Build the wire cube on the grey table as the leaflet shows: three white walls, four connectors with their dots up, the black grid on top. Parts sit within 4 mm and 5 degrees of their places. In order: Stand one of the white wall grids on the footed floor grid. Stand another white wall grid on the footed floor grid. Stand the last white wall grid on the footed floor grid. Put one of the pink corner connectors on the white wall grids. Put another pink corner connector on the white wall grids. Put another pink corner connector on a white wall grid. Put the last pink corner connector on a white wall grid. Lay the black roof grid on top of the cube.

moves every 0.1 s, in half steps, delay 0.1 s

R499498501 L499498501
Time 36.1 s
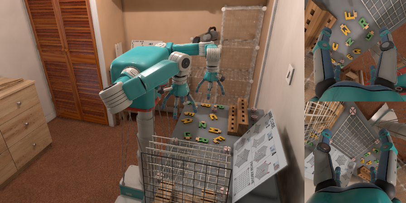C527 R525618460500600501533499594126t500427623i572500623m500572623r428500623e463584427 L577633532500600500467500405126t500573623i573500623m500427623r427500623e584588603

L499496501
Re497496500 L499492501e500492500
Re494490500 L497484500e500482500
Re494486500 L497478500e499476501
Re494482500 L499474501e499474501
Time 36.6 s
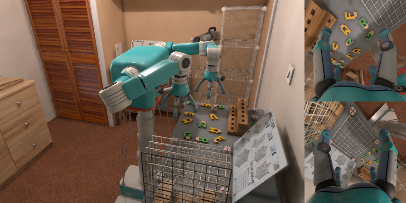C527 R525618460500600501533499594126t500427623i572500623m500572623r428500623e463583427 L577632532500600500467501405126t500573623i573500623m500427623r427500623e584586603

R499500501e493478498 L500470500e499468501
Re493476498 L500466500e499464501
Re493474498 L497464500e499462501
Re494472500 L497460500e499460501
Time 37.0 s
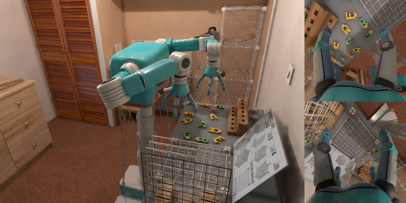C527 R525618460500600501533499594126t500427623i572500623m500572623r428500623e462579427 L577625532500600500467500405126t500573623i573500623m500427623r427500623e584579603

Re496474498 L499456501e499458501
Re496474498 L499456501e499458501
R500496500e496474498 L499456501e499458501
Re497476500 L499456501e500458500
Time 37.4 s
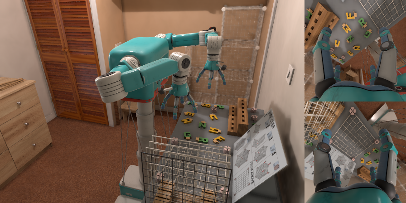C527 R525618460500600500533500594126t500427623i572500623m500572623r428500623e461573426 L577616532500600500467500405126t500573623i573500623m500427623r427500623e583569603

Re499478499 L499458501e500460500
R499496501e499476499 L499460501e500460500
Re499476499 L497464500e500462500
Re499476499 L497466500e500464500
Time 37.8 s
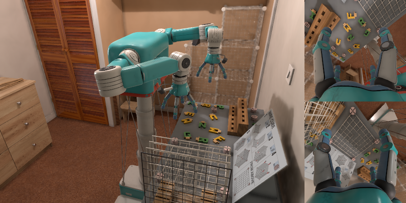C527 R525618460500600500533500594126t500427623i572500623m500572623r428500623e460567426 L577608532500600501467501405126t500573623i573500623m500427623r427500623e583560603

R499496501e499480499 L499472499e500468500
Re499486499 L500478500e500476500
Re499490499 L499482501e500484500
L499486501e500490500
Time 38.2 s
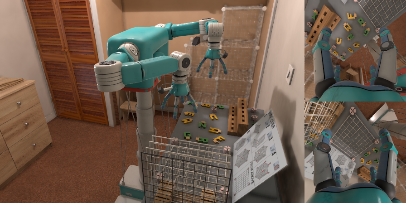C527 R525618460500600500533500594126t500427623i572500623m500572623r428500623e460563426 L577602532500600500467500405126t500573623i573500623m500427623r427500623e583553603

Le500494500
hold
hold
hold
E508499
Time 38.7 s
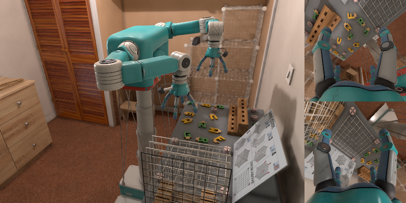C527 R525618460500600500533500594126t500427623i572500623m500572623r428500623e460562426 L577601532500600500467500405126t500573623i573500623m500427623r427500623e583552603

E531497
E564494
E596491
E616488
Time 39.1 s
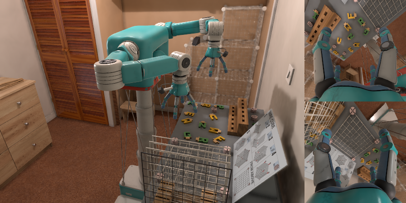C527 R525618460500600500533500594126t500427623i572500623m500572623r428500623e460562426 L577600532500600500467500405126t500573623i573500623m500427623r427500623e583552603

E619488
E604489
E573493
hold
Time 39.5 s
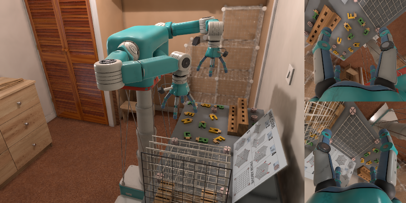C527 R525618460500600500533500594126t500427623i572500623m500572623r428500623e460562426 L577600532500600500467500405126t500573623i573500623m500427623r427500623e583552603

hold
hold
hold
hold
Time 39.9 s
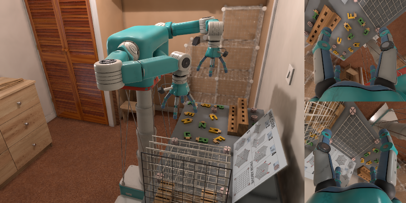C527 R525618460500600500533500594126t500427623i572500623m500572623r428500623e460562426 L577600532500600500467500405126t500573623i573500623m500427623r427500623e583552603

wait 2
E493499
E473498
E442497
E409496
E381494
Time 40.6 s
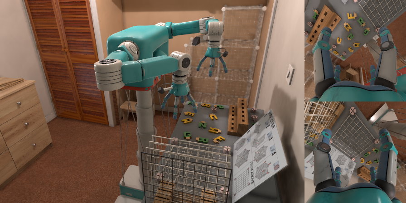C527 R525618460500600500533500594126t500427623i572500623m500572623r428500623e460562426 L577600532500600500467500405126t500573623i573500623m500427623r427500623e583552603

E363493
E357493
E363493
E382494
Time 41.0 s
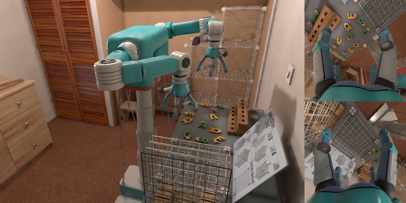C527 R525618460500600500533500594126t500427623i572500623m500572623r428500623e460562426 L577600532500600500467500405126t500573623i573500623m500427623r427500623e583552603

E410495
E445497
hold
hold
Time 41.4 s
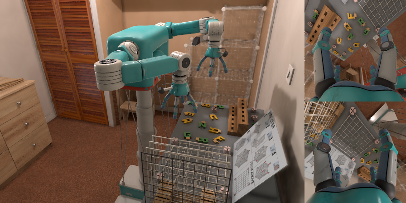C527 R525618460500600500533500594126t500427623i572500623m500572623r428500623e460562426 L577600532500600500467500405126t500573623i573500623m500427623r427500623e583552603

hold
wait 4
Ri504500498r496500498
Ri511500494r489500494
Ri517500490r483500490
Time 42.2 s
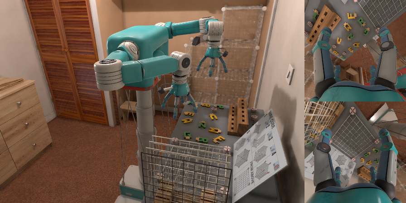C527 R525618460500600500533500594126t500427623i573500623m500572623r427500623e460562426 L577600532500600500467500405126t500573623i573500623m500427623r427500623e583552603

Ri516500491r484500491
Ri512500492r488500492
Ri508500494r492500494
Ri505500496r495500496
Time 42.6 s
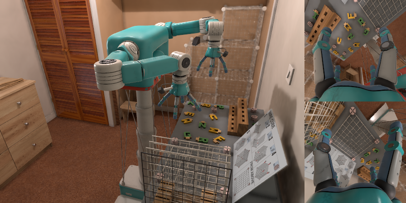C527 R525618460500600500533500594126t500427623i591500613m500572623r409500613e460562426 L577600532500600500467500405126t500573623i573500623m500427623r427500623e583552603

Ri503500497r497500497
R498496499t500503500i505500496m500497500r495500496 L498498504
R500496487t500512500m500489500 L499498517
R501496470t500512500m500488500 L500498538
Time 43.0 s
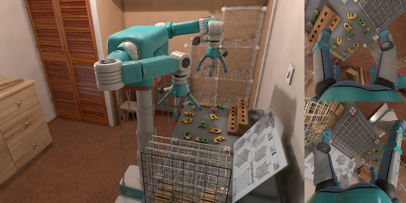C527 R525618460500600500533500594126t500428623i593500612m500572623r407500612e460562426 L577600532500600500467501405126t500573623i573500623m500427623r427500623e583552603

R501496459t500511500m500489500 L504498563
R502496452500498500500t500507499m500490499 L506498584
R503496451t500506500m500489500 L507500596
R505496452t500505500m500489500 L506500597
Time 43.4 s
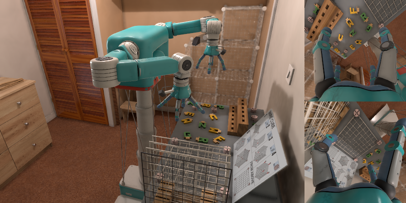C527 R525618451500600500532500595102t500442623i595500609m500558624r405500609e457559426 L578601545500600500467500405126t500573623i573500623m500427623r427500623e587552616

R505494450t500505500m500488500 L507498600
R503494451t500507500m500489500 L507498600
R503494451t500508500m500488500 L507500600
R505496450t500508500m500488500 L507500600
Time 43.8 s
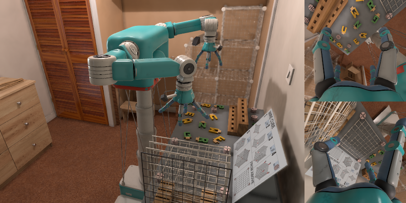C527 R526617440500600500532500595083t500449623i596500609m500545623r404500609e455558427 L580601567500600500467500405126t500573623i573500623m500427623r427500623e590553638

R505496450500498500500t500508500m500488500 L507500600
R505496452t500507500m500487500 L508498598
R505496450t500511500m500487500 L509500601
R505498450t500512500m500487500 L507500600
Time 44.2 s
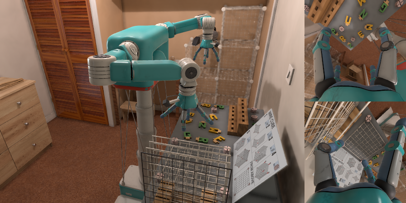C527 R528617428500600501531499595060t500458623i596500609m500531624r404500609e455558427 L581602589500600500467500405126t500573623i573500623m500427623r427500623e585553661

R505498456t500512500m500492500 L508500598e444486598
R502498466t500513500m500494500 L508500598
R500498480t500513500m500496500 L507500600
Rt500505499m500494498 L510500599
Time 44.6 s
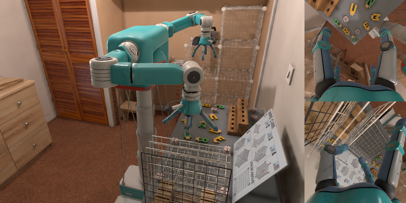C527 R529617418500600501531500595034t500472623i596500609m500520624r404500609e457560426 L583602611500600500467500405126t500573623i573500623m500427623r427500623e573550682

R500498500t500511495i499500501m500481491r501500501 L510500599
Rt500503499i501500499m500498499r499500499 L508500598
Rt500510496i499500500m500488494r501500500 L508500594501500498500
Rt500497503i501500499m500509504r499500499 L508498587
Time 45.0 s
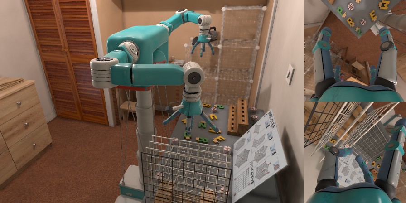C527 R529617418499600500531500595012t500484621i595500610m500509620r405500610e457560426 L585603636500600500467500405126t500573623i573500623m500427623r427500623e550545701

Rt500500501m500500501 L509498568
Rt500497503i503500497m500509504r497500497 L505500546
Ri503500497r497500497 L503498523
Ri503500497r497500497
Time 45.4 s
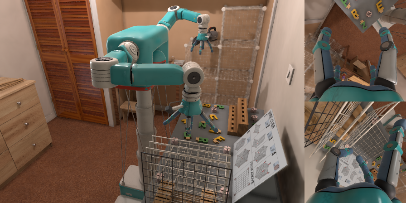C527 R529617418500600500531500595016t500484623i594500611m500513622r406500611e457560426 L587603649500600501467501406126t500573623i573500623m500427623r427500623e541541704

Ri502500498r498500498 L499498502
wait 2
Ri502500498r498500498
R497496501 L498496499
Ri502500498r498500498
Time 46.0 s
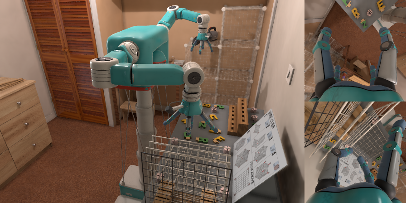C527 R529617418500600500531500595019t500483623i593500612m500516623r407500612e457560426 L587603649500600501467501405126t500573623i573500623m500427623r427500623e541541704

hold
Ri502500498r498500498
Ri504500496r498500498
Rr498500498
R499504497r498500498
R499520493
R499536488500502500500
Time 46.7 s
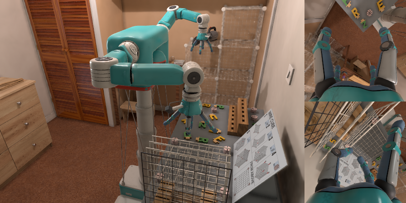C527 R529618417500600500531500595019t500483623i592500612m500516623r410500614e457561426 L587603649500600501467501405126t500573623i573500623m500427623r427500623e541541704

R499544488r496500497
R500542491t500506500m500495500r494500494
R500536496
R498524499t500506500
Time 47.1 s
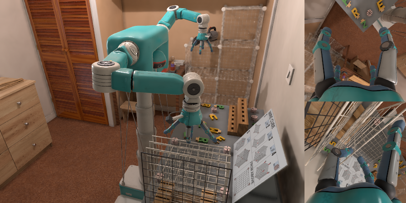C527 R529626415499600500532500595018t500484623i592500612m500516623r408500613e458564426 L587603649500600501467501405126t500573623i573500623m500427623r427500623e541541704

Rt500506500m500495500
Rt500506500m500495500
Rt500506500m500495500
Rt500505500m500495500
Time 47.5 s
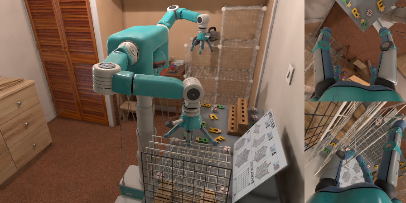C527 R529630415500600500532500595004t500492624i593500612m500510623r407500611e458566426 L587603649500600501467501405126t500573623i573500623m500427623r427500623e541541704

Rt500501500m500494500
Rt500507496i503500497m500491495r497500498
Rt500513491i501500499m500482487r499500500
Rt500519486i498500502m500475480r503500502
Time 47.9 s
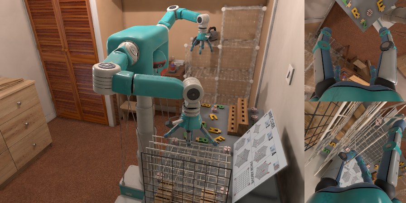C527 R529630415500600500532500595000t500494624i593500612m500507624r407500611e458566426 L587603649500600501467501405126t500573623i573500623m500427623r427500623e541541704

Ri496500504m500476481r506500505
Ri494500504m500475481r507500506
R500492500t500517488i493500505r508500506
R498486499i495500504
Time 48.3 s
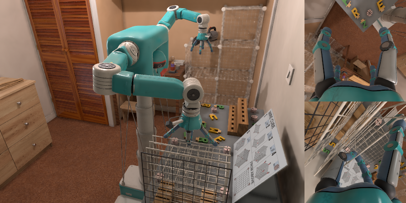C527 R529630415500600500532500595000t500496623i593500612m500506623r407500611e458566426 L587603649500600501467501405126t500573623i573500623m500427623r427500623e541541704

R500478500
R499472502r505500504
R499462502
R501454503500498500500i493500505
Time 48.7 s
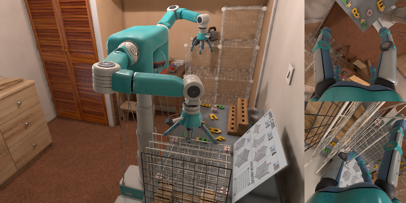C527 R529627415499600500532500595000t500496623i593500612m500506623r407500612e458564426 L587603649500600501467501405126t500573623i573500623m500427623r427500623e541541704

R502450505500496500500i493500505r507500505
R507450510500494500500
R513452515500490500500i495500504r507500505
R520456523500486500500r505500504
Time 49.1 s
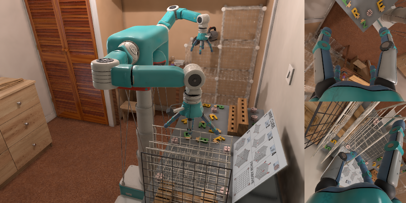C527 R530617416499600500530500596000t500496623i592500612m500506623r407500611e458561426 L587603649500600501467501405126t500573623i573500623m500427623r427500623e541541704

R530462531500480500500
R537472539500476500500i493500505
R542480543500472500500
R545486545498468499500
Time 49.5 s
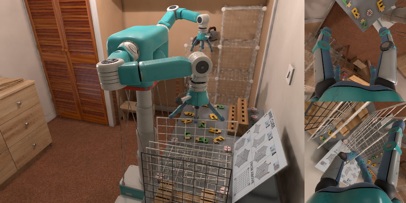C527 R538609424499600500513500599000t500496623i592500612m500506623r406500611e467563426 L587603649500600501467501405126t500573623i573500623m500427623r427500623e541541704

R548492544500466500500
R549496542500466500500
R548498539500466500500
R544500538500464500500
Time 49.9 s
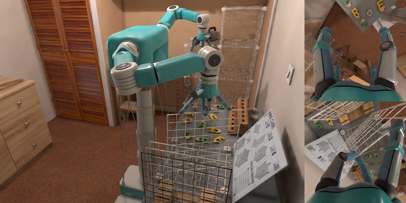C527 R549608433499600499487500599000t500496623i592500612m500506623r406500611e479568427 L587603649500600501467501405126t500573623i573500623m500427623r427500623e541541704

R545502536500464500500
R543502535498464499500
R544504533501464498500e543500513
R543506531500464500500e546492515
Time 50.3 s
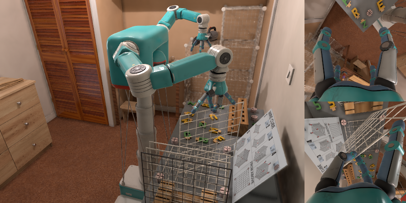C527 R558609440499600499463501593000t500496623i592500612m500506623r406500611e488570429 L587603649500600501467501405126t500573623i573500623m500427623r427500623e541541704

R541506530500464500500
R540508532500464500500
R542508528501466498500
R541512525500464500500
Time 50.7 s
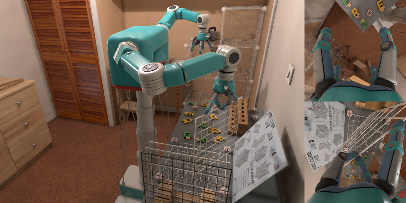C527 R567611447499600499439500579000t500496623i592500612m500506623r406500611e498570432 L587603649500600501467501405126t500573623i573500623m500427623r427500623e541541704

R537516521500464500500
R535518520501466498500
R530518516500466500500
R525518512500468500500
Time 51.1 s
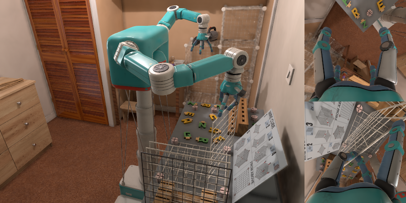C527 R577616452499600499418500557000t500496623i592500612m500506623r406500611e508573438 L587603649500600501467501405126t500573623i573500623m500427623r427500623e541541704

R523520508500474500500
R518520504498478499500t500516489i495500504m500474480r507500505
R514518504499482497500
R508516502501486498500
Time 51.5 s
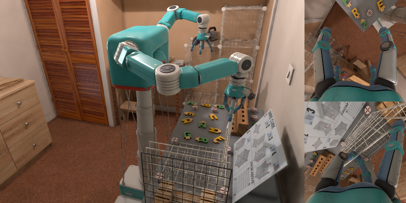C527 R582621454498600498409499541000t500496623i592500612m500506623r407500611e511574440 L587603649500600501467501405126t500573623i573500623m500427623r427500623e541541704

R504514500500490500500i493500505r505500504
R502508501
R502504501500498500500
R500502500
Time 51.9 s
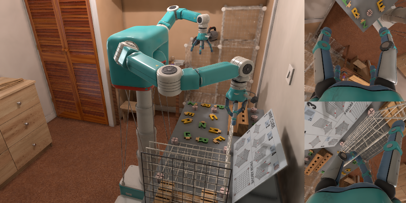C527 R583625454499600498406500534000t500496623i592500612m500506623r406500611e512576441 L587603649500600501467501405126t500573623i573500623m500427623r427500623e541541704

hold
hold
hold
hold
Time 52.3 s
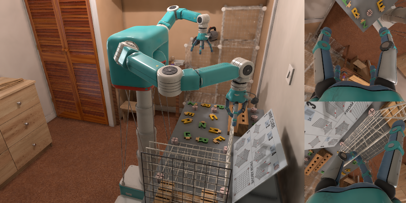C527 R584626454499600498406500533000t500496623i592500612m500506623r407500611e513576442 L587603649500600501467501405126t500573623i573500623m500427623r427500623e541541704

hold
hold
R499496502
hold
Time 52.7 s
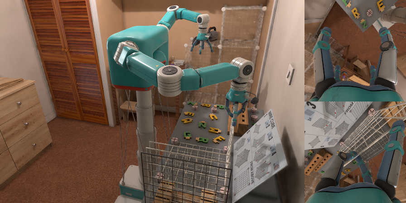C527 R584626454499600498406500533000t500496623i592500612m500506623r407500611e513576442 L587603649500600501467501405126t500573623i573500623m500427623r427500623e541541704

R501496503499500502500
R500496504
R500496504497500501500
R500496504
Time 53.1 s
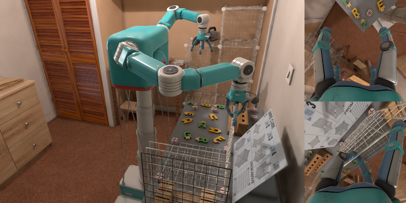C527 R584626454498600497406499533000t500496623i592500612m500506623r407500611e514576442 L587603649500600501467501405126t500573623i573500623m500427623r427500623e541541704

R500496504
hold
hold
hold
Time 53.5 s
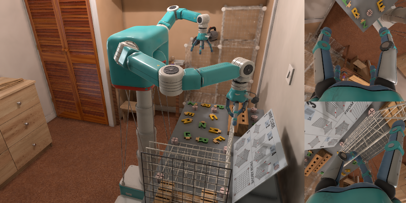C527 R584626455498600497406499533000t500496623i592500612m500506623r407500611e514576443 L587603649500600501467501405126t500573623i573500623m500427623r427500623e541541704

hold
hold
hold
R497498501
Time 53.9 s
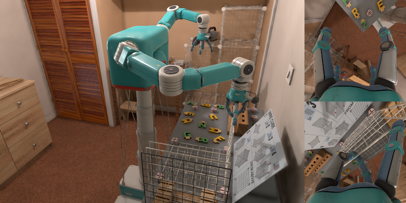C527 R584626455498600497406499533000t500496623i592500612m500506623r407500611e514576443 L587603649500600501467501405126t500573623i573500623m500427623r427500623e541541704

hold
R498498499
R500498500
R499500502
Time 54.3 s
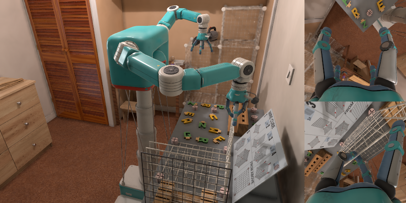C527 R584626454498600497406499533000t500496623i592500612m500506623r407500611e514577443 L587603649500600501467501405126t500573623i573500623m500427623r427500623e541541704

R497500501t500516490i495500504m500474479r506500505
R497500501
R498500499
R499500502i493500505r507500505
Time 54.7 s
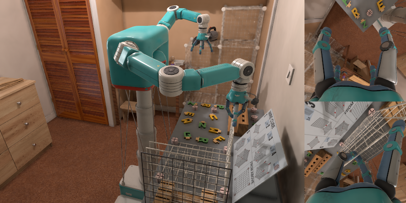C527 R584627454498600497406499533000t500496623i592500612m500506623r407500612e514577443 L587603649500600501467501405126t500573623i573500623m500427623r427500623e541541704

R498500504
R499500506t500516489i493500505r508500506
R501500507i495500504
R501500507
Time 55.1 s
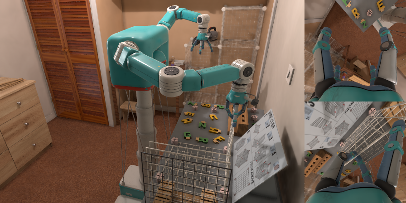C527 R585628455498600497406499533000t500496623i592500612m500506623r409500613e514577443 L587603649500600501467501405126t500573623i573500623m500427623r427500623e541541704

R500500504500498500500
R500500500i493500505
R498498499
R495498502500502500500
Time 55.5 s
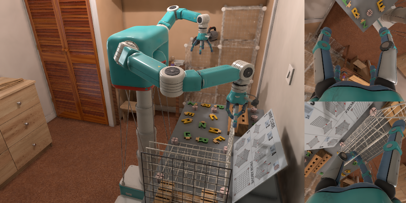C527 R585629456498600497405499533000t500496623i592500612m500506623r409500613e515578443 L587603649500600501467501405126t500573623i573500623m500427623r427500623e541541704

R493498501i495500504
R494500495
R495502491503500499500
R496502489i493500505
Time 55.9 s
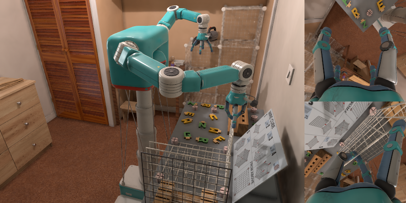C527 R584630455498600497406499533000t500496623i593500612m500506623r409500613e514578443 L587603649500600501467501405126t500573623i573500623m500427623r427500623e541541704

R495500491
hold
R498498499t500513492i497500502m500479485r503500502
Rt500504498i499500501m500492496r502500501
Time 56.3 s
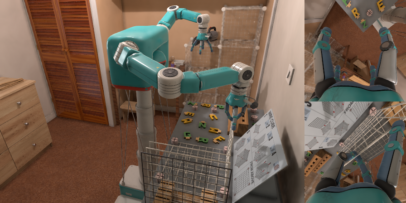C527 R584630454499600499406499533000t500496623i592500612m500506623r408500613e513579442 L587603649500600501467501405126t500573623i573500623m500427623r427500623e541541704

Rt500499500m500501500r500500501
R497498501t500498500i499500501m500502500
Rt500497499m500503499
Rt500496499m500504499r501500501
Rt500489499i501500499m500510499r501500501
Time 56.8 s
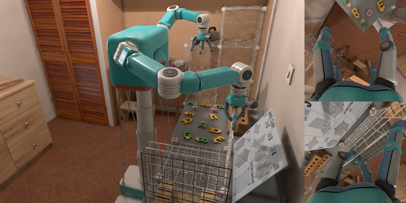C527 R584630454498600498406499533002t500493624i592500612m500509624r408500612e513579442 L587603649500600501467501405126t500573623i573500623m500427623r427500623e541541704

Rt500491500i503500497m500508500r499500499
Rm500505500r498500498
Rr496500496
Ri502500498r495500496
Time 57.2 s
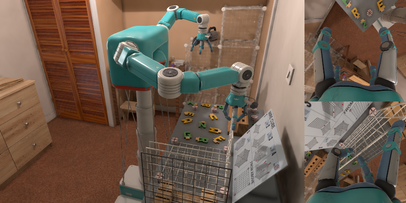C527 R584630454498600498406499533020t500483623i592500612m500517623r407500612e513579442 L587603649500600501467501405126t500573623i573500623m500427623r427500623e541541704

hold
Ri503500498r495500496
Ri504500497r496500496
Rr499500499
R500494500i504500497
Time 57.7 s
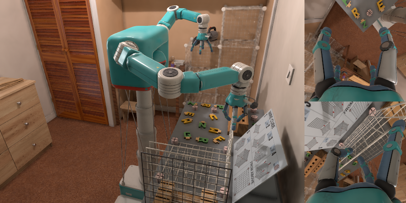C527 R584631454498600498406499533020t500483623i593500611m500517623r403500608e513579442 L587603649500600501467501405126t500573623i573500623m500427623r427500623e541541704

R500478500i502500498r501500501
R497464501500498500500
R496462500500492500500
R493468497500486500500
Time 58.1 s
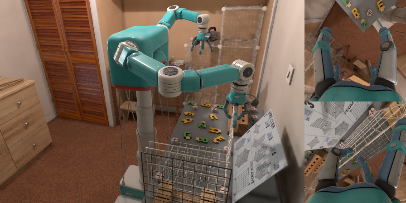C527 R584627454498600498405499533020t500483623i596500609m500517623r403500608e513577442 L587603649500600501467501405126t500573623i573500623m500427623r427500623e541541704

R487470490501478498500
R479472484503470499500
R470476475502466501500
R461482469500466500500
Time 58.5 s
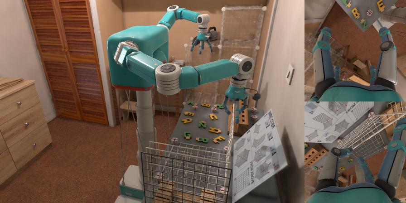C527 R581621452499600499401499517020t500483623i596500609m500517623r403500608e510574440 L587603649500600501467501405126t500573623i573500623m500427623r427500623e541541704

R457486465500466500500
R453488463500464500500
R451492462500464500500
R451494462502464501500
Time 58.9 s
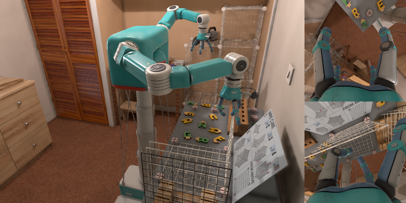C527 R572618444499600498401499490020t500483623i596500609m500517623r403500608e501571434 L587603649500600501467501405126t500573623i573500623m500427623r427500623e541541704

R449494461502466501500
R450494460500466500500
R450496460500466500500
R449496461500464500500
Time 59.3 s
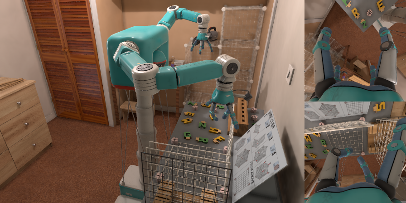C527 R560617434499600499408499461020t500483623i596500609m500517623r403500608e487568428 L587603649500600501467501405126t500573623i573500623m500427623r427500623e541541704

R449496461500464500500
R448496459502464501500
R448496459502466501500
R448496461500466500500
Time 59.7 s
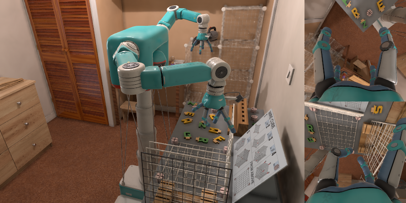C527 R551617426499600499420499440020t500483623i596500609m500517623r403500608e478566426 L587603649500600501467501405126t500573623i573500623m500427623r427500623e541541704

R448498461500464500500
R449498461501464498500
R450496460501466498500
R450498460502466501500
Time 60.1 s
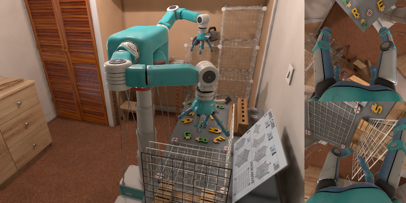C527 R539617417500600499439499421020t500483623i596500609m500517623r403500608e467562426 L587603649500600501467501405126t500573623i573500623m500427623r427500623e541541704

R452500461502466501500
R457498465500468500500
R466498473500476500500
R477498483500484500500
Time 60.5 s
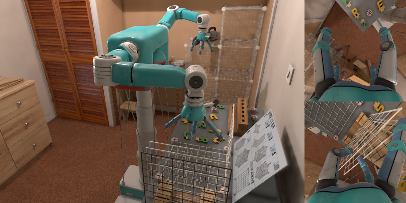C527 R529617408500600500461500408020t500483623i596500609m500517623r403500608e459558426 L587603649500600501467501405126t500573623i573500623m500427623r427500623e541541704

R489498491
hold
hold
hold
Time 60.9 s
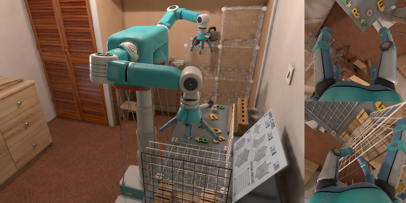C527 R526617406500600500468500405020t500483623i596500609m500517623r403500608e457557427 L587603649500600501467501405126t500573623i573500623m500427623r427500623e541541704

hold
R500514500
R501530498
R501540498
R501542498t500504500m500497501
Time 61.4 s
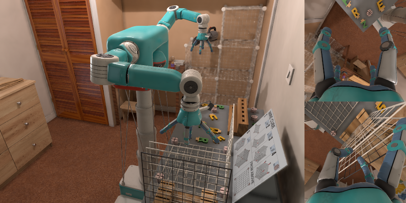C527 R526621406500600500468500405020t500483623i596500609m500517623r403500608e457559426 L587603649500600501467501405126t500573623i573500623m500427623r427500623e541541704

R500538500t500505500m500496500
R500528500t500505500m500496500
R500514500t500505500m500494500
Rt500505500
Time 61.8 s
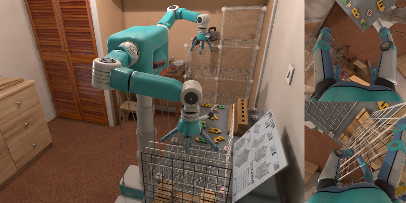C527 R526629406499600500468500405013t500487623i596500609m500514623r403500608e458562426 L587603649500600501467501405126t500573623i573500623m500427623r427500623e541541704

Rt500505500m500495500
Rt500505500m500494500
Rt500505500m500494500
Rm500494500
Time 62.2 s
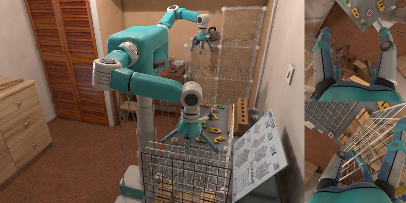C527 R526630406499600500468500405002t500493623i596500609m500509624r403500608e458562426 L587603649500600501467501405126t500573623i573500623m500427623r427500623e541541704

Rt500506496i499500501m500490494r502500501
Rt500512491i495500504m500481486r504500504
Rt500517487m500475479r505500504
Ri495500504m500477481r505500504
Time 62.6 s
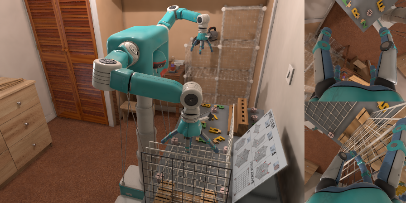C527 R526630406499600500468500405000t500495623i595500609m500505623r405500610e458562426 L587603649500600501467501405126t500573623i573500623m500427623r427500623e541541704

R497492501t500516489i495500504m500478483
R497488501r505500504
R500482500
R500476500
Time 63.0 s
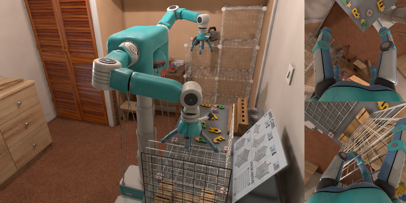C527 R526629406499600500468500405000t500497622i595500609m500504622r404500609e458561426 L587603649500600501467501405126t500573623i573500623m500427623r427500623e541541704

R500468500
R499458502
R498454505
R496450509
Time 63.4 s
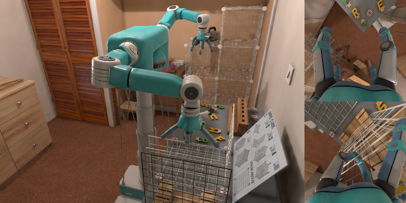C527 R527622406500600500468500405000t500497622i595500609m500504622r404500609e457558426 L587603649500600501467501405126t500573623i573500623m500427623r427500623e541541704

R495448515
R496452527
R496460538
R496468553500502500500
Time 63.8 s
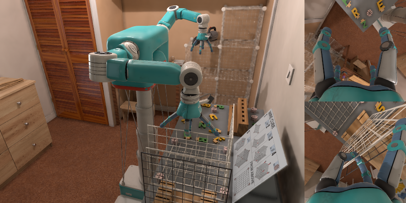C527 R526613409500600500468500405000t500497622i595500609m500504622r404500609e456555427 L587603649500600501467501405126t500573623i573500623m500427623r427500623e541541704

R496476566
R498486581
R502494587
R507500591500502500500
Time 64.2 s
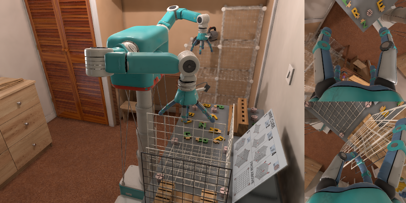C527 R526608423500600500467500406000t500497622i595500609m500504622r404500609e453551428 L587603649500600501467501405126t500573623i573500623m500427623r427500623e541541704

R511504595
R515506597500500500500
R519508597
R525508595e561536491
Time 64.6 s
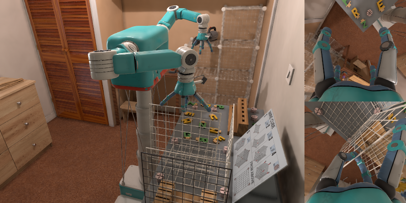C527 R529610447500600499466500406000t500497622i595500609m500504622r404500609e461557426 L587603649500600501467501405126t500573623i573500623m500427623r427500623e541541704

R526508598e574534497
R528508597501500498500
R529508595
R530508593
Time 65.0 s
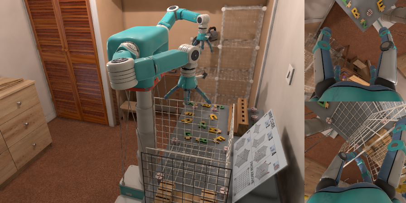C527 R536612469501600500466500406000t500497622i595500609m500504622r404500609e479565427 L587603649500600501467501405126t500573623i573500623m500427623r427500623e540542704

R531510591
R533510586
R536510580501500498500
R536514571
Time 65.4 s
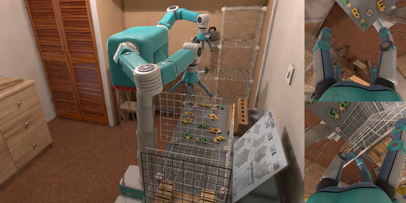C527 R542615486501600500466500406000t500497622i595500609m500504622r404500609e495571431 L587603649500600501467501405126t500573623i573500623m500427623r427500623e540542704

R536518556
R534520542
R531520529
R526518516
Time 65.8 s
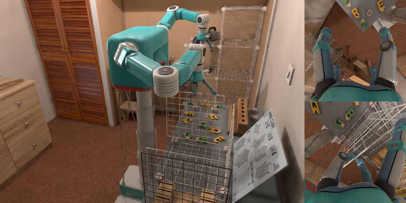C527 R550620499501600500466500406000t500497622i595500609m500504622r404500609e510576439 L587603649500600501467501405126t500573623i573500623m500427623r427500623e540542704

R520516509
R514512504
R508506502
R504502500
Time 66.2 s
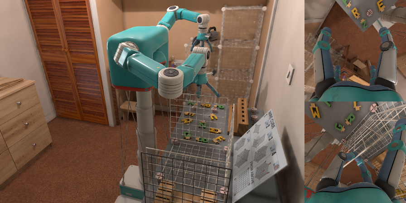C527 R556624502501600500467500406000t500497622i595500609m500504622r404500609e513579443 L587603649500600501467501405126t500573623i573500623m500427623r427500623e540542704

hold
hold
hold
hold
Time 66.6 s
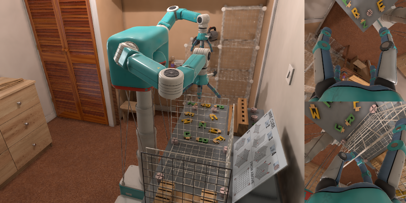C527 R556625502501600500467500406000t500497622i595500609m500504622r404500609e513579443 L587603649500600501467501405126t500573623i573500623m500427623r427500623e540542704

R500496500
hold
R501498503
R503498503
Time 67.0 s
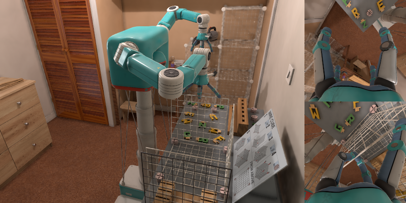C527 R556625501501600500467500406000t500497622i595500609m500504622r404500609e514580443 L587603649500600501467501405126t500573623i573500623m500427623r427500623e540542704

R505498504498500499500
R508500506
R511502505
R511502505501500498500
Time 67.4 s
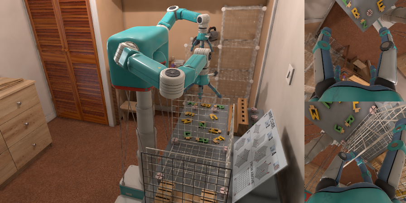C527 R558626502502600499467500406000t500497622i595500609m500504622r404500609e515580444 L587603649500600501467501405126t500573623i573500623m500427623r427500623e540542704

R508500506
R506500505
R505498504
R503498503
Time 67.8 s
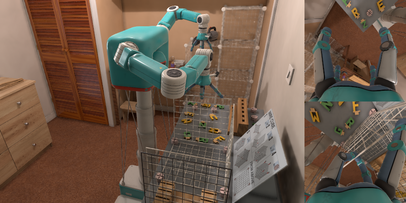C527 R560627503502600499467500406000t500497622i595500609m500504622r404500609e516580445 L587603649500600501467501405126t500573623i573500623m500427623r427500623e540542704

R502498501
hold
R499496502
hold
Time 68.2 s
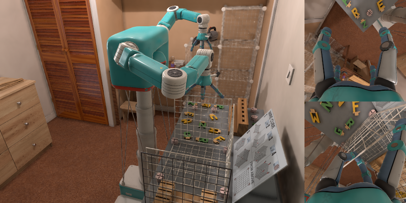C527 R561627503502600499467500406000t500497622i595500609m500504622r404500609e517581446 L587603649500600501467501405126t500573623i573500623m500427623r427500623e540542704

hold
hold
R500496500
hold
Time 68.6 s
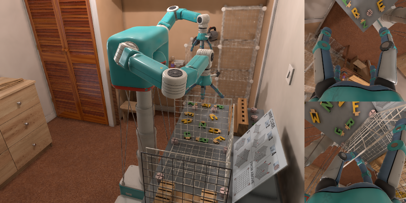C527 R561627504502600499467500406000t500497622i595500609m500504622r404500609e517581446 L587603649500600501467501405126t500573623i573500623m500427623r427500623e540542704

R503498499
R504498500
R503500499
R503500499
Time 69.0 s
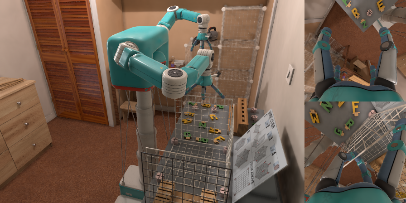C527 R562627503502600499467500406000t500497622i595500609m500504622r404500609e517581446 L587603649500600501467501405126t500573623i573500623m500427623r427500623e540542704

hold
R500498500
R499500502
R499502502
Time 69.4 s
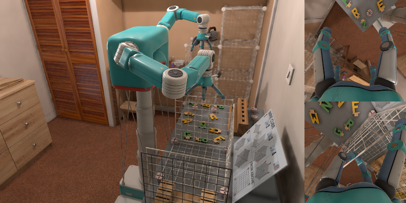C527 R562628503502600499467500406000t500497622i595500609m500504622r404500608e517581446 L587603649500600501467501405126t500573623i573500623m500427623r427500623e540542704

R496500500
R492500503
R492498503
R492498503
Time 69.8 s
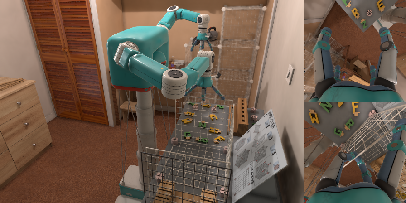C527 R562629503502600499467500406000t500497622i595500609m500504622r404500608e517582446 L587603649500600501467501405126t500573623i573500623m500427623r427500623e540542704

R495500502
R497500503500498500500
R497500501501498503500
R497498497501502503500
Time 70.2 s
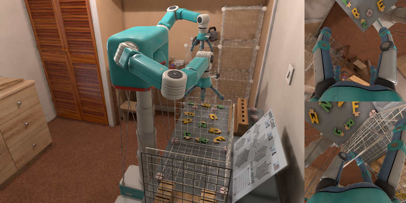C527 R561630504503600499467500405000t500497622i595500609m500504622r404500609e517582446 L587603649500600501467501405126t500573623i573500623m500427623r427500623e540542704

R498500495
R502502496
R503504497501500503500
R506502496
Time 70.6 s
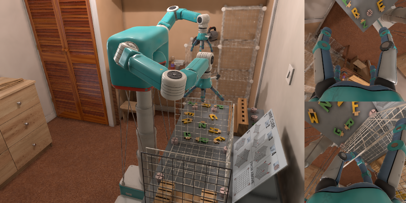C527 R561631503502600499467500406000t500497622i595500609m500504622r404500609e516582445 L587603649500600501467501405126t500573623i573500623m500427623r427500623e540542704

R506500496501500503500
hold
R498496499t500511493i496500503m500484489r504500503
R498496499t500503498i499500501m500495497r501500501
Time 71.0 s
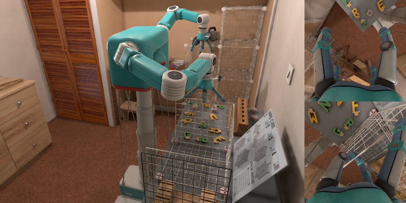C527 R563632502501600500467500406000t500497622i595500609m500504622r404500608e516583446 L587603649500600501467501405126t500573623i573500623m500427623r427500623e540542704

Rt500499500i501500500m500501500r499500500
Rt500498500m500502500
Rt500497499m500503499
Rt500496499i497500502m500504499r502500502
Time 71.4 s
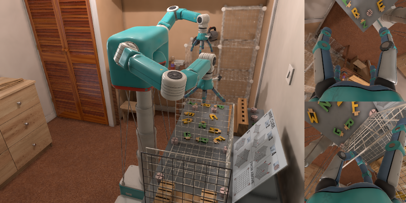C527 R563631502501600500467500406000t500494622i596500609m500507623r403500608e516583446 L587603649500600501467501405126t500573623i573500623m500427623r427500623e540542704

Rt500489500m500510500r503500502
Rt500490501i498500502m500512500r502500502
Ri502500498m500508501r501500500
Rt500497501i503500497m500503501r499500499
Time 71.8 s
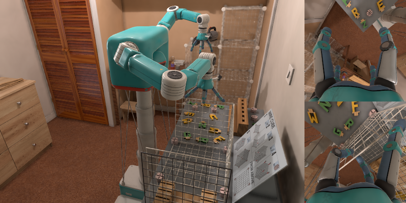C527 R563631502501600500467500406017t500485622i594500611m500516622r404500609e516583446 L587603649500600501467501405126t500573623i573500623m500427623r427500623e540542704

Ri503500497r501500500
Ri503500497r502500502
hold
Ri503500496r502500501
R500498500r501500500
Ri503500496r499500499
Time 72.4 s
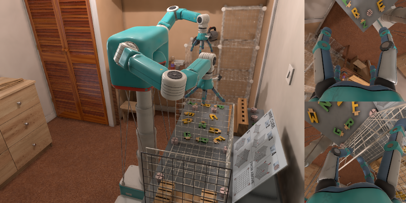C527 R563631502501600500467500406020t500483623i595500610m500517623r405500610e516583446 L587603649500600501467501405126t500573623i573500623m500427623r427500623e540542704

Ri503500496r498500497
Ri503500496r497500497
R497498501i503500495r499500499
Ri503500495r501500501
Ri503500495r501500501
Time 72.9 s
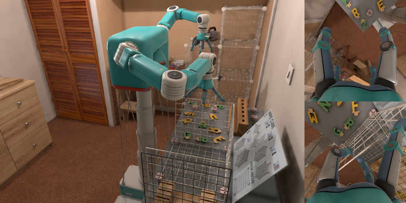C527 R563631502501600500467500406020t500483623i595500609m500517623r403500607e516583446 L587603649500600501467501405126t500573623i573500623m500427623r427500623e540542704

R501498498i502500497
Ri501500499
Ri498500501
hold
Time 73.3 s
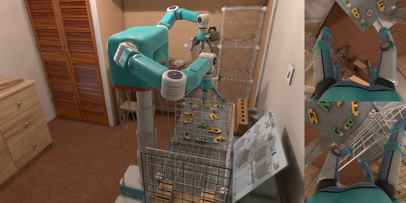C527 R563631502501600500467500406020t500483623i594500611m500517623r404500608e516583446 L587603649500600501467501405126t500573623i573500623m500427623r427500623e540542704

hold
R497478501
R495458498
R492450483i504500496
R486454467i504500496
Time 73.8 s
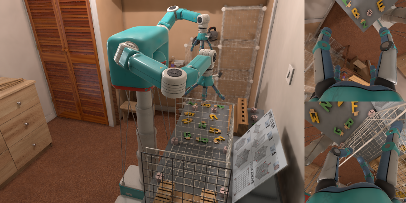C527 R562624500501600500467500406020t500483623i591500613m500517623r404500608e516579444 L587603649500600501467501405126t500573623i573500623m500427623r427500623e540542704

R476464441
R467476419500498500500
R462484406
R461490403
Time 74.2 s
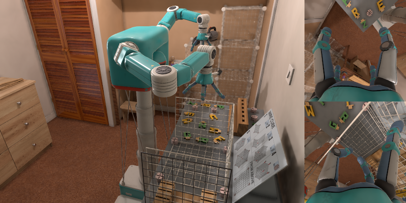C527 R557619486501600500467501406020t500483623i591500613m500517623r404500608e507575437 L587603649500600501467501405126t500573623i573500623m500427623r427500623e540542704

R463494404499500502500
R463494402
R463494402
R461496403500498500500
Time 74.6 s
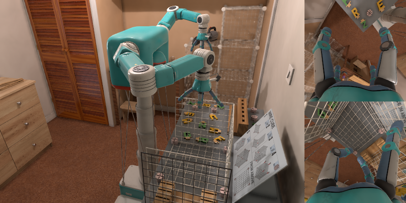C527 R549618464500600500467500406020t500483623i591500613m500517623r404500608e488570429 L587603649500600501467501405126t500573623i573500623m500427623r427500623e541542704

R463496404
R463496404
R463496404499500502500
R463496402
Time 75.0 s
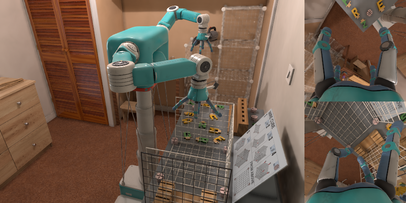C527 R539617440500600501468501405020t500483623i591500613m500517623r404500608e468563426 L587603649500600501467501405126t500573623i573500623m500427623r427500623e541542704

R465498403
R465498403
R464498405
R463498402
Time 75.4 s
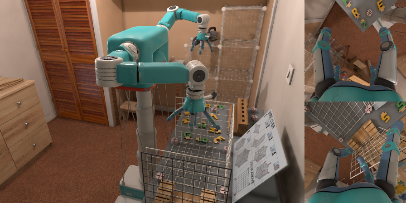C527 R531617418500600500468500405020t500483623i591500613m500517623r404500608e459559426 L587603649500600501467501405126t500573623i573500623m500427623r427500623e540542704

R466498405
R469498413
R475498434
R482498457500500500500
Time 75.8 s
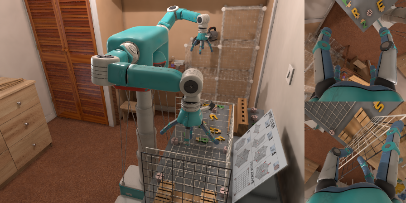C527 R525617401500600500468500405020t500483623i591500613m500517623r404500608e458558426 L587603649500600501467501405126t500573623i573500623m500427623r427500623e540542704

R490498478
hold
hold
hold
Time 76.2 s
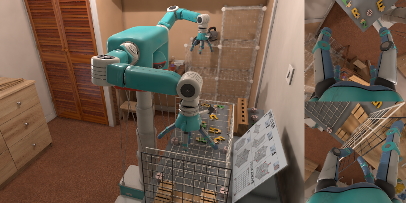C527 R523618396500600501468500405020t500483623i591500613m500517623r404500608e458559426 L587603649500600501467501405126t500573623i573500623m500427623r427500623e540542704

R500496500
hold
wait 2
R499514502
R499530502
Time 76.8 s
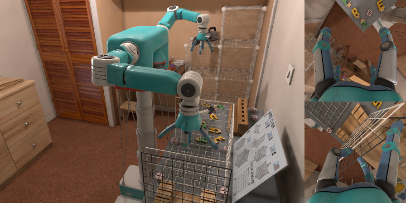C527 R524618396500600500468500405020t500483623i591500613m500517623r404500608e458559426 L587603649500600501467501405126t500573623i573500623m500427623r427500623e540542704

R500538500
R498540499t500504500i505500496m500496500
R498536499t500505500m500495500
R497528501t500505500m500495500
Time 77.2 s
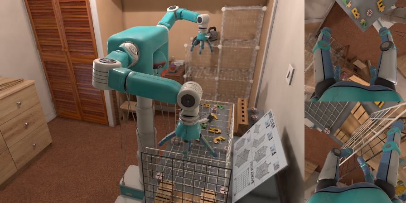C527 R524627396499600500468500405017t500485623i592500612m500516623r404500608e458562426 L587603649500600501467501405126t500573623i573500623m500427623r427500623e540542704

R499514502t500505500m500495500
Rt500505500m500495500
R500498500t500505500m500495500
Rt500505500m500494500
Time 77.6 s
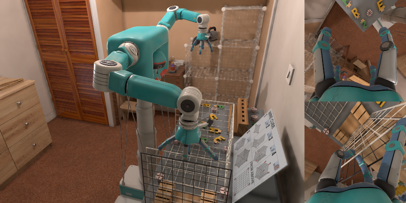C527 R524630396499600500468500405004t500492623i596500609m500509623r404500608e458563426 L587603649500600501467501405126t500573623i573500623m500427623r427500623e540542704

Rt500505500m500494500
Rt500501500m500497499
Rt500507495i499500501m500489492r501500501
Rt500513490i496500503m500480485r502500502
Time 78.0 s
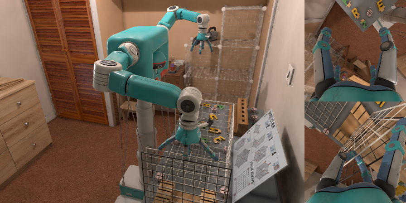C527 R524630396499600500468500405000t500494624i596500609m500506624r404500608e458563426 L587603649500600501467501405126t500573623i573500623m500427623r427500623e540542704

Rt500517487i494500505m500476481r504500504
Rt500515489m500478483r505500504
R499492502t500514490i495500504m500479484r505500504
R500490500
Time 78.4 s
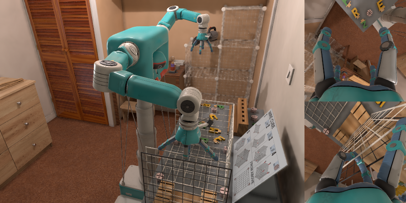C527 R523630396499600500468500405000t500497621i596500609m500503621r403500608e458563426 L587603649500600501467501405126t500573623i573500623m500427623r427500623e540542704

R500488500
R497484501
R497474501
R499466502
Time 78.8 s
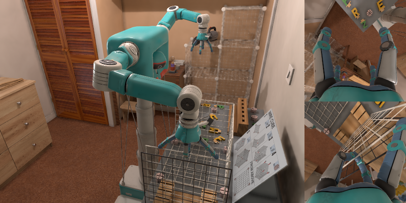C527 R523628396499600500468500405000t500497621i596500609m500503621r403500608e458563426 L587603649500600501467501405126t500573623i573500623m500427623r427500623e540542704

R499458502
R498454504
R498452508
R498450514
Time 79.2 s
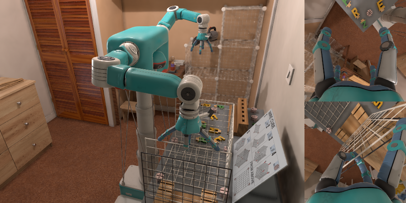C527 R524619397500600500468500405000t500497621i596500609m500503621r403500608e458560426 L587603649500600501467501405126t500573623i573500623m500427623r427500623e540542704

R499452526
R500458538
R499468550
R499478561
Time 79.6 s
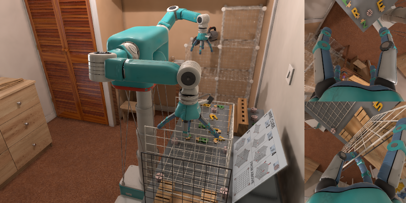C527 R524610405500600500468500405000t500497621i596500609m500503621r403500607e455554427 L587603649500600501467501405126t500573623i573500623m500427623r427500623e540542704

R501490571
R503502576498500499500
R505514575499502497500
R509524568
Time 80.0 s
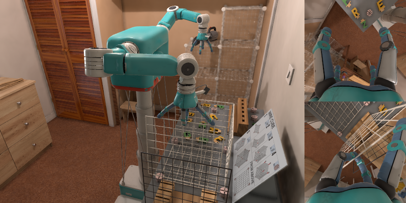C527 R525610419501600499467499405000t500497621i596500609m500503621r403500607e453552428 L587603649500600501467501405126t500573623i573500623m500427623r427500623e541542704

R512532556e511508496
R515536544
R517534530
R518534519
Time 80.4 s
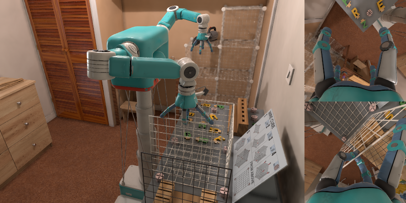C527 R528618430501600500467500406000t500497621i596500609m500503621r403500607e455554427 L587603649500600501467501405126t500573623i573500623m500427623r427500623e541542704

R516528507
R514520502
R511512501499500497500
R506506501
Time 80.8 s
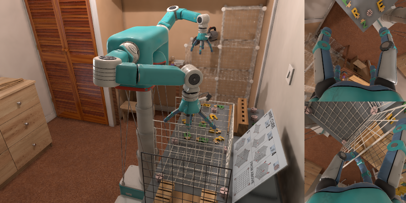C527 R532624432502600500467500406000t500497621i596500609m500503621r403500607e459560426 L587603649500600501467501405126t500573623i573500623m500427623r427500623e540542704

R502502501500500500500
R502500501
hold
hold
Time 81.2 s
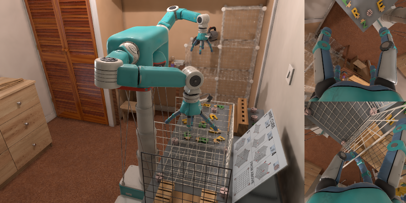C527 R533625432502600500467500406000t500497621i596500609m500503621r403500607e460561426 L587603649500600501467501405126t500573623i573500623m500427623r427500623e540542704

hold
hold
hold
R502496501
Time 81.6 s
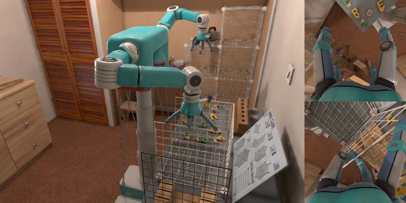C527 R533625432502600500467500406000t500497621i596500609m500503621r403500607e460561426 L587603649500600501467501405126t500573623i573500623m500427623r427500623e540542704

R504498502
R505500502
R505500502
R507500503499500497500
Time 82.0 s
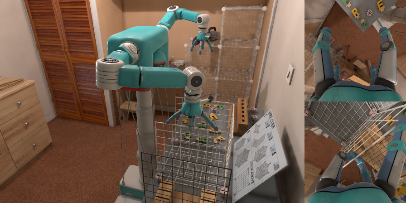C527 R534626432502600500467500406000t500497621i596500609m500503621r403500607e461562426 L587603649500600501467501405126t500573623i573500623m500427623r427500623e540542704

R507500503
R505500504
R503500503
hold
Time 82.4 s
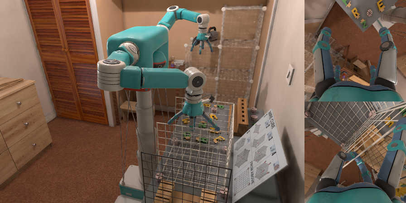C527 R535627433503600499467500406000t500497621i596500609m500503621r403500607e462562426 L587603649500600501467501405126t500573623i573500623m500427623r427500623e540542704

hold
hold
R500496500
hold
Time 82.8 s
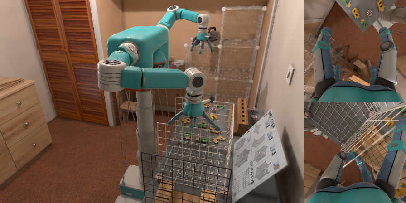C527 R536627433503600499467500406000t500497621i596500609m500503621r403500607e462563426 L587603649500600501467501405126t500573623i573500623m500427623r427500623e540542704

hold
hold
hold
R499498502
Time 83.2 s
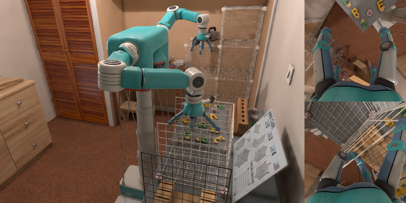C527 R536627433503600499467500406000t500497621i596500609m500503621r403500607e463563426 L587603649500600501467501405126t500573623i573500623m500427623r427500623e540542704

R500500500
R500500500
hold
R499498502
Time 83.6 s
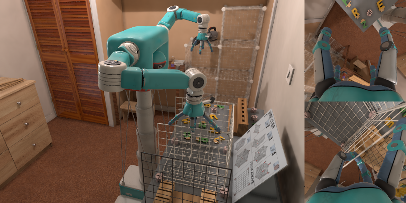C527 R536628433503600499467500406000t500497621i596500609m500503621r403500607e463563426 L587603649500600501467501405126t500573623i573500623m500427623r427500623e540542704

R500500500
R500500500
R500498500
R503498499
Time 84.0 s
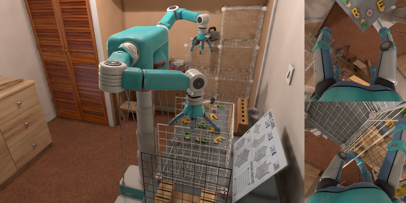C527 R536628433503600499467500406000t500497621i596500609m500503621r403500607e463564426 L587603649500600501467501405126t500573623i573500623m500427623r427500623e540542704

R504498500
R503498499
R498500499
R495500502
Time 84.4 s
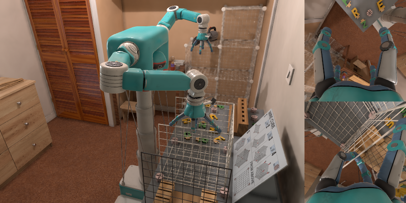C527 R537629433502600499467500406000t500497621i596500609m500503621r403500607e464564425 L587603649500600501467501405126t500573623i573500623m500427623r427500623e540542704

R491498505
R492498503
R496500500
R496500498502502501500
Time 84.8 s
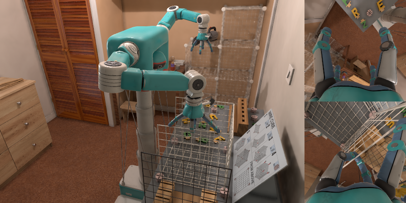C527 R536630433503600499467500406000t500497621i596500608m500503621r403500607e463564426 L587603649500600501467501405126t500573623i573500623m500427623r427500623e540542704

R496500498
R497500501499498502500
R499500502499496502500
R501500498501498503500m500480485r506500505
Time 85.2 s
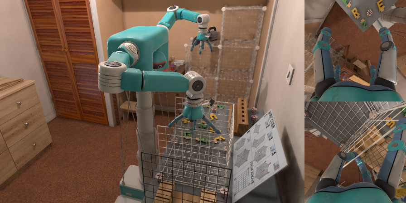C527 R536630433503600499467500405000t500497621i596500608m500503621r403500607e463564426 L587603649500600501467501405126t500573623i573500623m500427623r427500623e540542704

R503502493
R504502491501502503500
R504500491501500503500
R503498493
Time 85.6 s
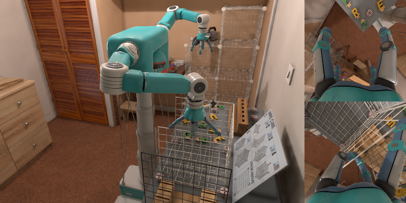C527 R537631431501600500467500406000t500497621i596500608m500503621r403500608e464565425 L587603649500600501467501405126t500573623i573500623m500427623r427500623e540542704

hold
R500498500t500509494i497500503m500487491r503500503
Rt500502499i499500501m500497498r501500501
Rt500499500i499500500m500501500r501500500
Rt500498500i501500499m500502500r501500500
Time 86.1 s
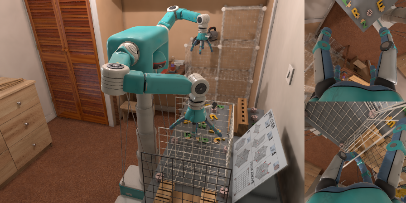C527 R537632430501600500467500406000t500497621i597500608m500504622r403500607e465566425 L587603649500600501467501405126t500573623i573500623m500427623r427500623e540542704

Rt500497499i501500499m500503499
Rt500495500i501500499m500505500r500500501
Rt500489501i502500498m500511500r501500501
Ri500500499m500511501r501500501
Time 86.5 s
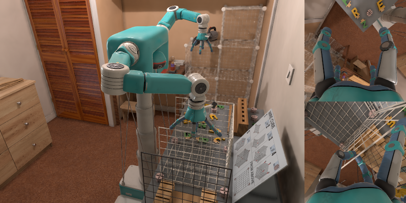C527 R537631430501600500467500406001t500493621i596500609m500508622r403500607e465566425 L587603649500600501467501405126t500573623i573500623m500427623r427500623e540542704

Ri502500498m500507501
Rr501500502
Ri502500498r500500501
Ri502500498
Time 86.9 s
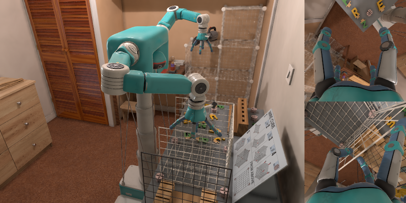C527 R537632430501600500467500405020t500484623i596500609m500517623r403500607e465566425 L587603649500600501467501405126t500573623i573500623m500427623r427500623e540542704

Ri501500499r502500502
Rr501500501
hold
R500494500 L498496499500498500500t500494500i494500500m500506500r506500500
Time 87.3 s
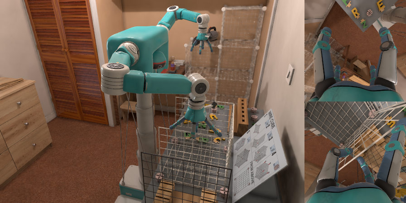C527 R537632430501600500467500405020t500483623i596500608m500517623r403500608e465566425 L587603649500600501467501405126t500573623i573500623m500427623r427500623e540542704

R500478500i500500499 L498490499500494500500t500488500i488500500m500512500r512500500
R497460501r502500502 L497482501500492500500t500488500i488500500m500512500r512500500
R490444507r501500501 L499480502500490500500t500491500i489500500m500511500r511500500
R481438513i503500497 L499482502500492500500t500494500i489500500m500511500r511500500
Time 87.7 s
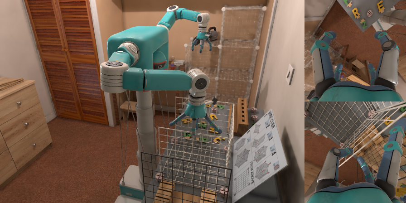C527 R537626431501600500467500406020t500483623i594500610m500517623r403500608e464564425 L587600649500600501472501404109t500561623i561500623m500439623r439500623e540542704

R469444521i503500497 L498490499500496500500t500495500i489500500m500511500r511500500
R455450530499500502500 L498496499t500495500i489500500m500511500r511500500
R442450540i503500497 Lt500494500i489500500m500511500r511500500
R438450544501498503500 Lt500493500i489500500m500511500r511500500
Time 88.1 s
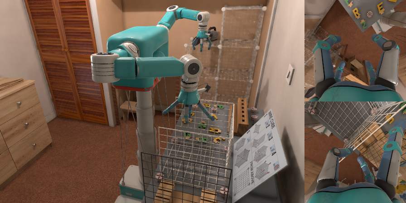C527 R529614436501600500467500406020t500483623i594500611m500517623r404500609e458556427 L587599649500600501475501403090t500554624i549500623m500451623r451500623e540541704

R440454545 Lt500492500i488500500m500512500r512500500
R448460538 Lt500491500i489500500m500511500r510500500
R461470528 Lt500491500i495500500m500505500r505500500
R476480518501500503500 Lt500490500i496500500m500504500r504500500
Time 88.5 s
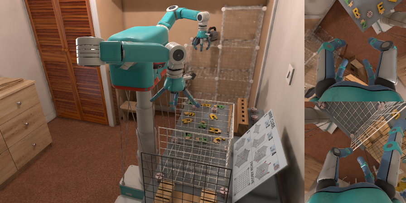C527 R517605445500600500468500405020t500483623i594500611m500517623r404500609e447544432 L587599649500600501475501403068t500545624i536500624m500464624r463500624e540541704

R490490508 Lt500498499i495500499m500505499r505500499
Lt500490498i482500495m500518495r519500495
Lt500495500i499500500m500501500r501500500
Lt500489498i490500497m500510497r510500497
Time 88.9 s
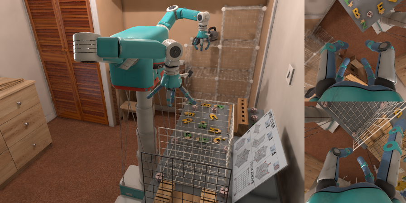C527 R515603446499600500468500405020t500483623i594500611m500517623r404500609e444541433 L587599649500600501475501403046t500534622i525500621m500475621r475500621e540541704

Lt500500501i508500502m500492502r492500502 B500500499
B500500493
Lt500503501r492500502 B501500483
B501500470
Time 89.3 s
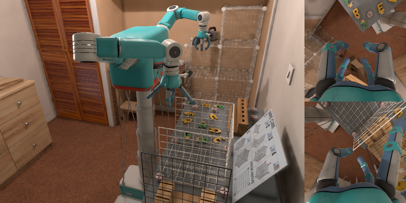C527 R513603446499600501466500406020t500483623i594500611m500517623r404500609e442541434 L588599647500600501473501404052t500533623i532500623m500468623r468500623e543541703

L500498500i502500500m500498500 B501499460
R498498499 L501498498 B502498452
R498498499500502500500 B503498443
B503497436
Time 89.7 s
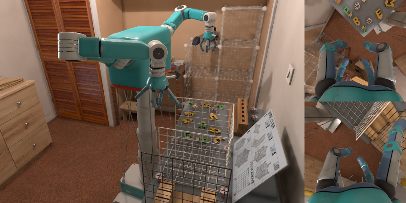C527 R499603443499600501456500410020t500483623i594500611m500517623r404500609e430541439 L597599635500600501462501407053t500533623i533500623m500467623r467500623e556541697

B503496430
R498498502 B503494428
L500498498 B503492425
B503490424
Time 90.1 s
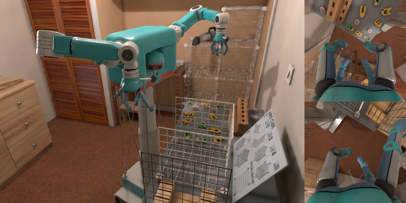C527 R469603444500600501435500424020t500483623i594500611m500517623r404500609e399541458 L611599605500600501441501419054t500533623i534500623m500466623r467500623e589542673

B503489425
B504487427
B504485431
B505483435
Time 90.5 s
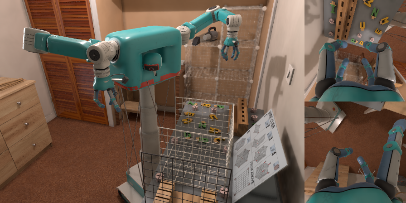C527 R442603451500600501419500441020t500483623i594500611m500517623r404500609e377541480 L617599576501600501424501435054t500533623i534500623m500466623r467500623e611542647

B506482440
B506481449
L501498502 B504480462
B503479471
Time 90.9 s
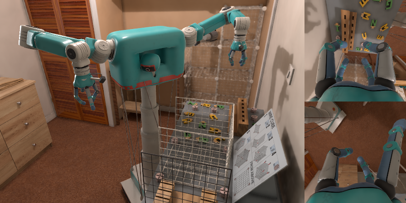C527 R425603457500600501411500455020t500483623i594500611m500517623r404500609e366541496 L618599553501600501415501448054t500533623i534500623m500466623r467500623e622542627

R501496502 B503478475
L499498503 B502477484
hold
hold
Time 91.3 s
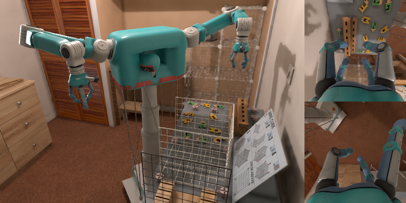C527 R420603460500600501409500459020t500483623i594500611m500517623r404500609e362541503 L618599546501600501412501452054t500533623i534500623m500466623r467500623e626541617

hold
B500500500 E503500
E519501
E548503
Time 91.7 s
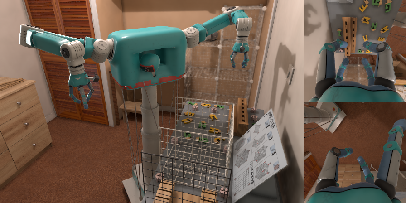C527 R420603460500600501409500459020t500483623i594500611m500517623r404500609e362541503 L617599546501600500412501452054t500533623i534500623m500466623r467500623e626541617

E582504
E611505
E628506
E631506
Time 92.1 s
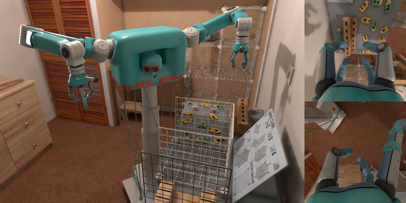C527 R420603460500600501409500459020t500483623i594500611m500517623r404500609e362541503 L618599546501600500412501452054t500533623i534500623m500466623r467500623e626541617

E619506
E593504
E558503
hold
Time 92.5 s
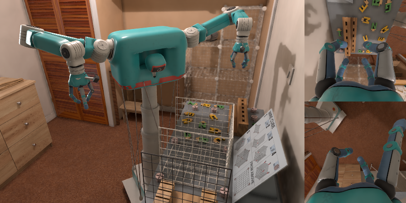C527 R420603460500600501409500459020t500483623i594500611m500517623r404500609e362541503 L618599546501600500412501452054t500533623i534500623m500466623r467500623e626541617

hold
hold
hold
hold
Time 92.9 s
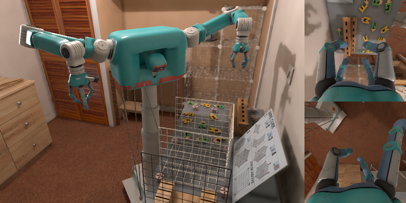C527 R420603460500600501409500460020t500483623i594500611m500517623r404500609e362541503 L618599546501600500412501452054t500533623i534500623m500466623r467500623e626541617

hold
hold
L499502502
Re499508502 L499508502e500512500
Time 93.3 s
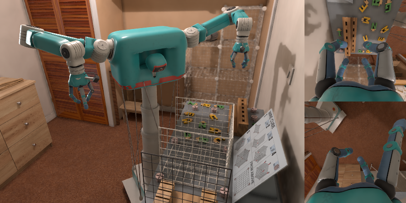C527 R420603460500600501409500459020t500483623i594500611m500517623r404500609e362541503 L617599546501600500412501453054t500533623i534500623m500466623r467500623e626541617

R499496502e501516503 L500516500e500522500
Re501522503 L500522500e500528500
Re501526503 L500526500e500532500
Re501530503 L499532502e500536500
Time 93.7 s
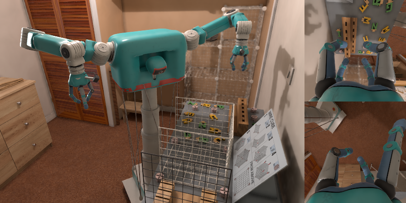C527 R420603460500600501409500460020t500483623i594500611m500517623r404500609e362544504 L618604546501600500412501453054t500533623i534500623m500466623r467500623e626545617

Re502534501 L499536502e500540500
Re501536498 L499536502e500540500
Re501538498 L499536502e500540500
R500498500e502536497 L500532500e500536500
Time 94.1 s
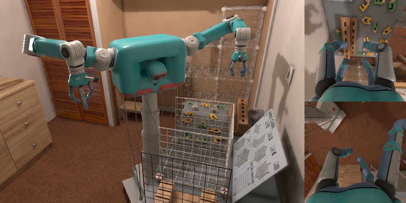C527 R420603460500600501409500460020t500483623i594500611m500517623r404500609e363551504 L617612546501600501412501453054t500533623i534500623m500466623r467500623e626554617

Re502534497 L502528501e500532500
Re502528497 L502526501e499528502
R499500502e502522497 L499520502e500522500
Re500516496 L499512502e500514500
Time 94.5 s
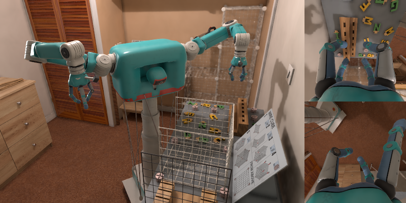C527 R420603460500600501409501460020t500483623i594500611m500517623r404500609e363558504 L618619546501600501412501453054t500533623i534500623m500466623r467500623e626561618

hold
L500500500
hold
hold
hold
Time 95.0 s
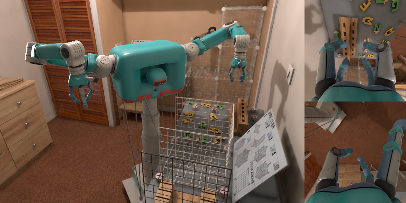C527 R420603460500600501409501460020t500483623i594500611m500517623r404500609e363560503 L618620546501600500412501453054t500533623i534500623m500466623r467500623e626563617

L510510511
L524526522
L539540532502500501500
L550552541
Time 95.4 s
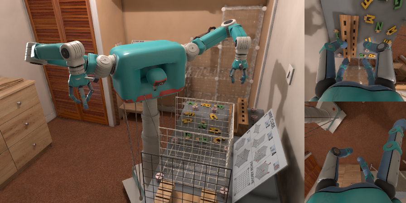C527 R420603460500600501409501460020t500483623i594500611m500517623r404500609e363560503 L623626550500600501412501453054t500533623i534500623m500466623r467500623e623560621

L557560548502500501500
L559560549502500501500
L561560550502500501500
L561560550502500501500
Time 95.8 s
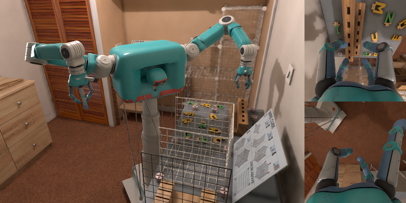C527 R420603460500600501409501460020t500483623i594500611m500517623r404500609e363560503 L635639561499600503412500453054t500533623i534500623m500466623r467500623e620556624

L562560553
L562560553503500499500
L559560554
L557560553502500501500
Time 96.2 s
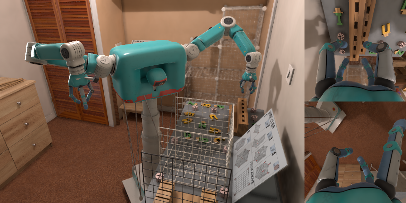C527 R420603460500600501409501460020t500483623i594500611m500517623r404500609e363560503 L647652571499600504412501453054t500533623i534500623m500466623r467500623e621557623

L559560554503500502500
L559562554
L557564548
L557566545502500501500
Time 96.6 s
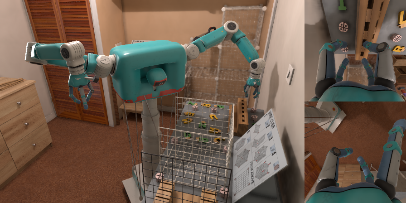C527 R420603460500600501409501460020t500483623i594500611m500517623r404500609e363560503 L660666584497600506412500453054t500533623i534500623m500466623r467500623e625564622

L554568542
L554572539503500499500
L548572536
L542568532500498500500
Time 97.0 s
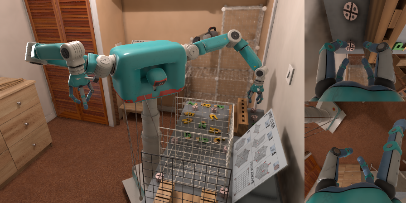C527 R420603460500600501409501460020t500483623i594500611m500517623r404500609e363560503 L672682593496600508412500453054t500533623i534500623m500466623r467500623e629578619

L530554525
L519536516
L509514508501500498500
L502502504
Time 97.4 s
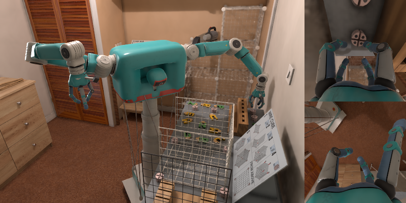C527 R420603460500600501409501460020t500483623i594500611m500517623r404500609e363560503 L678692597496600507412500452054t500533623i534500623m500466623r467500623e631590616

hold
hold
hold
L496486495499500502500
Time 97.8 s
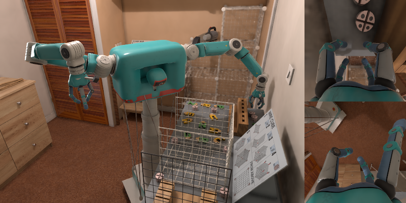C527 R420603460500600501409501460020t500483623i594500611m500517623r404500609e363560503 L678692597496600508412501452054t500533623i534500623m500466623r467500623e631591616

L489478487495502504500
L481486470494506506500
L473500459494508506500
L475510460495506504500
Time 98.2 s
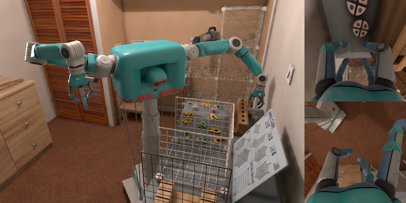C527 R420603460500600501409501460020t500483623i594500611m500517623r404500609e363560503 L675690593493600505411496455054t500533623i534500623m500466623r467500623e631589616

L481512470496502502500
L489506487
L495500497
hold
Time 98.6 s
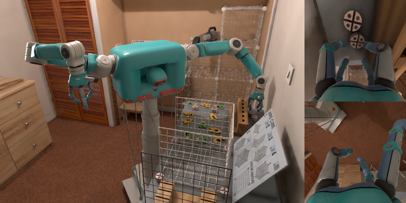C527 R420603460500600501409501460020t500483623i594500611m500517623r404500609e363560503 L672692587492600503410494456054t500533623i534500623m500466623r467500623e632590615

hold
hold
L500490496501500503500
L500484488501500505500
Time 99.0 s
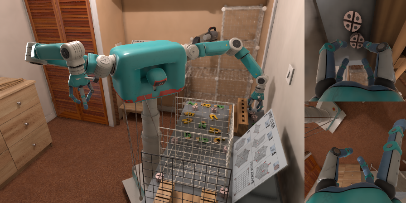C527 R420603460500600501409501460020t500483623i594500611m500517623r404500609e363560503 L672692587491600503410494456054t500533623i534500623m500466623r467500623e632590615

L497488486502502508500
L492498486504502509500
L492506486504500509500
L496510488503500507500
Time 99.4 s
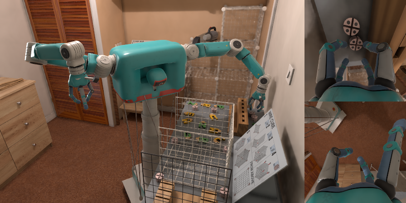C527 R420603460500600501409501460020t500483623i594500611m500517623r404500609e363560503 L671691584485599505410489457054t500533623i534500623m500466623r467500623e632592613

L497508493
L498502499
hold
hold
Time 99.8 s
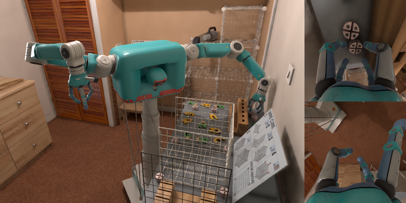C527 R420603460500600501409501460020t500483623i594500611m500517623r404500609e363560503 L670693583483598506411488457054t500533623i534500623m500466623r467500623e633594611

hold
hold
L501510503
L501522503500498500500
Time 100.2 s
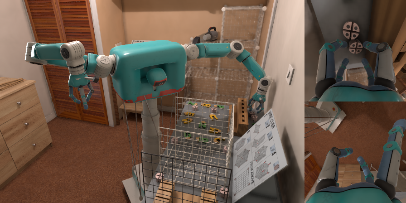C527 R420603460500600501409501460020t500483623i594500611m500517623r404500609e363560503 L670693583484598506411488457054t500533623i534500623m500466623r467500623e633594611

L499528502
L497528501t500496500i496500500m500504500r505500500
L495526501t500488500i488500500m500512500r512500500
L495522501t500488500r513500500
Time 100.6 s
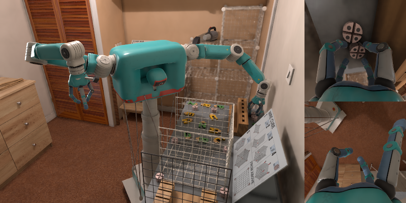C527 R420603460500600501409501460020t500483623i594500611m500517623r404500609e363560503 L670699583483598506411488456050t500531623i532500623m500468623r468500623e633599610

L499510502t500489500i488500500m500512500r511500500
Lt500497499i494500498m500506498r506500498
L499500502t500493496i489500495m500512495r512500494
Lt500489494i484500492m500517492r517500491
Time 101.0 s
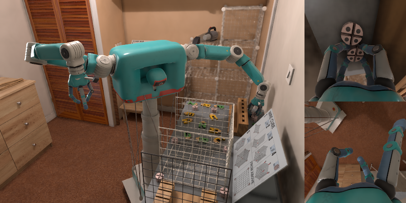C527 R420603460500600501409501460020t500483623i594500611m500517623r404500609e363560503 L670701583484598506411488456036t500524624i525500624m500475624r475500624e632601609

Lm500516493
hold
L500496500i485500494
L503478499r515500494
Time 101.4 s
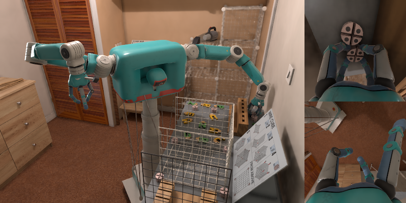C527 R420603460500600501409501460020t500483623i594500611m500517623r404500609e363560503 L670701583484598506411488456035t500524623i524500623m500476623r476500623e632601609

L505460499
L507450497500498500500
L504450498500494500500
L499460497501486498500
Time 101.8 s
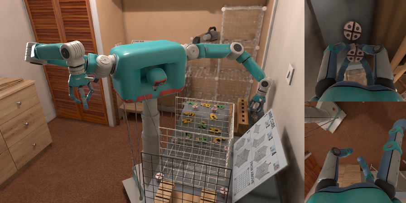C527 R420603460500600501409501460020t500483623i594500611m500517623r404500609e363560503 L671692583483598506412488454035t500524623i524500623m500476623r476500623e633595611

L492466498504476498500
L480460495505470496500
L468448490503466495500
L456440488503464495500
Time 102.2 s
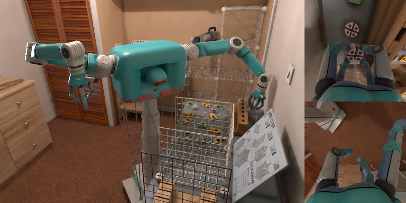C527 R420603460500600501409501460020t500483623i594500611m500517623r404500609e363560503 L668685582485599505421492439035t500524623i524500623m500476623r476500623e632588614

L448434485505464496500
L443428482505464496500
L439424478503462495500
L436424474503462495500
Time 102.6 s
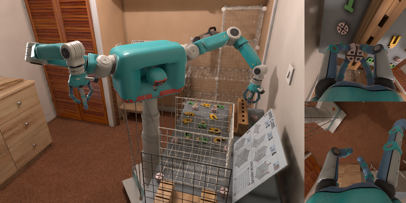C527 R420603460500600501409501460020t500483623i594500611m500517623r404500609e363560503 L656671578488599505441497419035t500524623i524500623m500476623r476500623e629573619

L436426471505462496500
L442428468502462497500
L448434467502464497500
L454440463502464497500
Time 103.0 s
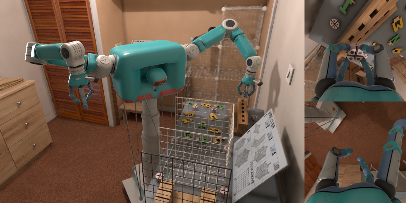C527 R420603460500600501409501460020t500483623i594500611m500517623r404500609e363560503 L643655571492600503466500406035t500524623i524500623m500476623r476500623e623561622

L464446460502464497500
L473454456502462497500
L478460454502462497500
L484464453502462497500
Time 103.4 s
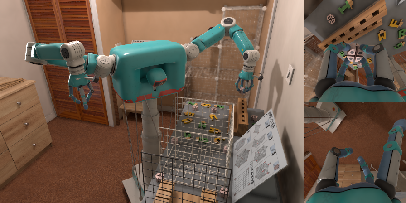C527 R420603460500600501409501460020t500483623i594500611m500517623r404500609e363560503 L636644561494600503494503400035t500524623i524500623m500476623r476500623e622559623

L489470452500464496500
L491474453500464496500
L494476452500464496500
L494478452500464496500
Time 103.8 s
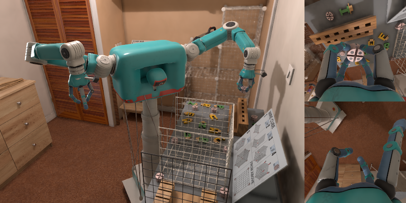C527 R420603460500600501409501460020t500483623i594500611m500517623r404500609e363560503 L633637549498600502525503403035t500524623i524500623m500476623r476500623e627566617

L492480451500462496500
L491482453498462496500
L487482455498464496500
L483482458500464496500
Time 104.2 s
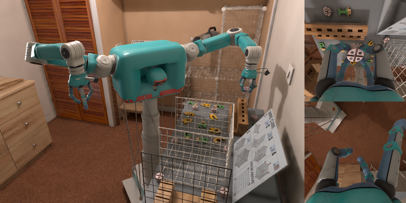C527 R420603460500600501409501460020t500483623i594500611m500517623r404500609e363560503 L632634539500600501548501412035t500524623i524500623m500476623r476500623e631572611

L479480457500464496500
L474480457498464496500e509514457
L473480459498464496500i485501494r515501494e508514456
L470480461498462496500i485501494r515501494e507520453
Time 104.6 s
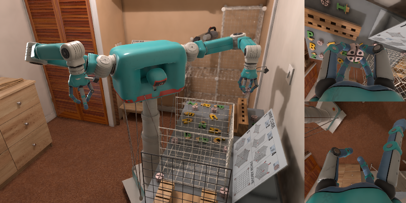C527 R420603460500600501409501460020t500483623i594500611m500517623r404500609e363560503 L627630529503600501570498429035t500524623i524500623m500476623r476500623e634578602

L467480462498462496500i485501494r515501494e505518452
L465478461498464496500i485501494r515501494e503512448
L462478461498464496500i485501494r515501494
L461478463496464495500i485501494r515501494
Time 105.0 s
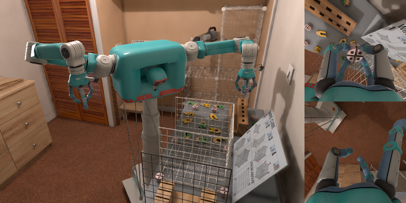C527 R420603460500600501409501460020t500483623i594500611m500517623r404500609e363560503 L620626520506600500587495451035t500524623i524500623m500476623r476500623e635581591

L461478463495464497500i485501494r515501494
L461478460497462498500i485502494r515502494
L462478459497462498500i485502494r515502494e490492443
L462478459495464497500i485502494r515502494e485480442
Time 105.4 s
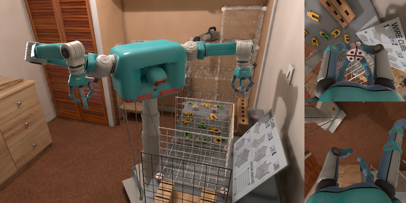C527 R420603460500600501409501460020t500483623i594500611m500517623r404500609e363560503 L611621510509600499598491482035t500524623i524500623m500476623r476500623e633582576

L462478459495464497500i485502494r515502494e486476450
L465480461495464497500i485502494r515502494e483474450
L467480462495464497500i485502494r515502494e482478452
L469484463495464497500i485502494r515502494e479476453
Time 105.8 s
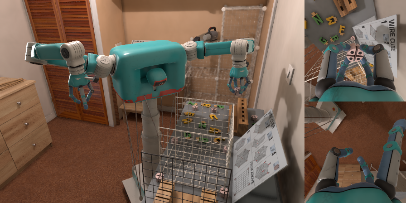C527 R420603460500600501409501460020t500483623i594500611m500517623r404500609e363560503 L603617501512599498599488509035t500524623i524500623m500476623r476500623e630577564

L472486465495464497500i485502494r515502494e481478461
L476490470492464498500i485502494r515502494e483486466
L480494474492462498500i485502494r514502494
L483498481492464498500i485502494m501516493r514502494
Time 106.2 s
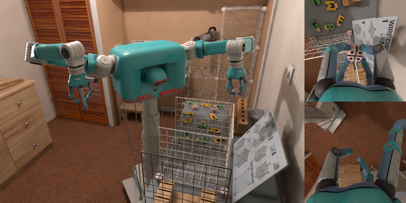C527 R420603460500600501409501460020t500483623i594500611m500517623r404500609e363560503 L598616494515599498593487534035t500524623i524500623m500476623r476500623e627574558

L488504486495466497500i485502494m501516493r514502494
L492508490495472497500i485502494m501516493r515502494
L496512495496480500500i485502494m501516493r515502494
L498520499497488501500i485502494m501516493r514502494
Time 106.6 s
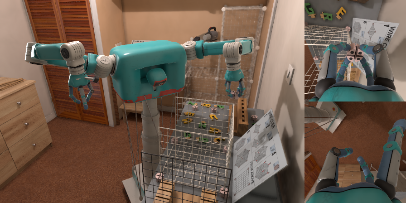C527 R420603460500600501409501460020t500483623i594500611m500517623r404500609e363561503 L596617491517598497582487555035t500524623i524500623m500476623r476500623e624574553

L499526502i485502494m501516493r514502494
L499518502i485502494m501516493r514502494
Li485502494m501516493r514502494
Li485502494m501516493r514502494
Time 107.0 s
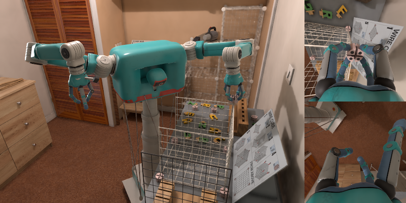C527 R420603460500600501409501460020t500483623i594500611m500517623r404500609e363561503 L596622491517598497580488558035t500524623i524500623m500476623r476500623e625576553

Li485502494m501516493r514502494
Li485502494m501516493r514502494
Li485502494m501516493r514502494
Li485502494m501516493r514502494
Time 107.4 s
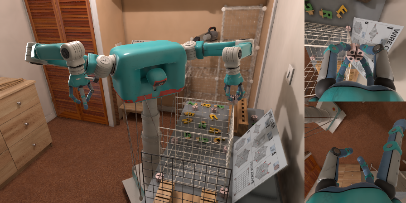C527 R420603460500600501409501460020t500483623i594500611m500517623r404500609e363561503 L596622491517598497580488558035t500524623i524500623m500476623r476500623e625576553

Li485502494m501516493r514502494
Li485502494m501516493r514502494
L500500500501498503500i485502494m501516493r514502494
L501504498501498505500i485502494m501516493r514502494
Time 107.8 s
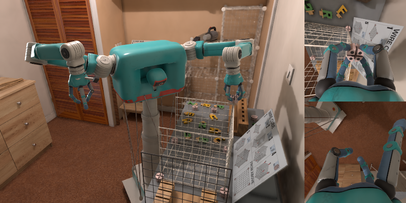C527 R420603460500600501409501460020t500483623i594500611m500517623r404500609e363561503 L596622491517599497580488559035t500524623i524500623m500476623r476500623e625577553

L501504498503498507500i485502494m501516493r514502494
L501504498503498507500i485502494m501516493r514502494
Li485502494m501516493r514503494
Li485503494m501516493r514503494
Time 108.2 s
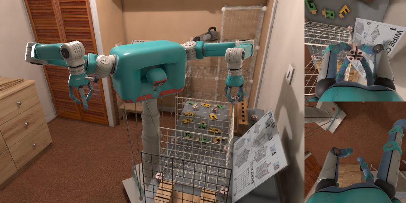C527 R420603460500600501409501460020t500483623i594500611m500517623r404500609e363561503 L597624490512599499580490559035t500524623i524500623m500476623r476500623e625578553

Li485503494m501516493r514503494
Li485503494m501516493r514503495
Li485503494m501516493r514503495
Li485503494m501516493r514503495
Li485503494m501516493r514503494
Li485503494m501516493r515503494
Li485503494m501516493r514503494
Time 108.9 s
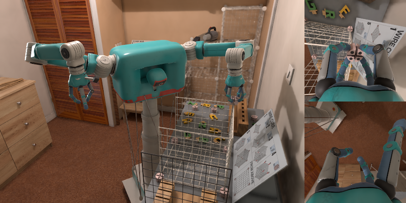C527 R420603460500600501409501460020t500483623i594500611m500517623r404500609e363561503 L596624490513599499580490559035t500524623i524500623m500476623r476500623e625578553

L499500502i485503494m501516493r514503494
L501502503i485503494m501516493r514503494
L501504503i485503494m501516493r514503494
Li485503493r514503494
L502500501i485503494m501516493r514503495
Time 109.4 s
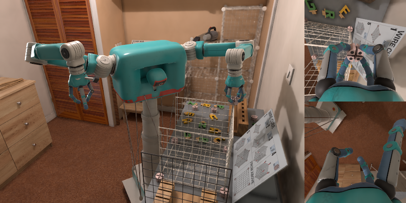C527 R420603460500600501409501460020t500483623i594500611m500517623r404500609e363561503 L597625490512599499580490559035t500524623i524500623m500476623r476500623e625578553

L503500502i485503494m501516493r514503495
L502500504i485503494m501516493r514503495
L501502503i485503494m501516493r514503494
L497504501i485503494m501515493r514503494
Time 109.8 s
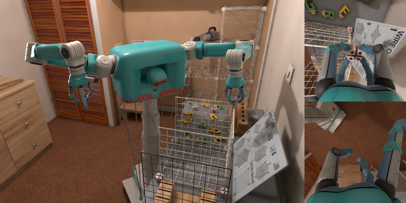C527 R420603460500600501409501460020t500483623i594500611m500517623r404500609e363561503 L597625490512599499580490559035t500524623i524500623m500476623r476500623e625578554

L496506500i485503494m501515493r514503494
L496506500i485503494m501516493r514503494
L497504501i485503494m501516493r514503494
L497502501i485503493m501515493r514503494
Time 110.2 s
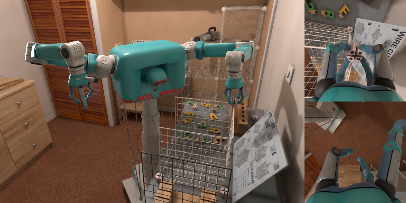C527 R420603460500600501409501460020t500483623i594500611m500517623r404500609e363561503 L597627490513599499580490559035t500523623i524500623m500476623r476500623e625579553

L497500501i485503493m501515493r514503494
L497498501i485503493m501515493r514503494
Lt500492497i489502496m501512496r511502496
Lt500497499i496501499m500504499r504501499
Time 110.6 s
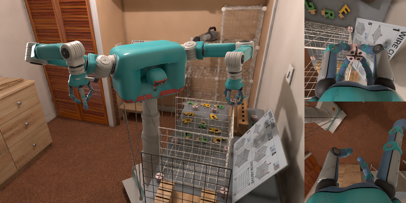C527 R420603460500600501409501460020t500483623i594500611m500517623r404500609e363561503 L596627490513599499580490559035t500524623i524500622m500476622r476500623e625580553

Lt500501500i501500500m500499500r499500500
Lt500502500i502500500m500498500r498500500
Lt500503500i503500500m500497500r497500500
Lt500503500i503500500m500496500r496500500
Lt500503500i503500500m500498500r497500500
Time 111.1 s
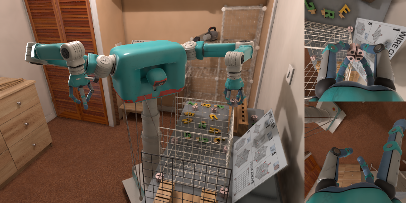C527 R420603460500600501409501460020t500483623i594500611m500517623r404500609e363561503 L596627490513599499580490559040t500527623i527500623m500473623r474500623e625580553

Lm500498500r497500500
Lt500502500
hold
Lm500499500
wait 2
L497480501
L496462502t500504500i504500500m500496500r496500500
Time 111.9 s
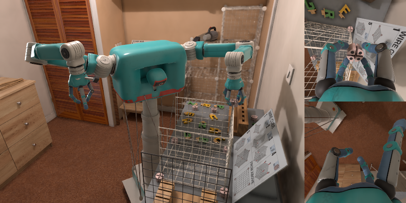C527 R420603460500600501409501460020t500483623i594500611m500517623r404500609e363561503 L596627490513599499580490559047t500530623i530500623m500470623r470500623e625580553

L498454508499502502500
L505454515501504503500t500503500m500497500
L521466531502504504500
L540480550502504504500
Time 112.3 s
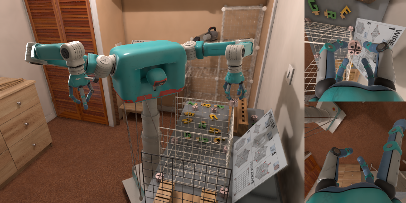C527 R420603460500600501409501460020t500483623i594500611m500517623r404500609e363561503 L597618492511599499581491558054t500534623i533500623m500467623r467500623e626575556

L557496564500506504500
L564508573500506504500
L566520577502504504500
L564528573502504504500
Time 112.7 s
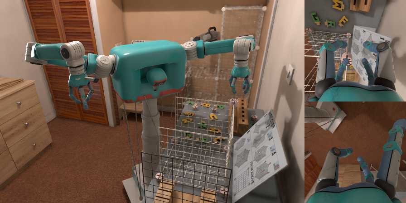C527 R420603460500600501409501460020t500483623i594500611m500517623r404500609e363561503 L609618507508600499584494555054t500534623i534500623m500466623r466500623e632575576

L563538570501506505500
L560544571501506505500
L557550569501504505500
L555554568501504505500
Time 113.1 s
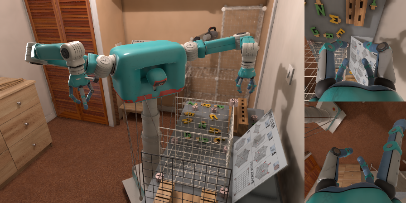C527 R420603460500600501409501460020t500483623i594500611m500517623r404500609e363561503 L621626520504600501586496552054t500534623i534500623m500466623r466500623e634575591

L552556568501504503500
L549558566501504503500
L548560564500504504500
L549564562501504505500
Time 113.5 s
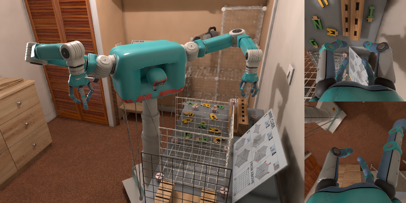C527 R420603460500600501409501460020t500483623i594500611m500517623r404500609e363561503 L633639535501600501587499549054t500534623i534500623m500466623r466500623e632573606

L550564560502504504500
L550566557501504503500
L550568553501502503500
L553570552501502503500
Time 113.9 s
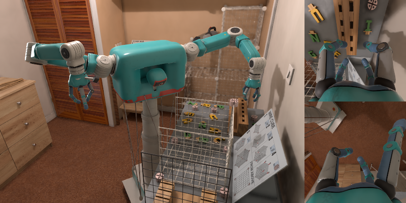C527 R420603460500600501409501460020t500483623i594500611m500517623r404500609e363561503 L643654549497600502589502546054t500534623i534500623m500466623r466500623e630572613

L553572548500502504500
L552574545500504504500
L552576545
L550576541499504502500e509540485
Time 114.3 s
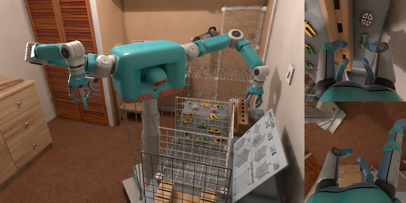C527 R420603460500600501409501460020t500483623i594500611m500517623r404500609e363561503 L657673561494600503590505543054t500534623i534500623m500466623r466500623e632580612

L546574537499504502500e511546478
L542570535501504503500e508550479
L530554527502504501500
L519536518500504500500
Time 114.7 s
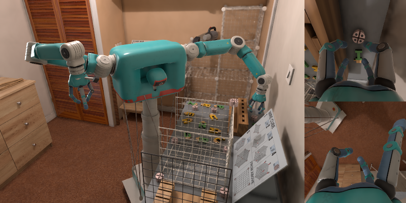C527 R420603460500600501409501460020t500483623i594500611m500517623r404500609e363560503 L666689569491600503591507541054t500534623i534500623m500466623r466500623e633590608

L508516510
hold
hold
hold
hold
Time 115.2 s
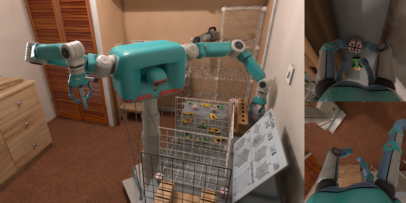C527 R420603460500600501409501460020t500483623i594500611m500517623r404500609e363560503 L668692571491600503592507539054t500534623i534500623m500466623r466500623e634592608

L500510500
L499522497
L498530499
L497530501t500496500i496500500m500504500r504500500
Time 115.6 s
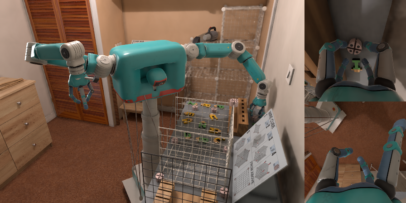C527 R420603460500600501409501460020t500483623i594500611m500517623r404500609e363560503 L668696571491600503592507539054t500534623i534500623m500466623r466500623e634594607

L497526501t500488500i488500500m500512500r512500500
L497520501r512500500
L499512502t500489500i488500500m500512500r512500500
Lt500497499i496500498m500505498r505500498
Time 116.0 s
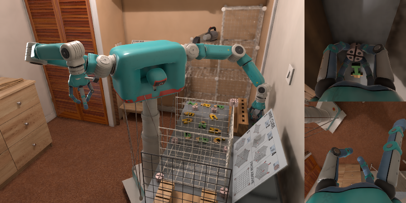C527 R420603460500600501409501460020t500483623i594500611m500517623r404500609e363560503 L668701571491600503592507539037t500524623i525500623m500474624r475500624e634598605

Lt500494497i490500495m500512495r510500495
Lt500490494i484500492m500518491r516500492
Lm500517492
Li485500494m500516493r515500494
Lt500490496
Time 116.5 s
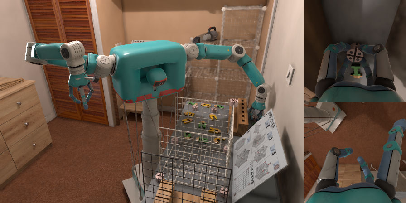C527 R420603460500600501409501460020t500483623i594500611m500517623r404500609e363560503 L668702571492600503592506539034t500523622i524500622m500476623r476500623e634599605

L500494500
R500500500e500490500 L500488500e499492502
Re499480502 L500480500e498486503
Re498472503 L499474502e498480503
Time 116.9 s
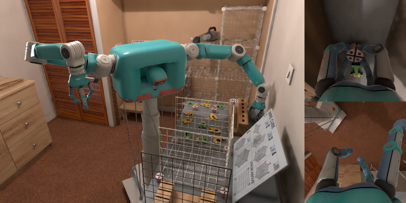C527 R420603460500600501409501460020t500483623i594500611m500517623r404500609e363560503 L668700571492600503592507539034t500523622i524500622m500476623r476500623e634598605

Re498470503 L499468502e498474503
R501498503e499466502 L500464500e499470502
Re499464502 L499462502e499466502
Re500464500 L499458502e498464503
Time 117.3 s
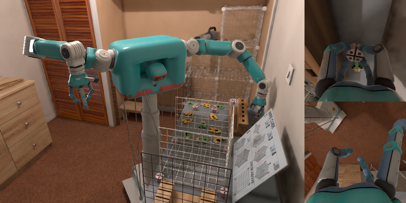C527 R420603460500600501409500459020t500483623i594500611m500517623r404500609e363553504 L668693571492600503592507539034t500523622i524500622m500476623r476500623e633592606

Re500464500 L500458500e498464503
Re499466497 L500460500e499466502
Re500468496 L500462500e499466502
R500496500e500472496 L500464500e498470503
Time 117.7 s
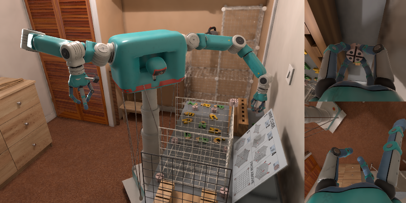C527 R420603460500600501409500459020t500483623i594500611m500517623r404500609e362545504 L668685571492600503592507539034t500523622i524500622m500476623r476500623e633584606

Re500476496 L499468502e498474503
R502496501e499482497 L499474502e499480502
Re501488498 L500482500
R499496502 L500490500
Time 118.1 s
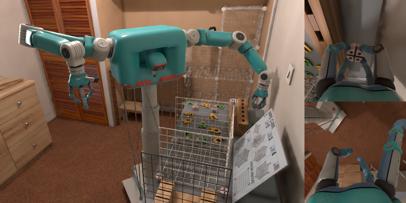C527 R420603460500600501409500459020t500483623i594500611m500517623r404500609e362539502 L668678571492600503592507539034t500523622i524500622m500476623r476500623e633578607

L499494502
hold
hold
hold
L488490497500506500500
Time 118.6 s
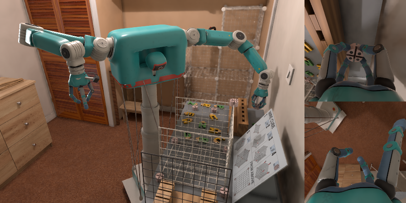C527 R420603460500600501409500459020t500483623i594500611m500517623r404500609e362539503 L668678571492600503592507539034t500523622i524500622m500476623r476500623e633577607

R500498500 L475480495498514499500
L463470492497524501500
L453466488497532501500
L452464483496536500500
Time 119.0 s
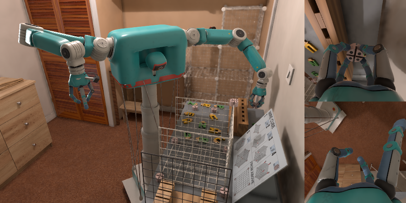C527 R420603460500600501409500459020t500483623i594500611m500517623r404500609e362539503 L663675570492600503595507530034t500523622i524500622m500476623r476500623e633573609

L455464482496536500500
L461462479497536501500
L467464478497538501500
L471468478497536501500
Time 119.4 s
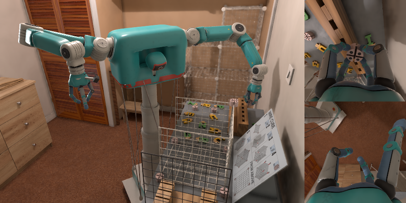C527 R420603460500600501409500459020t500483623i594500611m500517623r404500609e362539503 L653667565493600503600507502034t500523622i524500622m500476623r476500623e633566612

L472468476497536501500
L475468476496536500500
L478468475496536500500
L480470474498536499500
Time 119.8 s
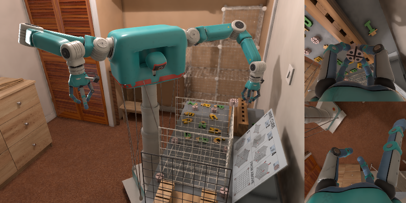C527 R420603460500600501409500459020t500483623i594500611m500517623r404500609e362539503 L647661560493600502596507474034t500523622i524500622m500476623r476500623e632562612

L481470473498538499500
L481470473497538501500
L483472474497536501500
L483472474497536501500
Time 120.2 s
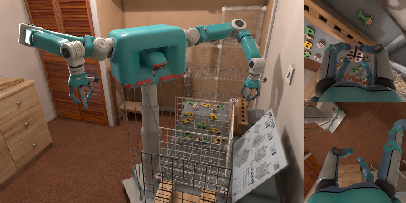C527 R420603460500600501409500459020t500483623i594500611m500517623r404500609e362539503 L643654554494600502585506448034t500523622i524500622m500476623r476500623e633561611

L483472474497536501500
L483472474498536499500m501516493r514500494
L484472472498536499500
L487472471497536501500
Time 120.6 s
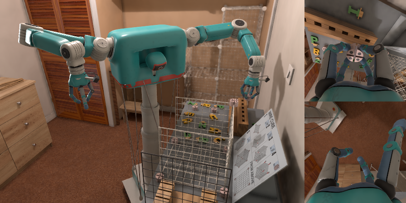C527 R420603460500600501409500459020t500483623i594500611m500517623r404500609e362539503 L639649548495600502567505426034t500523622i524500622m500476623r476500623e633560609

L486472473497538501500
L486472473498536499500
L487472471497536498500
L487472471497536498500
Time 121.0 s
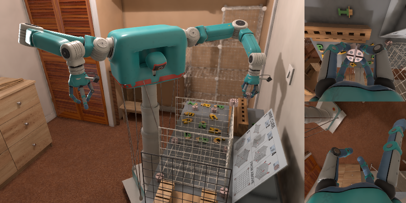C527 R420603460500600501409500459020t500483623i594500611m500517623r404500609e362539503 L636643541495600502544504410034t500523622i524500622m500476623r476500623e634561606

L486474473498536499500m501516492
L486474473499536502500m501516492
L489472472497536501500m501516493
L489472472498536499500m501516493
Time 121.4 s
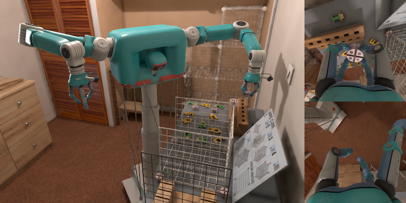C527 R420603460500600501409500459020t500483623i594500611m500517623r404500609e362539503 L634638535496600502517502402034t500523622i524500622m500476622r476500623e634562602

L489474472498536499500m501516493
L489474472498538499500m501516493
L487472471498538499500m501516493
L489472472498536499500m501516493
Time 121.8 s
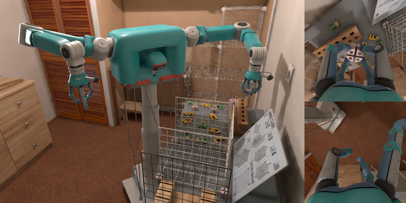C527 R420603460500600501409500459020t500483623i594500611m500517623r404500609e362539503 L631632528497600501489501401034t500523622i524500622m500476622r476500623e635563598

L490472471498536499500m501516493
L489472472498536499500m501516493
L489474472498536499500m501516493
L489474472498536499500m501516493
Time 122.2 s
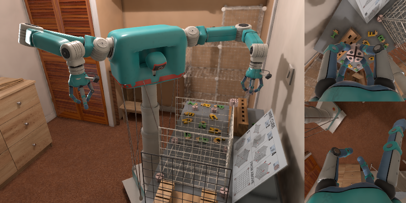C527 R420603460500600501409500459020t500483623i594500611m500517623r404500609e362539503 L629627521498600501461500408034t500523622i524500622m500476622r476500623e635563592

L487474471498536499500m502516493
L489474472500536500500m502516493
L489472472500538500500m502516493
L489472472498536499500m502516493
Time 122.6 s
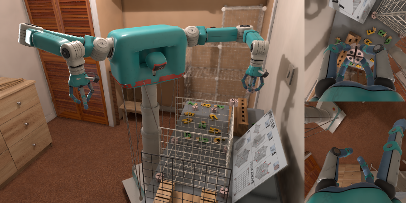C527 R420603460500600501409500459020t500483623i594500611m500517623r404500609e362539503 L626622515498600501437500422034t500523622i524500622m500476622r476500623e635564586

L489472472498536499500m502516493
L489474472498536499500m502516494e495494469
L489474472498536499500m502516494e494490466
L489474472498536499500m502516494
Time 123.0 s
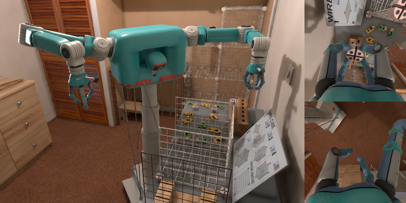C527 R420603460500600501409500459020t500483623i594500611m500517623r404500609e362539502 L624615507499600500416499446034t500523622i524500622m500476622r476500623e634563578

L490476478500532500500m502516493
L491480483500524500500m502516493
L496486488498516499500m502516493
L497492493499508497500m502516493
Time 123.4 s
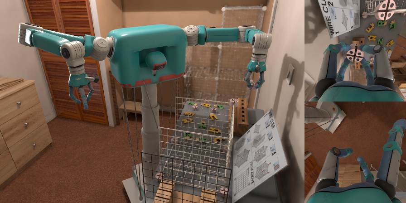C527 R420603460500600501409500459020t500483623i594500611m500517623r404500609e362539502 L622611503499600501407499464034t500523622i524500622m500476622r476500623e633562574

Lm502516493
L499498502500500500500m502516493
Lm502516493
Lm502516493
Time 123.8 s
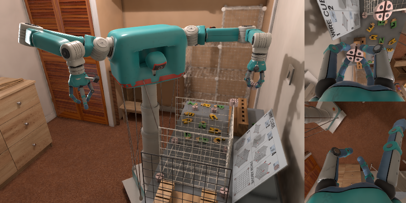C527 R420603460500600501409500459020t500483623i594500611m500517623r404500609e362539502 L622611502500600500405500468034t500523622i524500622m500476622r476500623e633562573

Lm502516493 B500500495
L499496502m502516493 B500500486
Lm502516493 B500500475
L497496501i485501494m502516493r514501494 B500499464
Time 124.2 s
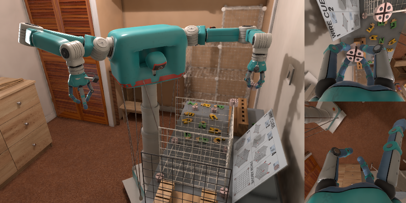C527 R418603462500600501408500462020t500483623i594500611m500517623r404500609e360539507 L621611499500600500405500470034t500523622i524500622m500476622r476500623e633562568

Li485501494m502516493r514501494 B500498456
R497498501 L498498499i485501494m502516493r514501494 B500497448
Li485501494m502516493r514501494 B500496441
L498498499500502500500i485501494m502516493r514501494 B500494435
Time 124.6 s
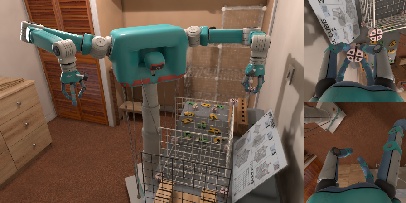C527 R407603471500600501404500472020t500483623i594500611m500517623r404500609e355539521 L612611484500600500402500481034t500523622i524500622m500476622r476500623e633562553

Li485501494m502516493r514501494 B500492431
R497498501 Li485501494m502516493r514501494 B500491426
Li485501494m502516493r514501494 B500488424
Li485501494m502516493r514501494 B499486425
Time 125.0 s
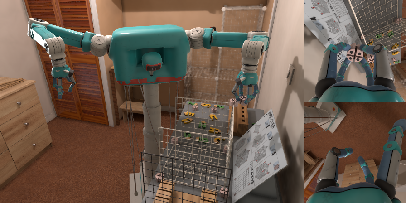C527 R389603491500600501400500493020t500483623i594500611m500517623r404500609e350538551 L592611460500600500400500503034t500523622i524500622m500476622r476500623e627562523

Li485501494m502516493r514501494 B498484427
Li485501494m502516493r514501494 B498481429
Li485501494m502516493r514501494 B498479429
Li485501494m502516493r514501494 B498477434
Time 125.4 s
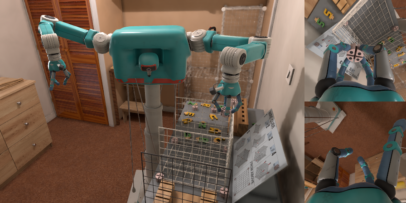C527 R375603517500600501402500517020t500483623i594500611m500517623r404500609e351538584 L565611438500600500404500526034t500523622i524500622m500476622r476500623e614562490

Li485501494m502516493r514501494 B497474440
Li485501494m502516494r514501494 B497472447
Li485501494m502516494r514501494 B496470451
R500498500 Lm502516493r514501494 B497468456
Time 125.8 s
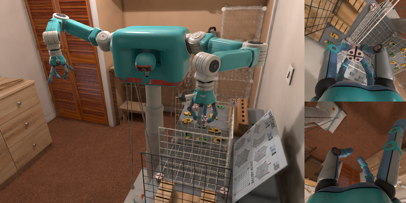C527 R368603538500600501407500536020t500483623i594500611m500517623r404500609e358538609 L540611425500600500410500545034t500523622i524500622m500476622r476500623e598562467

Li485501494m502516493r514501494 B497467455
L499496503i485501494m502516493r514501494 B498465468
Lm502516493r514501494 B499464477
R503496501 Lm502516493r514501494 B501463485
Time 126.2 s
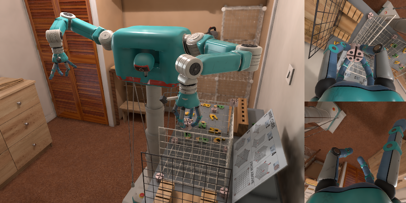C527 R367603551501600501411500545020t500483623i594500611m500517623r404500609e364538623 L526611420501600500415500553034t500523622i524500622m500476622r476500623e588562457

L503496503m502516493r514501494 B507463493
Lm502516493r514501494 B519462497
Lm502516493r514501494 B533463514
R494502487 L496504491502498499500m502516493r514501494 B544464522
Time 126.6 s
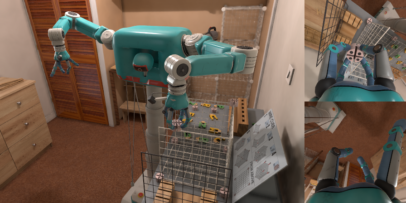C527 R365602558500600500414500551020t500483623i594500611m500517623r404500609e366539628 L516610418500600500419500559034t500523622i524500622m500476622r476500623e580562448

L500504489m502516493r514501494 B553465522
Lm502516493r514501494 B560466522
Lm502516493r514501494 B565467522
Li485501493m502516493r514501494 B568469522
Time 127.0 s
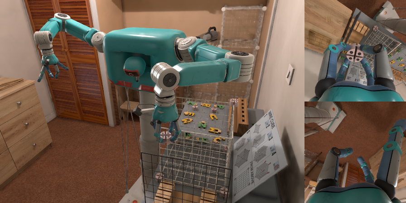C527 R353603536501600501414500551020t500483623i594500611m500517623r404500609e352539605 L503611396500600500419500558034t500523622i524500622m500476622r476500623e566562425

Li485501493m502516493r514501494 B567470522
Lm502516493r514501494 B563471522
Li485501494m502516494r514501494 B558471522
Li485501494m502516493r514501494 B549472523
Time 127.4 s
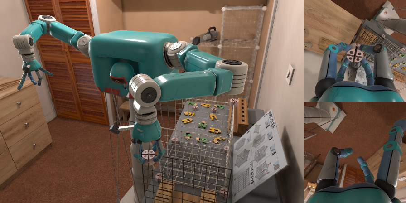C527 R340603516501600501414500551020t500483623i594500611m500517623r404500609e342539588 L491611375500600501419500558034t500523622i524500622m500476622r476500623e555562408

Li485501494m502516493r514501494 B538472523
Li485501494m502516493r514501494 B526473523
Li485501494m502516493r514501494 B515473524
Li485501494m502516493r514501494 B507473529
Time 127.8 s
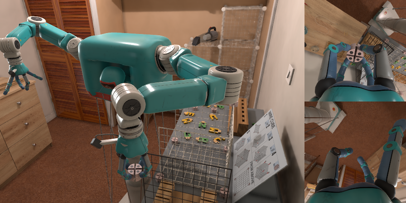C527 R333603504501600501414500552020t500483623i594500611m500517623r404500609e335539576 L483611363500600501419500559034t500523622i524500622m500476622r476500623e547562395

L506496504i485501494m502516494r514501494 B504474526
Li485501494m502516494r514501494 B504475519
Li485501494m502516493r514501494 B504476527
Li485501494m502516493r514501494 B504476538
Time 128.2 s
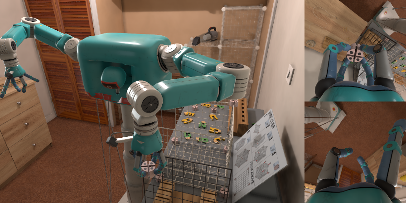C527 R333603495500600501411500545020t500483623i594500611m500517623r404500609e329539566 L493611365500600501415500553034t500523622i524500622m500476622r476500623e555562402

Li485501494m502516493r514501494 B503477543
R502496499 L502498501i485501494m502516493r514501494 B502478549
Li485501494m502516493r514501494 B503480554
Li485501494m502516493r514501494 B503481561
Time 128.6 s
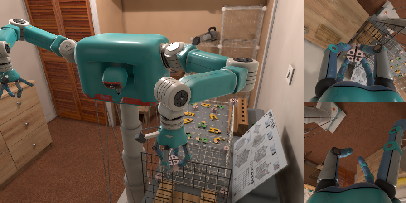C527 R336603476500600501405500531020t500483623i594500611m500517623r404500609e320539544 L514611373500600501408500539034t500523622i524500622m500476622r476500623e571562420

Li485501494m502516493r514501494 B502483571
R502498500 L504498501i485501494m502516493r514501494 B501484574
R502498500 Li485501494m502516493r514501494 B500487575
Li485501494m502516494r514501494 B500489575
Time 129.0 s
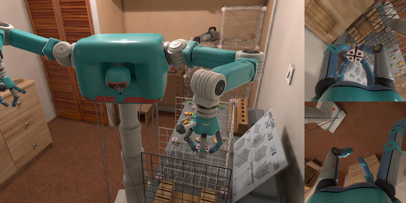C527 R343603454500600501401500513020t500483623i594500611m500517623r404500609e316539520 L537611385500600501402500521034t500523622i524500622m500476622r476500623e583562440

Li485501494m502516494r514501494 B500492580
Li485501494m502516493r514501494 B500493583
Li485501494m502516493r514501494 B500496582
Li485501494m502516493r514501494 B500498580
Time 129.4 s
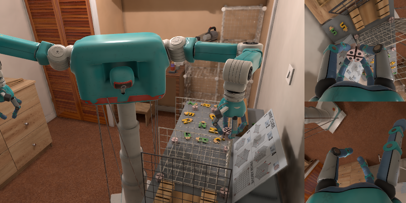C527 R361603426500600501401500487020t500483623i594500611m500517623r404500609e317539478 L566611410500600501400500495034t500523622i524500622m500476622r476500623e597562479

R499498502 L499496502i485501494m502516493r514501494 B500501580
L502498501i485501494m503516493r514501494 B501504577
Li485501494m503516493r514501494 B501506575
Li485501494m503516494r514501494 B501508570
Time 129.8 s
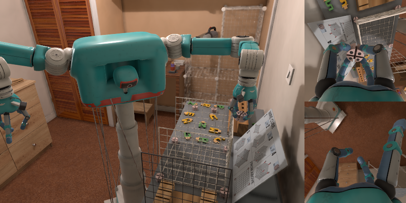C527 R378603408500600501406500467020t500483623i594500611m500517623r404500609e324539454 L583611434500600501403500475034t500523622i524500622m500476622r476500623e599562504

Li485501494m503516494r514501494 B501510564
R499498502 Li485501494m503516493r514501494 B501512557
Li485501494m503516493r514501494 B501513549
Li485501494m503516493r514501494 B501515542
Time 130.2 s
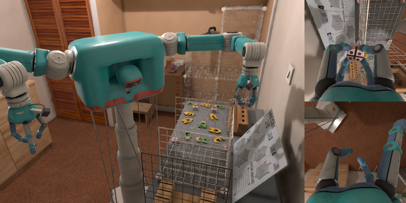C527 R399603393500600501414500449020t500483623i594500611m500517623r404500609e337539428 L595611459500600500410500457034t500523622i524500622m500476622r476500623e597562531

R499498502 Li485501494m503516493r514501494 B500516533
L499496499i485501494m503516493r514501494 B499518524
L497496500i485501494m503516493r514501494 B499519521
Li485501494m503516493r514501494 B499520514
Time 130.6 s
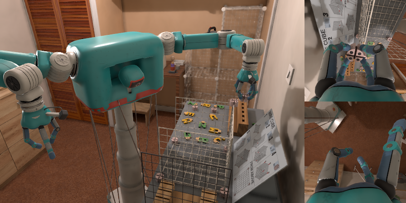C527 R412603387500600501420500440020t500483623i594500611m500517623r404500609e346539415 L599611473500600501415500447034t500523622i524500622m500476622r476500623e594562544

R497496503 L499498501i485501494m503515493r514501494
Li485501494m503515494r514501494
Li485501494m503515494r514501494
L499496501i485501494m503515494r514501494
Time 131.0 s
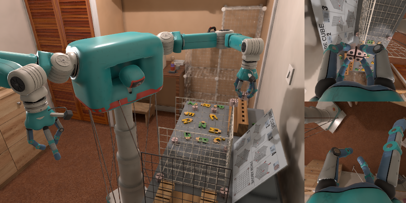C527 R415603385500600501421500438020t500483623i594500611m500517623r404500609e348539412 L600611476500600501416500445034t500523622i524500622m500476622r476500623e593562547

Li485501494m503515494r514501494
Li485501494m503515494r514501494
Li485501494m503515494r514501494
Li485501494m503515494r514501494
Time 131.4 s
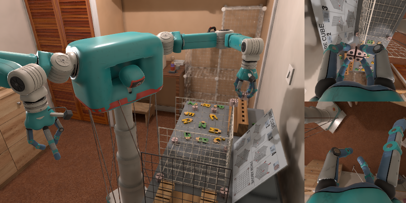C527 R415603385500600501421500438020t500483623i594500611m500517623r404500609e348539412 L600611476500600501416500445034t500523622i524500622m500476622r476500623e593562547

R499498501 Li485501494m503515494r514501494
Li485501494m503515494r514501494
Li485501494m503515494r514501494 B500500500 E504500
Li485501494m503515494r514501494 E524504
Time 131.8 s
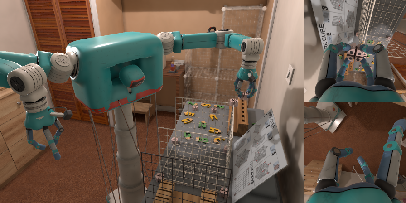C527 R415603386500600501421500438020t500483623i594500611m500517623r404500609e348539412 L600611476500600501416500445034t500523622i524500622m500476622r476500623e593562547

Li485501494m503515494r514501494 E554509
Li485501494m503515494r514501494 E583514
Li485501494m503515494r514501494 E597516
Li485501494m503515494r514501494 E590515
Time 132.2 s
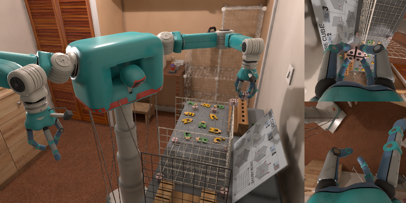C527 R415603385500600501421500438020t500483623i594500611m500517623r404500609e348539412 L600611475500600501416500445034t500523622i524500622m500476622r476500623e593562547

Li485501494m503515494r514501494 E563511
Li485501494m503515494r514501494
Li485501494m503515494r514501494
Li486501494m503515494r514501494
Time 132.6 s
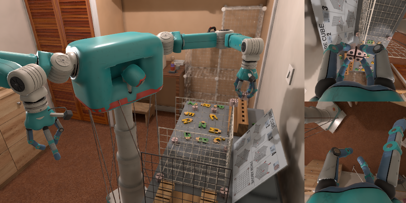C527 R415603385500600501421500438020t500483623i594500611m500517623r404500609e348539412 L600611476500600501416500445034t500523622i524500622m500476622r476500623e593562547

Li486501494m503515494r514501494
Li485501494m503515494r514501494
Li485501494m503515494r514501494
Li485501494m503515494r514501494
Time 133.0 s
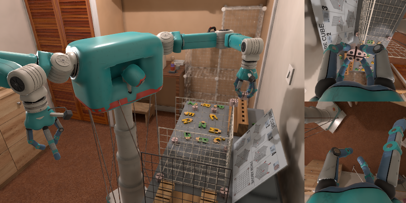C527 R415603386500600501421500438020t500483623i594500611m500517623r404500609e348539412 L600611476500600501416500445034t500523622i524500622m500476622r476500623e593562547

L492498488i486501494m503515494r514501494
L481498470i486501494m503515494r514501494
L469500446499498498500i486501494m503515494r514501494
L459502426501498496500i485501494m503515494r514501494
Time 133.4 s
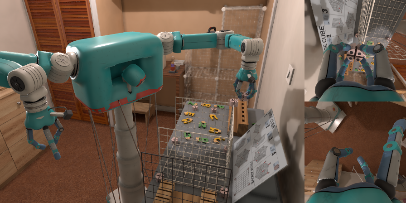C527 R415603386500600501421500438020t500483623i594500611m500517623r404500609e348539412 L598611473500600500416500445034t500523622i524500622m500476622r476500623e593563544

L452502414i485501494m503515494r514501494
L450502408499500496500i486501494m503515494r514501494
L450502408499498496500i486501494m503515494r514501494
L448502408499498496500i486501494m503515494r514501494
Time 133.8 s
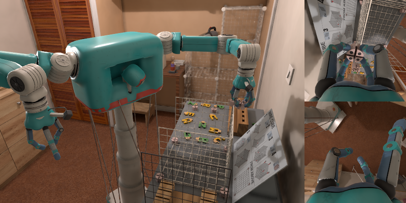C527 R415603385500600501421500438020t500483623i594500611m500517623r404500609e348539412 L589612454502600501417502444034t500523622i524500622m500476622r476500623e590565525

L448502408499500496500i486501495m503515494r514501494
L450502408499500496500i486501495m503515494r514501494
L452504414499498496500i486501494m503515494r514501494
L456506421499498496500i485501494m503515494r514502494
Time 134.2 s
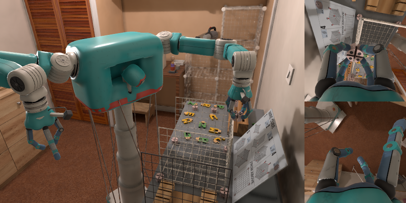C527 R415603385500600501421500438020t500483623i594500611m500517623r404500609e348539412 L576613431505600501418505443034t500523622i524500622m500476622r476500623e578565500

L465514441497500497500i485502494m503515494r514502494
L478526465497500497500i485502494m503515494r514502494
L491532484i485502494m503515494r514502494
L498532494i485502494m503515494r514502494
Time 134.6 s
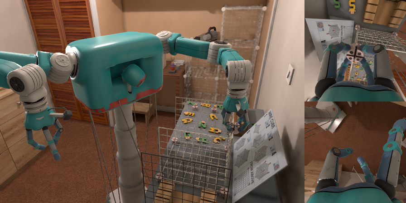C527 R415603385500600501421500438020t500483623i594500611m500517623r404500609e348539412 L570617419507600500418506443034t500523622i524500622m500476622r476500623e571566491

L500522500i485502494m503515494r514502494
Li485502494m503515494r514502494
Li485502494m503515494r514502494
Li485502494m503515494r514502494
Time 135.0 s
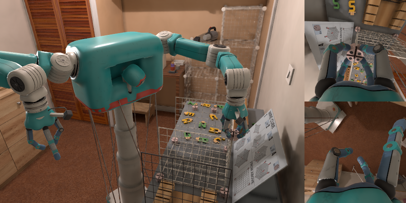C527 R415603385500600501421500438020t500483623i594500611m500517623r404500609e348539412 L570622418507600500418506443034t500523622i524500622m500476622r476500623e570569491

Li485502494m503515494r514502494
Li485502494m503515494r514502494
Li485502494m503515494r514502494
Li485502494m503515494r514502494
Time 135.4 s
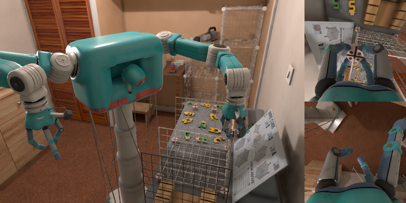C527 R415603385500600501421500438020t500483623i594500611m500517623r404500609e348539412 L570622418507600500418506443034t500523622i524500622m500476622r476500623e570569491

Li485502494m503515494r514502494
L501500504i485502494m503515494r514502494
L504502505i485502494m503515494r514502494
L504504505i485502494m503515494r514502494
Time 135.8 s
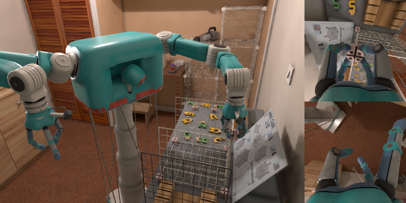C527 R415603385500600501421500438020t500483623i594500611m500517623r404500609e348539412 L570623419507600500418506443034t500523622i524500622m500476622r476500623e570569491

L504504505i485502494m503515494r514502494
L501504504i485502494m503515494r514502494
L500502500i485502494m503515494r514502494
Li485502494m503515494r514502494
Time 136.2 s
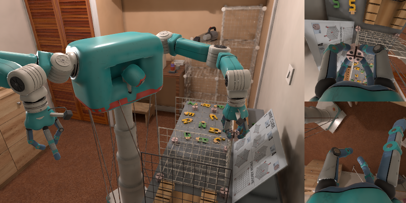C527 R415603385500600501421500438020t500483623i594500611m500517623r404500609e348539412 L571624420507600500418506443034t500523622i524500622m500476622r476500623e571570492

L500498500i485502494m503515494r514502494
L499500498i485502494m503515494r514502494
L499502498i485502494m503515494r514502494
Li485502494m503515494r514502494
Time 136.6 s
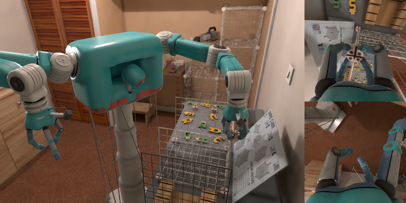C527 R415603386500600501421500438020t500483623i594500611m500517623r404500609e348539412 L572625419507600500418506443034t500523622i524500622m500476622r476500622e570570491

L499506502i485502494m503515494r514502494
L499510502i485502494m503515494r514502494
L500498500i485502494m503515494r513502495
Li485502494m503515494r513502495
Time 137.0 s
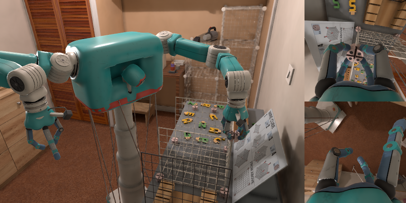C527 R415603386500600501421500438020t500483623i594500611m500517623r404500609e348539412 L571625419508600499418506443034t500523622i524500622m500476622r476500622e570570491

Li485502494m503515494r513502495
Li485502494m503515494r514502495
Li485502494m503515494r514502495
Li485502494m503515494r514502495
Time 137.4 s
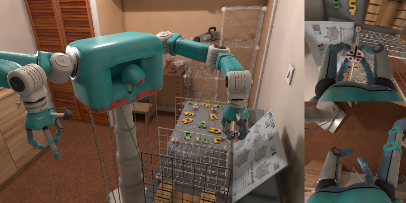C527 R415603386500600501421500438020t500483623i594500611m500517623r404500609e348539412 L572625419507600500418506443034t500523622i524500622m500476622r476500622e570570491

L500498500i485502494m503515494r514502494
L500494500i485502494m503515494r514502494
L498490501i485502494m503515494r514502494
L498490501i485502494m503515494r514502494
Li485502494m503515494r514502494
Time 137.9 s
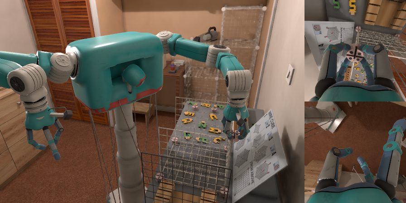C527 R415603385500600501421500438020t500483623i594500611m500517623r404500609e348539412 L571624418507600500418506443034t500523622i524500622m500476622r476500622e570570491

L499496502i485502494m503515494r514502494
Lt500489496i485502494m503515495r514502495
Li485502494m503515495r513502495
Li485502494m503515494r513502495
Li485502494m503515494r514502495
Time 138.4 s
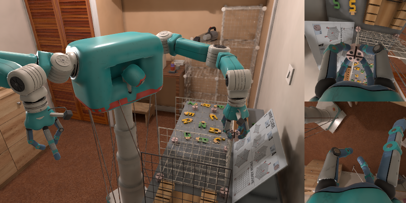C527 R415603385500600501421500438020t500483623i594500611m500517623r404500609e348539412 L571624419507600500418506443034t500523622i524500622m500475623r476500623e570569491

Li485502494m503515493r514502494
Li485502494m503515493r514502494
L499500504i485502494m503515494r514502494
L500502506i485502494m503515494r514502494
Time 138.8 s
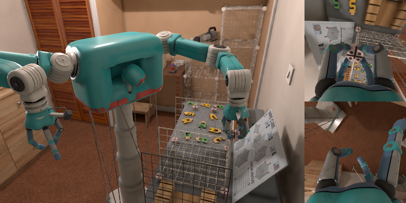C527 R415603385500600501421500438020t500483623i594500611m500517623r404500609e348539412 L571624419507600500418506443034t500523623i524500622m500476622r476500622e570569491

L499502504i485502494m503515494r514502495
L499500502i485502494m503515494r514502495
L498500501i485502494m503515494r514502495
L499500498i485502494m503515494r514502494
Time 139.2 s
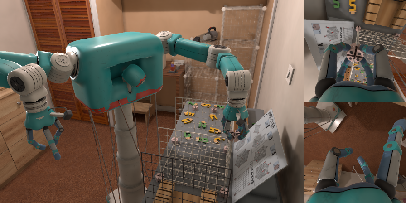C527 R415603385500600501421500438020t500483623i594500611m500517623r404500609e348539412 L571624419507600500418506443034t500523623i524500622m500476622r476500623e571570492

L499502498i485502494m503515494r514502494
L500504500t500489495i485502494m503515494r514502494
L500498500i485502494m503515494r513502495
Li485502494m503515494r513502495
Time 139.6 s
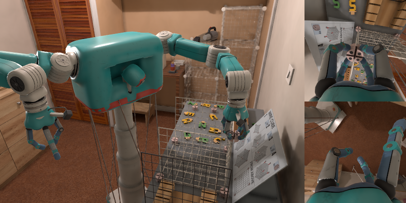C527 R415603386500600501421500438020t500483623i594500611m500517623r404500609e348539412 L572625419507600500418506443034t500523623i524500622m500475622r476500622e570570491

Li485502494m503515494r513502495
Li485502494m503515494r513502495
Li485502494m503515494r513502495
Li485502494m503515494r513502495
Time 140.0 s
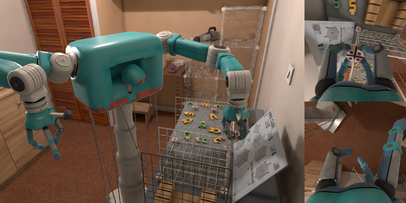C527 R415603386500600501421500438020t500483623i594500611m500517623r404500609e348539412 L572625419507600500418506443034t500523622i524500622m500475622r476500622e570570491

Li485502494m503515494r513502495
L500496500i485502494m503515494r513502495
L500490500i485502494m503515494r513502495
Li485502494m503515494r513502495
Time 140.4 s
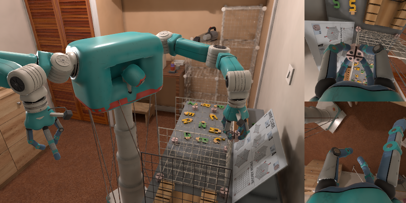C527 R415603386500600501421500438020t500483623i594500611m500517623r404500609e348539412 L572624419507600500418506443034t500523622i524500622m500475622r476500622e570570491

Li485501494m503515494r513502495
L499496502i485501494m503515494r513502495
Li485501494m503515494r513502495
Li485501494m503515494r513501495
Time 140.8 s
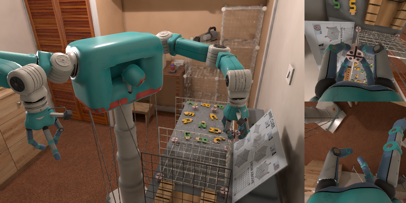C527 R415603385500600501421500438020t500483623i594500611m500517623r404500609e348539412 L572624419507600500418506443034t500523622i524500622m500475622r476500623e570569491

Li485501494m503515494r513501495
Li485501494m503515494r513501495
Li485501494m503515494r513501495
Li485501494m503515494r513501495
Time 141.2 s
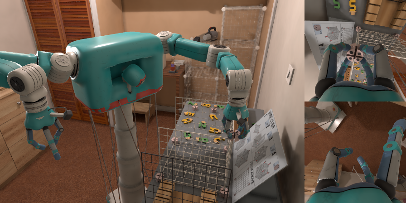C527 R415603385500600501421500438020t500483623i594500611m500517623r404500609e348539412 L572624419507600500418506443034t500523622i524500622m500475622r476500623e570569491

L499498502i485501494m503515494r513501495
L497502505501498502500i485501494m503515494r513501495
Li485501494m503515494r513501495
L499500504i485501494m503515494r513501495
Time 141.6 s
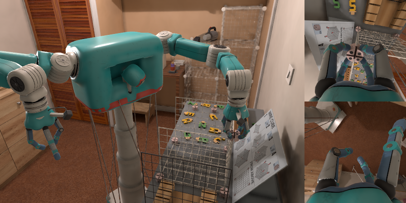C527 R415603385500600501421500438020t500483623i594500611m500517623r404500609e348539412 L572624419507600500418506442034t500523622i524500622m500475622r476500623e570570491

L501500502i485501494m503515494r513501495
L501500498i485501494m503515494r513501495
L499500498i485501494m503515494r513501495
L498502501i485501494m503515494r513501495
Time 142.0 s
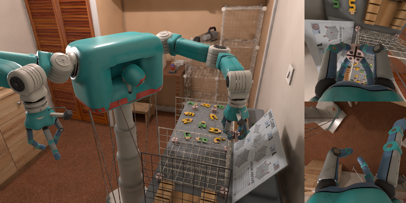C527 R415603386500600501421500438020t500483623i594500611m500517623r404500609e348539412 L572625419506600500419505442034t500523622i524500622m500475622r476500623e570570491

L499504502i485501494m503515494r513501495
L499504502i485501494m503515494r513501495
L497504503i485501494m503515494r513501495
L497506505i485501494m503515494r513501495
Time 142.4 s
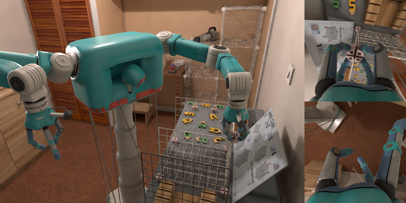C527 R415603386500600501421500438020t500483623i594500611m500517623r404500609e348539412 L572626419507600500419505442034t500523622i524500622m500475622r476500623e570571491

Li485501494m503515494r513501495
L499500504i485501494m503515494r513501495
Li485501494m503515494r513501495
Lt500490496i486501495m503514495r512501496
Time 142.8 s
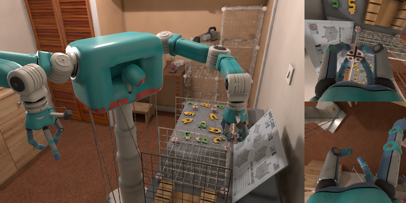C527 R415603385500600501421500438020t500483623i594500611m500517623r404500609e348539412 L571627420507600500419505442034t500523622i524500622m500475622r476500623e570571492

L499498502t500495498i494501498m501506498r506501498
Lt500501500i501500500m500499500r499500500
Lt500502500i502500500m500498500r498500500
Lt500503500i503500500m500497500r497500500
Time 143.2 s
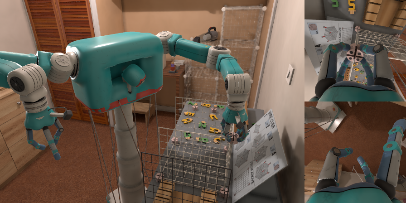C527 R415603385500600501421500438020t500483623i594500611m500517623r404500609e348539412 L571627420507600500419505442036t500524623i525500622m500475623r475500623e571572492

Lt500503500i503500500m500497500r497500500
hold
Lt500503500r497500500
Li502500500
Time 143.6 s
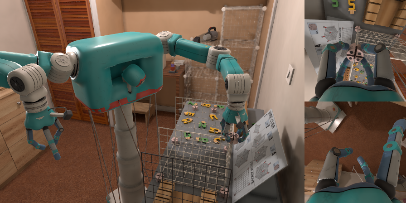C527 R415603385500600501421500438020t500483623i594500611m500517623r404500609e348539412 L571627420507600500419505442043t500527623i528500623m500471623r472500623e571572492

Lm500499500
Lt500501500
hold
hold
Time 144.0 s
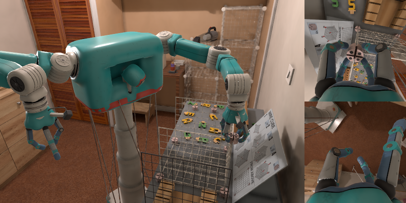C527 R415603385500600501421500438020t500483623i594500611m500517623r404500609e348539412 L571627420506600500419505442046t500529623i530500623m500470623r470500623e571572492

L498478501
L497460503t500504500i504500500m500496500r496500500
L496452507500496500500
L498454517500490500500
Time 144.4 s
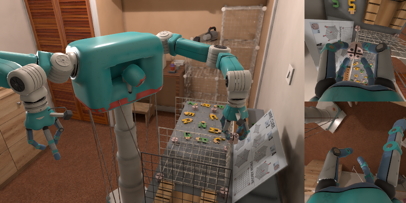C527 R415603385500600501421500438020t500483623i594500611m500517623r404500609e348539412 L571622420506600500419505442049t500532623i531500623m500469623r469500623e571568492

L505460542501484502500
L513466569501480502500
L518476588501480502500
L521484600501482502500
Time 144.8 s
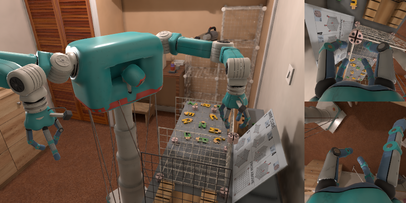C527 R415603385500600501421500438020t500483623i594500611m500517623r404500609e348539412 L573614431506600501427505432054t500534623i534500623m500466623r466500623e581566504

L520488602501484502500
L520492604501484502500
L522496604501484502500
L522498604502484501500
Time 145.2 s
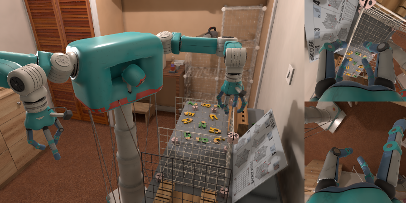C527 R415603385500600501421500438020t500483623i594500611m500517623r404500609e348539412 L577613451505600501435504424054t500534623i534500623m500466623r466500623e589565521

L520500602502486501500
L520504602502486501500
L522506604501484502500
L523510601501484502500
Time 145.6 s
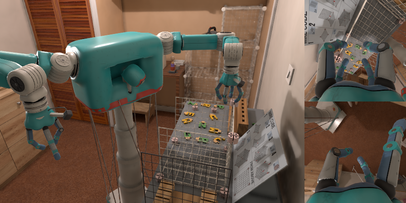C527 R415603385500600501421500438020t500483623i594500611m500517623r404500609e348539412 L581613473504600502444504417054t500534623i534500623m500466623r466500623e593564543

L521516600502484501500
L521520600502484501500
L520526596501484502500
L519532594501486502500
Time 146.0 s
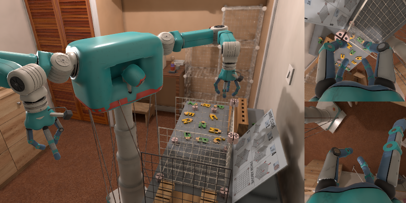C527 R415603386500600501421500438020t500483623i594500611m500517623r404500609e348539412 L586617496502600503455504411054t500534623i534500623m500466623r466500623e590559566

L519540594502486501500
L519544592502486501500
L518550590500486500500
L517554586500486500500
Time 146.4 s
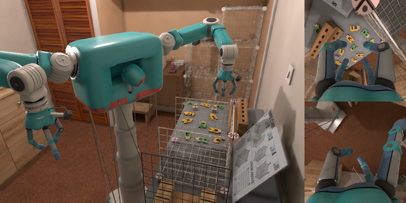C527 R415603386500600501421500438020t500483623i594500611m500517623r404500609e348539412 L590626517501600504465504407054t500534623i534500623m500466623r466500623e582551583

L517556585502486501500
L518558582502486501500
L518562582500486500500
L518562580500488500500
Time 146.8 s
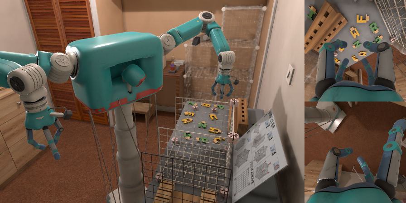C527 R415603386500600501421500438020t500483623i594500611m500517623r404500609e348539412 L594641538499600505476505403054t500534623i534500623m500466623r466500623e576544591

L516564583502488499500
L516564581502488499500
L515564579500488500500
L515564579500486500500
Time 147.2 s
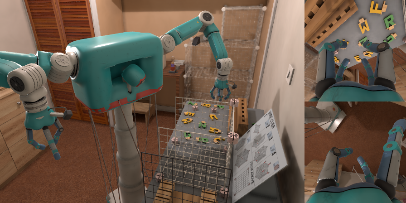C527 R415603386500600501421500438020t500483623i594500611m500517623r404500609e348539412 L598653554499600506484506401054t500534623i534500623m500466623r466500623e575545592

L517562578502486499500
L517562578502488499500
L516562581502488499500
L516564583502486501500
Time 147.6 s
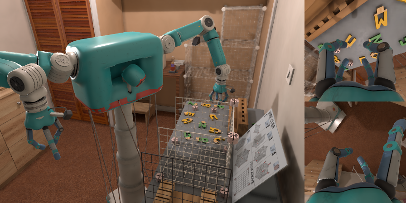C527 R415603386500600501421500438020t500483623i594500611m500517623r404500609e348539412 L601668572498600506494506400054t500534623i534500623m500466623r466500623e576552593

L518562580500486500500
L516562581500488500500
L515560579502488499500
L515556571502488499500
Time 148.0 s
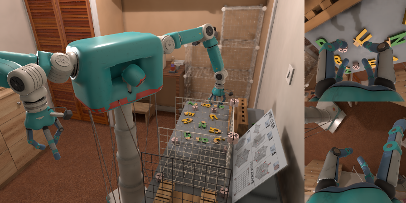C527 R415603386500600501421500438020t500483623i594500611m500517623r404500609e348539412 L605682590496600507504507400054t500534623i534500623m500466623r466500623e577563594

L511542555502492499500
L506528538502494499500
L503512518
L501502504
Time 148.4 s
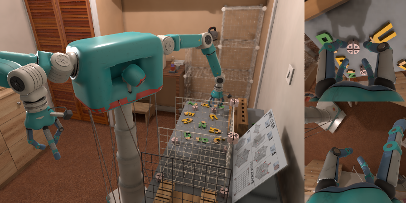C527 R415603386500600501421500438020t500483623i594500611m500517623r404500609e348539412 L607692602496600508511509401054t500534623i534500623m500466623r466500623e576575596

hold
L500498500
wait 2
L497508503
L495520505
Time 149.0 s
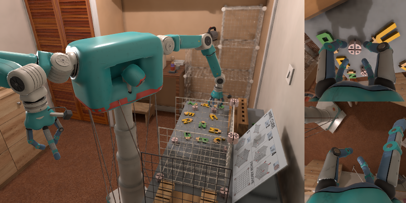C527 R415603386500600501421500438020t500483623i594500611m500517623r404500609e348539412 L607693603496600508511509401054t500534623i534500623m500466623r466500623e576576596

L497528505
L497528503t500497500i497500500m500503500r504500500
L497526503t500489500i489500500m500511500r512500500
L499520502m500511500e500524492
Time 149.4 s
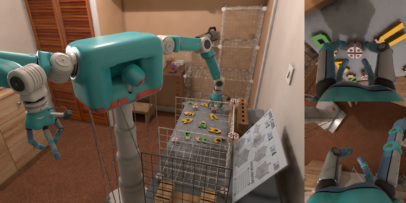C527 R415603386500600501421500438020t500483623i594500611m500517623r404500609e348539412 L606699604496600508511509401052t500532623i533500623m500467623r468500623e574583595

L499510502t500489500i489500500m500511500r512500500e502512493
L500502500t500499499i498500499m500502499r503500499
Lt500496498i493500497m500508496r508500496
Lt500492496i486500494m500515493r514500493
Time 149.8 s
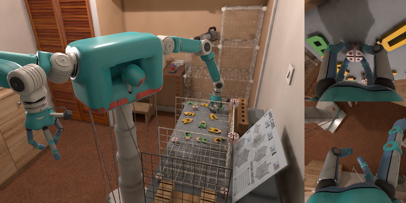C527 R415603386500600501421500438020t500483623i594500611m500517623r404500609e348539412 L606701604496600508511509401037t500524623i526500623m500474624r476500624e575584595

Lt500490496i485500494m500516493r515500493
Lm500515494
L500494500
L501476498
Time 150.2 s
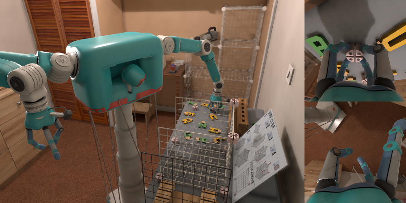C527 R415603386500600501421500438020t500483623i594500611m500517623r404500609e348539412 L606702604496600508511509401035t500524622i525500622m500475622r477500622e575584594

L503454495
L499428490500506500500
L497410480498512501500
L490406461498516501500
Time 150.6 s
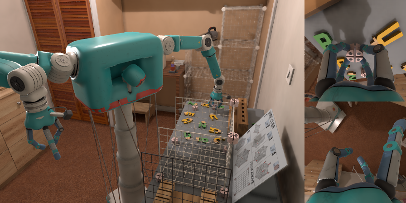C527 R415603386500600501421500438020t500483623i594500611m500517623r404500609e348539412 L606692603496600508510509401035t500524622i525500622m500475622r477500622e576575595

L478414444500518500500
L473422431500518500500
L469430423498518501500
L468436420498516501500
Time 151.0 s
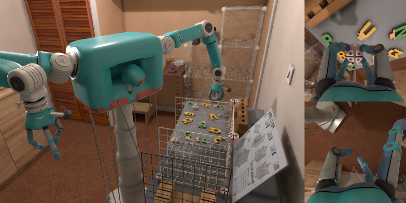C527 R415603386500600501421500438020t500483623i594500611m500517623r404500609e348539412 L602672589498600508495508400035t500524622i525500622m500475622r477500622e575551595

L468438420501514502500
L469440417501514502500
L467440416498514501500
L467440418498514501500
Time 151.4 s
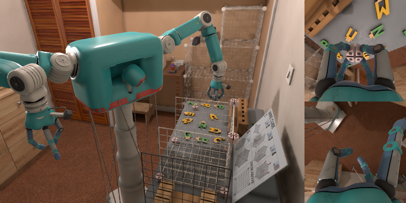C527 R415603386500600501421500438020t500483623i594500611m500517623r404500609e348539412 L595659570499600508483508402035t500524622i525500622m500475622r477500622e572542594

L467438418500514500500
L468438420500516500500
L467440418500516500500
L467440418500514500500
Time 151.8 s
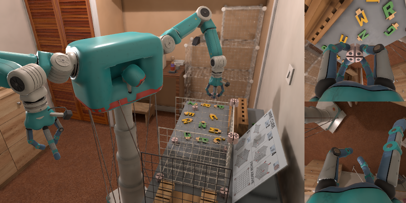C527 R415603386500600501421500438020t500483623i594500611m500517623r404500609e348539412 L589647554500600508474507404035t500524622i525500622m500475622r477500622e571538593

L467440418499514502500
L465440418499514502500
L461442419500514500500
L459444418500516500500
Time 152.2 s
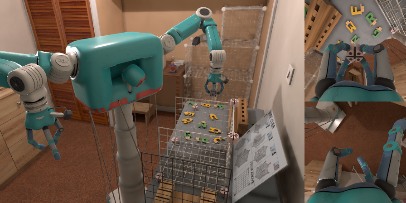C527 R415603386500600501421500438020t500483623i594500611m500517623r404500609e348539412 L582634536500600507463507407035t500524622i525500622m500475622r477500622e574541591

L457446416500516500500
L453452418500516500500e548560441
L449456419500516500500
L443462418500516500500
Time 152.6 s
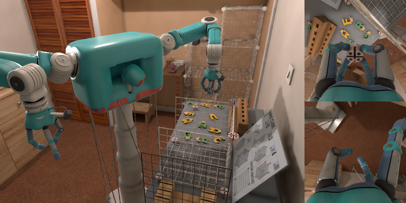C527 R415603386500600501421500438020t500483623i594500611m500517623r404500609e348539412 L572623517502600507452507412035t500524622i525500622m500475622r477500622e583553582

L437466420500518500500i485500494m501514495r513500495
L435472420500518500500
L433478421500516500500m501514495
L427482422500516500500m501514495
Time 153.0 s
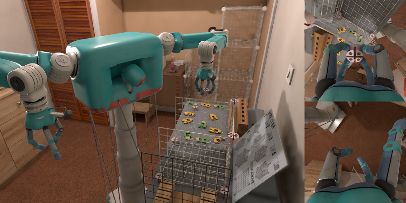C527 R415603386500600501421500438020t500483623i594500611m500517623r404500609e348539412 L559616499503600507441507419035t500524622i525500622m500475622r477500622e592565558

L424484425500516500500m501514495e493508367
L422488428500516500500m501514495e485484378
L420492428499516502500m501514495e471470379
L418494429501516502500m501514495e465480385
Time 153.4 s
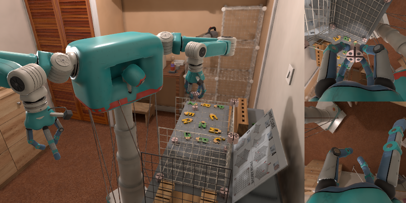C527 R415603385500600501421500438020t500483623i594500611m500517623r404500609e348539412 L543613482504600507432508427035t500524622i525500622m500475622r477500622e591568529

L419496431500514500500m501514495
L419498431500514500500m501514494
L420498433498516501500m501514494
L418502435498516501500m502514495
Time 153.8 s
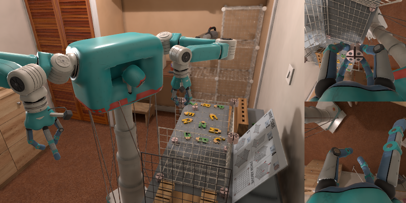C527 R415603385500600501421500438020t500483623i594500611m500517623r404500609e348540412 L525613465504600507424508436035t500524622i525500622m500475622r477500622e581565504

L418506435500518500500m502514495
L421510437500520500500m502514495
L427514443500520500500m502514495
L450518462500518500500m502514495
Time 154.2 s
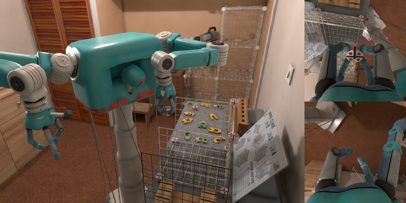C527 R415603385500600501421500438020t500483623i594500611m500517623r404500609e348540412 L506615449506600507415508449035t500524622i525500622m500475622r477500622e561566483

L472522481498516501500m502514495
L488528493498510501500m502514494
L498530499m502514494
L500518500m502514494
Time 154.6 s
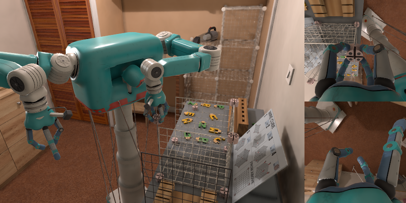C527 R415603386500600501421500438020t500483623i594500611m500517623r404500609e348540412 L500621445507600506410509457035t500524622i525500622m500475622r477500622e557569480

Lm502514495
L499498502m502514495
Lm502514495
Lm502514494
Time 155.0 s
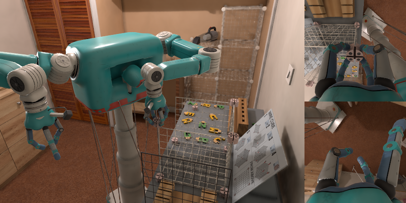C527 R415603386500600501421500438020t500483623i594500611m500517623r404500609e348540412 L500623444507600506410508457035t500524622i525500622m500475622r477500622e557570480

Lm502514494
Lm502514494
Lm502514495
Lm502514495
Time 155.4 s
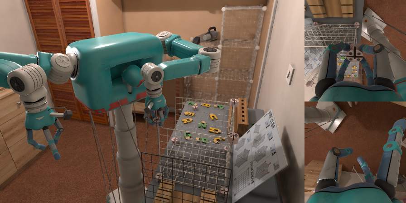C527 R415603385500600501421500438020t500483623i594500611m500517623r404500609e348540412 L500623445506600506410508457035t500524622i525500622m500475622r477500622e557570480

L498502501m502514495
L496506501496498501500m502514494
L495508504m502514494
L499504502i485500493m502514494
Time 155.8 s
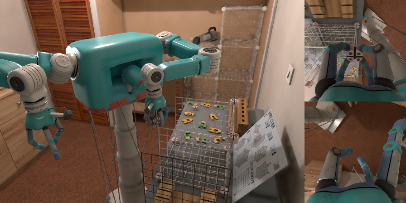C527 R415603385500600501421500438020t500483623i594500611m500517623r404500609e348540412 L500624444506600505410508456035t500524622i525500622m500475622r477500622e557570481

L498502501m502514495
L498502501m502514495
L499504502i485500494m502514495
L501506502m502514495
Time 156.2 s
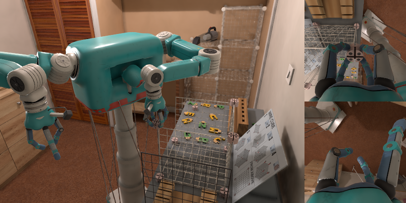C527 R415603385500600501421500438020t500483623i594500611m500517623r404500609e348540412 L500625445506600504410507456035t500524622i525500622m500475622r476500622e557571481

L500506500m502514495
L500506500m502514495
L500506500m502514495
L502504501m502514494
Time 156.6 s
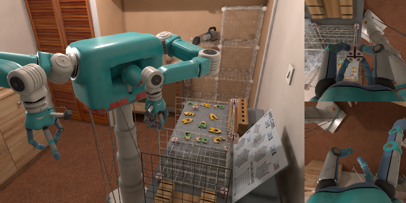C527 R415603386500600501421500438020t500483623i594500611m500517623r404500609e348540412 L500627445506600504410507456035t500524622i525500622m500475622r476500622e557572481

L502502501m502514494
L502500499m502514495
L502498499m502514495
Lm502514495
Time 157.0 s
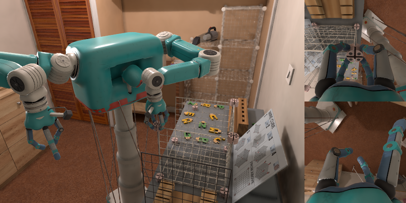C527 R415603386500600501421500438020t500483623i594500611m500517623r404500609e348540412 L500628444506600504410507456035t500524622i525500622m500475622r476500622e558573481

Lt500494498i490500497m502509497r509500497
Lt500499499i498500499m500502499r502500499
Lt500501500i501500500m500499500r499500500
Lt500502500i502500500m500498500r498500500
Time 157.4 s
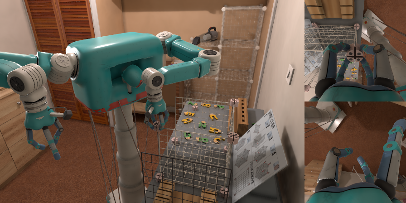C527 R415603386500600501421500438020t500483623i594500611m500517623r404500609e348540412 L500628444506600504410507456036t500524622i525500622m500475622r476500623e558573481

Lt500503500i503500500m500497500r497500500
hold
Li501500500m500499500
hold
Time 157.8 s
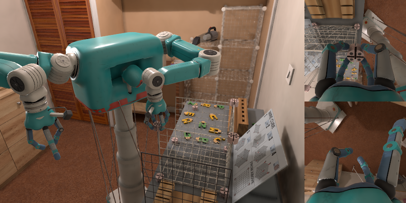C527 R415603385500600501421500438020t500483623i594500611m500517623r404500609e348540412 L501628444506600504410507456042t500528622i528500622m500472623r472500623e558573481

Lt500501500i501500500m500499500r498500500
Lt500502500
Lt500502501i502500501m500498501
hold
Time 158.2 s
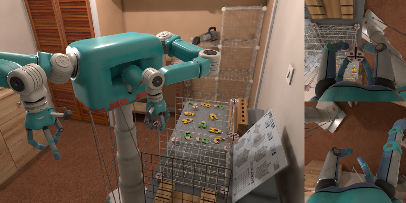C527 R415603386500600501421500438020t500483623i594500611m500517623r404500609e348540412 L501628444506600504410507456044t500529622i529500622m500471623r471500623e558573481

Lr499500500
L500492500
L498478501
L498464501500498500500t500504500i504500500m500497500r496500501
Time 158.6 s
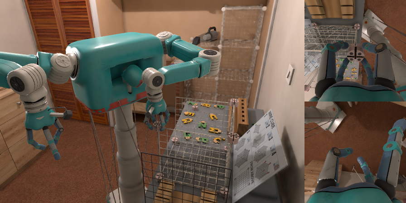C527 R415603386500600501421500438020t500483623i594500611m500517623r404500609e348540412 L501627444506600504410507456047t500530623i530500623m500470623r470500623e558572481

L500462500498496501500
L502466501498490501500t500503500i503500500r497500500
L507472502500482500500
L513474501498476501500
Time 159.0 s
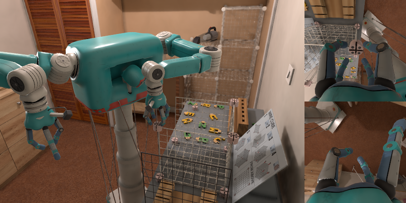C527 R415603386500600501421500438020t500483623i594500611m500517623r404500609e348540412 L501620444505600504412507452053t500534623i533500623m500467623r467500624e558569481

L517476502496470501500
L519480503498468501500
L524488504498466501500
L528496505496466501500
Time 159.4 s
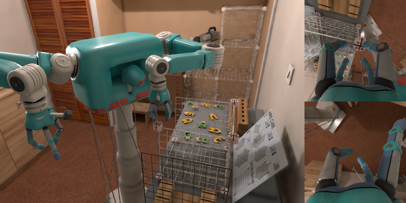C527 R415603386500600501421500438020t500483623i594500611m500517623r404500609e348540412 L504616444504600503424505435053t500534623i533500623m500467623r467500623e561566483

L531500506496466501500
L531500506499466502500
L528502505499466502500
L528502505498466501500
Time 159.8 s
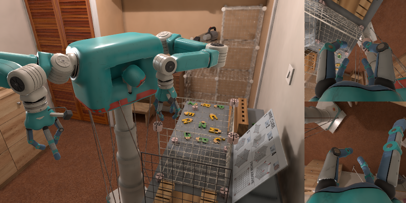C527 R415603386500600501421500438020t500483623i594500611m500517623r404500609e348540412 L511616445502600502444503417053t500534623i533500623m500467623r467500623e567567488

L531502506498466501500
L531502506499466502500
L531500506499468502500
L526500505498472501500
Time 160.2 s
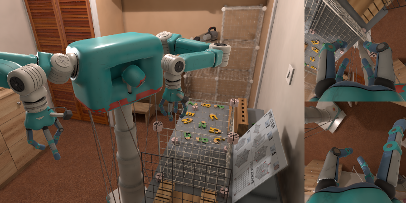C527 R415603386500600501421500438020t500483623i594500611m500517623r404500609e348540412 L518617446501600501468501405053t500534623i533500623m500467623r467500623e572568493

L518500504498480501500
L511500503500486500500
L505498503
L501498502500498500500
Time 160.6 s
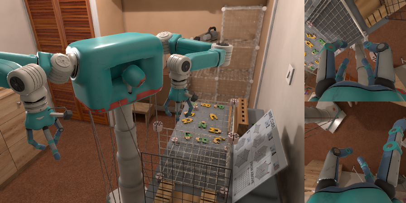C527 R415603386500600501421500438020t500483623i594500611m500517623r404500609e348540412 L522617447500600500484500401053t500534623i533500623m500467623r467500623e575568496

hold
hold
B500500501
B500500507
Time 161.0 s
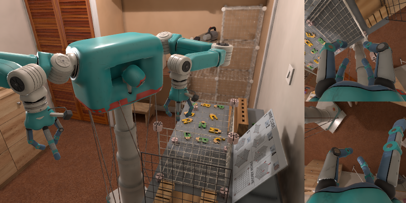C527 R415603386500600501421500438020t500483623i594500611m500517623r404500609e348540412 L522617447500600500485500401053t500534623i533500623m500467623r467500623e575569496

B500500517
B500500528
B500501538
R502498502 L500498502 B500502546
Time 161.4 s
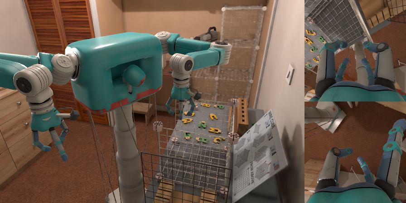C527 R421603383500600501425500434020t500483623i594500611m500517623r404500609e352540407 L525617451500600500491500400053t500534623i533500623m500467623r467500623e575569501

R504498499 B500503554
L502498502 B500504562
B500506569
B500508572
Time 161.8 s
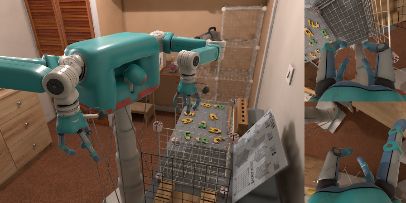C527 R443603378500600501437500422020t500483623i594500611m500517623r404500609e369540391 L534617463500600500507500400053t500534623i533500623m500467623r467500623e574569519

B500510576
R502498500 L502498500 B499512576
B499514574
B498517574
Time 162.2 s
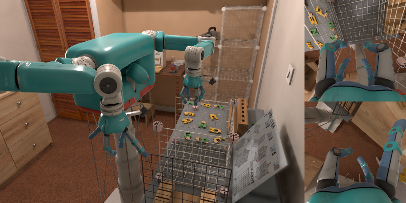C527 R478603377499600501460500408020t500483623i594500611m500517623r404500609e406540369 L543617483500600500533500406053t500534623i533500623m500467623r467500623e566569551

B497519570
B497522566
R497498501 B498524566
R499498502 B498527561
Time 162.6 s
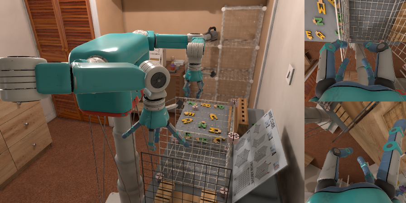C527 R501603382499600500477500403020t500483623i594500611m500517623r404500609e429540362 L546617498500600500550500413053t500534623i533500623m500467623r467500623e558569566

B499529551
B500531546
B501532538
B502534529
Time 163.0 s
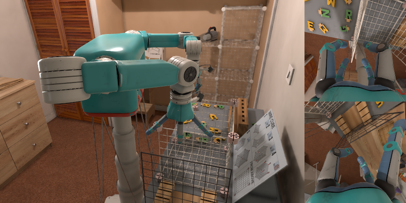C527 R519603390499600500493500400020t500483623i594500611m500517623r404500609e454540358 L546617511500600500563500422053t500534623i533500623m500467623r467500623e545569582

R496498500 B504534522
hold
hold
hold
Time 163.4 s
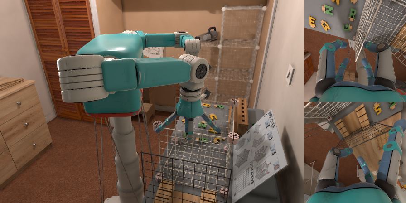C527 R525603393499600500497500400020t500483623i594500611m500517623r404500609e461540358 L546617515500600500566500425053t500534623i533500623m500467623r467500623e541568586

R494496498
L496496499
hold
hold
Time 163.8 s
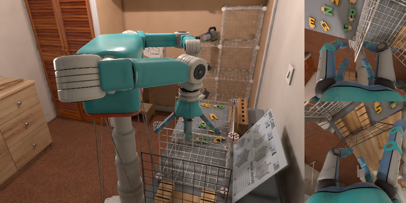C527 R523603392499600500497500400020t500483623i594500611m500517623r404500609e460540358 L546617514500600500566500425053t500534623i533500623m500467623r467500623e542568585

B500500500
E491500
E469500
R496496499 L497498498 E436501
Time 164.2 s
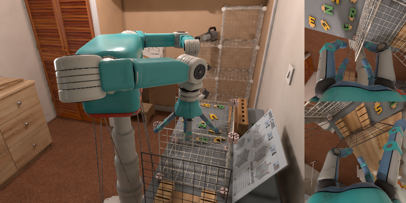C527 R523603392499600500497500400020t500483623i594500611m500517623r404500609e460540358 L545617514500600500566500425053t500534623i533500623m500467623r467500623e540568586

R499500497 L502498497 E403502
E377503
E364503
R498496501 E363503
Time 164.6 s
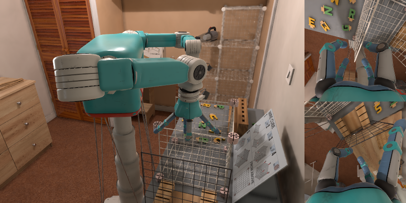C527 R523603392499600500497500400020t500483623i594500611m500517623r404500609e459539358 L546617513500600500566500425053t500534623i533500623m500467623r467500623e541568585

L498498502 E376502
E401502
E436501
hold
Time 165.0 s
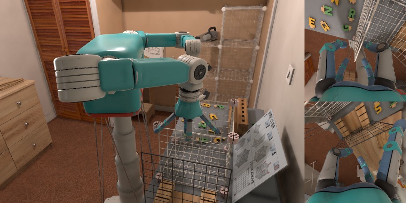C527 R523603392499600500497500400020t500483623i594500611m500517623r404500609e460540358 L546617514500600500566500425053t500534623i533500623m500467623r467500623e542568585

hold
L500498500
hold
hold
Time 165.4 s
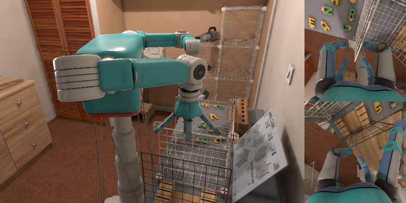C527 R523603392499600500497500400020t500483623i594500611m500517623r404500609e460540358 L546617514500600500566500425053t500534623i533500623m500467623r467500623e542568585

hold
L501510517
L508524536
L514540560501500497500
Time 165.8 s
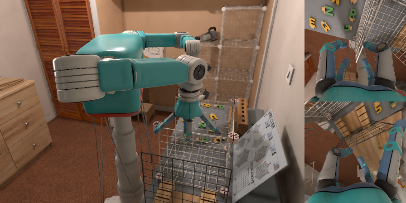C527 R523603392499600500497500400020t500483623i594500611m500517623r404500609e460540358 L547620517500600500566500425053t500534623i533500623m500467623r467500623e541570589

L519552575
L520560581501498497500
L521562583
L521560585
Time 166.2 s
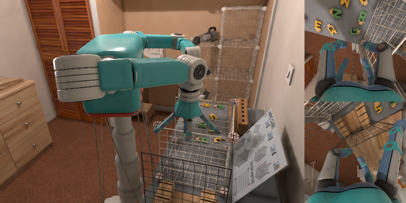C527 R523603392499600500497500400020t500483623i594500611m500517623r404500609e460540358 L551633535501600501566500425053t500534623i533500623m500467623r467500623e535576605

L521560585501500497500
L521560585
L521560585501498497500
L521560583501498497500
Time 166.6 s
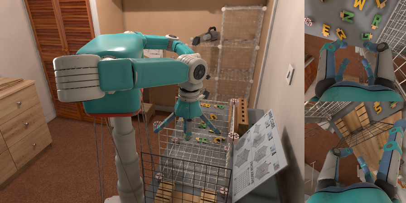C527 R523603392499600500496500400020t500483623i594500611m500517623r404500609e460540358 L556647554503600501567499425053t500534623i533500623m500467623r467500623e526580618

L522560582501500497500
L523562584501500497500
L521562585501500497500
L521560585501500497500
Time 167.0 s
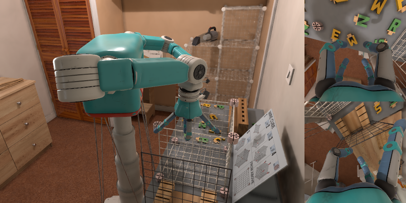C527 R523603392499600500496500400020t500483623i594500611m500517623r404500609e460540358 L560659570504600502567499425053t500534623i533500623m500467623r467500623e520583624

L523562584501500497500
L523562584501500497500
L522560580501500497500
L522562582500498496500
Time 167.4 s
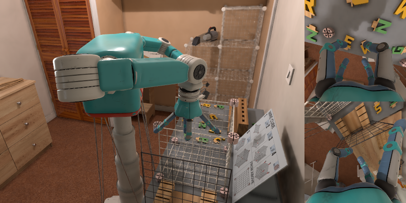C527 R523603392499600500497500400020t500483623i594500611m500517623r404500609e460540358 L566675591505600503566499425053t500534623i533500623m500467623r467500623e513588629

L522560582
L522558580501500497500
L521554574
L515540557501500497500
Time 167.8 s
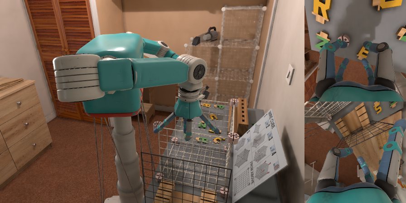C527 R523603392499600500496500400020t500483623i594500611m500517623r404500609e460539358 L570687607507600503567498426053t500534623i533500623m500467623r467500623e511592628

L509526538
L504510518
L501502506
hold
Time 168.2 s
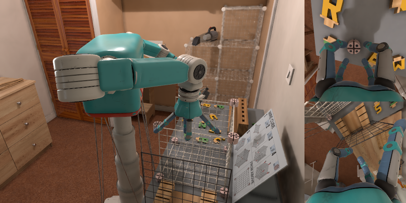C527 R523603392499600500496500400020t500483623i594500611m500517623r404500609e460540358 L572693614508600503567497425053t500534623i533500623m500467623r467500623e511597626

hold
hold
L496510502
L495522503
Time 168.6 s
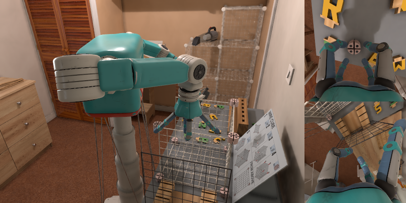C527 R523603392499600500496500400020t500483623i594500611m500517623r404500609e460540358 L572693614508600503567497426053t500534623i533500623m500467623r467500623e511597626

L495530503
L497530503500498500500t500495500i495500500m500505500r504500500
L499528503t500487500i488500500m500513500r512500500
L501522502i488500500
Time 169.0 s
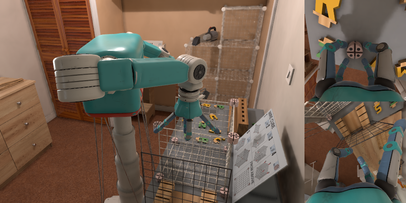C527 R523603392499600500497500400020t500483623i594500611m500517623r404500609e460540358 L572700615507600503567497426049t500531623i532500623m500469624r468500623e512601623

L500512500t500494500i489500500m500508500r512500500
Lt500500499i499500499m500501499r502500500
Lt500494497i493500497m500510496r506500497
Lt500489495i486500493m500516493r512500494
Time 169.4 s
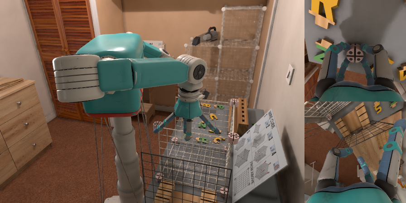C527 R523603392499600500497500400020t500483623i594500611m500517623r404500609e460540358 L572702615508600503567497426038t500525624i526500624m500474624r475500624e512603621

Lt500486494i481500491m500520491r517500492
Lt500487495i482500492
L498494501
L497478499i483500493m500519492
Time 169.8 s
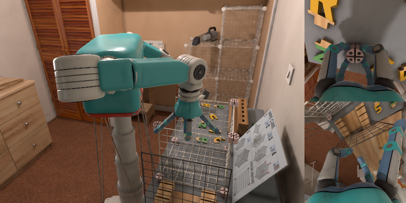C527 R523603392499600500497500400020t500483623i594500611m500517623r404500609e460540358 L572703615508600503567497426035t500523623i524500623m500475623r476500623e512604621

L497458499
L495442498500496500500
L491432491500492500500
L485428476500484500500e493450532
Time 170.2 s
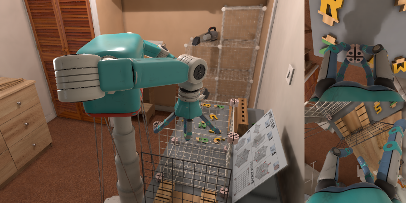C527 R523603392499600500497500400020t500483623i594500611m500517623r404500609e460540358 L571693614507600504569498428035t500523623i524500623m500475623r476500623e511598625

L477428460498476501500e495452527
R498498501 L471430443498472501500
L466434432499472503500
L464438426499474503500
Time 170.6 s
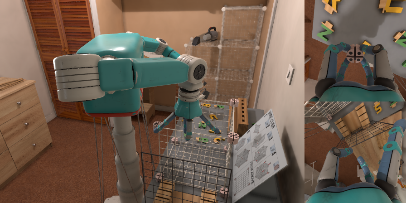C527 R523603392499600500497500400020t500483623i594500611m500517623r404500609e460539358 L566678604507600504581497441035t500523623i524500623m500475623r476500623e509588632

L463440425499476503500
L462440423500476500500
L464440422500476500500
L461440421499474503500
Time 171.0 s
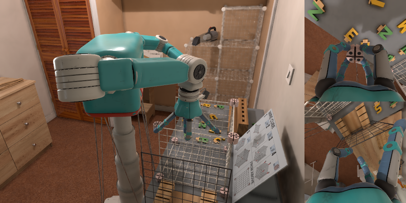C527 R523603392499600500497500400020t500483623i594500611m500517623r404500609e460539358 L557664585505600506591497459035t500523623i524500623m500475623r476500623e510582632

L464440422499474503500
L462438423501474502500
L463438425500474500500
L463438425498474501500e536492468
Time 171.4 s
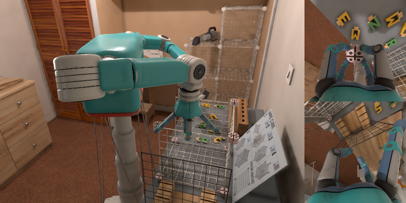C527 R523603392499600500497500400020t500483623i594500611m500517623r404500609e460539358 L550652570504600506597498476035t500523623i524500623m500475623r476500623e515582629

L463440425499476503500
L462438423501476502500
L462440423501474502500
L464442422501474502500
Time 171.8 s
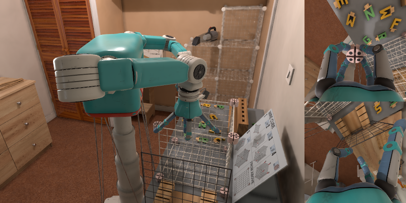C527 R523603392499600500497500400020t500483623i594500611m500517623r404500609e460540358 L542639553502600507600498494035t500523623i524500623m500475623r476500623e523580621

L463440420500474500500
L461442421500476500500e546484424
L461444421501476502500e546460419
L461448421501474502500e541454413
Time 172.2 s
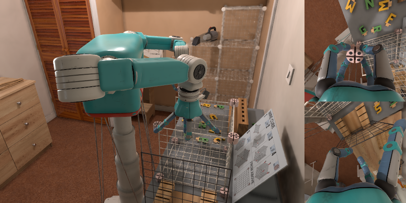C527 R523603392499600500497500400020t500483623i594500611m500517623r404500609e460540358 L533625533501600507599498516035t500523623i524500623m500475623r476500623e536576601

L461452419500472500500e535442409
L464462426502472499500e527456419
L472476440503472501500e516482429
L482496462500478500500e508498459
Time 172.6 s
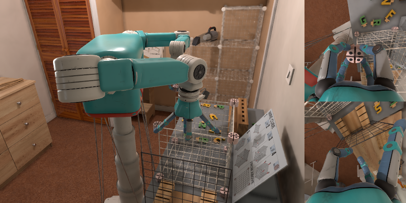C527 R523603392499600500497500400020t500483623i594500611m500517623r404500609e460540358 L527618519499600509594498534035t500523623i524500623m500475623r476500623e542567586

L491512484498484501500
L496522495
L497526499500498500500
L499516498
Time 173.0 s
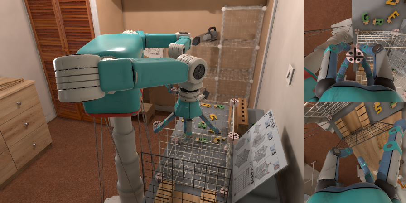C527 R523603392499600500497500400020t500483623i594500611m500517623r404500609e460540358 L525621515498600508590498543035t500523623i524500623m500475623r476500623e542569581

hold
hold
hold
hold
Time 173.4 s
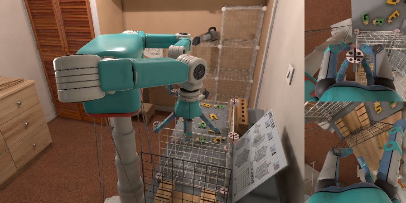C527 R523603392499600500497500400020t500483623i594500611m500517623r404500609e460540358 L525623515498600509590498543035t500523623i524500623m500475623r476500623e542570580

L497500503499498498500
L495504504498496496500
L495506504498496496500
L497506503
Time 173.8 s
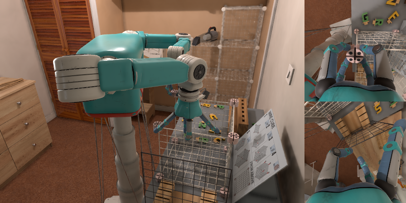C527 R523603392499600500497500400020t500483623i594500611m500517623r404500609e460540358 L525624515500600508589497545035t500523623i524500623m500475623r476500623e542571581

L497504503499498498500
L498502501
L500502500
L499504498
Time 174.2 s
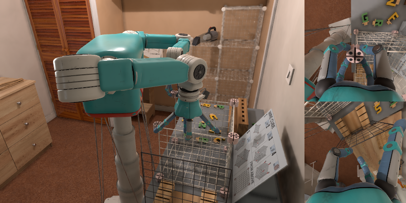C527 R523603392499600500497500400020t500483623i594500611m500517623r404500609e460540358 L525625516501600507589496546035t500523623i524500623m500475623r476500623e542571582

L497506499
L498508501
L500508500
L502506499
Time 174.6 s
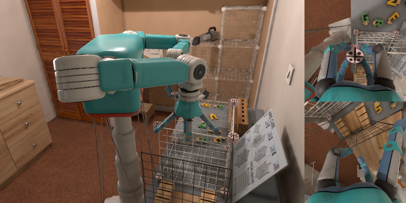C527 R523603392499600500497500400020t500483623i594500611m500517623r404500609e460540358 L525627516501600507589496546035t500523623i524500623m500475623r476500623e542573582

L502502499
L502500499
L502498499
hold
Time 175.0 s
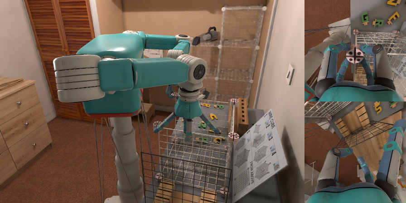C527 R523603392499600500497500400020t500483623i594500611m500517623r404500609e460540358 L525628516500600507589496546035t500523623i524500623m500475623r476500623e542573582

Lt500489496i485499494m500517493r515499494
Lt500495499i493500498m500508498r507500498
Lt500501500i501500500m500499500r499500500
Lt500502500i502500500m500498500r498500500
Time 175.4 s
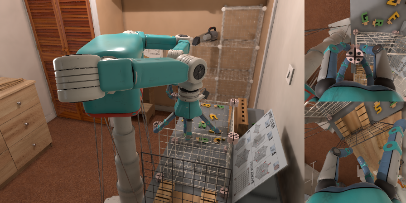C527 R523603392499600500497500400020t500483623i594500611m500517623r404500609e460540358 L525628515500600507589496546036t500524623i525500623m500475624r476500623e542573582

Lt500503500i503500500m500497500r497500500
Lt500504500i503500500m500497500r496500500
Lt500504500i504500500m500496500r496500500
Li502500500m500498500
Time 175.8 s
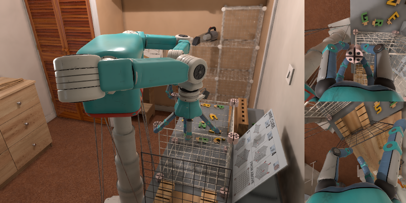C527 R523603392499600500497500400020t500483623i594500611m500517623r404500609e460540358 L526628515501600507589496546043t500527623i528500623m500471624r472500623e542573582

Lt500502500
hold
hold
hold
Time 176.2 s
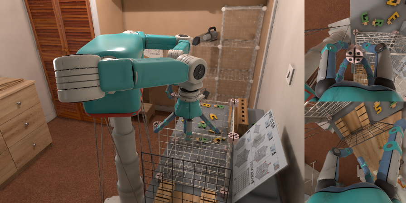C527 R523603392499600500497500400020t500483623i594500611m500517623r404500609e460540358 L526628515501600507589496546047t500530623i530500623m500470624r470500623e542573582

Rt500499501i502500499m500501501
Rt500489504i498500502m500511504r504500504
Rt500470506i490500507m500530505r512500509
Rt500456502i482500511m500546501r519500512
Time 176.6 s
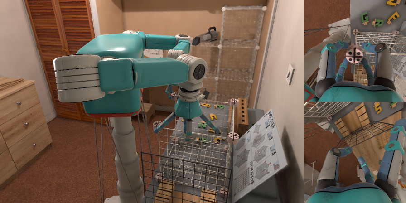C527 R523603392499600500497500400031t500478625i593500611m500522625r405500610e460540358 L526628515501600507589496546047t500530623i530500623m500470624r470500623e542573582

Rt500457497i481500511m500546497r520500511
Rt500471495m500532495r514500507
Rt500484496
Rt500494498
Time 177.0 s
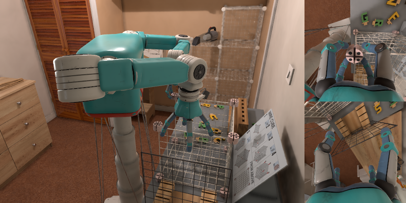C527 R523603392499600500497500400125t500431625i575500622m500569625r425500622e460540358 L526628515501600507589496546047t500530623i530500623m500470624r470500623e542573582

hold
hold
hold
hold
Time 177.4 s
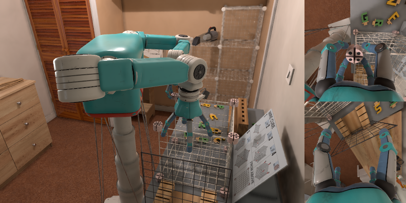C527 R523603392499600500497500400126t500427623i573500623m500572624r427500623e460540358 L526628515501600507589496546047t500530623i530500623m500470624r470500623e542573582

hold
hold
hold
hold
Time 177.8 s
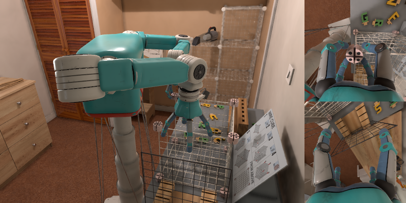C527 R523603392499600500497500400126t500427623i573500623m500572624r427500623e460540358 L526628515501600507589496546047t500530623i530500623m500470624r470500623e542573582

hold
hold
hold
Re504502500
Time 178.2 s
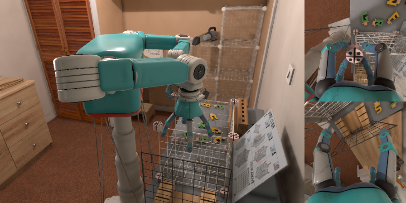C527 R523603392499600500497500400126t500427623i573500623m500572624r427500623e460540358 L526628515501600507589496546047t500530623i530500623m500470624r470500623e542573582

Re503528492
Re503500501
R500496500e500500500
R498500496504498498500e491490504 L499488498
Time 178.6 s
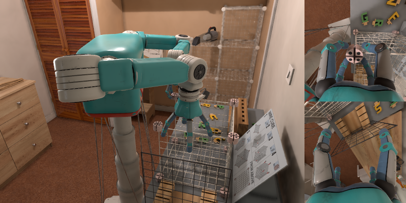C527 R523603392499600500497500400126t500427623i573500623m500572624r427500623e460540358 L526628515501600507589496546047t500530623i530500623m500470624r470500623e542573582

R495508494509496496500e479454521 L499470498
R491514486517494494500 L498454501
R491520480526490490500 L497446508
R490524474529490487500 L502448528498500501500
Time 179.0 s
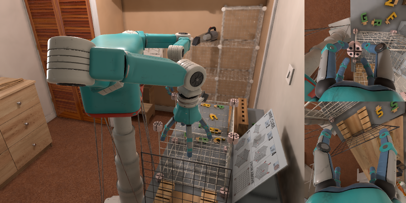C527 R522605389503599510501510400126t500427623i573500623m500572624r427500623e456532361 L526621515501600507589496546047t500530623i530500623m500470624r470500623e542570581

R489526472531490486500 L506458552
R487528471531490486500 L510466575498500501500
R487526473531490486500 L511476592
R487528473531490486500 L511482601498500501500
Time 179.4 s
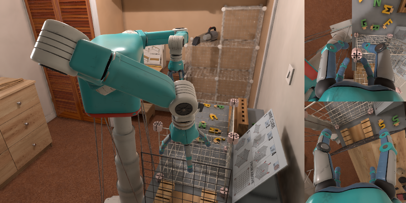C527 R520612383511594532510531406126t500427623i573500623m500572624r427500623e450526365 L528612528500600505589497546047t500530623i530500623m500470624r470500623e540564593

R487530473530490484500 L510484603
R487530473529490482500 L511484601497500499500
R488530475529490482500 L509486601
R490530478529490482500 L507486600
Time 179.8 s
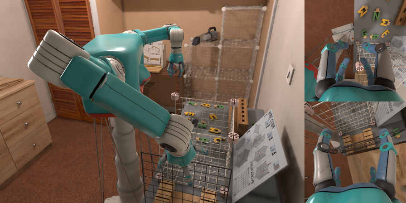C527 R517620377520580556523552418126t500427623i573500623m500572624r427500623e450532361 L530609554500600503589498546047t500530623i530500623m500470624r470500623e523560624

R490532478529492482500 L506486603498500501500
R490534478529492482500 L506488603
R492532482529492482500 L503488602
R492536484528494480500e528558480 L503486602497500499500
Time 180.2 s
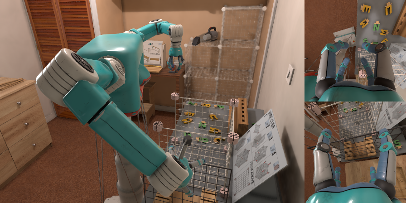C527 R515626373524565572534564431126t500427623i573500623m500572624r427500623e454539358 L531607574500600502589499546047t500530623i530500623m500470624r470500623e506556637

R493538485528494480500e512578479 L500486601
R493540490528494480500e472616478 L499486597
R491550489536494477500e396726489 L500488595498500501500
R485560481542498472500e360852536 L500490577
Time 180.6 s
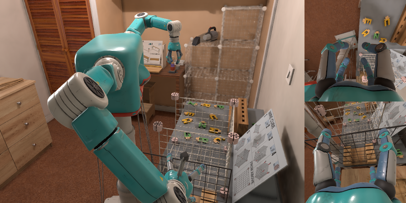C527 R517634375523548585547571447126t500427623i573500623m500572624r427500623e458558354 L531604599500600500589500546047t500530623i530500623m500470624r470500623e477544646

R475556461547508468500e381934614 L500492553
R461562434546520466500e411890636 L501494530
R441582419547534474500e442826641 L500498513
R430592429550538484500
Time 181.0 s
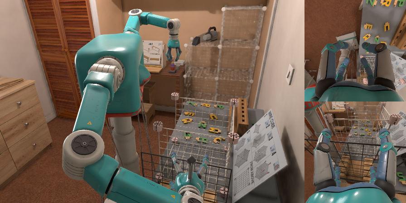C527 R523636379519525595566569469126t500427623i573500623m500572624r427500623e451600360 L531603607499600500589501546047t500530623i530500623m500470624r470500623e471540645

R435588464548530489500
R469552510533512491500
R508506527512500492500
R514494520
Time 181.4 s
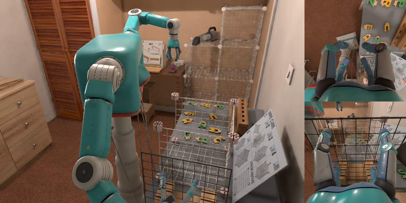C527 R515647376532501595566572477126t500427623i573500623m500572624r427500623e450621374 L531603607500600500589500546047t500530623i530500623m500470624r470500623e471540645

hold
hold
R500496500
hold
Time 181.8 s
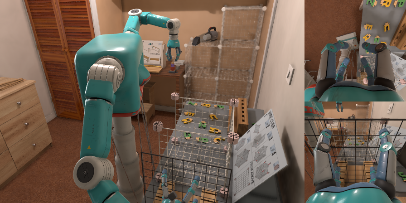C527 R516647378532500595567571478126t500427623i573500623m500572624r427500623e450622375 L531603606500600500589500546047t500530623i530500623m500470624r470500623e471540645

hold
R500500500
R500508500e499510498 L498508501e498510501
R500524500e498524496 L498526501e498528501
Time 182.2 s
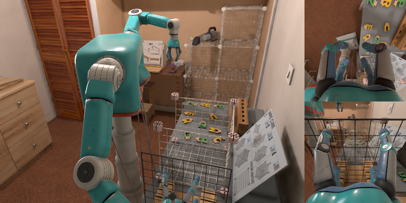C527 R516647378532500595567571478126t500427623i573500623m500572624r427500623e450622375 L531604607500600500589500546047t500530623i530500623m500470624r470500623e471540645

R500540500e499538498 L500540500e498542501
R500548500e503544501 L500548500e500546500
R498550501e504544500 L500550500e501548502
R498544501e502542499 L499544498e500546500
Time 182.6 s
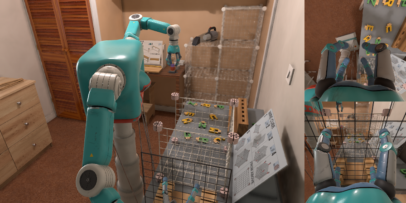C527 R516657378532500595567571478126t500427623i573500623m500572624r427500623e450629375 L531614607500600500589500546047t500530623i530500623m500470624r470500623e471548645

R500536500e499540498 L498536501e498542501
R500528500e494538496 L500526500e496538500
Re495522498 L498512501e497522499
hold
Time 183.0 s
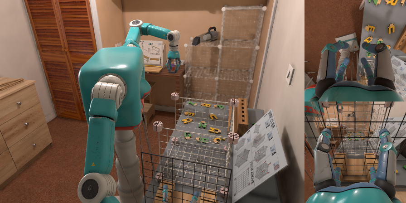C527 R516665378532500595567571478126t500427623i573500623m500572624r427500623e450638374 L531621607500600500589500546047t500530623i530500623m500470624r470500623e471558645

hold
hold
hold
R505502515
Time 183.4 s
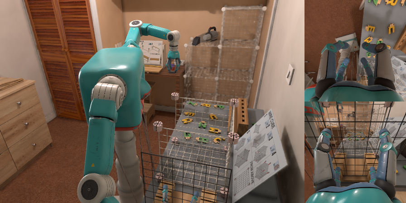C527 R516664378532500595567571478126t500427623i573500623m500572624r427500623e449639374 L531621607500600500589500546047t500530623i530500623m500470624r470500623e471559645

R510504531
R511502539500502500500
R511500539
R511500539
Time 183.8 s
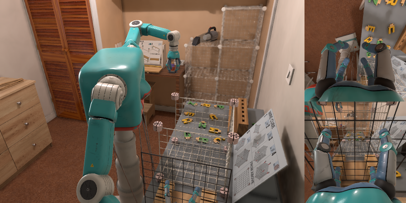C527 R519665385532500595567571477126t500427623i573500623m500572624r427500623e447641376 L531621607500600500589500546047t500530623i530500623m500470624r470500623e471559645

R512500536t500504500i495500500m500496500r505500500
R510498531t500512500i488500500m500488500r512500500
R507498525t500512500r512500500
R505498515t500510499i490500499r511500499
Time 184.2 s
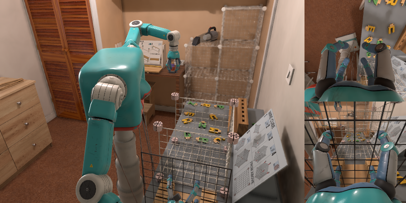C527 R521666393533500595567571477117t500435624i565500624m500565624r435500623e445644379 L531621607500600500589500546047t500530623i530500623m500470624r470500623e471559645

Rt500507500i490500500m500506500r497500500
Rt500499500i489500500 L500498500
Rt500498501i495500501m500490501r510500501
Rt500508502i485500501m500467500r531500500
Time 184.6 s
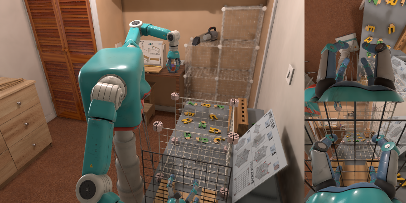C527 R522665394533500595567571477116t500439623i556500623m500569624r435500623e445644380 L531621607500600500589500546047t500530623i530500623m500470624r470500623e471559645

Rt500522502i473501499m499455497r543501496
Rt500526501i466501497m499463497r537501496
Ri465500496m499470498r532500497
Rt500521501m499472499r530500498
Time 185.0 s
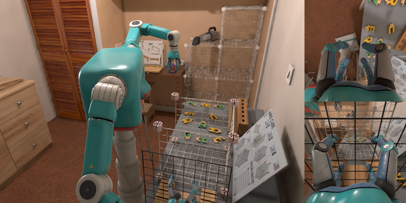C527 R522666394532500595567571478098t500442624i553500623m500553623r448500622e445644380 L531621606500600500589500546047t500530623i530500623m500470624r470500623e471559645

Ri468499497m499472499r530499498
Ri469499497r530499498
Ri469498497r530498498
Ri469498497r529498498
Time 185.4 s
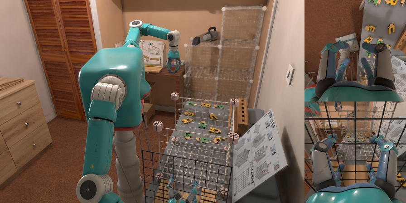C527 R522666394532500595567571478100t500440624i553500623m500553623r448500622e446644380 L531621606500600500589500546047t500530623i530500623m500470624r470500623e471559645

R501486502i469497497r529497498e496488500 L498488501e497490499
R501470502i469497497r529497498e496472500 L498472501e497474499
R498456501i469496497r530496498e496460500 L498458501e498462501
R497448499i469496497r529496498e494456501 L500450500e498458501
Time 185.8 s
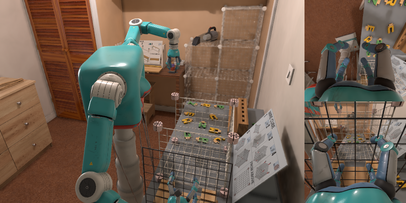C527 R522660394532500595567571478100t500440624i553500623m500553623r448500622e445639380 L531616607500600500589500546047t500530623i530500623m500470624r470500623e471554645

R497446499i469495497r529495498e496456500 L500448500e498458501
R500450500i469495497r529495498e496456500 L500450500e498458501
R500456500498502501500i469494497r530494498e497458499 L498456501e498460501
R498466501i469494497r530494498e501462502 L498466501e498464501
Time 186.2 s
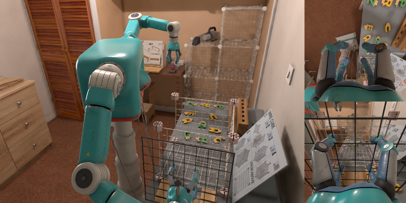C527 R522651394533500595567571477100t500440624i553500623m500553623r448500622e445632380 L531606606500600500589500546047t500530623i530500623m500470624r470500623e471547645

R498480501i469493497m501472499r530493498e505474502 L500482500e501478502
Ri469493497m501473499r529493498 L500494500e501494502
Ri469493497m501473499r529493498 Le498500501
Ri469493497m501473499r529493498
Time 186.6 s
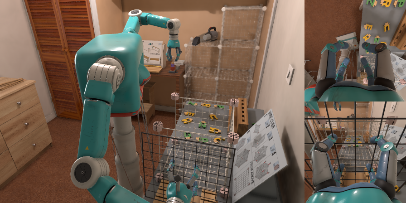C527 R522648394533501594566571477100t500440624i553500623m500553623r448500622e445626380 L531604607499600500589500546047t500530623i530500623m500470624r470500623e471542646

Ri469492497m501474500r529492498
Rt500522501i469492497m501474500r529492498
R502490508495500503500i469492497m501474500r529492498
R504480518488500503500i469492497m501474500r529492498
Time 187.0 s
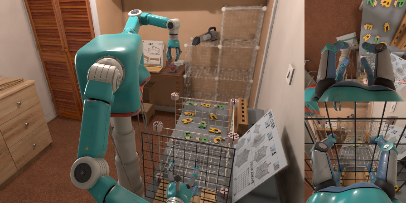C527 R522647394533501594566571476100t500440624i553500623m500554623r448500622e445626380 L531603607500600500589500546047t500530623i530500623m500470624r470500623e471542646

R510466531479500507500i469491497m501474500r529492498
R513456542472500511500i469491497m501475500r529491498
R514450549467500511500i469491497m501475500r529491498
R514450551467500511500i469491497m501475500r529491498
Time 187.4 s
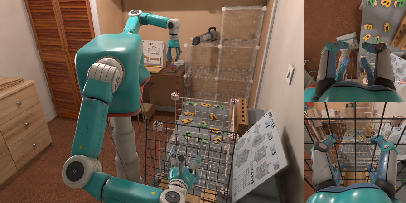C527 R524641401532520593562570464100t500440624i553500623m500554623r448500622e440623378 L531603607500600500589500546047t500530623i530500623m500470624r470500623e471542646

R516450550466500513500i469491497m501476500r529491498
R517450552466500511500i469490497m502476500r529490498
R517450552467500511500i468490497m502476500r529490498
R515450552466500511500i468490497m502477500r529490498
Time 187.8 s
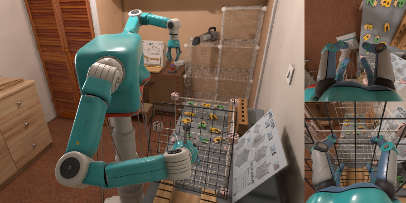C527 R528631412529546584556563446100t500440624i553500623m500554623r448500622e439615370 L531603607500600500589500546047t500530623i530500623m500470624r470500623e471542646

R517452552466500511500i468490496m502477500r529490498
R518452553466500513500i468489496m502477500r529489498
R519456555468500512500i468489496m502478500r529489497
R520458557467502511500i469489497m502478501r529489498e597452482
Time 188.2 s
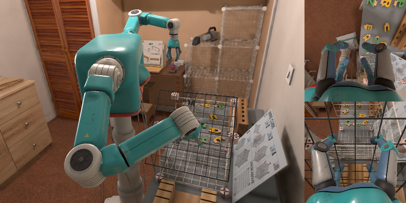C527 R532621424523569569550552431100t500440624i552500623m500554623r448500622e452602361 L531603607500600500589500546047t500530623i530500623m500470624r470500623e471542646

R518464558467502511500i469489497m502478501r529489498e614458498
R521468561466500511500i469489497m502478501r528489498e628462510
R524474566467500511500i469488497m502478501r528488498e637474530
R526476572467502511500i469488497m502478501r528488498e646484554
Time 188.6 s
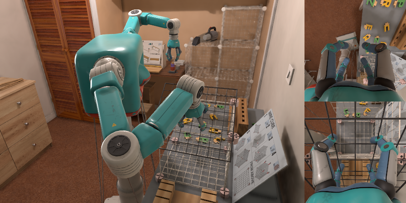C527 R537615436517586549546537419101t500440624i552500623m500555623r448500622e476592360 L531603607500600500589500546047t500530623i530500623m500470624r470500623e471541646

R530484581466502511500i469488497m502478501r528488498
R534494588467500511500t500521501i469488496m502478500r528488498
R532506589467498511500i469488496m502478500r528488498
R529516586467498511500i469488496m502478500r528488498e606460601
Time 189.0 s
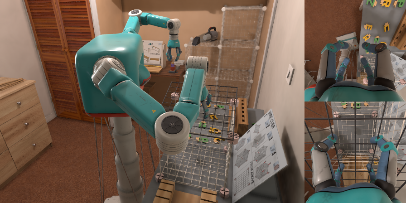C527 R544614455509597525543519412101t500440624i552500623m500555623r448500622e509589376 L532603607500600500589500546047t500530623i530500623m500470624r470500623e471541646

R521524565473500508500i469488497m502479501r528488498e573448572
R512526541480500505500i469488497m502479501r528488498e543474555
R504528518488500503500i469488497m502479501r528488498e518500529
R500528504i469488497m502479501r528488498
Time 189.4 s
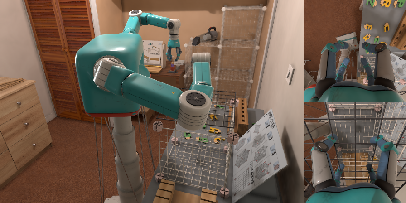C527 R548621466503600505543504410101t500440624i552500623m500555623r448500622e526582394 L532603607500600500589500546047t500530623i530500623m500470624r470500623e471542646

R500518500500500500500i469488497m502479501r528488498
R498506501i469488496m502479500r528488498
Ri469488496m502478500r528488498
Ri469488496m503478500r528488498
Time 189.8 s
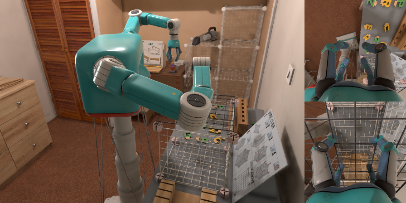C527 R548625467502600504543503410101t500440624i552500623m500555623r448500622e526584395 L532603607500600500589500546047t500530623i530500623m500470624r470500623e471542646

Ri469488497m503479501r528488498
Ri469488497m503479501r528488498
Ri469488497m503479501r528488498
Ri469488496m503479500r528488498
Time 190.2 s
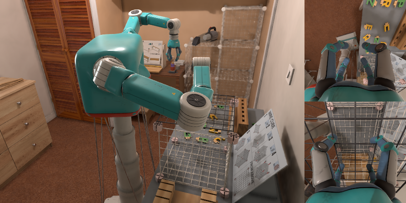C527 R548625467502600504543503410101t500440624i552500622m500555623r448500622e526584395 L532603607500600500589500546047t500530623i530500623m500470624r470500623e471542646

Ri468488496m503479500r528488498
R499502503i468488496m503479500r528488498
R501510506498500501500i468488497m503479501r528488498
R501508506i468488497m503479501r528488498
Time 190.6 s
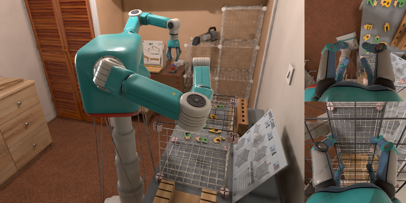C527 R548626467502600504543503410101t500440624i552500622m500554623r448500622e526584396 L531603607500600500589500546047t500530623i530500623m500470624r470500623e471542646

Ri468488497m503479501r528488498
Ri468488496m503479500r528488498
Ri468488496m503479500r528488498
Ri468488496m503479500r528488498
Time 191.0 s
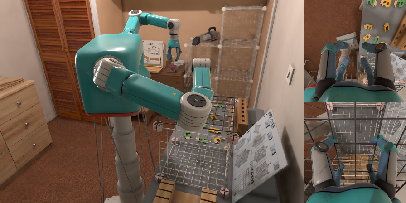C527 R548627467502600504543502410101t500440624i552500623m500554623r448500622e527585397 L531603607500600500589500546047t500530623i530500623m500470624r470500623e471542646

R500498500i468488496m503479500r528488498
Ri468488496m503479500r528488498
Ri468488496m503479500r528488498
Ri468488497m503480501r527488498
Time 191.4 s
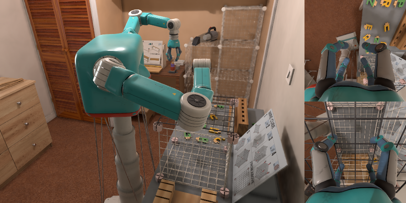C527 R549627467502600504543502410100t500440624i552500623m500554623r448500622e527585397 L532603607500600500589500546047t500530623i530500623m500470624r470500623e471542646

Ri468488496m503480501r527488498
Ri468488496m503480501r527488498
Rt501520500i468488496m503479500r527488498
Ri468488496m503479500r527488498
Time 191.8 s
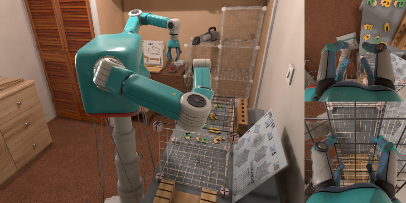C527 R549627467502600504543502410101t500440624i552500623m500554623r448500622e527585397 L532603607500600500589500546047t500530623i530500623m500470624r470500623e471542646

Ri468488496m503479500r527488498
Ri468488496m503479501r527488498
Ri468488496m503480501r527488498
Ri468488496m503480501r527488498
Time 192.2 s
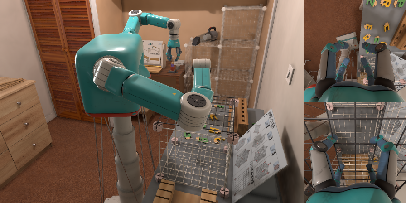C527 R549627467502600504543502410100t500440623i552500622m500554623r448500622e527585397 L532603607500600500589500546047t500530623i530500623m500470624r470500623e471542646

Ri468488496m503479500r527488498
Ri468488496m503479500r527488498
Ri468488496m503479500r527488498
Ri468488496m504479500r527488498
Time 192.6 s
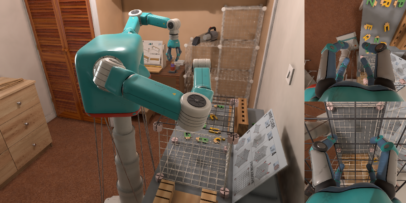C527 R549627467502600504543502410100t500440623i552500622m500554623r448500622e527585397 L532603607500600500589500546047t500530623i530500623m500470624r470500623e471542646

R498496501497500499500i468488496m504480501r527488498
Ri468488496m504480501r527488498
Ri468488496m504480501r527488498
R497496499i468488496m504479500r527488498
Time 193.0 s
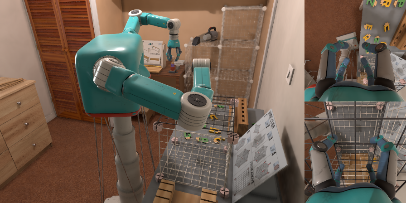C527 R549627468502600502543501410100t500440623i552500622m500554623r448500622e527584397 L532603607500600500589500546047t500530623i530500623m500470624r470500623e471542646

Ri468488496m504479500r527488498
Ri468488496m504479500r527488498
Ri468488496m504479500r527488498
Ri468488496m504480501r527488498
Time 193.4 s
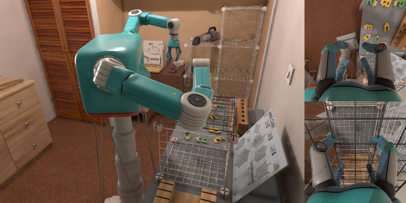C527 R549627467502600502543501410100t500440623i552500622m500554623r448500622e527584397 L532603607500600500589500546047t500530623i530500623m500470624r470500623e471542646

Rt501520501i468488496m504480501r527488498
Rt501520501i468488496m504480501r527488498
Ri468488496m504479500r527488498
Ri468488496m504479500r527488498
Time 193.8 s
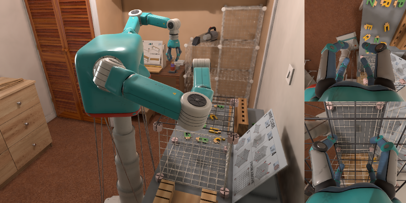C527 R549627467502600502543501410100t500440623i552500622m500554623r448500622e527585397 L532603607500600500589500546047t500530623i530500623m500470624r470500623e471542646

Ri468488496m504479500r527488498
Ri468488496m504480500r527488498
Ri468488496m504480501r527488498
Ri468488496m504480501r527488498
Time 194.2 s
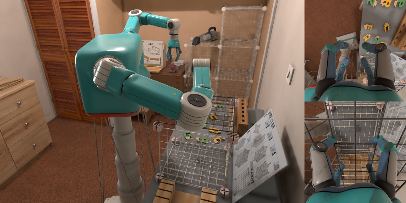C527 R549627467502600502543501410100t500440623i552500622m500554623r448500622e527584397 L532603607500600500589500546047t500530623i530500623m500470624r470500623e471542646

Ri468488496m504480501r527488498
Ri468488496m504479500r527488498
Ri468488496m504479500r527488498
Ri468488496m504479500r527488498
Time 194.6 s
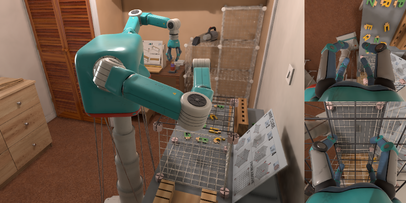C527 R549627467502600502543501410100t500440623i552500622m500554623r448500622e527584397 L532603607500600500589500546047t500530623i530500623m500470624r470500623e471542646

Ri468488496m504480501r527488498
Ri468488496m504480501r527488498
Ri468488496m504480501r527488498
Ri468488496m504479500r527488498
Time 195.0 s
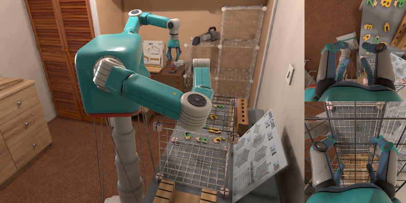C527 R549627467502600502543501410100t500440623i552500622m500554623r448500622e527584397 L532603607500600500589500546047t500530623i530500623m500470624r470500623e471542646

Ri468488496m504479500r527488498
Ri468488496m504479500r527488498
Ri468488496m504480501r527488498
Ri468488496m504480501r527488498
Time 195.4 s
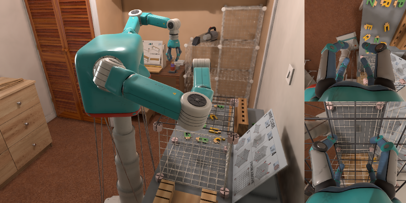C527 R549627467502600502543501410100t500440623i552500622m500554623r448500622e527584397 L532603607500600500589500546047t500530623i530500623m500470624r470500623e471542646

Ri468488496m505480501r527488498
Ri468488496m505479500r527488498
Ri468488496m505479500r526488498
Ri468488496m505479500r526488498
Ri468488496m505480500r527488498
Ri468488496m505480501r527488498
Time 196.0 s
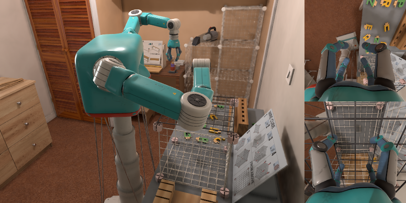C527 R549627467502600502543501410100t500440623i552500622m500554623r448500622e527584397 L532603607500600500589500546047t500530623i530500623m500470624r470500623e471542646

Ri468488496m505480501r527488498
Ri468488496m505480501r526488498
Ri468488496m505479500r526488498
Ri468488496m505479500r526488498
Ri468488496m505479500r526488498
Ri468488497m505480501r526488499
Ri468488497m505480501r526488499
Ri468488497m505480501r526488499
Ri468488496m505479500r527488498
Ri468488496m505479500r527488498
Ri468488496m505479500r527488498
Ri468488496m505480501r527488498
Ri468488496m505480501r527488498
Ri468488497m505480501r527488499
Ri468488496m505479500r526488498
Ri468488496m505479500r526488498
Ri468488496m505479500r526488498
Ri468488497m505480501r526488499
Ri468488497m505480501r526488499
Ri468488497m505480501r526488499
Ri468488496m505480500r526488498
Ri468488496m505479500r527488498
Ri468488496m506479500r527488498
Ri468488497m506480501r526488499
Ri468488497m506480501r526488499
Ri468488497m506480501r526488499
Ri468488496m506480500r526488498
Ri468488496m506479500r527488498
Ri468488496m506479500r526488498
Ri468488497m506480501r526488499
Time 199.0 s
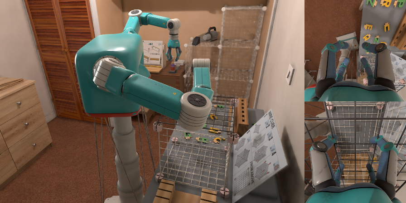C527 R549627467502600502543501410100t500440623i552500622m500554623r448500622e527584397 L532603607500600500589500546047t500530623i530500623m500470624r470500623e471542646

Ri468488497m506480501r526488499
Ri468488497m506480501r526488499
Ri468488496m506480500r526488498
Ri468488496m506479500r526488498
Ri468488496m506479500r526488498
Ri468488497m506480501r526488499
Ri468488497m506480501r526488499
Ri468488497m506480501r526488499
Ri468488496m506480500r526488498
Ri468488496m506479500r526488498
Ri468488496m506479500r526488498
Ri468488497m506480501r526488499
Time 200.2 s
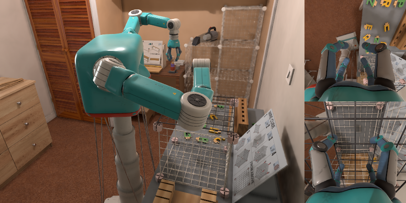C527 R549627467502600502543501410100t500440623i552500622m500554623r448500622e527584397 L532603607500600500589500546047t500530623i530500623m500470624r470500623e471542646

Ri468488497m506480501r526488499
Ri468488497m506480501r526488499
Ri468488496m506480500r526488498
Ri468488496m506479500r526488498
Ri468488496m506479500r526488498
Ri468488497m506480501r526488499
Ri468488497m506480501r526488499
Ri468488497m506480501r526488499
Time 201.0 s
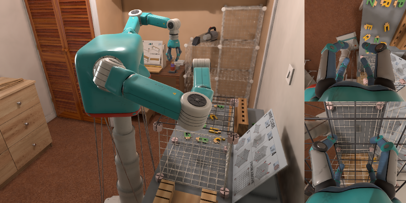C527 R549627467502600502543501410100t500440623i552500622m500554623r448500622e527584397 L532603607500600500589500546047t500530623i530500623m500470624r470500623e471542646

Ri468488496m507480500r526488498
Ri468488496m507480500r526488498
Ri468488496m507480500r526488498
R497496499502498499500i468488497m507480501r526488499
Ri468488497m507480501r526488499
Ri468488497m507480501r526488499
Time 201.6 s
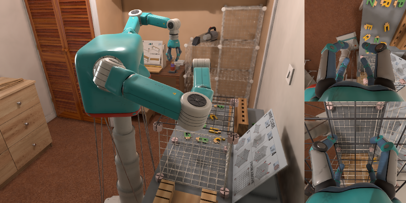C527 R548627467502600503543502410100t500440623i552500622m500554623r448500622e527585397 L532603607500600500589500546047t500530623i530500623m500470624r470500623e471542646

R498496501i468488496m507480500r526488498
Ri468488496m507480500r526488498
Ri468488496m507480500r526488498
Ri468488497m507480501r526488499
Ri468488497m507480501r526488499
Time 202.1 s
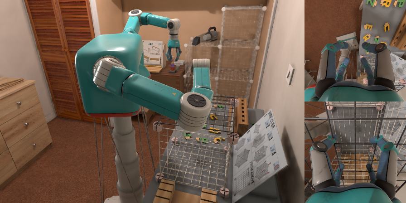C527 R548627467503600503543502410100t500440623i552500622m500554623r448500622e527585397 L532603607500600500589500546047t500530623i530500623m500470624r470500623e471542646

Ri468488497m507480501r526488499
Ri468488496m507480500r526488498
Ri468488496m507480500r526488498
R498498501i468488496m507480500r526488498
Ri468488497m507480501r526488499
R498500501i468488497m507480501r526488499
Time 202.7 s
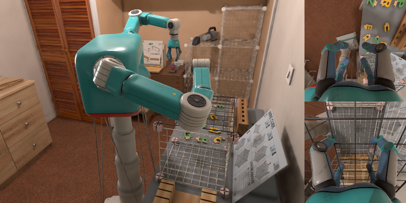C527 R548627467503600503544502410100t500440623i552500622m500554623r448500622e527585397 L532603607500600500589500546047t500530623i530500623m500470624r470500623e471542646

Ri468488497m507480501r526488499
R500498500i468488496m507480500r526488498
R500498500i468488496m507480500r526488498
Ri468488496m507480500r526488498
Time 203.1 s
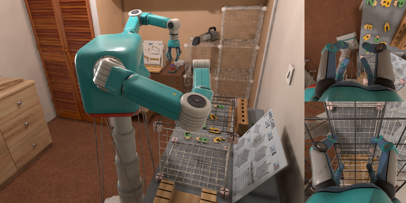C527 R549628467503600503544502410100t500440623i552500622m500554623r448500622e527585397 L532603607500600500589500546047t500530623i530500623m500470624r470500623e471542646

R500498500i468488497m507480501r526488499
R500500500i468488497m507480501r526488499
Ri468488497m507480501r526488499
R497498499i468488497m507480501r526488499
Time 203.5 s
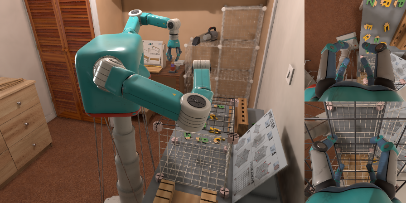C527 R549629467502600503544502410100t500440623i552500623m500554623r448500622e526585397 L532603607500600500589500546047t500530623i530500623m500470624r470500623e471542646

R497500499i468488496m507480500r526488498
Ri468488496m507480500r526488498
R500496500i468488496m507480500r526488498
Ri468488497m507480501r526488499
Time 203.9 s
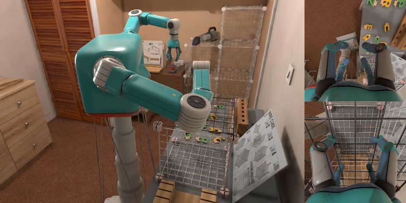C527 R549629467503600503544502410100t500440623i552500622m500554623r448500622e526586397 L532603607500600500589500546047t500530623i530500623m500470624r470500623e471542646

Ri468488497m508480501r526488499
Ri468488497m508480501r526488499
Ri468488497m508480501r526488499
R498498501i468488496m508480500r526488498
R498500501i468488496m508480500r526488498
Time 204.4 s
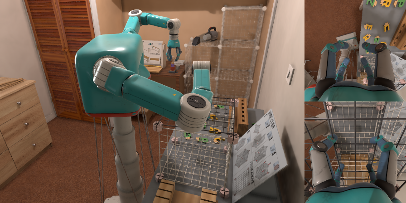C527 R549629467503600503543502410100t500440623i552500622m500554623r448500622e526586397 L531603607500600500589500546047t500530623i530500623m500470624r470500623e471542646

R497500499i468488496m508480500r526488498
R497500499i468488497m508480501r526488499
Ri468488497m508480501r525488499
R498498501i468488497m508480501r525488499
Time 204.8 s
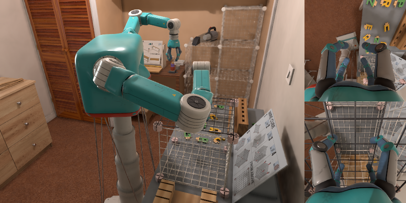C527 R549630467503600503543502410100t500440623i552500622m500554623r448500622e526586397 L532603607500600500589500546047t500530623i530500623m500470624r470500623e471542646

R498500501i468488497m508480501r526488499
R500502500i468488496m508480500r526488498
R498502501499500503500i468488496m508480500r526488498
R498502501500498504500i468488497m508480501r526488499
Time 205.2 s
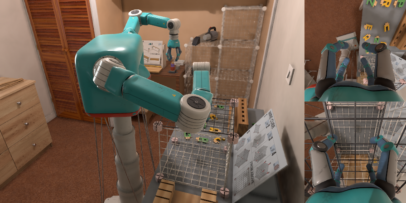C527 R549631467503600503543502410100t500440623i552500622m500554623r448500622e526586397 L531603607500600500589500546047t500530623i530500623m500470624r470500623e471542646

R498500501502498504500i468488497m508480501r525488499
R498500501i468488497m508480501r525488499
R498500501501500502500i468488497m508480501r526488499
Ri468488497m508480501r526488499
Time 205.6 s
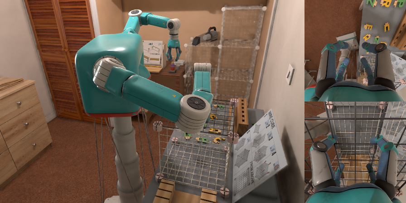C527 R549632467500600503543503410100t500440623i552500622m500554623r448500622e526587397 L532603607500600500589500546047t500530623i530500623m500470624r470500623e471542646

Ri468488496m508480500r526488498
R499496498500498500500i468488496m508479500r526488498
Ri468488496m508479500r526488498
Ri468488497m508480501r525488499
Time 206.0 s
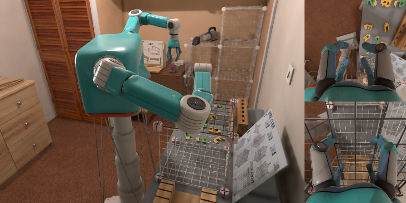C527 R549632467500600504544503410100t500440623i552500622m500554623r448500622e526587397 L531603607500600500589500546047t500530623i530500623m500470624r470500623e471542646

R498498501t500513502i477495500m503487502r518494501
Rt500503501i495498501m501497501r504498501
Rt500499500i500500501m500501500r500500501
Rt500498500i501500500m500501500r499500500
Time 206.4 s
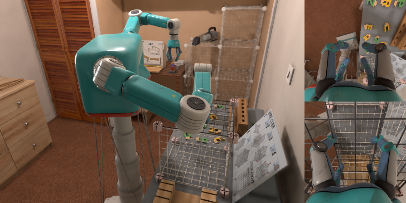C527 R549632467500600504544503410105t500438623i555500623m500557623r445500623e526587397 L531603607500600500589500546047t500530623i530500623m500470624r470500623e471542646

Rt500498500i501500500m500501500r499500500
Rt500497500i504500500m500503500r496500500
Rt500489499i515500500m500513500r485500500
Ri516500499m500514499r483500499
Rt500494499i512500499m500512499r488500499
Rt500502501i502500500m500502500r498500500
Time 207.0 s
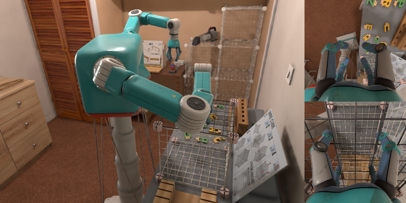C527 R549632467500600504544503410126t500428622i569500623m500568623r431500623e526587397 L531603607500600500589500546047t500530623i530500623m500470624r470500623e471542646

Rt500504501i498500501m500498501r503500501
hold
hold
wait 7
R500494500
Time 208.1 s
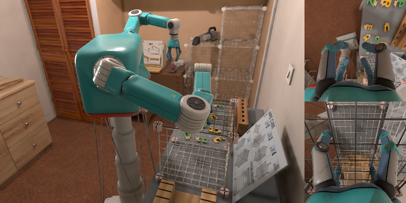C527 R549632467499600503544503410126t500430623i570500623m500570623r430500623e526587397 L531603607500600500589500546047t500530623i530500623m500470624r470500623e471542646

R499480498
R497466499
R497458499
R498456496e507466497
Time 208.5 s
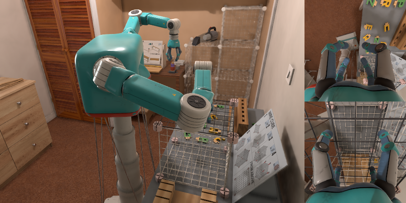C527 R549627467499600504544503410126t500430623i570500623m500570623r430500623e527584397 L531603607500600500589500546047t500530623i530500623m500470624r470500623e471542646

R493458485e502456486
R487458471e492458468
R480460447e476472454
R475460430e463474438
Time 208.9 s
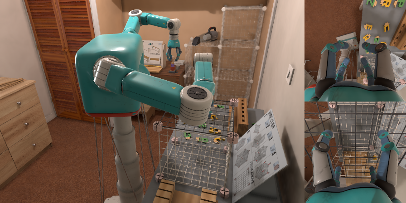C527 R548619464500600504544503410126t500430623i570500623m500570623r430500623e527577393 L532603607499600500589500546047t500530623i530500623m500470624r470500623e471542646

R471458423e454472433
R471458423
R473460427497500499500
R475466437
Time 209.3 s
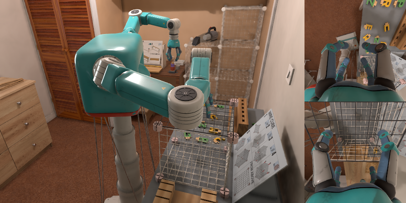C527 R542610448500600504544504410126t500430623i570500623m500570623r430500623e517571379 L531603607500600500589500546047t500530623i530500623m500470624r470500623e471541646

R483472453
R489482472
R496490486
hold
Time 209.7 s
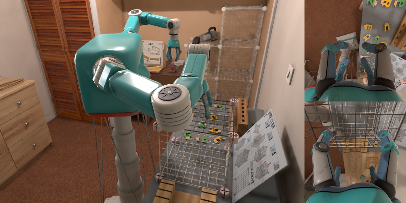C527 R538605437500600503544503410126t500430623i570500623m500570623r430500623e508566371 L531603606499600500589500546047t500530623i530500623m500470624r470500623e471541646

hold
R498498501
hold
hold
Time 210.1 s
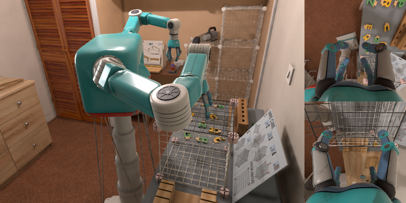C527 R538604436500600503544503410126t500430623i570500623m500570623r430500623e508566370 L531603607500600500589500546047t500530623i530500623m500470624r470500623e471541646

hold
hold
hold
hold
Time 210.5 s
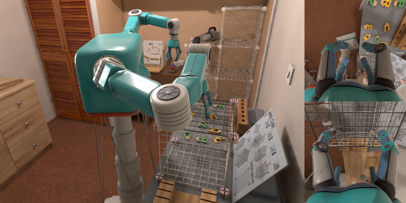C527 R538605437500600503544503410126t500430623i570500623m500570623r430500623e508566370 L531603607500600500589500546047t500530623i530500623m500470624r470500623e471541646

hold
hold
hold
hold
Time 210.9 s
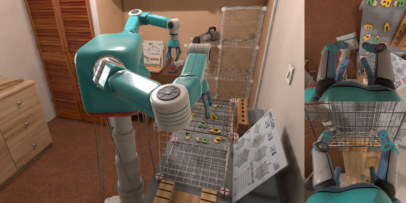C527 R538604437500600503544503410126t500430623i570500623m500570623r430500623e508566370 L531603607500600500589500546047t500530623i530500623m500470624r470500623e471541646

done
